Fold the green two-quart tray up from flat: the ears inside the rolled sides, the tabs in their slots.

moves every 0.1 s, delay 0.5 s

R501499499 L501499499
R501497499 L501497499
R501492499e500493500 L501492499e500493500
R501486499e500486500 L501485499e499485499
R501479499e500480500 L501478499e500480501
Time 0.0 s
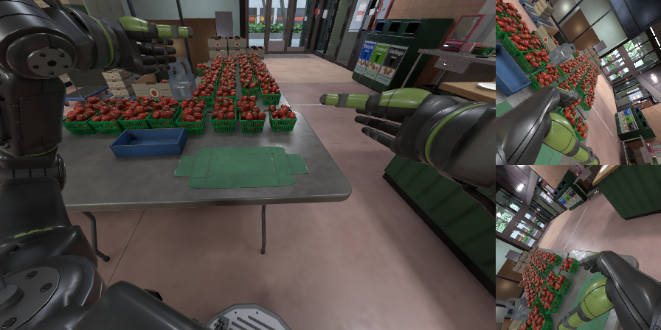C542 R540526314445516582583524550096t515488623i521606624m504606625r487607622l472604602e616529250 L462507352578505562562478424096t515512623i521394624m504394625r487393622l472396602e392557305

R501475499e499477500 L501474499e503478504
R501473499e499476500 L501473499e503477504
R501477499e500478500 L501476499e501478501
R501478499e500479500 L501477499e500478500
R501478499e500479500 L501478499e499479499
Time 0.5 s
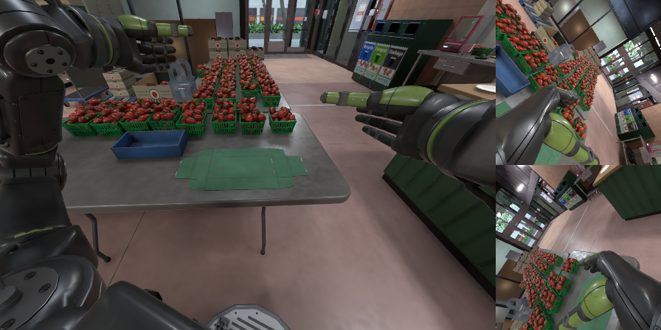C542 R540525314445517582583524550096t515488623i521606624m504606625r487607622l472604602e616530249 L462506352578505562562478424096t515512623i521394624m504394625r487393622l472396602e393558305

R501477499e500478500 L501478499e500479500
R500478499e500478500 L501477498e499478499
R500479499e500479500 L501478498e499479500
R501480499e500481500 L500480499e499481499
R501481498e500481500 L501480499e499482499
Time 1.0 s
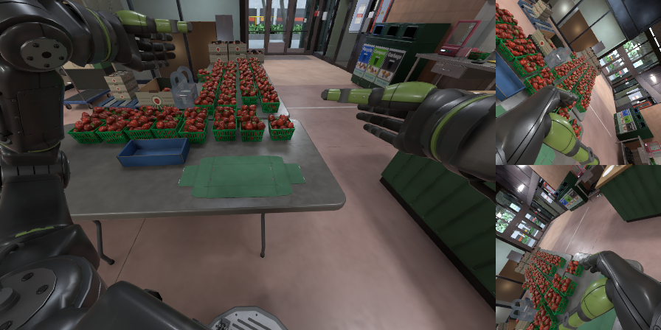C542 R540524314445517582583524550096t515488623i521606624m504606625r487607622l472604602e616528249 L462505352578505562562478424096t515512623i521394624m504394625r487393622l472396602e394557306

R501482498e501482500 L501481498e498481498
R501487499e501484501 L501486498e495484495
R501494499
hold
hold
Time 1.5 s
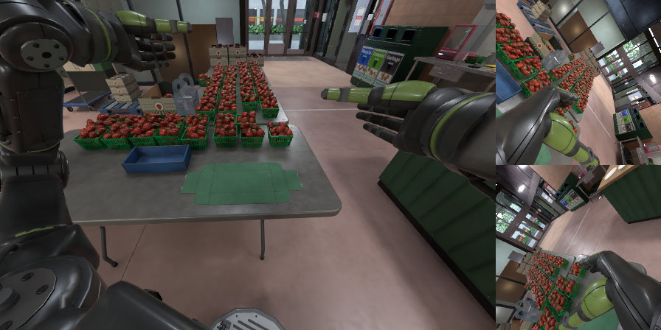C542 R540524314445517582583524550096t515488623i521606624m504606625r487607622l472604602e616528249 L462506352578505562562478424096t515512623i521394624m504394625r487393622l472396602e394557306

hold
hold
hold
B502500507
B505500521
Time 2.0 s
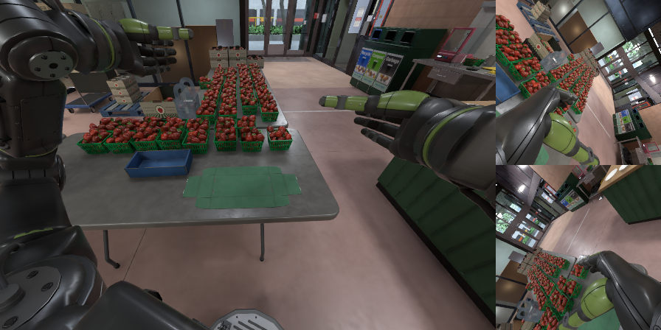C542 R540526314445517582583524550096t515488623i521606624m504606625r487607622l472604602e616529249 L462507352578505562562478424096t515512623i521394624m504394625r487393622l472396602e392557305

B509501538
B512501552
B514502562
B515502567
B516502569
B516502566
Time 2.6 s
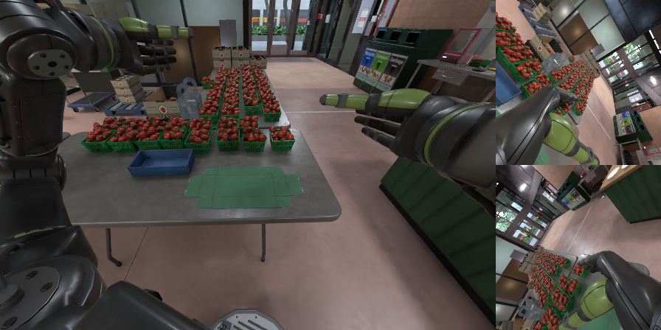C542 R540526314445516582583524550096t515488623i521606624m504606625r487607622l472604602e616529250 L462507352578505562562478424096t515512623i521394624m504394625r487393622l472396602e392557305

B514502560
B511501549
B508500536
B505500520
hold
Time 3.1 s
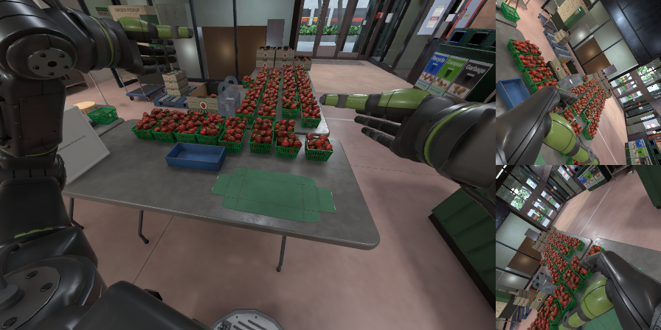C542 R540526314445517582583524550096t515488623i521606624m504606625r487607622l472604602e616529249 L462507352578505562562478424096t515512623i521394624m504394625r487393622l472396602e392557305

hold
hold
hold
hold
Lt500501500i500499500
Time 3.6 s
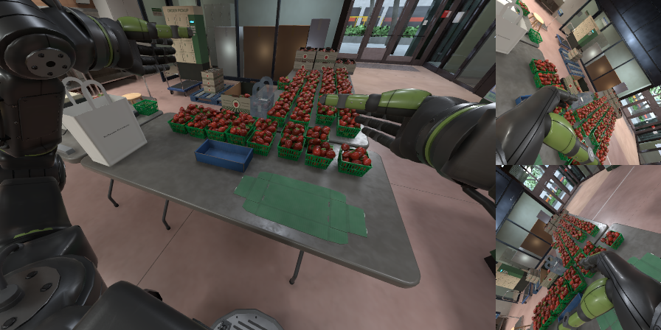C542 R540526313445517582583524550096t515488623i521606624m504606625r487607622l472604602e616529249 L462507351578505562562478424096t515512623i521394624m504394625r487393622l472396602e392557304

Lt500506498i500493497m500496498r500499499
Lt500514493i500484491m500489494r500492496l500496497
Lt502520487i500479485m500481487r500484490l499489492
Lt500518486m500482486r500482488l499485488
Lt497510490i500490490r500489491l498485487
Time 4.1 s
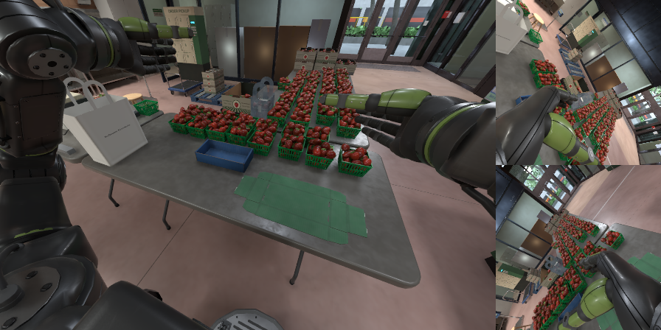C542 R540526314445517582583524550096t515488623i521606624m504606625r487607622l472604602e616529249 L462507352578505562562478424096t515512623i521394624m504394625r487393622l472396602e392557305

Lt499504496i500495495m500494495r500493494
Lt500501498r500495495l499495494
Ll499496495
R501502498499501503500t500503501i500499500m500499500r500498500l500498501 L500500498500501502500t500498501i500502502m500501501r500500501l500499499
R501507497496503510500t500512503i500494502m500497501 L499505498500504506500t500493505i500505503m500503501r500502502
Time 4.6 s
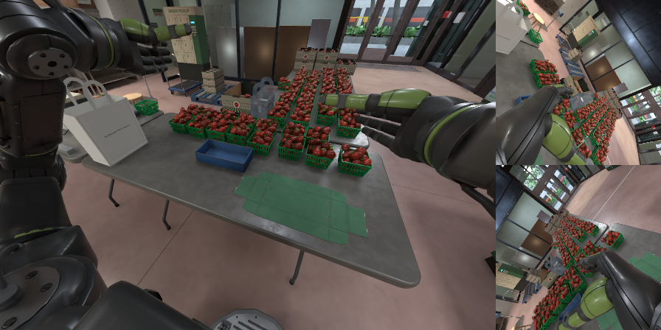C542 R540526314445517582583524550096t515488623i521606624m504606625r487607622l472604602e616529249 L462507352578505562562478424096t515535608i521373609m504372610r487374609l471381591e392557305

R502512496494504516500t500502501i500497501m500499500r500496500l500497502 L499509498500506508500t500496505i500504504m500505504r500504504l501503504
R503514496494505517500t500512502i500490502m500495500r500497500 L498511499500506509500t500493505i500505503m500502501
R504516497493505517500t500499499i500499500m500498499r500497500l501500500 L499512500499506510500t500501499i500502502m500501502r500504503l501503503
R504516498493505517500t500499499i500501499m500496500r500497500l500498501 L501513500499506510500t500499501i500503502m500503503r500504503l501503503
R505517499493505517500t500499499i500505498m500495500r500495500l500497502 L502514501500506510500i500503503m500504504r500505504l501504504
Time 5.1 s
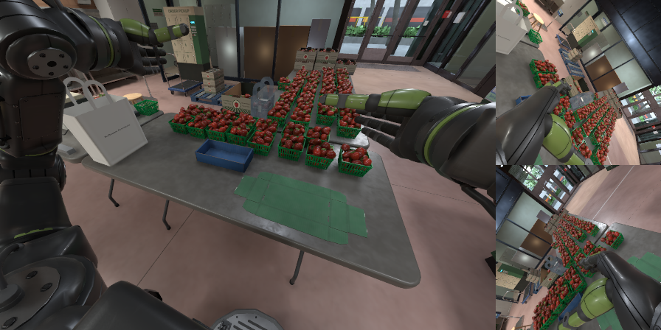C542 R540527313446516583583528549096t515490624i521604625m504606625r487605622l472603603e616530250 L462508352579507561561480424096t515535607i521372609m504371609r487370606l470376584e391558303

R505517499493505517500i500504498m500495500 L502515501500506510500t500498502i500504503m500505504
R506517499494506517500t500503500i500499498m500495500r500496500l500497502 L502515501500506509500t500497502i500504504m500505504r500505503l501503503
R507517499494506517500t500510501i500503499m500498500 L502515502499506509500t500497502i500504503m500505504l500503503
R507517500493506517500t500501500i500506498m500498500l500499501 L502516503499506510500t500496503i500505504m500505504r500505503l500504504
R508518501493506516500i500500499 L503517504500506510500i500504502m500504503
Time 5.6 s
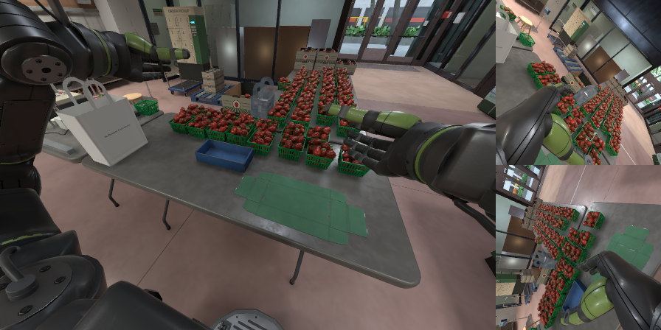C542 R542535313450510586573559536087t515496624i521595627m504601625r488600622l472600605e617537252 L462516352583522552555489417096t515530612i521378613m504375613r487377611l471381590e384557294

R509519501493506516500i500498499 L504517504500506510500t500497502i500505503m500505503r500504503l500505504
R509519501493507516500i500496500 L504517504499506510500t500497502r500503502
R509519502494507516500t500512501i500496501m500497500 L505517504499506509500t500496502i500505503m500505503r500504503l500504503
R509519502494507516500t500499500i500499500m499500500 L505518505500506509500t500496502r500504502l500503502
R509518502493507516500t500497499m500501500e507515491 L506518505500506510500t500496502i500505503m500505503r500505503l500504503
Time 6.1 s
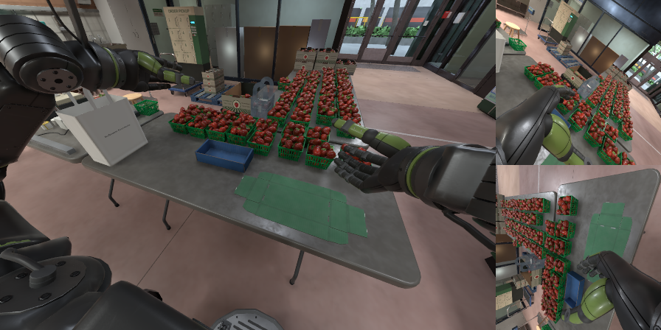C542 R545545313457506590552583519080t515502625i521599626m504595625r488595622l472596607e619546252 L463526354583538542546498411096t515525616i521384619m504383619r488384616l472386595e379553285

R509518502493507516500t500494499e507514489 L506518505500506510500t500497502
R510519503493507516500 L507518506500506510500t500495503i500505502m500505501r500505502l500504503e506511513
R510519503493508516500 L507519506499506510500t500495502e507511513
R510518504493508516500 L508519506500506509500t500495502i500504501m500505500r500505500l501504502e510512514
R510518504493508516500 L509520506500506509500t500495502l500502501e511513515
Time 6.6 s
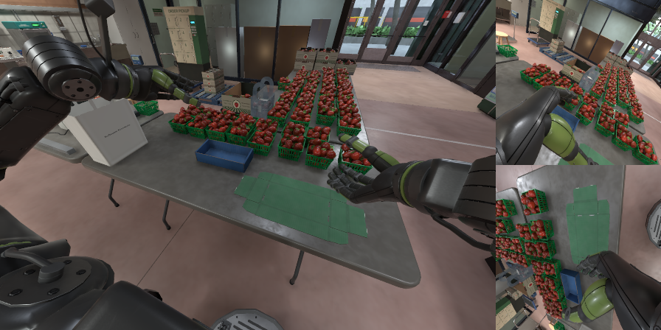C542 R550557315468507595523597501077t515501625i521594626m504594625r488595622l473594607e622556248 L465538357578555531534505406096t515519619i521391623m504391624r488390620l472393600e380555287

R511517504493508515500 L509520507500506510500i500504500m500505500r500504500
R511518504493508515500 L510521507500506510500i500503500r500503500l500499500
R512518505493508515500 L510521507500505509500t500494501m500501500r500505500l500504502
R512517505493509515500 L511521508499505509500t500485503i500510501m500507500
R512517506493509515500 L511521508499506510500t500497500i500505500m500504500r500503500l500502501
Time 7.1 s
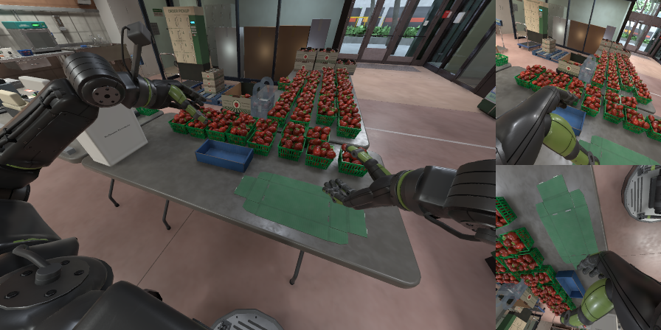C542 R555567318479511597495599487080t515499624i521594625m504594625r488595622l473594607e624564242 L468549360571567522522509403096t515513622i521398625m504397625r488397622l472398604e384561294

R512517507493509515500 L511522508500506510500t500498499m500504500r500503500l500501500
R513517507493509515500 L511522508500506510500t500501499i500501500m500504501r500505500l500502501
R514516507493509515500 L512522508500506509500t500497499m500504500
R514516508493509515500 L513523508500506509500t500495500i500505500m500505500r500505500l500502501
R514517508492509514500 L513524508500506510500t500495500
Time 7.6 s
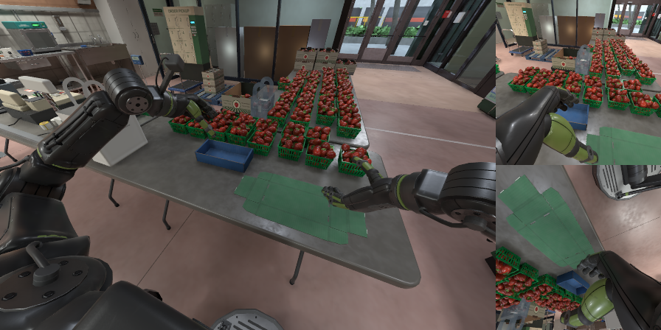C542 R562578322491522597461589477080t515499624i521594625m504594625r488595622l473594607e625571237 L473563365558580513508510401079t515500626i521408626m504405625r488403621l472404607e391568302

R515517509492509514500 L514523509500506510500t500494500i500504500m500504500r500505500l500504501
R516516510492510514500 L514524509500506509500t500497500i500501500m500501500
R517516511493510514500 L514524509500506509500t500485500i500508500m500504500r500505500l500504500
R517517511493510514500 L514524509500506510500t500497500i500503500l500503500
R517517511492510514500 L515525508500506510500t500487499i500507500m500505500
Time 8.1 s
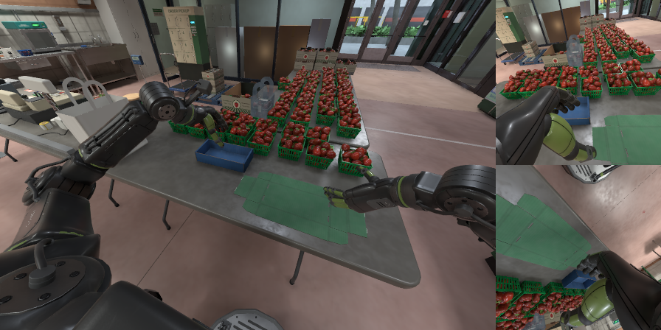C542 R569587326500533594436572474080t515499624i521594625m504594625r488595622l473594607e625576233 L479575370545589507496510401073t515498624i521410625m504410625r488409621l473408608e399573308

R518517512492510513500 L515526507500506509500t500503500i501500500m500502500
R519517513492510513500 L515526507500505509500
R520518513492511513500 L515526507500505510500i500498500
R520518513492511513500 L515526507500506510500
R521518513492511513500 L516526507500506509500
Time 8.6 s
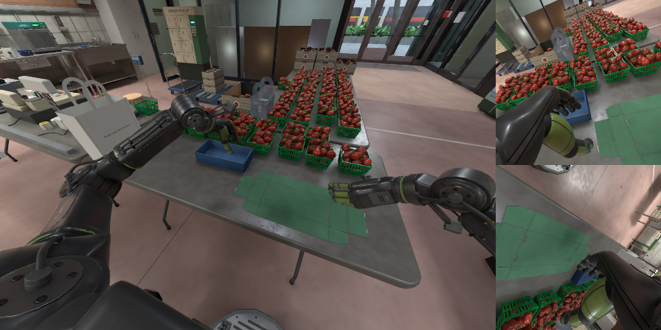C542 R578598332506548587415548479080t515499624i521594625m504594625r488595622l473594607e624581232 L486589375528596502483507402057t515488624i520417625m504415625r488416621l473414609e409578314

R522518514492511513500 L516527507500506509500
R523519515492511513500 L515528507500506509500
R521521516491511513500 L514528507500506509500
R518523516491511512500 L512529509500506510500e522502506
R514524517492511512500 L510530510500506510500
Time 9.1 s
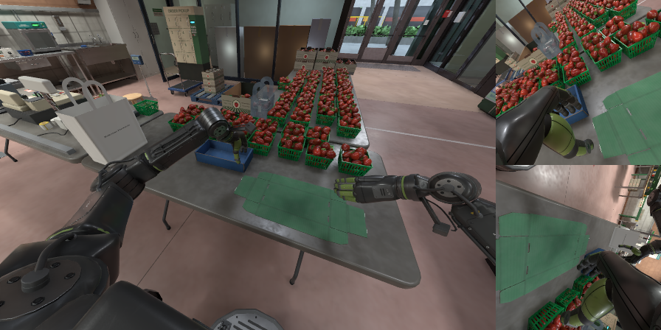C542 R589609339508563577403523492080t515499624i521594625m504594625r488595622l473594607e621585236 L493605380510600499471502404058t515490625i521417625m504417625r488416621l473414609e420582319

R511527518492511512500 L507530511500506509500
R508529518491512512500 L506531511500506509500
R507530518491512511500 L505532512500506509500
R506525514493509509500 L504526510500505507500
R503512506497505504500 L501512504500502504500
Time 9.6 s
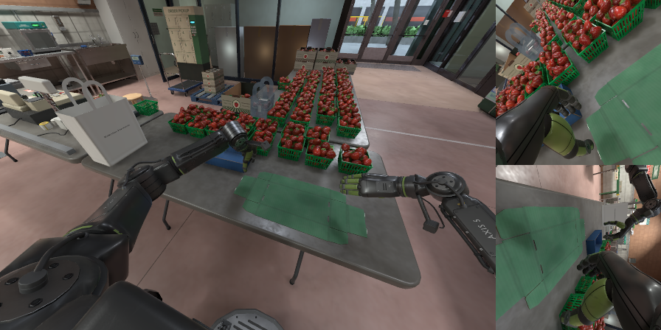C542 R601623349505578562401496513080t515499624i521594625m504594625r488595622l473594607e614588245 L500623385489599497460493409058t515490625i521417625m504417625r488416621l473414609e432584322

hold
hold
hold
R500499499500500500500
R500501501500501500500 L500501501
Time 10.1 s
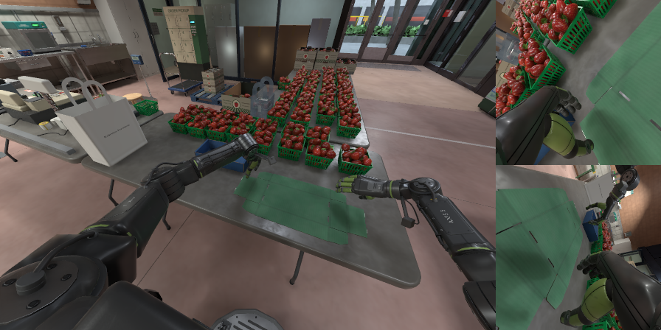C542 R604637357499586550407481531080t515499624i521594625m504594625r488595622l473594607e604588258 L502637390475597498453486413058t515490625i521417625m504417625r488416621l473414609e442586322

R501515507502506499500 L499515505
R503531512503511498500 L498529509
R502531508502509499500 L498529506
R499518500 L499518499
R495507487 L494507486
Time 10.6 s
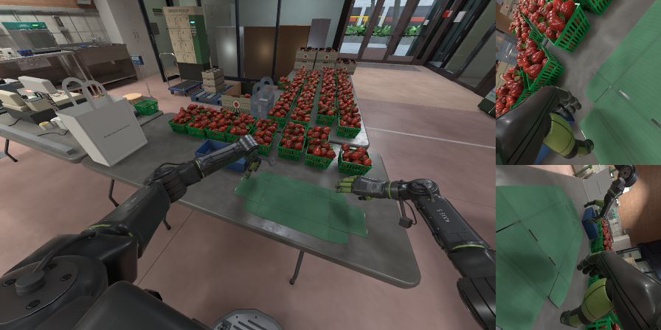C542 R604637357500586551407482532080t515499624i521594625m504594625r488595622l473594607e605588258 L502637390475597498453486413058t515490625i521417625m504417625r488416621l473414609e443586323

R491502475 L489501474
R489501469 L487500469500499500500e472505494
R487501469500499500500t504500500 L487500468i501501500
R487501469t505500500 L487500469
R487501469t506500501 L487500470
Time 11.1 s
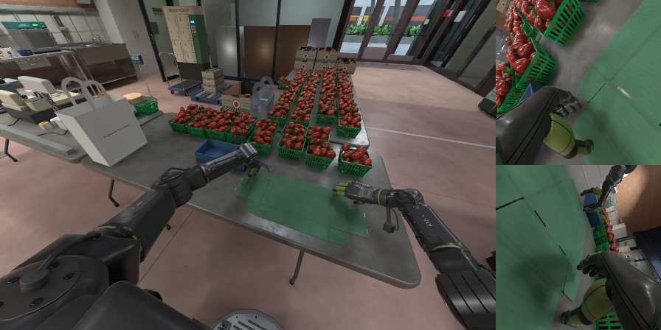C542 R605649359507585553411482541080t512499624i521594625m504594625r488595622l473594607e601594257 L501648391475597498453487413059t515490625i520416625m504417625r488416621l473414609e444591320

R487501469 L487500469
R487501469t506500501 L487500469
R488501469t507500500 L488500469
R488501470 L488500471499499501500
R490502477 L491500478i500502500
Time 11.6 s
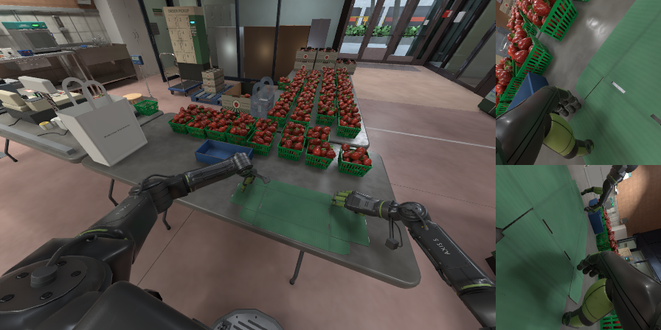C542 R599649344508584553410483541080t512499624i521594625m504594625r488595622l473594607e611599237 L495648375476597499454487412059t515490625i521416625m504417625r488416621l473414609e428593317

R494502486t506500500 L495500487
L498500495499500500500
R498502497t507500500
hold
hold
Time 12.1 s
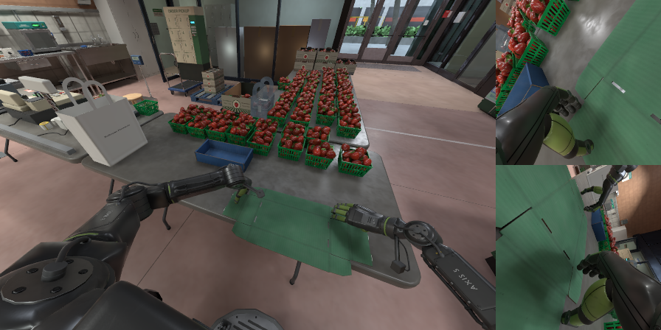C542 R593649330508584553410482541080t514499624i521594625m504594625r488595622l472594607e617599223 L489648361475597499455487412059t515490625i521416625m504417625r488416621l473414609e418594312

R500492499 L500491501e500493504
R497484499t508498501i500502500m500502500r500502500l500503498 L504482504
R482486490498499500500t501498500 L520483505496499499500i500499500
R465495477496499498500t496498500i500502500m500502500 L537491504492498499500
R457500470495499497500t495499500 L544495504491497499500
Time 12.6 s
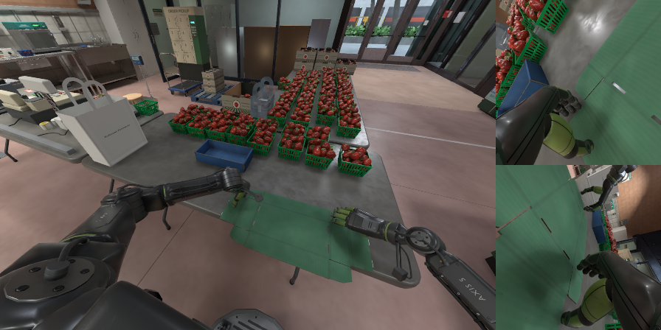C542 R593648329507584553410483540080t515499624i521594625m504594625r488595622l472594607e617599222 L489648360475597498455486412058t515490625i521417625m504417625r488416621l473414609e418594312

R455500470494499497500t496500500 L545495504491497499500
R455500470494499498500 L544495503491497499500
R455500470494500498500 L544496504491497498500
R455500470494500497500 L544496504491497498500
R455500471495499497500 L544496504492497498500
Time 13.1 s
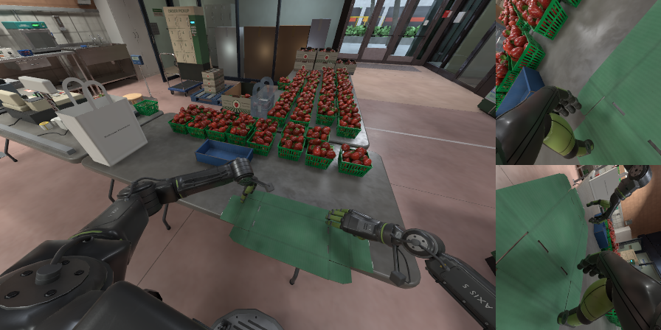C542 R578645319509587548409488540085t517496624i521597625m504597625r488597622l473594607e620595218 L504643362477596486457477413058t515490625i521417625m504417625r488416621l473414609e431593317

R455501471495499498500 L544496504492497498500
R458500473495499498500 L541496504492497499500
R474499483 L525497503495498499500
R491499494499500499500
R498500499499500500500
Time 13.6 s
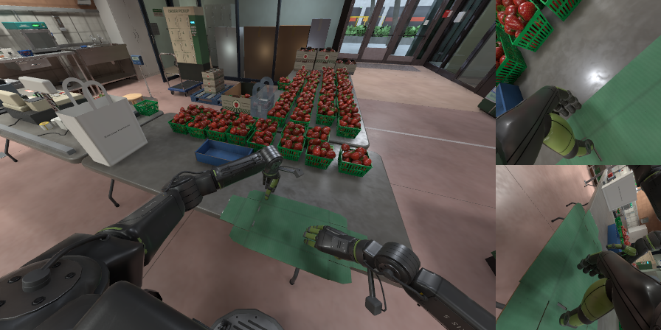C542 R554646302513591538408497540085t515497624i521597625m504597625r488597622l473594607e617600217 L529641363481593468461463416059t515490625i521417625m504417625r488416621l473414609e459591321

R499499500
hold
hold
hold
R499499499 L498499499
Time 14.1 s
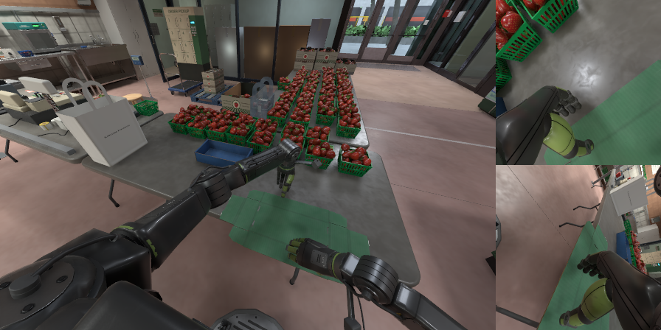C542 R545646296515593535408500539085t515497624i521597625m504597625r488597622l473594607e612606218 L538640364483591461463458417059t515490625i521417625m504417625r488416621l473414609e474586320

L498498498
hold
hold
R499499499
hold
R499503499 L499501499
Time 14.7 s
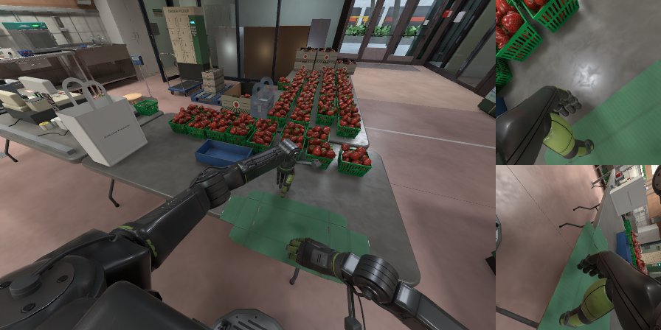C542 R545646296514593535408500539085t515497624i521597625m504597625r488597622l473594607e612606218 L538640364483591461463458417059t515490625i521417625m504417625r488416621l473414609e473586320

R500510500e500500500 L500505496
R500515500500499500500 L501508494500499500500
R501516501 L501508494
R500513500 L499505492500499500500
L496502488
R499500499 L494500486e487505502
R499499499500499499500 L493499486
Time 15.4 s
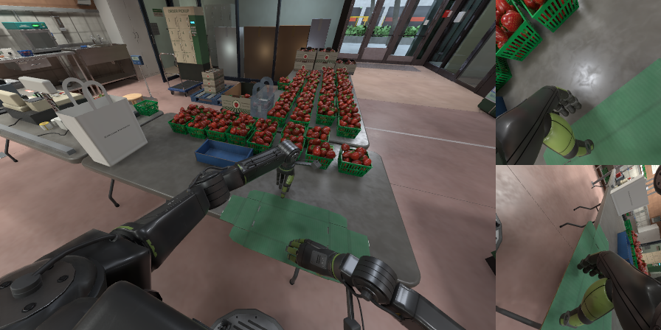C542 R545649296514593535408500539085t515497624i521597625m504597625r488597622l473594607e612606218 L538642363483591461463458417059t515490625i521417625m504417625r488416621l473414609e473588319

R501492505503499498500i501499500 L494498489
R504478516508500497500 L497499494
R508475527511500496500 L499499498
R512485535510500496500e500496517
R514494540509500496500e498497520
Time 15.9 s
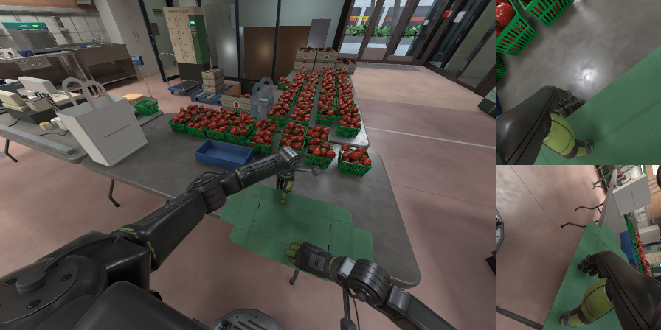C542 R545653296514593535408500538085t515497624i521597625m504597625r488597622l473594607e612607217 L537644357484591461464458417059t515490625i521417625m504417625r488416621l473414609e468591319

R514496542509500496500i499501500e496499520
R510502533507500497500e495501515
R505512516
R501519504
R500521499
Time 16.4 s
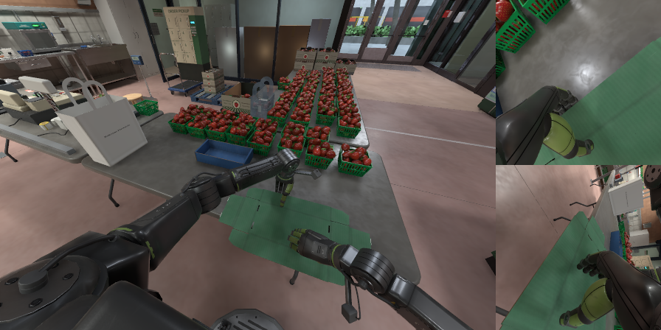C542 R551645312520585549407500538084t515497624i522596625m504597625r488597622l473594607e612605224 L536644356483591461464458417059t515490625i521416625m504417625r488416621l473414609e467591319

R501521498i502500500 L500495499i500503500
R501517499i503500500 L500490499
Rt503500500 L499485497502500499500i500505500
Ri505500501 L498485494503500499500i500506500
Rt505501501i506499501 L496486490505501498500
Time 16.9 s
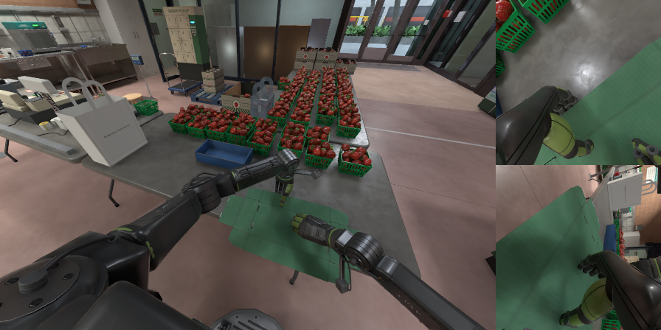C542 R554649323520580556407498537085t514497624i517597625m504597625r488597622l473594607e609607227 L536645356483591461465458417060t515490625i521413625m504417625r488415622l473414609e467592319

Rt506501501i507500501 L495488488507501497500i500506500r500502500
L494490486508500496500
Rt507502501i508500501 L494492485508500496500r499503500
L494494484508500496500i500507500m499503499
Rt507502500i508500500 L493496484508500496500
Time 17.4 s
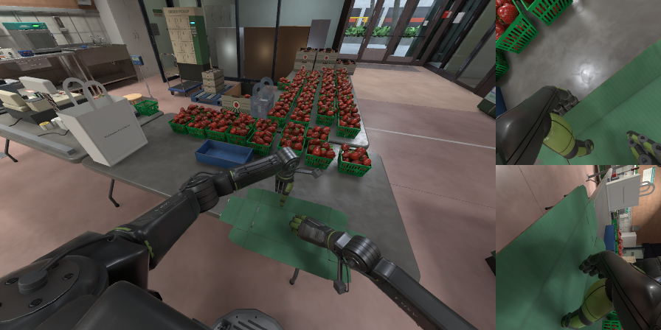C542 R553650323520580557407497537086t512496624i516597625m504597625r488597622l473594607e609608227 L535639353484592464464461415060t515490625i521415625m504415626r488415622l473414609e463592320

Rt507502500i509500500 L493498483508500497500r500502500
Rt504504501i505498501m500499500 L493501483508500497500i500508500m500503500
Rt502510501i503495501m500498500 L493503483508500497500m501504500r501501500
Rt502509501i503496501 L492505483507500497500
Rt503507501i503497501 L493508483506500497500i499508499r501500500
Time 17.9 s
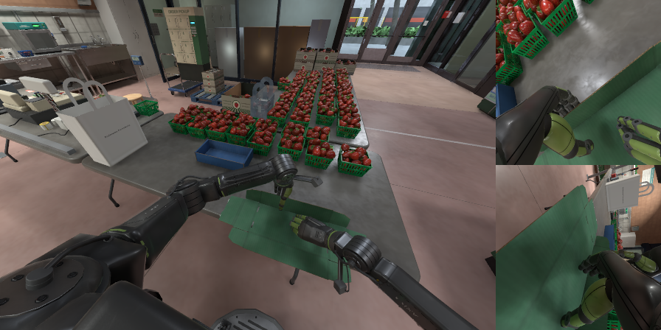C542 R554650323520580557407497537086t513496624i518597625m504597625r488597622l473594607e609608227 L533636346491597479461477411060t515490625i521415626m503415625r487416622l473414609e453596319

Rt504503501 L493510484504500498500i499508499r500499500
Rt504502501i504498501m500501500 L495508488i499508499
Rt504501501 L497505494
Lm500503499
Rt504500500 Lm500503499
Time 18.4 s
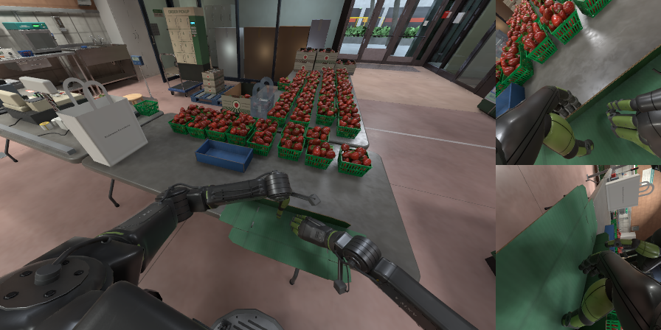C542 R554650323520580557407497537082t511499624i517597625m504595625r488597622l473594607e609608227 L530637339497600493461492408060t515490625i521415626m504416625r488417622l473414609e445601316

Ri505499500 Li500507500
L498494498502500500500t500502500i500504500m500500499r500497500
L497479498507499498500i500503500m500499500e497494504
L495476489512498495500t500505500i500499501m500495501r500495500l500497500e494497502
L494488475516499494500i501495501m500495501
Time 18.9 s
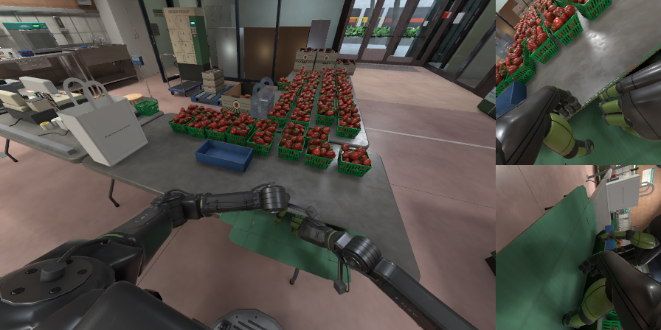C542 R554650323520580557407497537083t511498624i516597625m504596625r488597622l473594607e609608227 L529639336499600496461496408058t515490625i520417625m504417625r488416622l473414609e444602315

R502512499494501499500t504500501 L493500464517499494500t500505500i501491500m500494500r500495500l500496499
R502512499489501501500 L493504461517499493500i500493500m500496500
R503511500485500502500e501491517 L493506461517500492500t500505500i500493500m500495500r500495500l500496499
R503511500483500503500e501490519 L492510463518500493500r500497500
R503512500483500503500e499492518 L491514466518500493500t500505500i500495500m500495500r500496500l500496498
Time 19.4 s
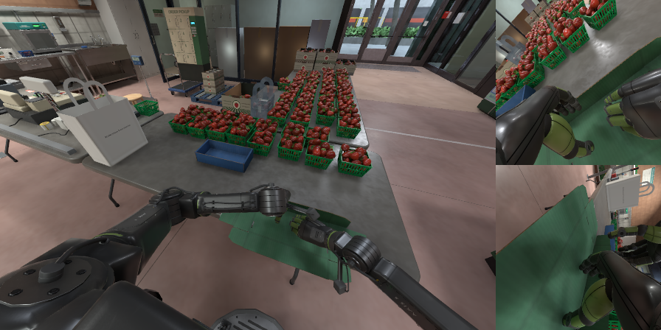C542 R554650323520580557407497537083t511498624i516597624m504596625r488597622l473595607e609608227 L528631331505599513462514408064t515494625i521417626m504413625r488411622l472411609e442602315

R503512500484500504500e498495517 L489518468518500493500l500496498e492523473
R503512499484500504500 L491525475517499493500i500497500m500497500r500497500e487525465
R503513499484500504500 L495535485517499493500t500501500e486523464
R502513499484499504500 L501533502513500494500
R502513498484499504500 L507521521506501497500
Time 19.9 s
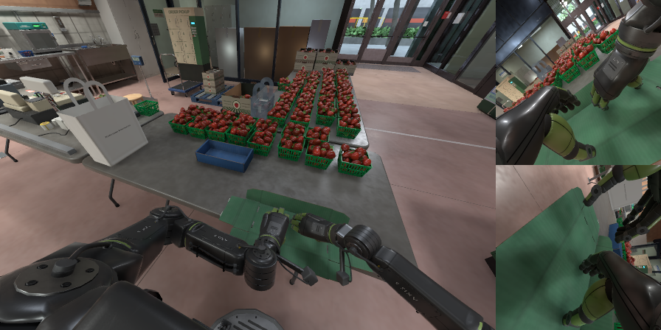C542 R554650324515590542408498538083t511498625i516597624m504596625r488597622l473595607e610603235 L525634313517589542466546418078t515500625i521407626m504407625r487406622l472406608e440613304

R502513497487499504500 L510502528t500503500i500497500m500497500r500497500l499494497
L506486518
L503479508t500504500i500496500m500495500r500496500l499493497
L502480507m500497500
L503482508t501496501i500497499m500495500r500496500l499494497e503495509
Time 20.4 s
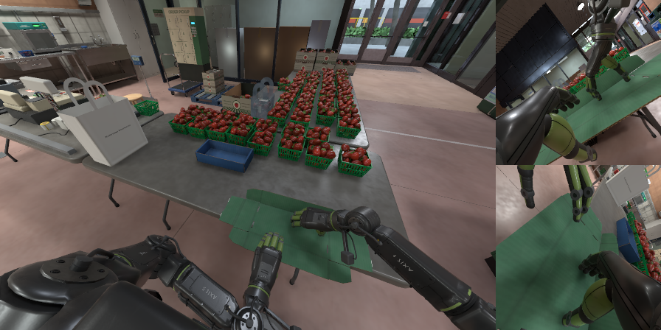C542 R555650325506599516408499539083t511498625i517597624m504596625r488597622l473595607e608600244 L523649308527570566474571435085t515503625i521403626m504403625r487403622l473406607e435622293

L503484509m500497500
L504485510499499501500t501493503i500494498m500495500r500495499l500496498
L504486512496499502500t501492503m500497499
L505487514494499502500t501495502i500493497m500495498r500495498l500496497
L505489515492498503500t501492502m500497498l500496497
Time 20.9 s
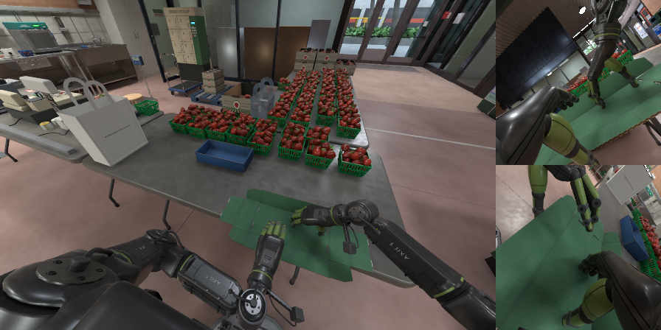C542 R555650325504599512408499538084t511498625i519597625m503596625r488597622l473595607e608600245 L525642313527571565473570434096t515518621i521399626m504397625r487397622l472398604e436619296

L506491516491498504500t501493501i500493496m500495497r500495497
L506492517491498504500i500494497m500497498l500496497
L506492517491499503500t501499498i500489494m500495497r500495497l500494496e507491511
L506493517490499503500t500501498i500491495e507490512
L506493518490498504500t500504497i500489493m500495497r500495497l500495496
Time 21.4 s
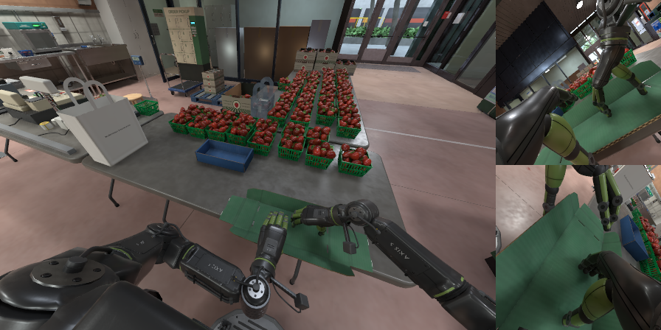C542 R555650325504599512408499539084t511498625i519597624m503596625r488597622l473595607e608600245 L527636318523577559472563428096t515520620i521394624m504391624r487390620l472395602e437617300

L507494518491499503500t500503498i500492495l499495496
L507495519491499503500t498505497i500494495m500495497r500496497l499493494
L507497521490499503500t496504497
L508500522490500503500t498506496i500495495m500496497r500495496l499494494
L508503521490500504500t498505495i500496496m500497497
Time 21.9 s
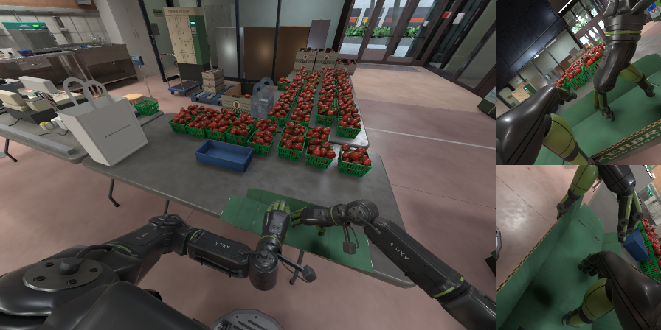C542 R554650325504599512408499538084t511498625i519597624m503596625r488597622l473595607e608600245 L529635326516588544470547417096t516521618i521386621m504384620r487384616l473390598e441613304

L507506521490500504500t498506493i500495495m500495496r500495496l499496496e508491510
L507509520491501503500t499501497i500497497e507491509
L506510518490500504500t500501497i500495496m500495496r500495496l498493492
L504511512488500504500t500499499
L502511507488500504500t500500498i500495496m500496496r501496496
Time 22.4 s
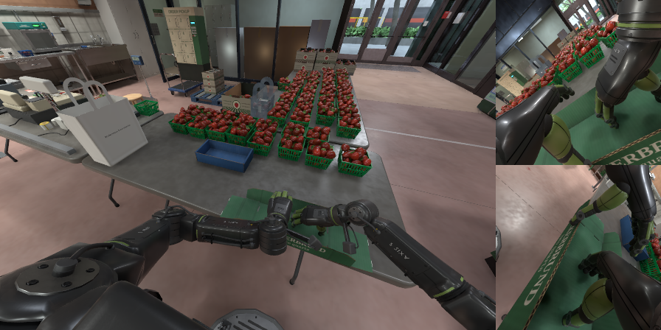C542 R554650325504599512408499538084t511498625i519597624m503596625r488597622l473595607e608600245 L533636335510595528469530410096t514533610i521378614m504378615r487377611l472384593e445610309

L501511505488501505500t501500498
L499508500490501504500l499496496
L497502493494500502500t502500499
L495497487497500502500l499497496
L494496484498501501500t503500499
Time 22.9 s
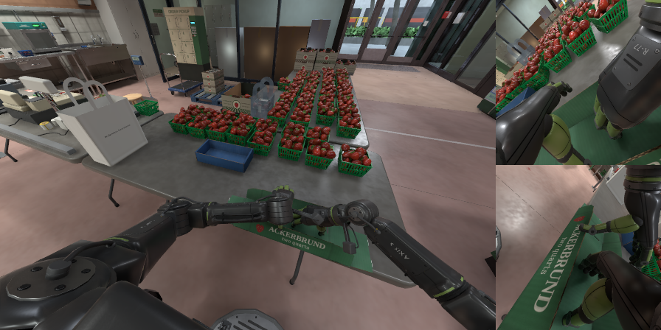C542 R554650325504599512408499538084t511498625i519597624m503596625r488597622l473595607e608600245 L535642342503600507468508406096t513537605i521372609m504371610r487371606l471379588e449607312

L494496483498501501500
L494496483497500501500t503499500i500502501
L495498487498500501500i500503502
L497501493500501501500r499501501
R501505494 L499502496501501500500t501501499i500503502
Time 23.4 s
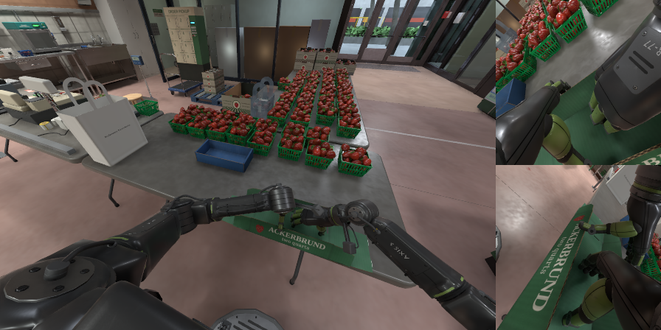C542 R554650325504599512408499538084t511498625i519597624m503596625r488597622l473595607e608600245 L533642337499600496467496406096t514537605i521369606m504370608r488369604l469375584e450607312

R501492494 Lt500501500
R502473496499499504500 Li500503502
R503455498501498512500t501499499i500500501 L499498499
R511454497502497517500t501501500i500497501m500499500r500498500l499501500 Li500499500r501500500
R522462498503497518500t501510501i500492501m500496500
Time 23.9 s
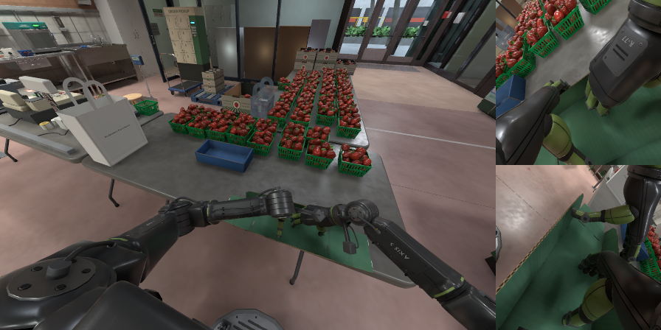C542 R554650324504599512408499538084t511498625i519597624m503596625r488597622l473595607e608600245 L531641332498600495467494406096t516535606i521369606m504369608r487369604l469375583e449608311

R531475504503499518500t500504500i500496500r500495500l499499501
R536487513504499518500t500506500m500498500
R537494519504499517500t500516499i500493500m500495500r500495500l500496501
R537496521504500516500t500504500i500498500m500498500
R535496520504500514500t501514499i500491500m500493500r500495500l500498501
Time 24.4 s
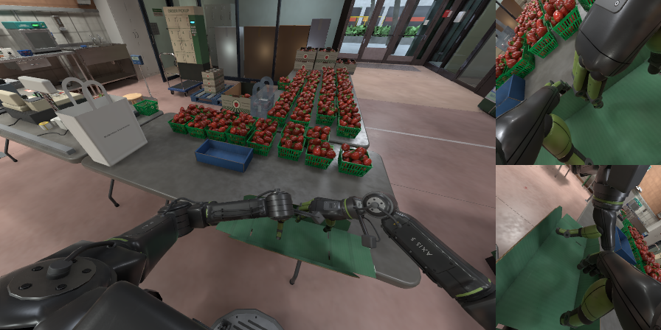C542 R558633323485598512408482535081t515499625i521594626m504596625r488596622l473595607e613596240 L531641331498600495467494406096t516536606i521371607m504369608r487370604l469375583e448608310

R530497517504500512500t500494499i500500499m500496500r500497500
R526498514504500511500
R518499509502500508500t499491500
R507499504i500501500
hold
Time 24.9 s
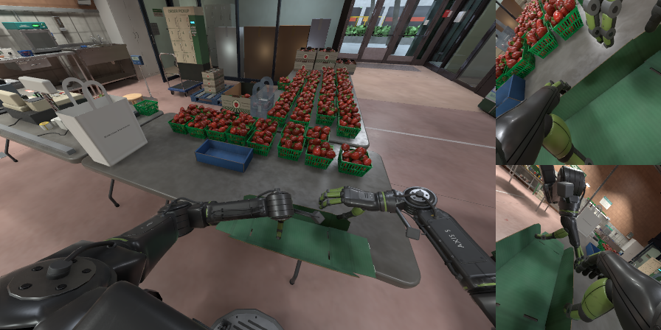C542 R576627332455587519419451531061t515512625i521587626m504590625r488590622l473588610e609596246 L531641332498600495467494406096t516536606i521370607m504369608r488370604l469375583e448608310

R499499499500500499500
hold
hold
R493500495499500496500 L500496499503499499500
R483500488498500492500 L501490498508499497500
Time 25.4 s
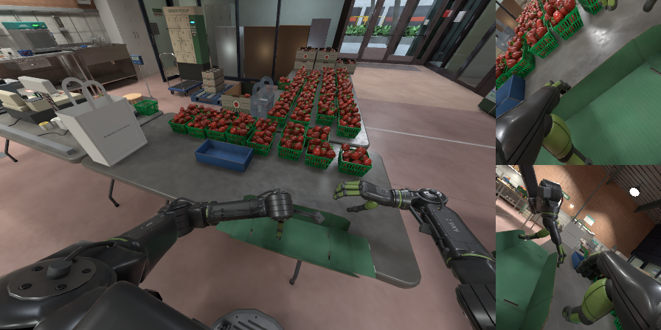C542 R586626337442578522427438529065t515507624i521587625m504586625r488587622l472589609e604592256 L531641331498600495467494406096t516536606i521370607m504369608r488370604l469375583e448608310

R476500482498500489500 L501486496511499496500e499498501
R471500479498500487500 L499486492512499496500
R465501477497500485500 L496487485511499496500
R461503475497500484500 L493489480510500497500
R460503475497500483500 L492489478510500497500
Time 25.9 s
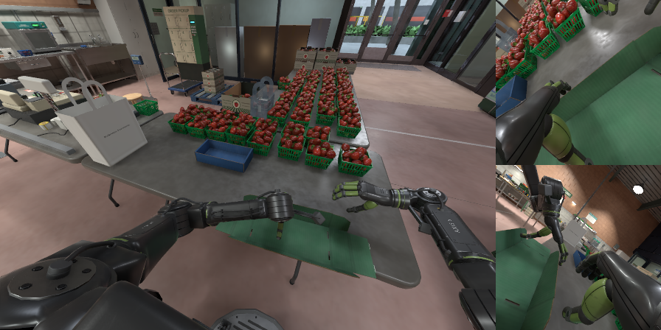C542 R583626335447582521423443529065t515507624i521587625m504586625r488587622l472589609e607594250 L531640331500600500467500405096t516536606i521370607m504369608r488370604l469375583e448608310

R463510479497499483500e503499495 L492492478510500497500
R468520486497499483500 L492495478510500497500
R473530493496500483500 L493500480510500497500
R477535498496500483500 L494504482510500496500e497506494
R485534499497500488500 L496507488509500497500
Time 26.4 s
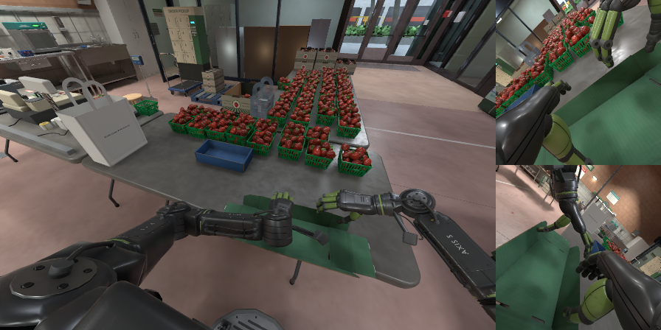C542 R564629322477596516409473532065t515507624i521587625m504586625r488587622l472589609e614595237 L530633323508597523469524408096t516536606i521370607m504369608r488370604l469375583e446610308

R493527498499500494500 L498508495508500498500
R498521497 L500507499507500498500
R500518497 L500507500506500498500
R501513498 L501505505504499498500
R501513498 L503502514
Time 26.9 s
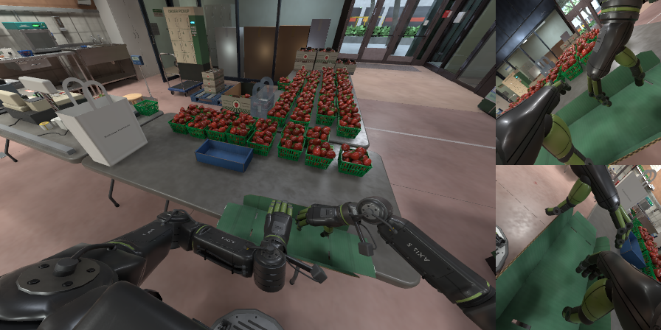C542 R553645319502600510405499532065t515507624i521587625m504586625r488587622l472589609e610597243 L527633315513591539471541414096t516536606i521370607m504370608r488370604l469375583e445613305

L504499520498499501500t499500500
Rt501501500i501502501 L503501520495498502500
L503502519493498503500e502493507
Ri501503501 L503502518493498503500e503492508
Rt502502500 L503503517493499502500t499499501
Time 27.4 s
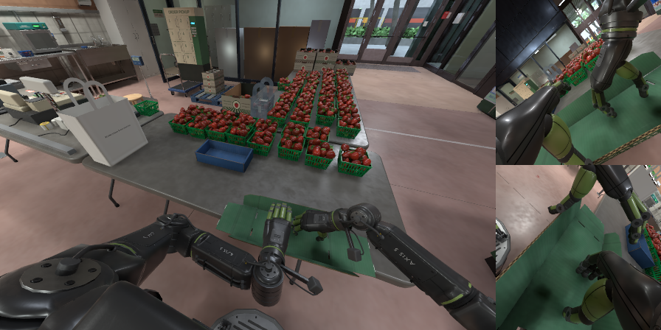C541 R553650320503599511405499533064t514506624i520585625m504586625r488587622l472589609e610600244 L529635319515587547473549417096t515537606i521370607m504370608r488370604l469375583e444614305

Ri501504501 L504503517493500502500
L504504517492500502500
L504505517492500502500
Rt501502501i501505501 L504506518492500502500
L504507517492500502500
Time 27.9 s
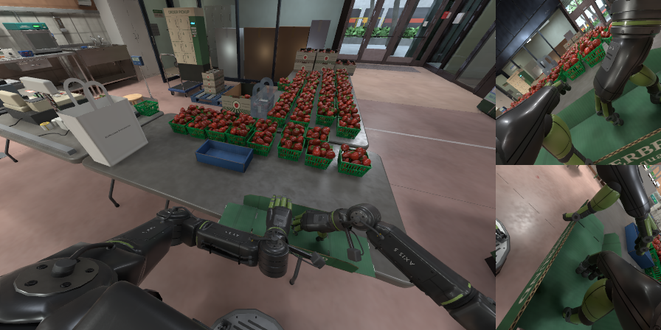C542 R553650319502599511405498532064t515506624i521585625m504586625r488587622l472589609e609600243 L530636327510594534473535410096t516537606i521370607m504370608r488370604l469375583e445611308

Rt501503501i501505500 L503508514491500503500
Ri501506500 L502509508489500503500t499499501
Rt501502500i500504500 L501509505487500503500
Rt500506500i500500499m500499500 L501510503487500504500t498499501e505495505
Rt500511500i500497500m500497500 L500506499490500503500e504496504
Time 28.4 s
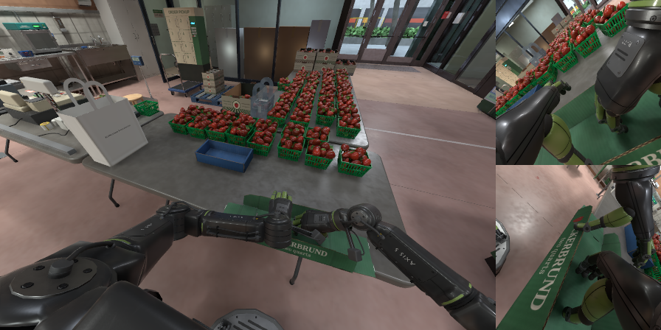C542 R553650319502599511405498532064t515507625i521585626m504586625r488587622l472589609e609600243 L532640334506598520473521406096t515537606i521370607m504370608r488370604l469375583e446609310

Rt501513499i500495500 L497501493495501502500
Rt501511500i500496501m500499500 L496498489498501501500
Rt501506500i500497501 L495498487498500500500
Rt501503500i500499500m500501500 L495498486498500500500t499499500
Rt501501500 L495498486498500501500t500499500
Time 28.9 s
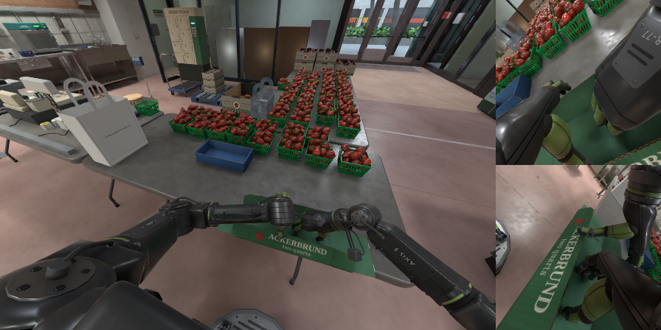C542 R553650319503599511405499533063t515507625i521585625m504585625r488587622l472589609e609600243 L532644334500600499472499404096t514536606i521370607m504370608r488370604l469375583e449607312

Rt501499500m500502500 L496500490i500503501r499500500
Ri500501500 L498501495i500503502
Rt501499500 Li500504502
Rt501498500 Lt500499502
Li500504503
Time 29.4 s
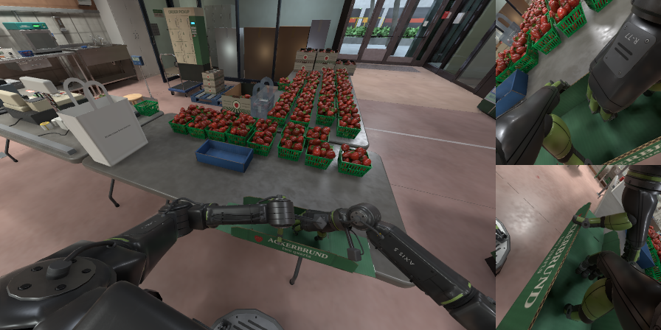C542 R553650319503599511405499533058t514511624i521584625m504584625r488587622l472589609e609600243 L530642327499600495472495404096t514537605i521368606m504370608r488369604l469375583e449608311

Lt500498502
Ri500502501
R503512498 L500502502
R503510498 L501502506500500500500t500499501i499504503
R503506499 L502502508501500500500
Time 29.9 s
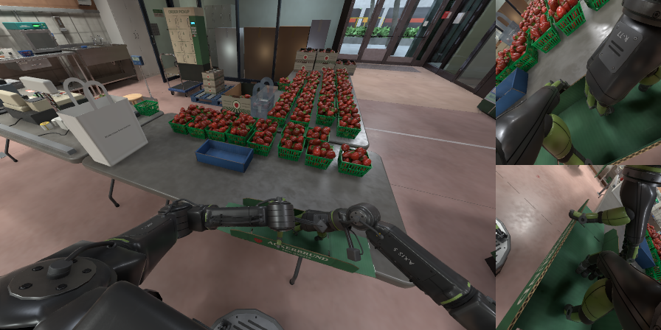C542 R553650319503599511405499532059t514511624i521584624m504586625r488587622l472589609e609600243 L530642326499600495472495404096t515536606i522369606m504369608r487369604l469375583e448608311

R503500501 L503503509
R503490506499503499500 L503503510501501500500
R504477512500507499500t500498500m500501500 L503502510501503500500i500501501
R505468511501507504500 L503501509501503499500
R506466504502502512500t500501500i500499500m500499500r500499500l500501500 L503500509501503499500i500499500
R514468500503499517500t500505500i500498500r500497500l500497500 L503500510501504500500
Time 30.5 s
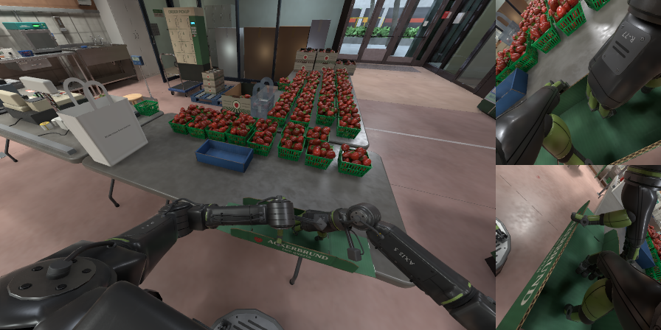C542 R553649319503599510405499532061t515509624i521586625m504586625r488587622l472589609e609599243 L531642328498600495472495404096t515537606i521372608m504370608r487369604l469375583e449608311

R525471499503499519500t500511500i500495500m500497500r500495500l500495500 L503500510502504500500
R534478504504499518500t500506500i500497500m500498500l500497500 L502500506501503500500i500500499
R538488511505499517500t501516498i500491499m500494499l499501499 L499500499t500498501
R540495517505500516500t500496500i500499500m500498500l499503498 L497499494500500500500
R539498519505500516500i500502500l499504498 L496499492i501500500
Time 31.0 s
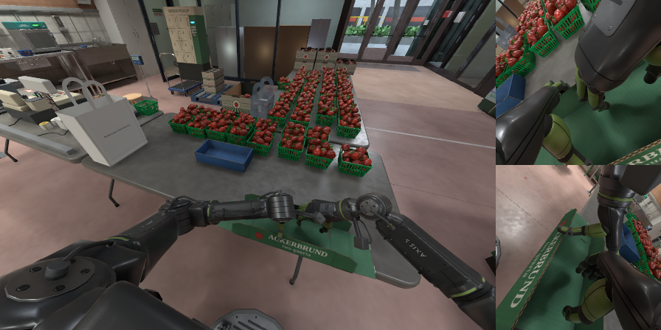C542 R557635323489599512409485538060t515510624i521585625m504586625r488586622l473588610e612596241 L532643334498600495466495406096t515537606i521371608m504370608r487369604l469375583e449606312

R536497518505500515500t499490501l499504498 L496499494500500500500
R532497516505500513500l499504498
R528498514504500511500l499503498
R516499508502500506500l499503498 Lt499498502
Rl499503498 L499500499i500502502
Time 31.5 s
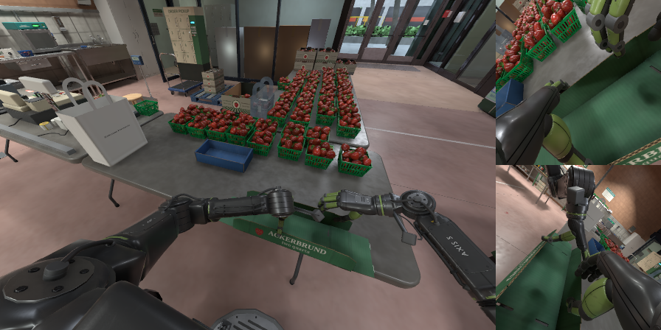C542 R574628329460590519417456535046t516519624i521579625m504581625r488582622l473581611e611597241 L532642334498600495464495407096t515537605i521370606m504370608r487369604l469375583e448606312

Rl499504498 Li499502502
R499500499l499504498 Lt499497502
Rl499504498
R499499500500500500500
Li499503502
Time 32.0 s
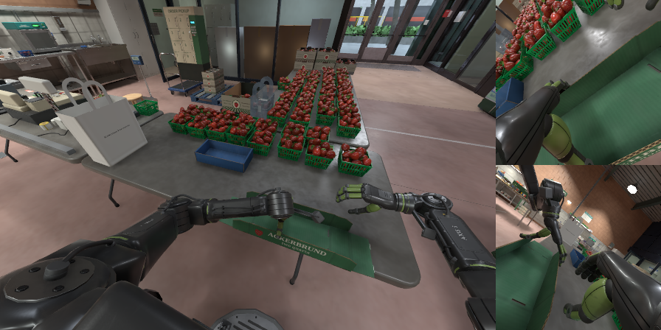C542 R587627336443578525428438531055t515512625i521582625m504582625r488582622l473581611e606594252 L532642333497600495464494407096t516537606i522369606m504370608r487369604l469375583e448606312

Lt499497502
hold
hold
R497517495500499500500 L497501495t499497503i500503502e497499501
R495533490 L496501492
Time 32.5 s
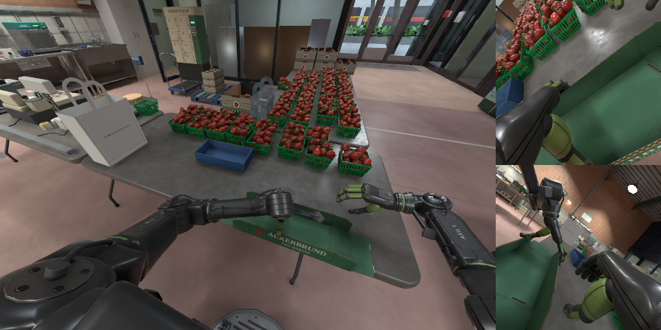C542 R588627336444579525428438531055t515512625i521582625m504582625r488582622l473581611e606594252 L532642333497600495464494407096t515537606i521370607m504370608r487369604l469375583e448606312

R490525480 L497501493
R486505471
R482497470 L498501498
R476497477500499500500
R472498487t502501500
R469498495
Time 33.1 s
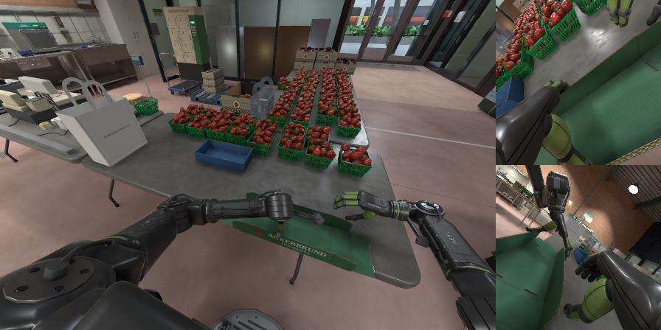C542 R585636330443579524428438531055t515512625i521582625m504582625r488582622l473581611e605598248 L531642331498600495464495407096t515536606i521370607m504370608r487369604l469375583e447605312

R470499503 L499501500500500499500
R472499510t502502500
R476499516t502502500 Lt501498502
R482499521 Li499501501
R488500522
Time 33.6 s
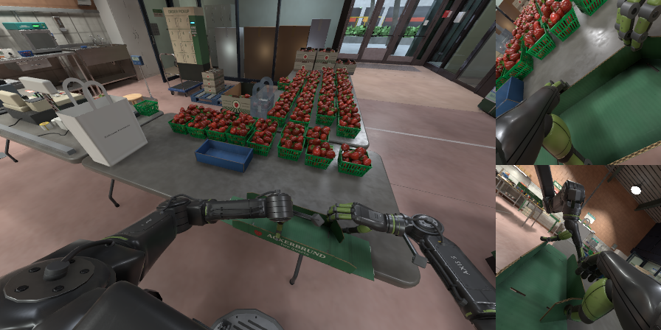C542 R573636322443579524427439530056t514511624i521582625m504582625r488582622l473581611e609605233 L531642331497600495464494407096t514536606i521371607m504370608r487369604l469375583e447606312

R494500522t500503499
R500490509
R506473487t499502500e512497485 Lt501498501
R509470467 L499500497i500502501
R507483456t498500500 L498500495
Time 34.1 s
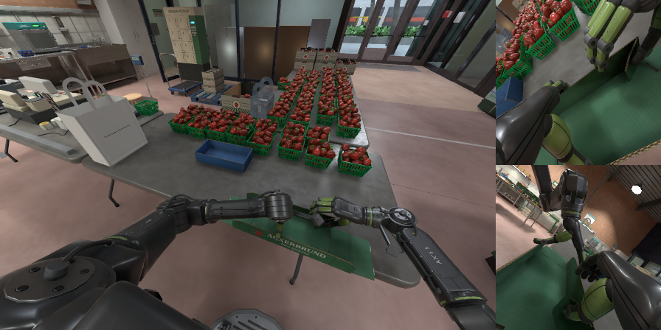C542 R562636330443579523427438530056t516511625i521582625m504582625r488582622l473582611e604606242 L531642331498600494464494407096t515536606i521370607m504370608r487369604l469375583e447606312

R504496452500501500500t499498500 L498501495
R504500451 L498501495
R504499452 L497500494i500503502
R504499452 L497500494
R503500452 L498501496
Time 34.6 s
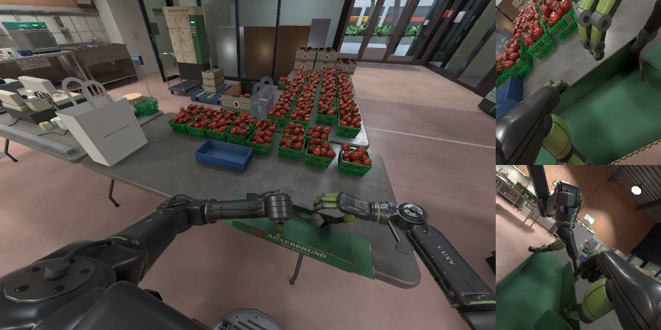C542 R565627322443579524427439530053t516514624i521582625m504582625r488582622l473582611e610604232 L531642330498600494464494407096t515537606i521370607m504370608r487369604l469375583e447606312

R503500452 L498501497
R502510463
R501527484 Lt500497502
R504528510 Li501504503
R509514534
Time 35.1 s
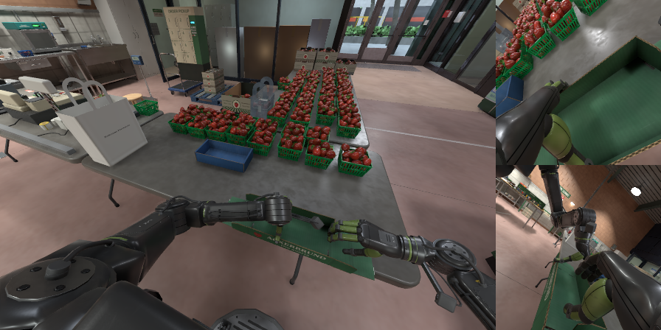C542 R567627296444579525427439531055t515512624i521582625m504582625r488582622l473582611e617600205 L530642328498600495464495407096t515536606i521370606m504369608r487369604l469375583e446606311

R508500543
R499497537e492512535
R489497528
R481497523t498500500 Lt499498502
R476498517
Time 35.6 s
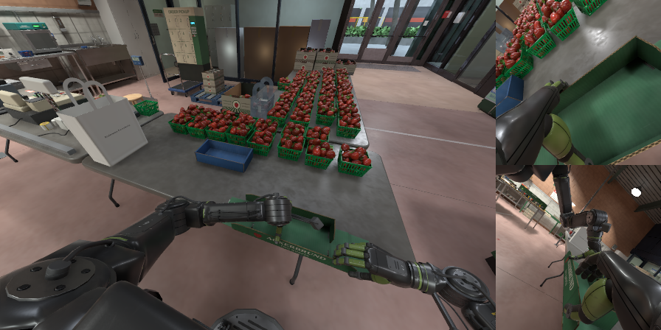C542 R570636293443579524428438531055t515512624i521582625m504582625r488582622l473582611e616602204 L530642328498600495464495407096t515536606i521370607m504370608r487369604l469375583e446606312

R473499510t498501500
R472499502
R472500495t499502500 Lt499498501
R475501490
R480500487 Li500503502
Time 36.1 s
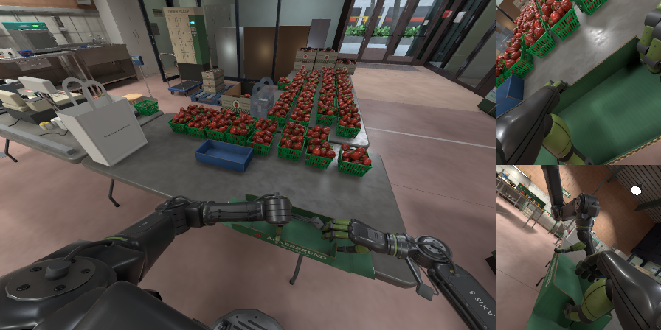C542 R564635308443579524427439531056t516511624i521582625m504582625r488582622l473582611e612607218 L530642328498600495465494407096t516536606i521370607m504370608r487369604l469375583e446606311

R494490492
R512473504
R529469504501502501500t501502501 Li499502502
R541480489501503503500t501501500 L500501501
R544494477501504504500t501504500i500498500m500499500r500498500l499500498e508491469 L500500501
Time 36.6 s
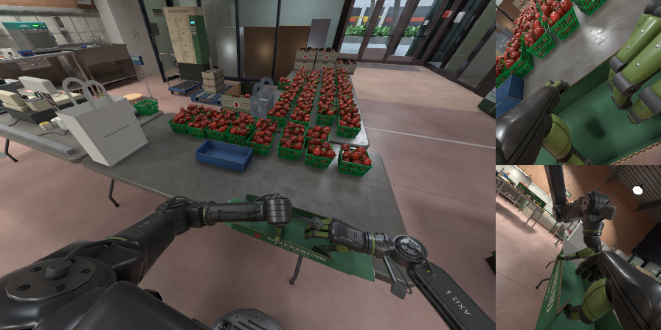C542 R551636305444579524427439531055t513511624i521582625m504582625r488582622l473582611e610609216 L530642328498600495464494407096t515537605i522371607m504370608r487369604l469375583e446606311

R542503475502504504500t501512499i500494500m500497500 L500500501i499502501
R539509478502504503500t501505500i500497500m500498500 L500501501
R537514481502505502500t500497500i501500500
R535518482501505503500i500502500
R534520482501504503500i500501500
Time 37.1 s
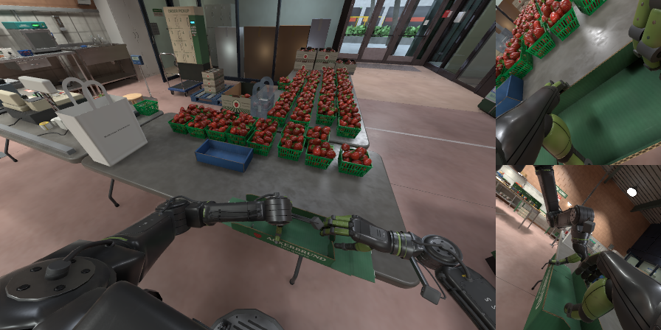C542 R569626300442576529432435533051t515515624i521581625m504581625r488581622l473581611e615602210 L530642329498600495464494407096t514537605i521371608m504370608r487369604l469375583e446606312

R534521482502504503500 Li500501500
R533521482502504503500 Lt501498502
R525515486501503502500 Li501500500
R511506493 Li501500501
hold
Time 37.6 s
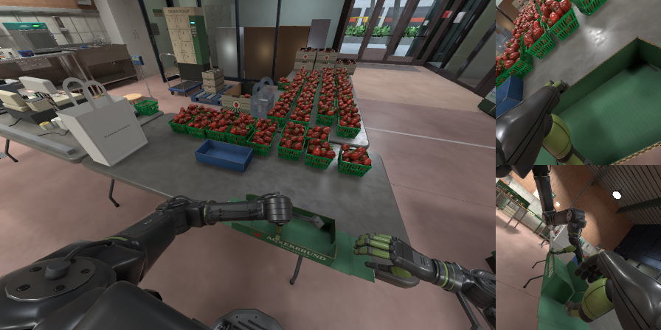C542 R590635291440571536439430537049t515515624i521579625m504580625r488580622l472582609e616601199 L530642329498600495464494407096t514537605i520371608m504370608r487369604l469375583e446606312

hold
Lt501498502
hold
R499503499500501500500 Lt501498502
R498520498501503501500 Li500502501
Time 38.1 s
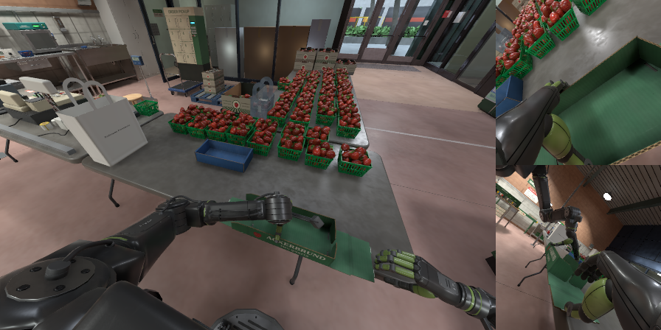C542 R599641286439569540442428538050t515515624i521579625m504580625r488580622l472582609e615602198 L530642329498600494464494407096t514537606i521369607m504370608r487369604l469375583e446606312

R493536499502504502500
R480527508501503502500 L498501499
R470507517e488514505 L498501498t502498502i500502502
R478486514
R491473506
R495469503500497500500
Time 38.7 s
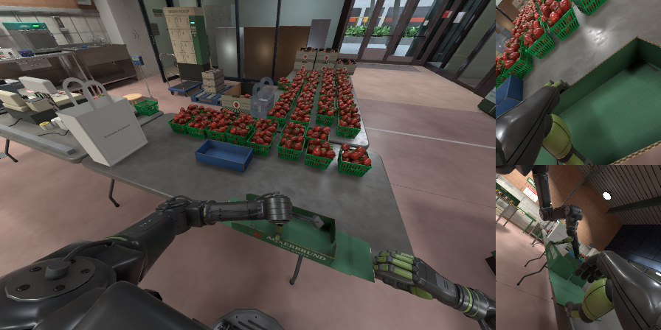C542 R598649286440568543445426539050t515515624i521579625m504580625r488580622l472582609e612606199 L530642329498600494464494407096t515537606i521370607m504370608r487369604l469375583e446606312

R491470504500494499500 Lt500498502i499503502
R486471507499493498500 L499501499
R482473509498492497500 Li500504502
R479477510498492496500
R477480510498492496500t501503500
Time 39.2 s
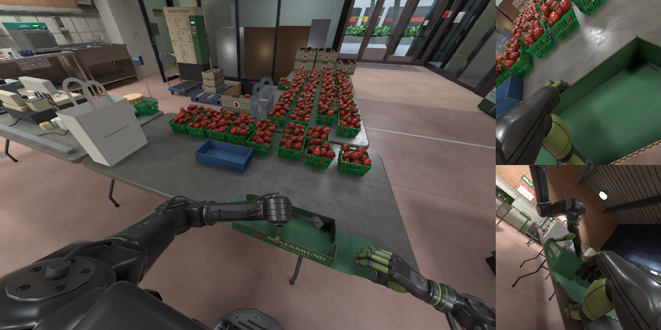C542 R589645291440567543445426539050t515514624i521579625m504580625r488580622l472582609e611606198 L530642329498600495464494407096t516537606i522369607m504370608r487369604l469375583e446606312

R476483509498494496500
R476486509498495496500t501504500
R477489508499497497500 Lt500498501
R482491506499499497500 Li501502501
R506497498499500497500t500503500
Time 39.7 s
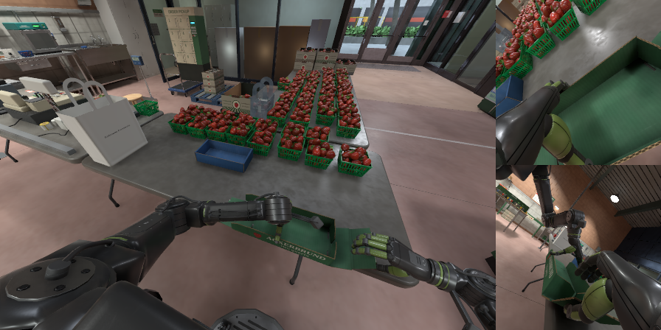C542 R579630296438572531435431532052t515512624i521579625m504580625r488580622l472582609e615602204 L530642329498600494464494407096t515537606i521371607m504370608r487369604l469375583e446606312

R531502488499499497500 Li500501501
R543505483499499497500 Lt500497502
R544505483499499497500
R543504483499498497500t499500500
R541506484499498498500t500499500
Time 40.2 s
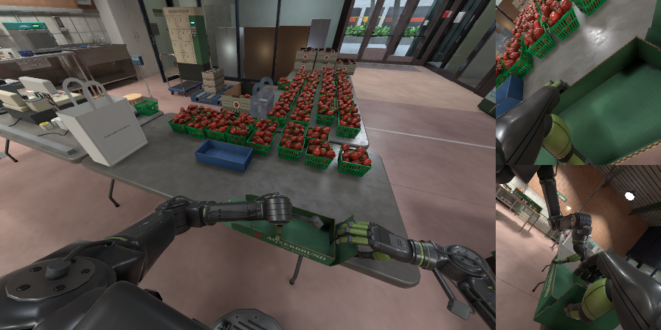C542 R573626298442577525429437531050t515514624i521579625m504580625r488580622l472582609e617600208 L530642329498600494464494407096t515537605i521371607m504370608r487369604l469375583e446606311

R534515486499499499500t500498500
R526524489499500499500 Li501501502
R520530491
R513530494
R492521503 Lt500498502
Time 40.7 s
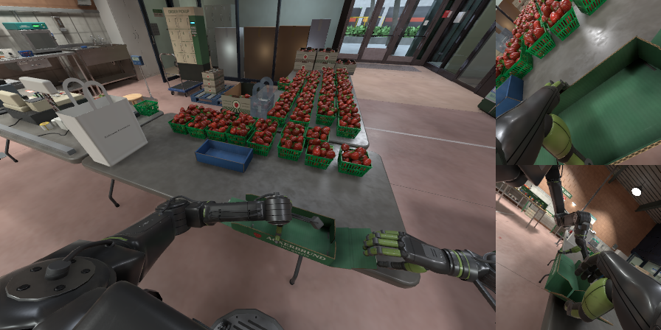C542 R597629289445580523425440530048t515516624i521579625m504580625r488580622l472582609e621594205 L530642329498600495464494407096t515537605i521370607m504370608r487369604l469375583e446606312

R472509511e493512501
R469491511 Li500503501
R475477509
R478471509
R475474510
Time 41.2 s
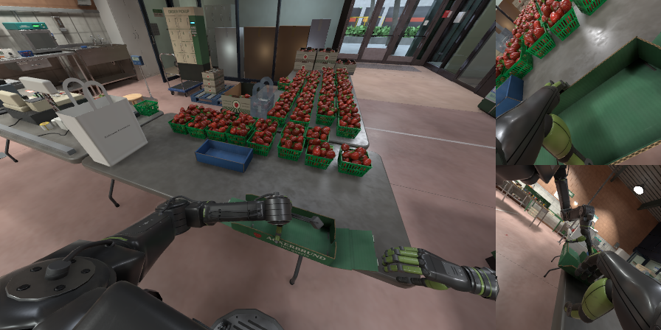C542 R606643286445581522425441530050t515514624i521579625m504580625r488580622l472582609e618598209 L530642329498600495464494407096t515537605i521369607m504370608r487369604l469375583e446606312

R472479510
R471483511
R470486512500500498500 Lt502498502i501502502
R470489511499500496500
R471494510498500494500
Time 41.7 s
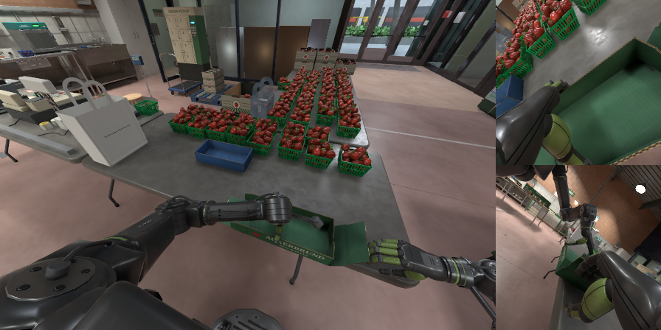C542 R592635291446581522425441530050t515514624i521579625m504579625r488580622l472582609e619598207 L530642329498600494464494407096t514537606i521370607m504370608r487369604l469375583e446606312

R473499510497500493500m500502500
R476505509497500492500
R480509508497500492500
R484513506497500491500m500500501 Li501503502
R487514504496500490500i500500501m500501500r500498500l500499500
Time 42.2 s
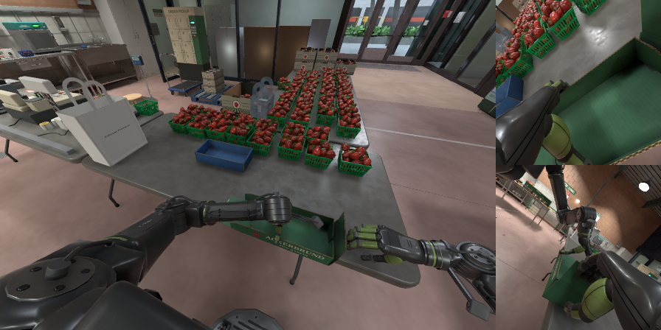C542 R576628297449584521422445531049t515514624i521579625m504579625r488580622l472582609e619597210 L530642329498600494464494407096t515537606i521370607m504370608r487369604l469375583e446606312

R490513503495501487500t500506500i500497500m500499500 Li500503502
R491512503494500485500t500501500i500499500m500498500r500499500 Li500503502
R492512503494500484500
R494513502494500484500t500499500i499500500m500500501r500499500l500498500 Lt502498502
R496515500494500485500i500499500m500499501
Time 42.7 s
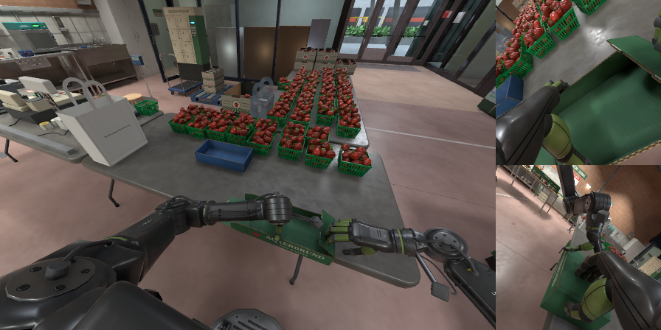C542 R566633302463592515415460534050t515514624i521579625m504580625r488580622l472582609e618598217 L530642329498600494464494407096t515537606i521370607m504370608r487369604l469375583e446606312

R497515500494500486500i500499500m500500501r500495500l500495500
R500514499495500488500t500508499i500496500m500498500r500494500l500495500
R502512499497500492500 Li500502502
R502510499498500494500t500507499i500496499m500497499r500497500l500497500
R502509499498500494500t500505499i500496499m500497499r500499500l500497500
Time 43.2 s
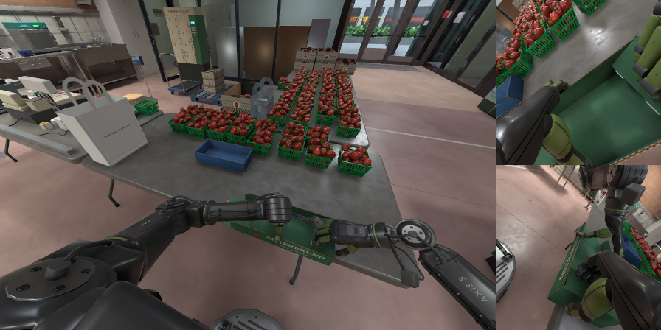C542 R563641303492600503407492537047t515516624i521577625m504578625r488578622l472579609e618596226 L530642329498600494464494407096t515537606i521371607m504370608r487369604l469375583e446606312

R501506499t500503500m500497500r500499500
Rt500502500i500497500l501498500
Rt500502500m500498500r500499500l501498500
Rt500502500i500497500m500498500l500498500
Rt500503500i500497500m500498500l500498500
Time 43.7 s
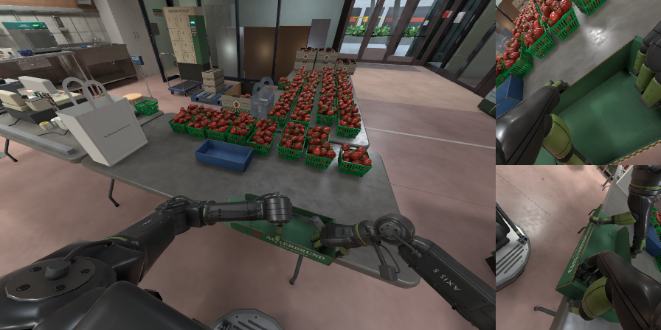C542 R565647302507600497407508537035t515524623i521573625m504576625r488572622l472574609e616597230 L530642329498600494464494407096t516537606i521370607m504370608r487369604l469375583e446606311

Rt500504500i500496500m500497500r500499500l500498500 Lt501497501i499503501
Rt500505499i500496500l500498500
Rt501505499i500495500m500497500l500498500 Lt500497502
Rt500503500i500496500r500499500l500498500
hold
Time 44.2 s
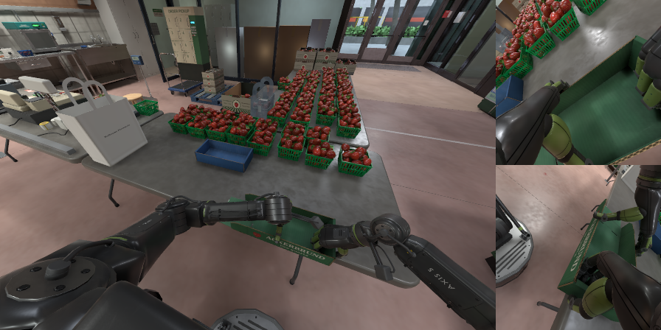C542 R565648302509600497408510537029t515527624i521571625m504572625r488571622l472570609e616597231 L530642329498600494464494407096t516537606i521370607m504370608r487369604l469375583e446606311

R500500499t500502500i500497500
Rt500505499i500497499r500499500 Lt500498502i500501502
R501501498t501511497i500493498m500497499r500498500 L500501500
Rt501515496i500491498m500496499
R501501498500499500500t502516495i500489497m500494498r500498499l500498500
R502501498500499502500t502516495i500489497m500494498r500497499 Li500502501
R502500498502500505500t502517495i499488497m500494498
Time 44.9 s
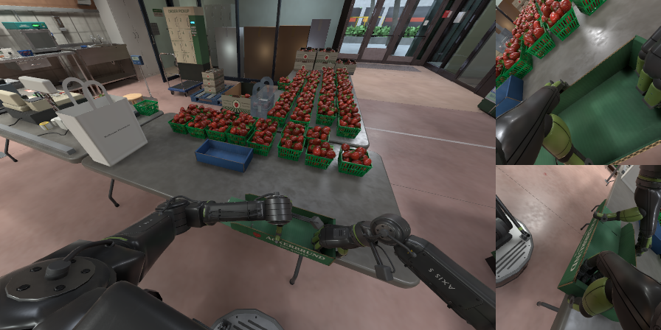C542 R565648302509600497408509537026t515528624i521569625m504570625r488569622l472567609e616597230 L530642329498600494464494407096t515537606i521370607m504370608r487369604l469375583e446606311

R503499498503500508500t502517494m500493498
R504498498504500510500t502518494i500487497
R505498498504500511500t502518494i500485496m501493498l500499500
R504497498505500511500
R503496498505500511500t502517494i499484495m500492498r500497499l500499500
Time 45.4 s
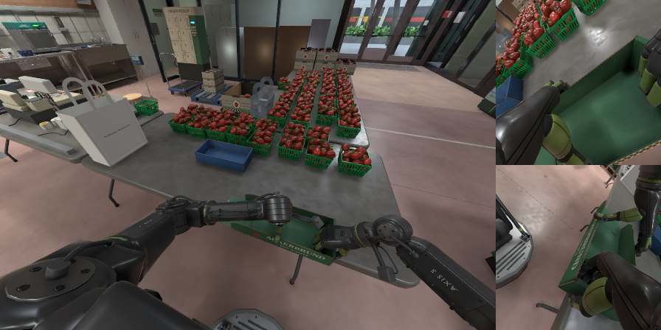C542 R566649302505600498407505536022t515531623i521568625m504569625r488568621l472565609e617597228 L530642329498600494464494407096t515537606i521370607m504370608r487369604l469375583e447606311

R503496498504500511500t502518494m500492498r500497499l500498500
R502496499504500510500t502518493i499484495r500498500
Rt502518493i500485495m500493498l501497499
R499498500501500502500t503518492i500486495m500494498r500499500l501496499 Li500502501
Rt503519492i500486495m500495498r500498500
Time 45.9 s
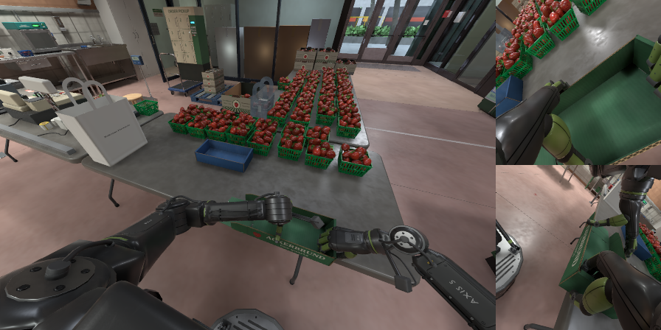C542 R567648301485599506408484536013t515537622i521565625m504565625r488566621l472565609e617598221 L530642329498600494464494407096t515537606i521370607m504370608r487369604l469375583e446606312

Rt503521491m500495498 Lt502498502
R498497500498500500500t503522490i499485494m500494498r500498500
R498497501492499500500r500498500 Li500501501
R498497503485499500500t502517493i499488495m501495498r500499500
R498497503482499500500t501513495i500490497m501497499
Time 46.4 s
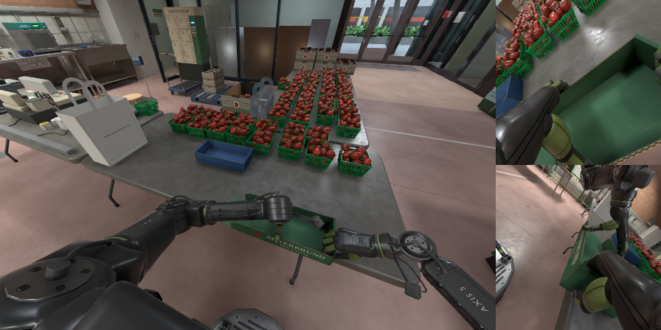C542 R568648301476597509410474535004t516540622i521559624m504560624r488563621l472563609e617599219 L530642329498600494464494407096t514537606i521371607m504370608r487369604l469375583e446606312

R498497503481498500500t501511496i500491497
R498498503481498500500t501510497i500493498m500498500l499499500
R499498503481498500500t501509497m500499500l499501501
R499498502481498501500t502510497m500498500
R498498502481498501500l501500500
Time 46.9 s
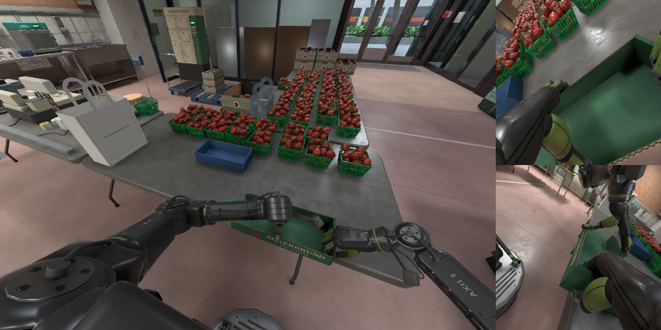C542 R568647301476597491409481537004t515539622i521559624m504559624r488561621l473561609e616599227 L530642329498600494464494407096t515537606i521370607m504370608r487369604l469375583e446606312

R498499502481498500500t502509497r500501501l500499500
R498500502482498500500t502510497 L499501499
R499503500486498501500
R499508498489500502500i500495499r500499500l500499500
R500512496490501503500t504513496 L500501500t501498501
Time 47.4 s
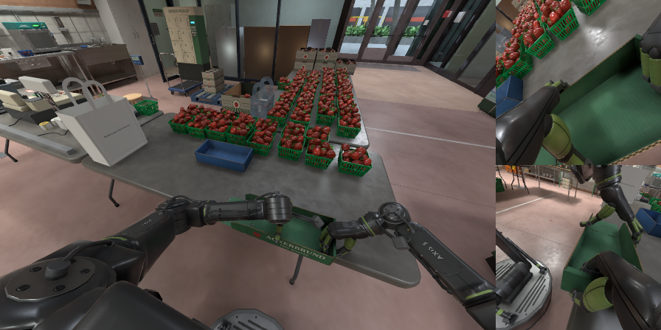C542 R567647301476587457408494538005t514538623i521558625m504559624r488561620l473562609e610597243 L530642329498600494464494407096t515537606i521370607m504370608r487369604l469375583e446606311

R500514495489501503500t503512496m500499500l500499500 Li500502502
R500515495r500499500
Rl500499500
Lt500498501i499503502
hold
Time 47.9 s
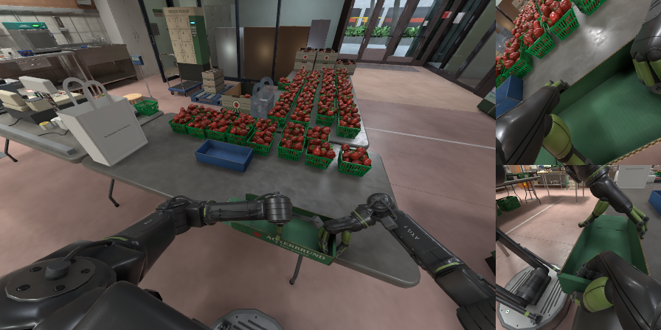C542 R567646303477578442407499535006t514535624i521556625m504557624r488561621l472560609e605596252 L531642329498600494464494407096t516537606i521370607m504370608r487369604l469375583e447606312

R501513494t501510497i500498499 L500498500
R501508495491502502500t500503499i500499500 L500489500t500499501
R502503496492502502500t500499500i500501500m500501500r500501500l500502500 L500481502501502500500r500505505l501504505
R501498497494502502500t500496500i500503500m500504500r500504500l500504500 L499482506502509498500t500494505i499506503m500503501r500507506l502505506
R501492498497502501500t501499500i500501500m500501500r500501500l500501500 L497487510503515496500t500487509i500508504m500505502r500504504l501503504
R501484500503501499500t501498500i500502500m500502500r500503500l500502500 L496490512504518495500t500478513i500512506m500508503
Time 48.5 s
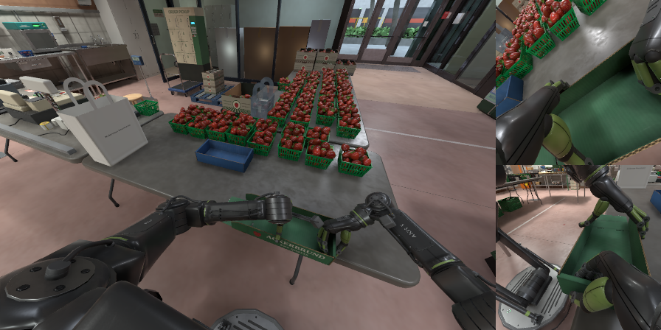C542 R567646303478578442406499535006t514534624i521555624m504557624r488561621l472559609e605596253 L531641329498600494464494407096t515535606i522370607m504370608r487369604l469375583e447606312

R500477501509501496500t500494500i500508500m500508500r500507500l500509500 L495490511504519495500t500503499i500500502m500502504r500502502l501502502e475486505
R500474501512501495500t500491500i500512501m500511501r500508500 L494490509504519495500t500507497i500497500m500501503e474485505
R499474501513500495500t500495500i500508501m500507501r500503500 L493490509504519495500t500508496i500498501m500501503r500505503l501503503
R499475501513500495500t501494500i500508501m500507501r500505500l501507500 L492491509504518496500t500501500i500503503m500504504
R498477503513500495500t501495500i500506500m500506500r500505500l501506500 L491491510503518496500t500499502i500504504m500504504r500505503l500504504
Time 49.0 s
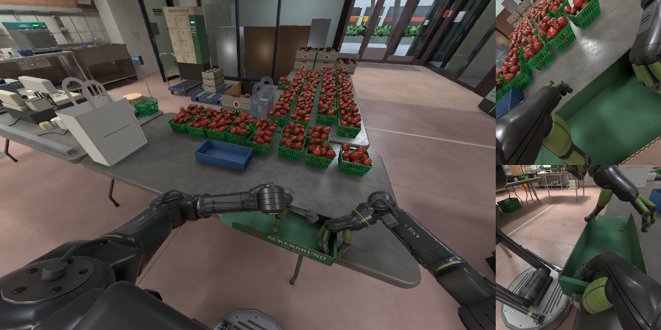C542 R567641302479580444407500536013t515531624i521558625m504560624r488564621l472562609e607595250 L529634333502600499443500418096t515519617i521382614m504376611r487374609l471379588e440602314

R493485510514500495500t500494500i500507500m500506500r500506500l500507500e503498496 L490492509503519495500t500498501i500504503m500505504l500503503
R486493515515501494500t500495500i500505500m500505500r500504500 L489492509503519495500t500498502i500506504m500506504r500504503l500505504
R482499516514501494500t500495500i500505500m500505500r500504500l500505500 L488492509503519496500t500497502m500505503
R481501516515501494500t500494500i500505500m500505500r500505500l500505500 L487492509504518496500t500495502i500505503m500506503r500504503l500504503
R481504515515501494500i500504500m500504500r500505500l500504500 L486493509504518495500t500495502r500504503
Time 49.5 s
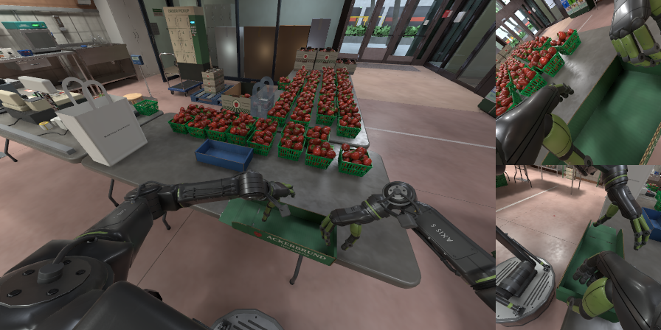C542 R567629305487593466407501536037t515521624i521573626m504573625r488574621l473576609e615589243 L526629339510599503418510443096t515527615i521381616m504379617r487381614l472384593e427594316

R481507513515501494500t500495500i500505500m500505500r500506500l500505500 L486493509503518495500t500496502i500505503m500505503r500505503l500504503
R481508512515501494500 L489494511501517492500t500497502r500504502
R483507511514501495500 L492496513500515489500t500497502i500505503m500504503r500505503l500504503
R489504506508500497500 L493497515500513488500m500503502
R496500501503500499500 L493497515499513488500t500496503i500505502m500505502r500505502l500504503
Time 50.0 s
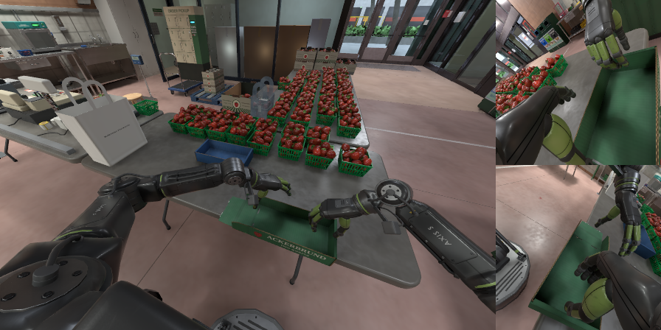C542 R558630315498600494408501538052t515513624i521580626m504581625r488581621l472583610e614591244 L519626344520598504405520476096t515521618i521388621m504388621r487387618l472390598e416586315

L493498515499514488500t500496503
L493498516500514488500t500494502i500504501m500505500r500505500l500503502
L493499516500514488500t500493502l500502501
L492500517500514488500i500504501m500505500r500504500l501503502
L492501518500514489500t500492502m500501500
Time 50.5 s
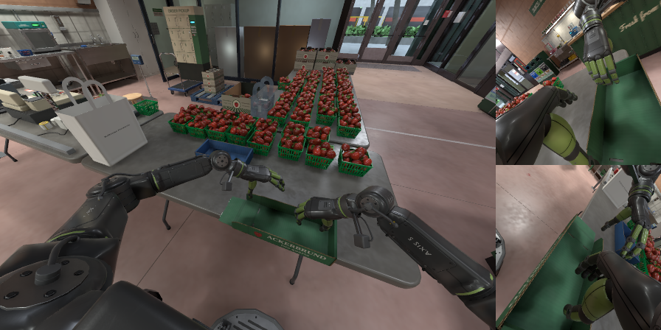C542 R552633320504599510408500539058t515511624i521583626m504584625r488584621l472586610e612594244 L515624352539592496408539501096t515516621i521395624m504394625r487394622l472396602e414588313

L493501516500512490500t500488502i500505501m500502500r500502500
L496500508500507494500t500497501i500499500
L498499502500502498500t500502499i500500499
Lt500504499
hold
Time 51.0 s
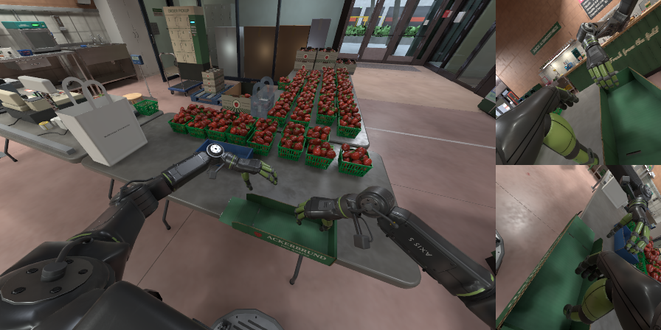C542 R553633320504599510408500539058t515511624i521583626m504584625r488584621l472586610e612594244 L512624361556581483422559523091t515506624i521401626m504399625r487400622l473401605e426594315

hold
hold
R501499499 L501499499
R501499499
L501499498
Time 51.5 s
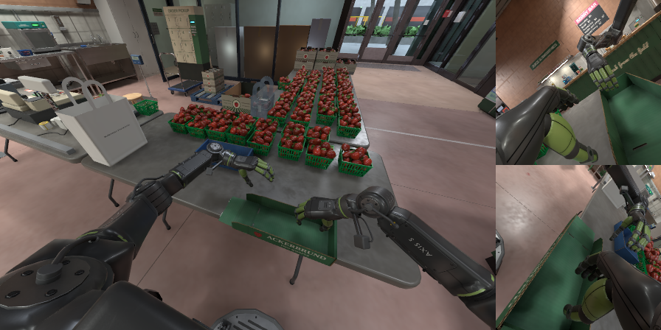C542 R553633319504599510408500539058t515511624i521583626m504584625r488584621l472586610e612594244 L511624363558579480426562526089t515505624i521402625m504400625r488400622l473401605e431594317

hold
hold
R500501499 Lt500498500i500501500m500501500r500501500l499501501
R500513500 L501500500t500496501i500503501r500502500
R500526502 L501502501500501500500t500488501i500507501m500504500r500505500l500503501
R501532502500501500500 L500510500t500496500i500502500m500501500
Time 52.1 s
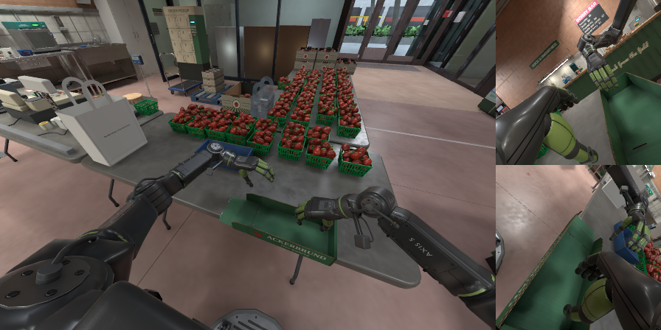C542 R553633319504599510408500539058t515511624i521583626m504584625r488584621l472586610e612594244 L511624362558579480425562526089t515505624i521402625m504400625r488400622l473401605e431594317

R501532502 L498518499t500485501i500507501m500504501r500505500l500503501
R500529500 L497522498t499501499i500502499m500505500l500502501
R500523499 L496520495e503504498
R501512499 L493511480t500497500i500501500e481507490
R502512498i499503500 L490502466t500503500i500499500m500501500e462510481
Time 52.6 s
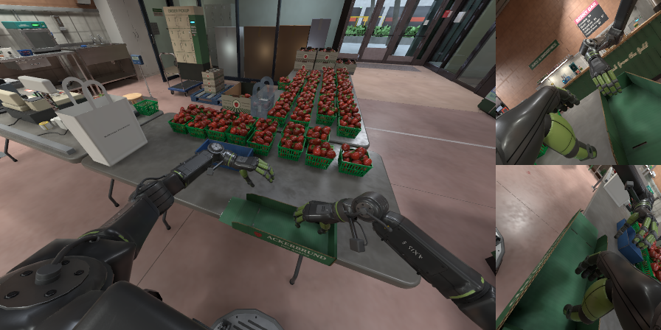C542 R553644320504599509408500540058t515511624i521583626m504584625r488585621l472586610e610597243 L511627363558579479426562526077t516497625i521406626m504403625r488405622l472405607e433595317

R502512498 L496498463e464509480
Rt501500500i499504500 L506498468t501505499e477507486
Ri499505501 L516498474t502503499
L522499479
Ri500506501 L526499486t503500500
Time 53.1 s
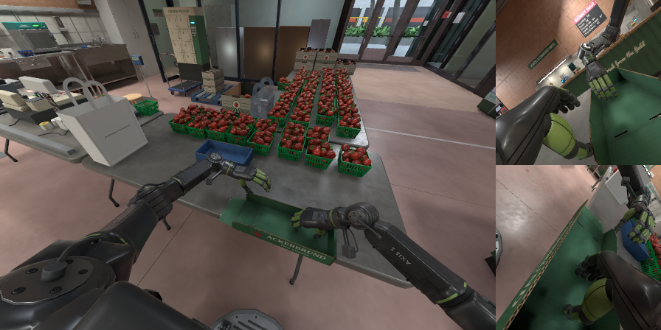C542 R553650322503599511408498540057t515510624i521581625m504584625r488585621l472586610e608601243 L509634356558579480426561527070t514494625i521410626m504408625r488408622l472406607e427599313

L528500493t503498500
Ri500507501 L528499501t502498501
Rt502500501 L526500508t501497501
Ri499508501 L521501512
L514498512
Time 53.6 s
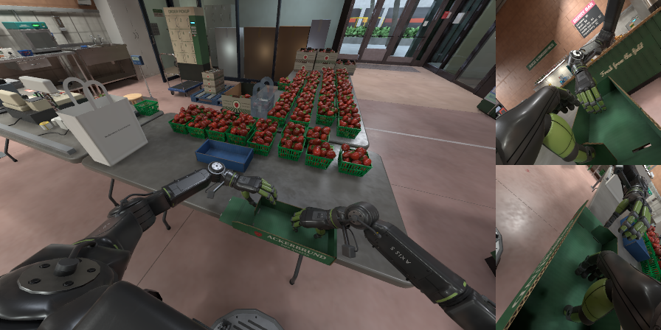C542 R553649322503599511408498540057t514510624i521581625m504584625r488585621l472586610e608601244 L518634342558579480426561527077t515500624i521409625m504408625r488408622l472406607e422602309

Ri499508500 L497483502t499498500e492491504
Ri499509500 L479469490
L467476480
Rt501498500 L465492472t499500500
L465500470t499501500
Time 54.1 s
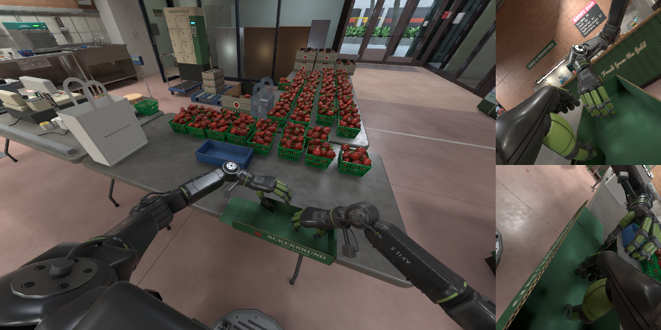C542 R553649322503599511408498540057t515511625i521582626m504584625r488585621l472586610e608600244 L529633346558579480426561526075t517498625i521409625m504408625r488408622l472406607e434603312

L465500470e459491478
Ri500505500 L465500470e460486478
Ri500504500 L465500470
L466500470
L469503473
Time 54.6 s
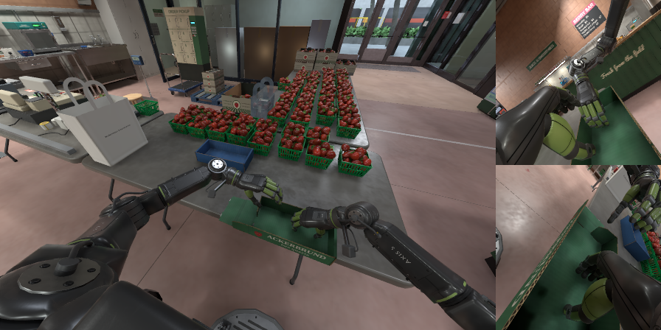C542 R553649322503599511408499540059t515510625i520585626m504584625r488585621l472586610e608601244 L513625335558579480426561526074t515497625i521409625m504408625r488408622l472406607e413599306

Ri500503500 L481519485
L496532500
Ri501503500 L512523522e521519511
L521507538e530516523
Rt502499500i501502500 L526498535
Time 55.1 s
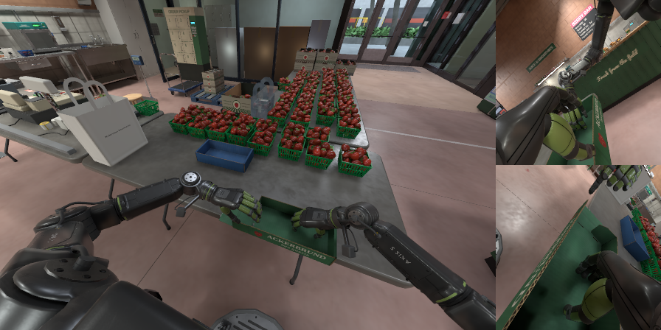C542 R553650322503599511408499540059t515510624i521585626m504584625r488585621l472586610e609601244 L495626319558579480426561527074t515498625i521409625m504408625r488408622l472406607e393591293

L528498522
L529498509
L530498501t498500500
Ri500501500 L528499493t497499500
L525500486
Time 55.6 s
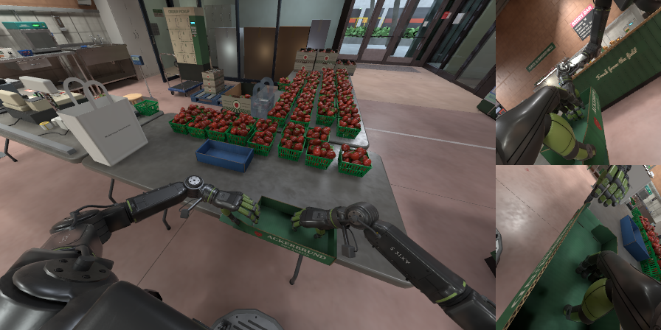C542 R553650322503599511408499540060t515510624i521585625m504584625r488585621l472586610e608601244 L500634329558579479426562526075t517498625i521409625m504408625r488408622l472406607e403598298

Ri500501501 L520500481t498498500
Ri500500501 L514500478e498501498
L508501477t500497500
Rt501500501 L503498482t501497500
L497483501t502498500
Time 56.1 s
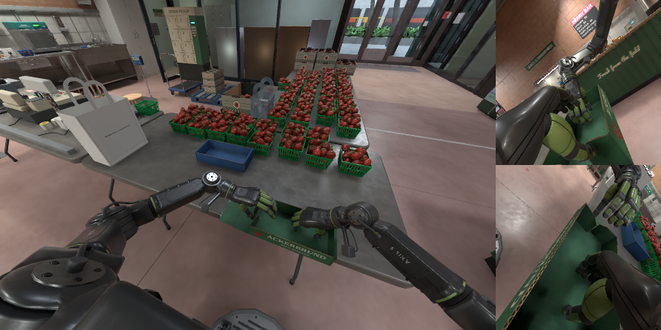C542 R553650322504599511408499540060t515509624i521585625m504584625r488585621l472586610e608601244 L516634327558579480426561527076t514499624i521409625m504408625r488408622l472406607e412603302

L490469520
Ri500500501 L472474524499498498500
L456488518498496497500t501499500r500503500l500502501e471485487
Rt500505500i500497500m500498500 L451500514498496496500t501493500i500504500m500502500e470486482
Rt500512499i500494500m500497500 L454507513499495496500t500496500i500505500m500505500r500504500l500505501
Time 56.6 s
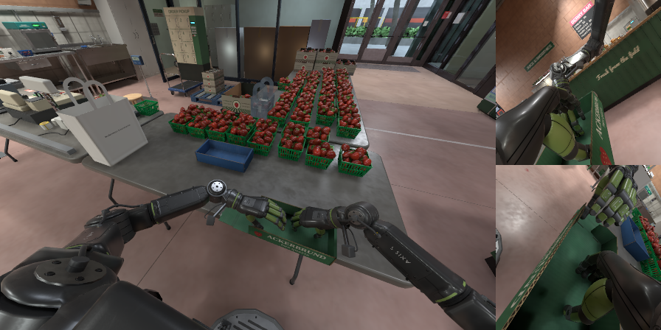C542 R553649322503599511408499540059t515510625i521585625m504584625r488585621l472586610e608601244 L518631321558579480426561527073t513497624i521409625m504408625r488408622l472406607e410602301

Rt501519498i500490499m500495499 L458514513499495497500t500498500m500505500r500503500
Rt501517498i500490499m500497499 L460519513499496497500t500490500i500505500r500505500l500504500
Rt501510499i500492500m499500500 L461522513499496497500t500498500m500504500l500502500e493508484
Rt501502500i500495500m500502501 L462523512499495497500t500490500i500506500r500505500l500504500e498515482
Rt501498500i500497500 L463523511499496497500t500501500i501503500m500504500e503518483
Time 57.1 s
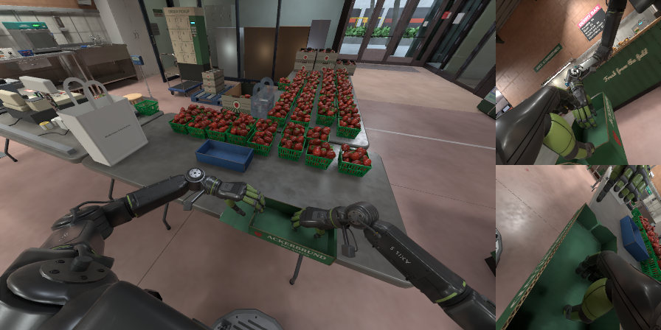C542 R553650322503599511408499540058t515510625i521585626m504582625r488585621l472586610e609601244 L497625330564575483428566521066t515492624i521412625m504411625r488411622l472410609e398595295

Rt501496500i500498500m500502500 L465522511499496498500t500491499i500505500e505516488
Rt501495501m500502500 L479515506t500503500i501500500m500502500
Rt501495501i500499501 L494505502500499500500i500499500
Rt501494501i500500501 Lm500501500
Rm500501500
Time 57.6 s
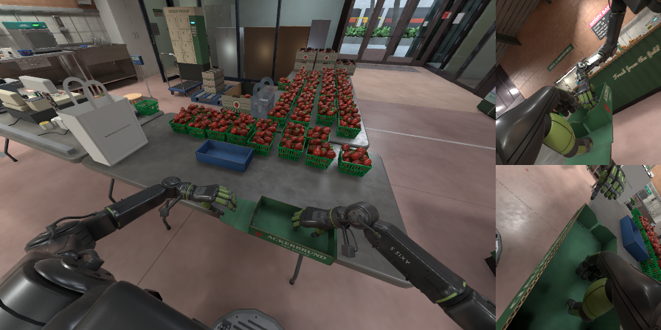C542 R553650322503599511408498540048t514519624i521583625m504581625r488585621l472586610e609601244 L475636337570570487431571513051t515484625i521419625m504417625r488418622l472416609e395599286

hold
Rt501493501
L502500501
L503500502
hold
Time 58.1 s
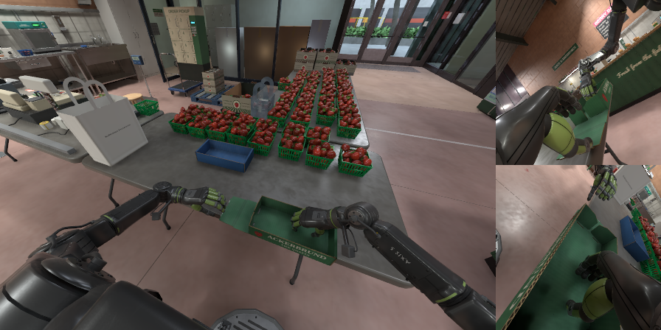C542 R553649322503599511408498540049t514518624i520582625m504583625r488585621l472586610e609601243 L469640338571569489432572511053t515487625i521419625m504419625r488418622l472417609e396602284

Ri501501500
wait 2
L501521500499498498500t500497500i500502500m500501500r500502500l500502500
L504540500499497497500t500492499i500504500m500502500
L521530497500498498500t500497500i500502500m500501500
L535507495t500502500i500499500m500501500
L526486496i500499500e499498500
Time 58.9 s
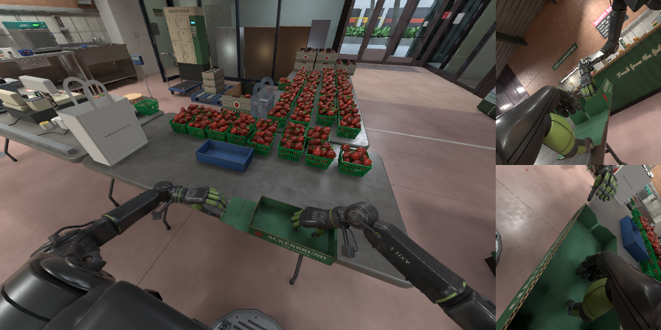C542 R553649322503599511408499540049t514518624i521582625m504583625r488585621l472586610e609601244 L470640339571569489432572511053t515487625i521419625m504419625r488418622l472417609e396602285

L511473499500500500500e489489501
L506469499500502500500t500501500
L510471498500505501500
L515472497500507502500
L519474495500508504500
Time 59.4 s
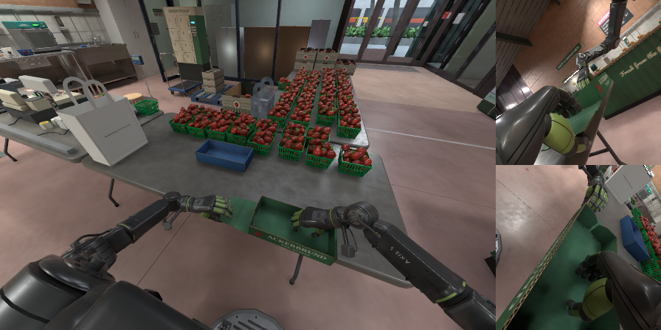C542 R553649322503599511408499540049t514518624i521582625m504583625r488585621l472586610e609600244 L479650337574567490434574509049t515484624i521421625m504421625r488420622l472418609e403609284

L522477494501509505500t500498500
L524481493501508505500t500497500
L525484491501507504500t500496500
L524487490501505504500e506496511
L523489491502503503500t500496500e505496509
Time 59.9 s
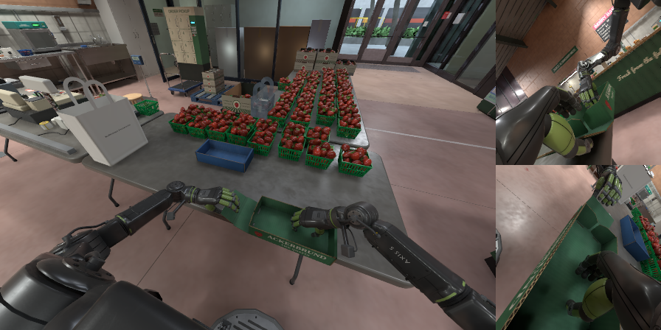C542 R553649322503599511408499540049t514518624i521582625m504583625r488585621l472586610e609601244 L484635336571569485433573515052t515488624i521421625m504421625r488420622l472418609e400604288

L518491494502501503500
L495498503501500503500
L470503514501501503500
L458506519501501503500
L457506519501502503500
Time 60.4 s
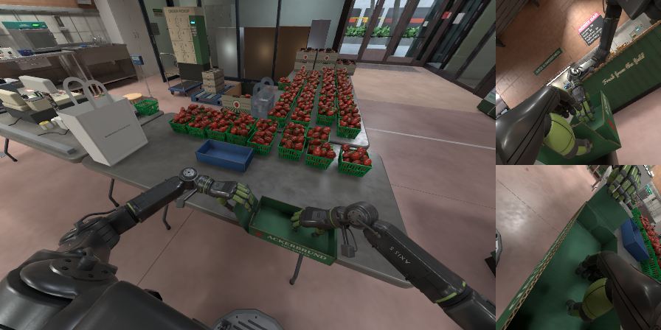C542 R553650322503599511408499540049t514518624i521582625m504583625r488585621l472586610e609601244 L497626331562576478429566526051t515486624i521421625m504421625r488420622l472418609e404602295

L457506519501502503500
L460507518501501503500t500501500e495490504
L467515515e499495504
L474525511e505503504
L480531508t500501500
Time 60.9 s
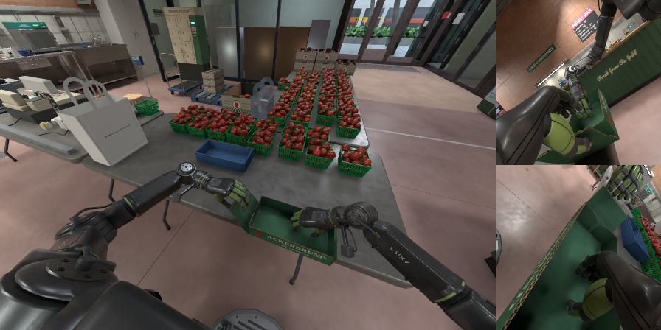C542 R553650322503599511408499540049t514518624i521582625m504583625r488585621l472586610e609601244 L483628337557579479426561528049t515484624i521421625m504421625r488420622l472418609e401598295

L487531506
L508522498
L528509490
L531490488
L528479488500501501500m499494501
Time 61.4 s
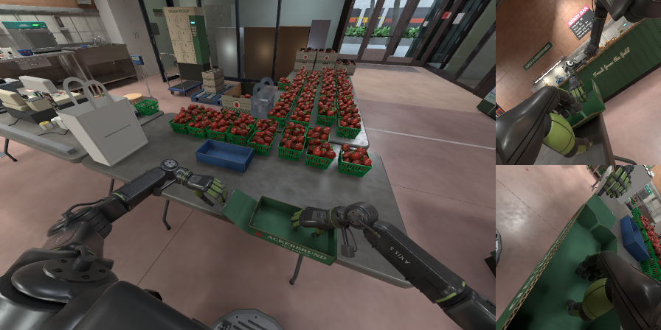C542 R553649322503599511408499540049t514518624i521582625m504583625r488585621l472586610e609601244 L466636344555581479425559529049t515485624i521421625m504421625r488420622l472418609e402597297

L529477488m499492502e494494499
L529478488m500494502e496494501
L529480489e499497501
L528483489m500498500e501500502
L529486488500500502500
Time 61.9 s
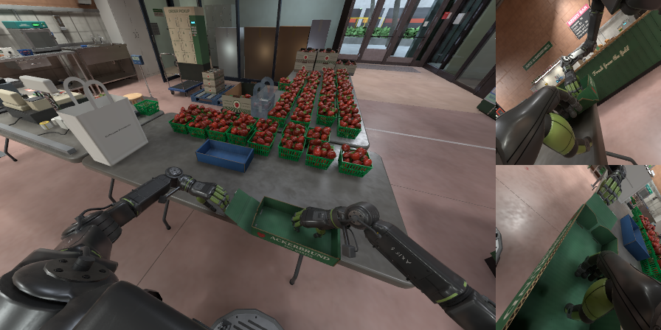C542 R554650322504599511409499540054t513511624i521577624m504583625r488585621l472586610e609601243 L473639342556580479425560529047t515485624i521421625m504425624r488420622l472418609e403600296

L530489488501500504500m500499500
L529494489503500505500
L527500490503500507500m500500499
L524505491503500508500m500501499
L520510492504500509500
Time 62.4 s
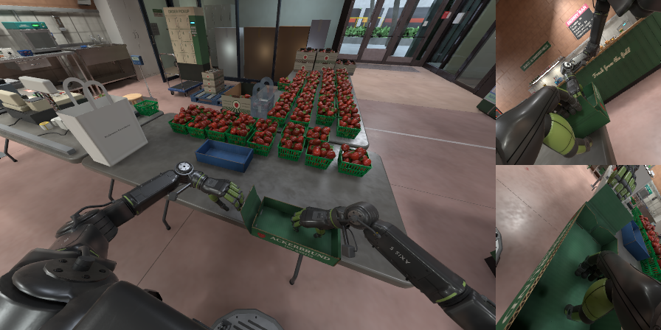C542 R553649322504599511408499540055t513511624i521578624m504583625r488585621l472586610e609600244 L489629335553582479424557530051t515486624i521421625m504419626r488420622l472418609e402598297

L516513494504500509500
L513515495503500509500m500499500r500501500l500501500
L510514496505500512500t500494499i500503500m500501500
L509513496507500516500t500490499i500506500m500502500
L508514497507500517500t501487498i500508499m500503500
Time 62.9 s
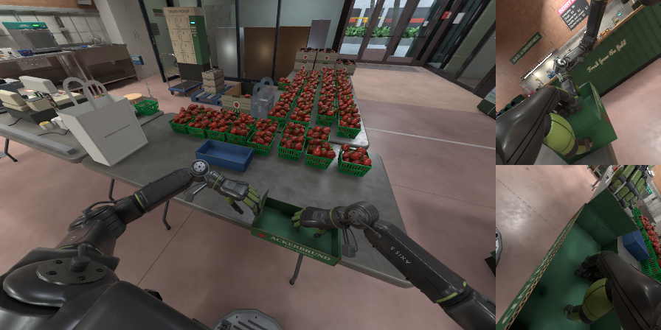C542 R553649322504599511408499540055t513511624i521578624m504583625r488585621l472586610e608600244 L501629331543588483418547533050t515486624i521422625m504420625r488420622l472418609e407599301

L506515498506500516500t500502501i501500500m500499501r500502500l500501500
L503516499506500515500t500507501i500499500m500502500
L502516499506500514500t499505501m500504500r500504500l500504500
L500515500505500511500t500495499i500503500m500502500r500505500l500506500e509497507
L498512501503500508500t500491499i500504500
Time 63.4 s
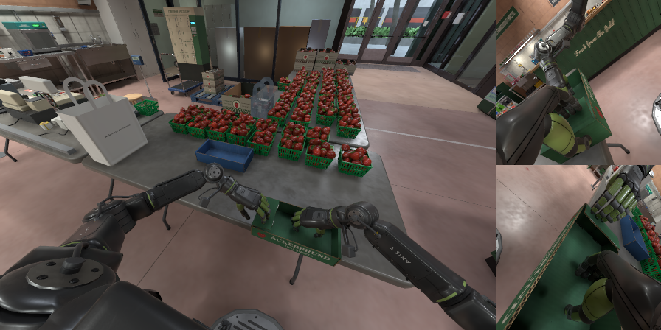C542 R553649322504599511408499540055t513511624i521579624m504583625r488585621l472586610e608600244 L506638328519598493409520536038t515476623i521425625m504421625r488421622l472419609e413598306

L497511502502500507500i500504500
L497511502502500506500t500496500i500504500m500501500l500502500
L498507501t500497500i500504500m500502500r500501500
L498503501l500502500
L496503502
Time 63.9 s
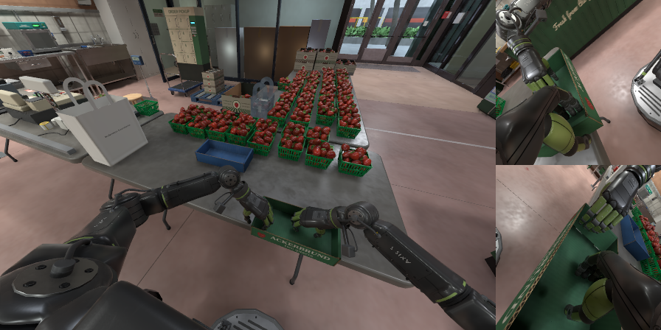C542 R553650322504599511408499540055t513511624i521579624m504583625r488585621l472586610e608601244 L506645328496600502407496537037t515476624i521425625m504423625r488426622l472425609e418597311

L495503502
L495503502
L494504503500500499500
L493503503498500496500
L492502504496499493500
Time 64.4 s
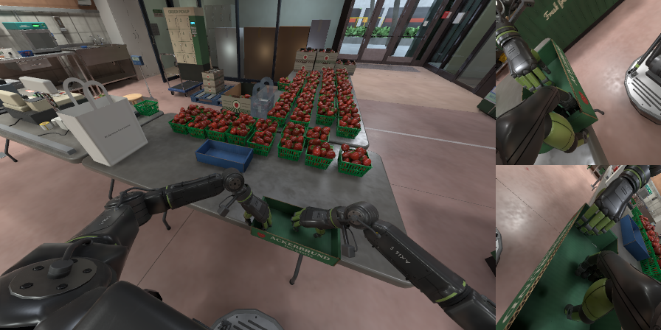C542 R553650322504599511408499540055t513511624i521579624m504583625r488585621l472586610e608601244 L505648329492600503407491537031t515471624i521426625m504424625r488427622l472428609e419597311

L492500504496499490500
L492499503496500490500t500499499i500506499m500503499r500502499
L494498503496500490500t500496499i500508499m500504499l500502500
L495497503496500489500t500495499i500509499m500504499
L495497503496499489500t500495499m500504499
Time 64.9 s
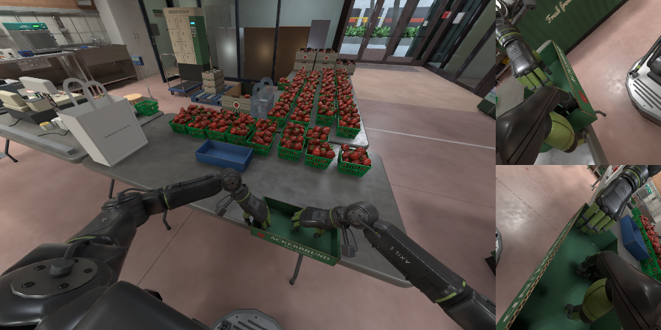C542 R553650322504599511408499540054t513512624i521580625m504583625r488585621l472586610e608601244 L504648329499600501407499537033t515471623i521424626m504423626r488425622l472428609e416598309

L495497503496499490500t501495499i499509498m500504499
L496498503497500493500t501495499i499510498m500504499
Lt500495499m500504500
L498498502t500495498i500510498m500505499r500501500
Lt500494498i500511498r500501500
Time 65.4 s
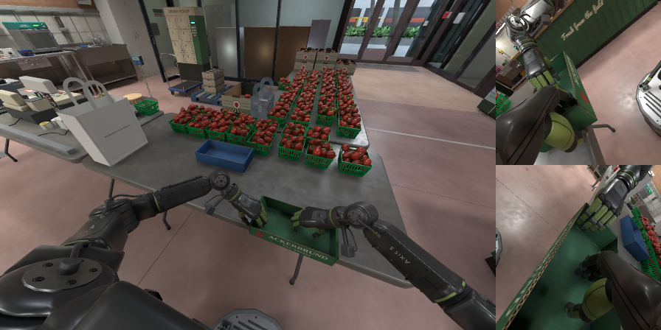C542 R552650322504599511409499540053t514515624i521583625m504583625r488585621l472586610e608601244 L502648330518598493409519536025t515466622i521427626m504426625r488426621l472429609e411599304

Lt501493498i500511498m500505499r500502500
L498498502499499497500t501492497i500512497
L498498502498499494500t501490497m501505499r500502500
L497497502497500492500t501489496i499513497m501506499
L497497502497500492500t501488496i499513497r500502500l500502500
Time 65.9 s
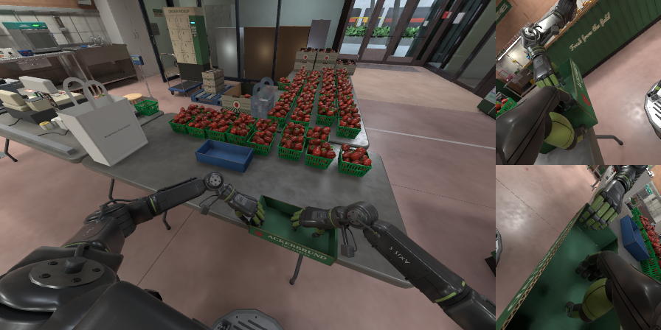C542 R552650322503599511408499540054t513515624i521585625m504583625r488585621l472586610e608601244 L502647330524597490410526536019t516463622i521429625m504428625r488427621l472429609e411600303

Lt502486495i499514497m500506498r500503500
Lt502485494i500515496m500507497
L500496501500499498500t502484494i500516496r500504499l501503500
Lt502483493
Lt503481492i499516495m500507498
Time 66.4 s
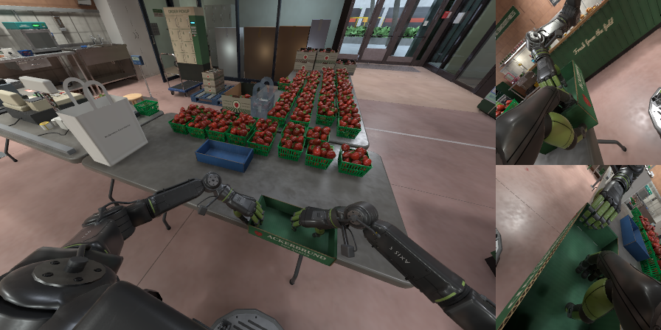C542 R552650322503599511408499540055t513514624i521586625m504583625r488585621l472586610e608601244 L501647330532594487413534535018t516462622i521430625m504429625r488428621l472429609e410602301

L500497501
Lt503479491i499516495m500507498
Lt503478490r500503499l500503500
hold
Lt503476489i500517495m500507498
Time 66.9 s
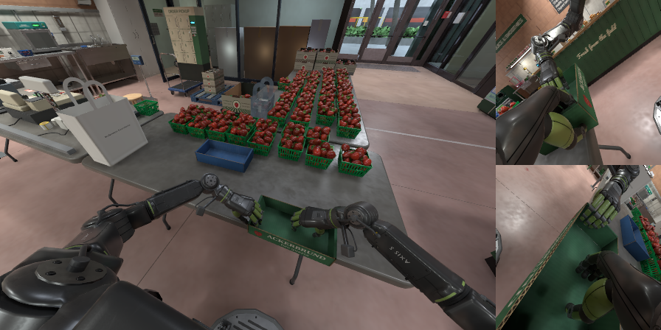C542 R553650322503599511408499540056t513513624i521586625m504583625r488585621l472586610e608601244 L501647330534593486414537534016t516462622i521432626m504431625r487430621l472429609e410602300

Lt504475488i500518494m500508498l501503500
Lt504474487l501504500
Lt504472486i499519493m500508497r500503500
hold
Lt504470484i499519493m501508497l500504499
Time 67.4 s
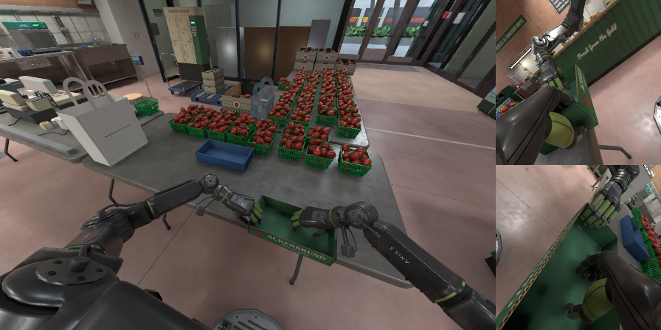C542 R553650322503599511408499540056t513513624i521586625m504583625r488585621l472586610e608601244 L501647330535593486414537534014t516461622i521434625m504432625r487431621l472430609e410603300

Lt504469483r501503499
hold
Lt505468482i498519493m500507498r500503500l500504500
Lt505467481m500507498r500502500
Lt505466480i499518493r500502500
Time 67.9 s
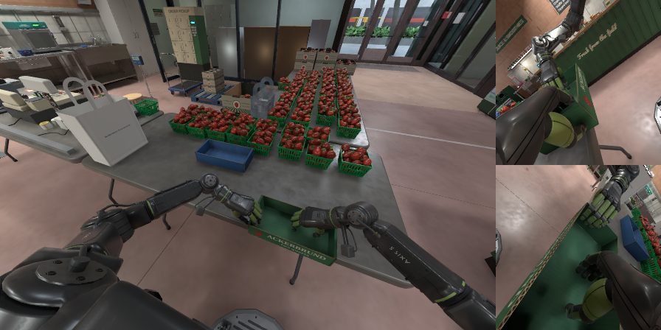C542 R553650322503599511408499540056t513513624i521586625m504583625r488585621l472586610e608601244 L501647330535593486414537534009t516460622i521437625m504435624r487433621l472431609e410602300

L503498500501500503500t502480491i500510497m500503499r500501500l500502500
L505499498503500509500t500498499i501500500m500499500r500499500l501500500
L507500497505499514500t500501500i500498500m500498500r500498500l500499500
L509501496506499516500t500503500i500496500m500496500r500496500l500496500
L509502496506500516500t500499499i500499500m500499500r500499500l499498500
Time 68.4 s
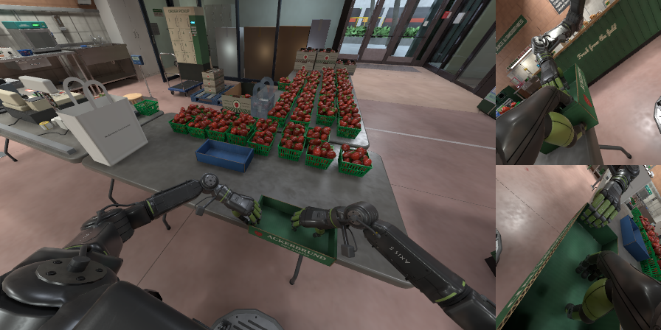C542 R553650322503599511408499540056t513513624i521585625m504583625r488585621l472586610e608601243 L501647330535593487414537535006t516459622i520440624m504438624r488436621l472432609e410602300

L508504495506500516500t500499499i500498500m500498500r500498500l500497500
L508505495506500517500t499507500i500495500m500496500r500496500l500497500
L508505495506500517500t499509501i500494501m500496501r500497501l500498500e518494515
L506504496505500513500t499505501i500498501m500500501r500501500l500502500
L502502499503500506500i500501500r500503500
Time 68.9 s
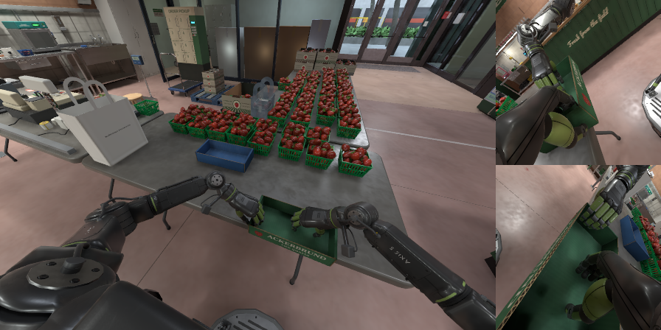C542 R553650322504599511408499540056t513513624i521585625m504583625r488585621l472586610e609601244 L503647330514599495408515536014t517465623i521437625m504435624r488433621l472430609e413599306

Lt500498500i500501500m500499501r500506500l500507500
L499500500500500499500t501484496i500507498m500502499r500503500l500504500
L499500500499500498500t502474491i499513496m500505498r500504500l500504500
L500499500t504464484i499518494m500509497l500502500
L501498499499500497500t504471487i500510496m500506498
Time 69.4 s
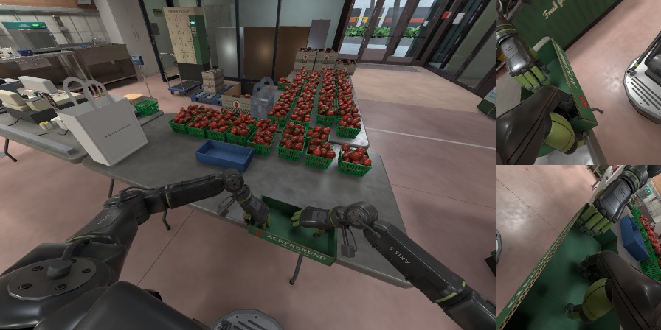C542 R552650322503599511408499540056t513513624i521586625m504583625r488585621l472586610e608601244 L504649329488599505408487536027t515475624i521433625m504433625r488432621l472429609e420596312

L501496500497500493500t504470484i500512495m500505498
L500496501496500490500t504472485i499514494
L499495501496500489500t504470484i499519492m500507498r500504500l500504500
L498494501496500489500i499520491m500508497l500505500
L498494502496500489500t504470484i498522491m500510497r500505500l500505500
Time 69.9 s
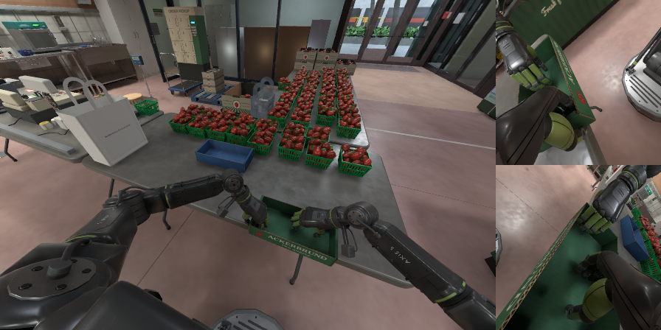C542 R553650322503599511408499540058t512510624i521582625m504583625r488585621l472586610e609601243 L503649329490599504407490536005t516461621i521442623m504440622r488437621l472435609e418596311

L497494502496500490500t504470483i498524490m500511496r500506498l500503499
L496494502496500490500t504469483i497524489r500507497l501504499
L496495502497500492500
L497495502499499495500
L498495502t504468482i499524488m502511495
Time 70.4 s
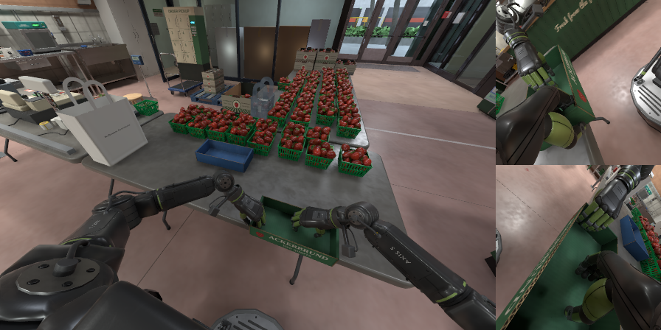C542 R553649322503599511408498540058t512509624i521582625m504583625r488585621l472586610e608601243 L502649329508600497407508536004t516459621i521441624m504440623r488439622l472438610e413598306

hold
hold
L500495502495500505500t503471485i498521491r501506498
L501495503489501510500t502478490i498517493m500508496r501505498l502504499
L502495504486501511500t500483493i497514494m499507497r501504499l501503499
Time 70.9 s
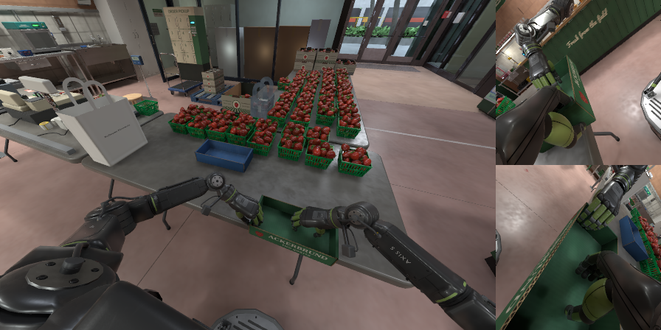C542 R552649322503599511408498540058t512511624i521583625m504583625r488585621l472586610e608601243 L502648329521597491410522536003t516459622i520442625m503441624r487440622l472438610e411599304

L502496503485501512500t500485495i497512495m499505498r501502499l500501500
L502496502486501512500t501487495m500504498r500501500l499500500
L502496502486502513500t501488495m501503498
L502496502486502513500t501489496i499510495r500500501l499501500
L503496502486502512500t502490497i499510496m500502499r500501500
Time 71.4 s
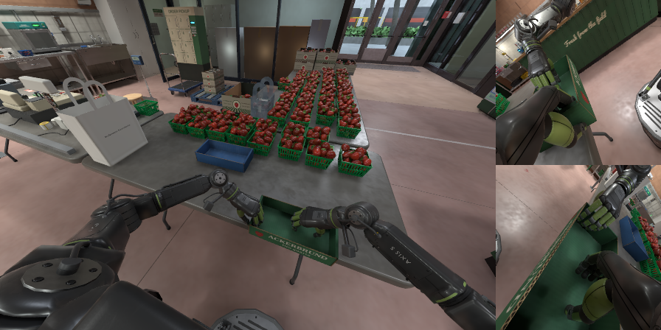C542 R553649322503599511408498540057t512511624i521584625m504583625r488585621l472586610e608601243 L502648330510597478408517535004t515461623i521442625m505441624r487441621l474439609e417599308

L503497502486502512500t502491497
L502499501486502511500t503490497l500501500
L501502500489501508500i499508497r500502499
L499508499491501506500m500501500
L498513498491500505500t504488496l500501500
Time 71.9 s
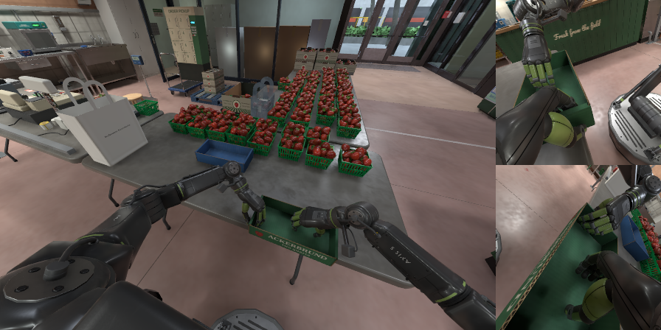C542 R553650322503599511408499540057t512511624i521584625m504583625r488585621l472586610e608601243 L503647330487587453407505535006t514462623i521443624m505442624r488441622l472440609e432598315

L498515497490499506500i500506498
L497515497t503487496i501503499
hold
L496515497
L496515497490498505500
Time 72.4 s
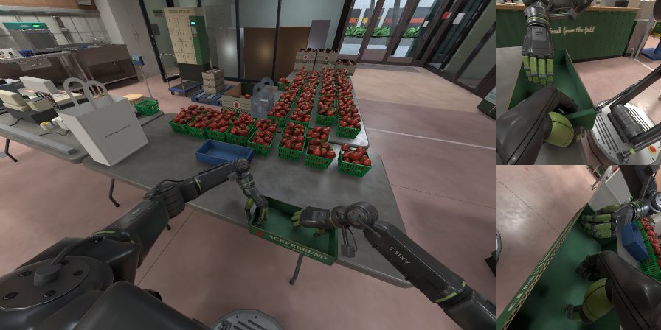C542 R553650323504599512409499540057t512512624i520585625m504583625r488585621l472586610e608601244 L503646331478578442407502538006t514465624i520445624m504443624r488443621l473441609e443597319

Lt502487496
hold
L496514497t501490497i500502499
L497509498492498505500t500497499i500501500
L497504498493498505500t500501500i500499500m500499500r500499500l500499500
L498499499494498504500t500503500i500497500m500496500r500496500l500496500
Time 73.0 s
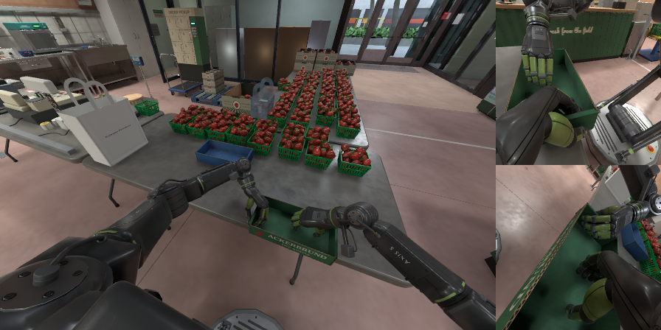C541 R553650323504599512409499540057t511512624i520585625m504583625r488585621l472586610e608601244 L504646331477578442408501538007t514465624i521445624m504443624r488443621l472442609e444597319

L498494500497498502500t501500500i500499500m500499500r500499500l500499500e498496502
L499486501502499499500t501502500i500498500m500498500r500498500l500498500e489493502
R502510496 L500478501508499496500t501506500i500493501m500493501r500493500l500491500e480491502
R501501497 L501475500512499495500t500510500i500487500m500489501r500489501l500488500
R499492501 L501475500513500495500t500505500i500492501m500494501r500493501l500493500
R492489508 L502475499513500495500t500507500i500492501m500493501r500492500l500493500
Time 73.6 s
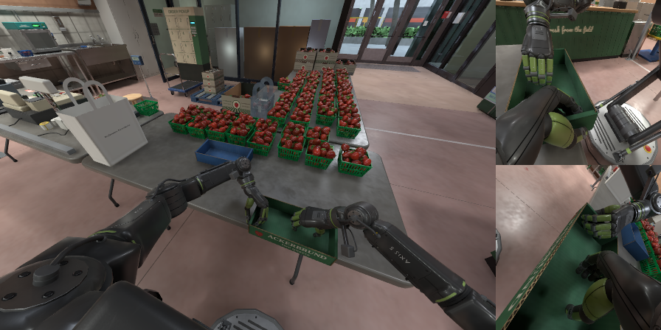C542 R553650322503599511408499540057t512512624i521584625m504583625r488585621l472586610e608601243 L503644330476578442407499537011t514467624i521442624m504441624r487441621l472440609e442596318

R486490516t501499500 L500476499512499494500l500495500
R489495520i500501500 L494480500510496491500t500506500i500494500m500493500r500493500l500493500
R497497523t500499500 L489484501507492489500
R504498525 L486486501505490488500t500505500i500495500m500495500r500495500l500495500
R508499525 L486487501505490488500t500505500i500496500m500496500r500496500l501496500
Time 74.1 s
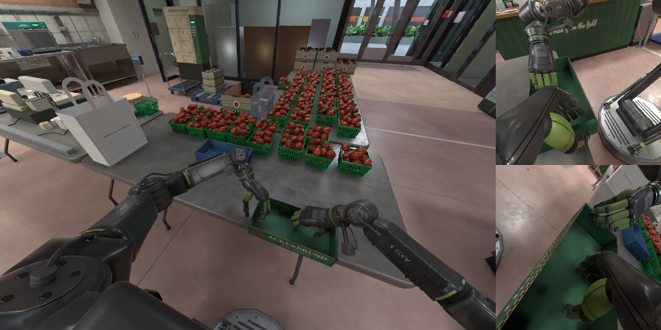C542 R550647324504599509408500540057t515511625i521583625m504583625r488585621l472586610e607600245 L504631331484591461407500537033t515477624i521429626m504429625r487429621l472427609e430591318

R510499524 L487487501506491488500t500505500i500495500m500495500r500495500l501496500
R510496521 L487486501506491488500t500505500i500495500m500496500r500496500l500496500
R509482507501501504500 L487486501506491488500t500505500i500495500m500496500r500496500l500496500
R507467492502502508500 L487487500506490488500m500496500r500497500l500497500
R508460484502502509500 L487488499506490488500
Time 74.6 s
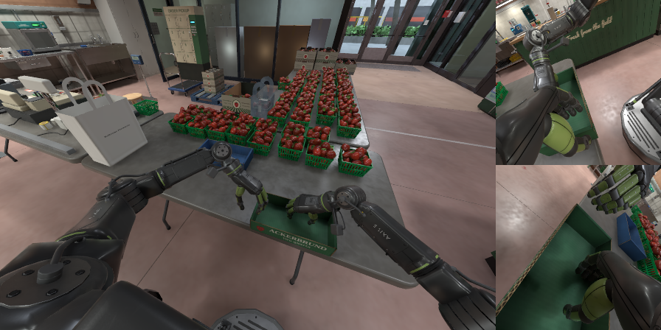C542 R550646336504599509408500540058t515510625i521584625m504583625r488585621l472586610e600598256 L499624332506596472404513524047t515484624i521422626m504422625r487421621l472419609e413589312

R509462481502502509500 L488488500505491488500m500499500
R515471474503504509500 L488488501505491488500r500499500
R523481467503505509500 L488489501505491489500e477483480
R527485462503506509500 L493493499504494493500
R527485461504507509500 L499497499
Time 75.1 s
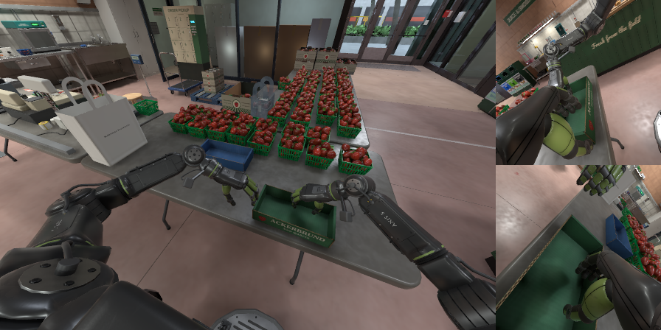C542 R555633338494599512410489542058t515510625i521584625m504583625r488585621l472586610e604595255 L492616334534593489407535509059t514490624i521416626m504416625r487416622l472413609e396585300

R526486462503507509500
R526486462503507509500
R526485462503507509500
R525485462503506509500
R525485462504506508500
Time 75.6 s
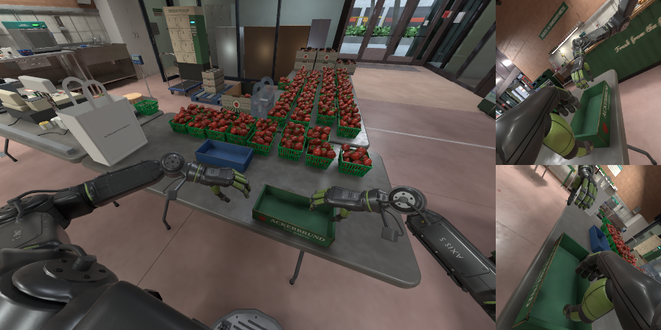C542 R567622320479596520418472550058t515510625i521584625m504583625r488585621l472586610e617595233 L489612335547588499412547502060t514490624i521416626m504416625r487415621l472413609e387579292

R524486465504506508500
R514492478
R504497492500501502500
R500500500
hold
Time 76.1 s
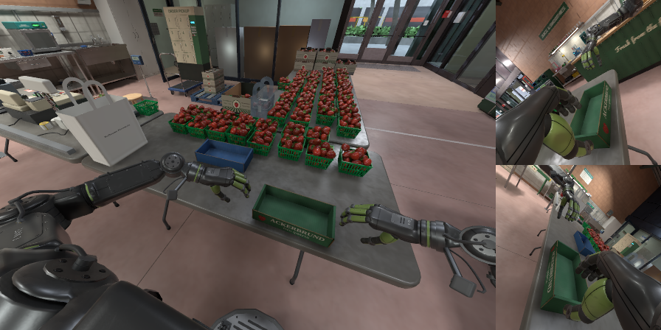C542 R581614300467590530431456558058t515510625i521584625m504583625r488585621l472586610e625586203 L489612335547588499412547502060t514490624i521416626m504416625r487415621l472413609e387579293

hold
hold
L499498498
L498498498
hold
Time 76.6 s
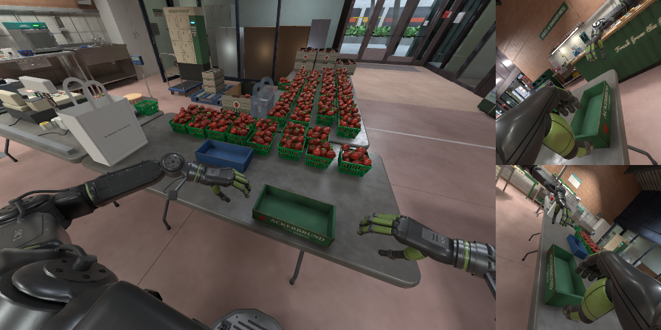C542 R583613297465588531434453559058t515510625i521584625m504583625r488585621l472586610e625582195 L489612335547588499412547502060t514490624i521416626m504416625r487415621l472413609e387579293

L499500499
hold
hold
hold
hold
hold
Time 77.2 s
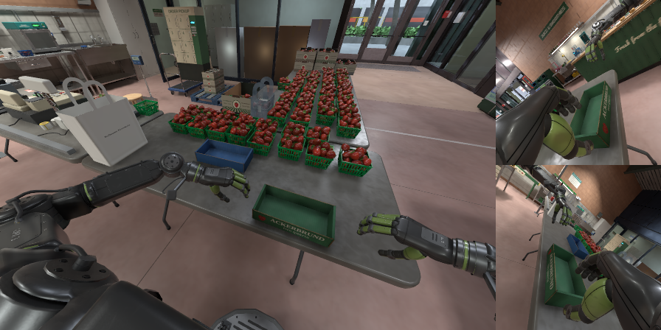C542 R583613297465588531434453559058t515510625i521584625m504583625r488585621l472586610e625582196 L489612335547588499412547502060t514490624i521416626m504416625r487415621l472413609e387579292

hold
hold
hold
hold
hold
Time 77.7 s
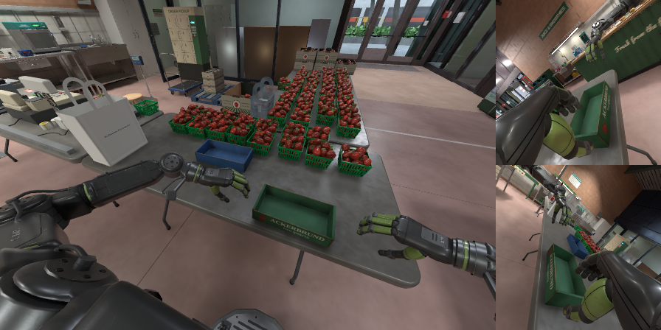C542 R583613297465588531434453559058t515510625i521584625m504583625r488585621l472586610e625582196 L489612335547588499412547502060t514490624i521416626m504416625r487415621l472413609e387579292

hold
hold
hold
hold
hold
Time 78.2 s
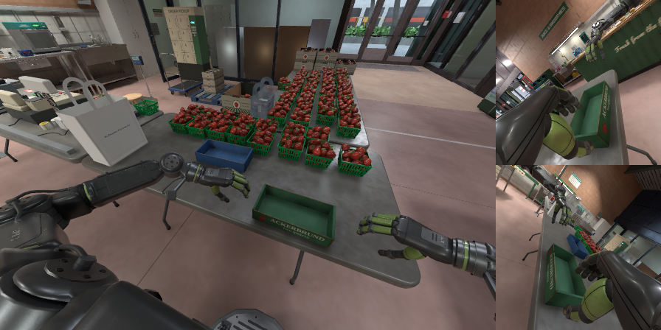C542 R583613297465588531434453559058t515510625i521584625m504583625r488585621l472586610e625582196 L489612335547588499412547502060t514490624i521416626m504416625r487415621l472413609e387579292

done
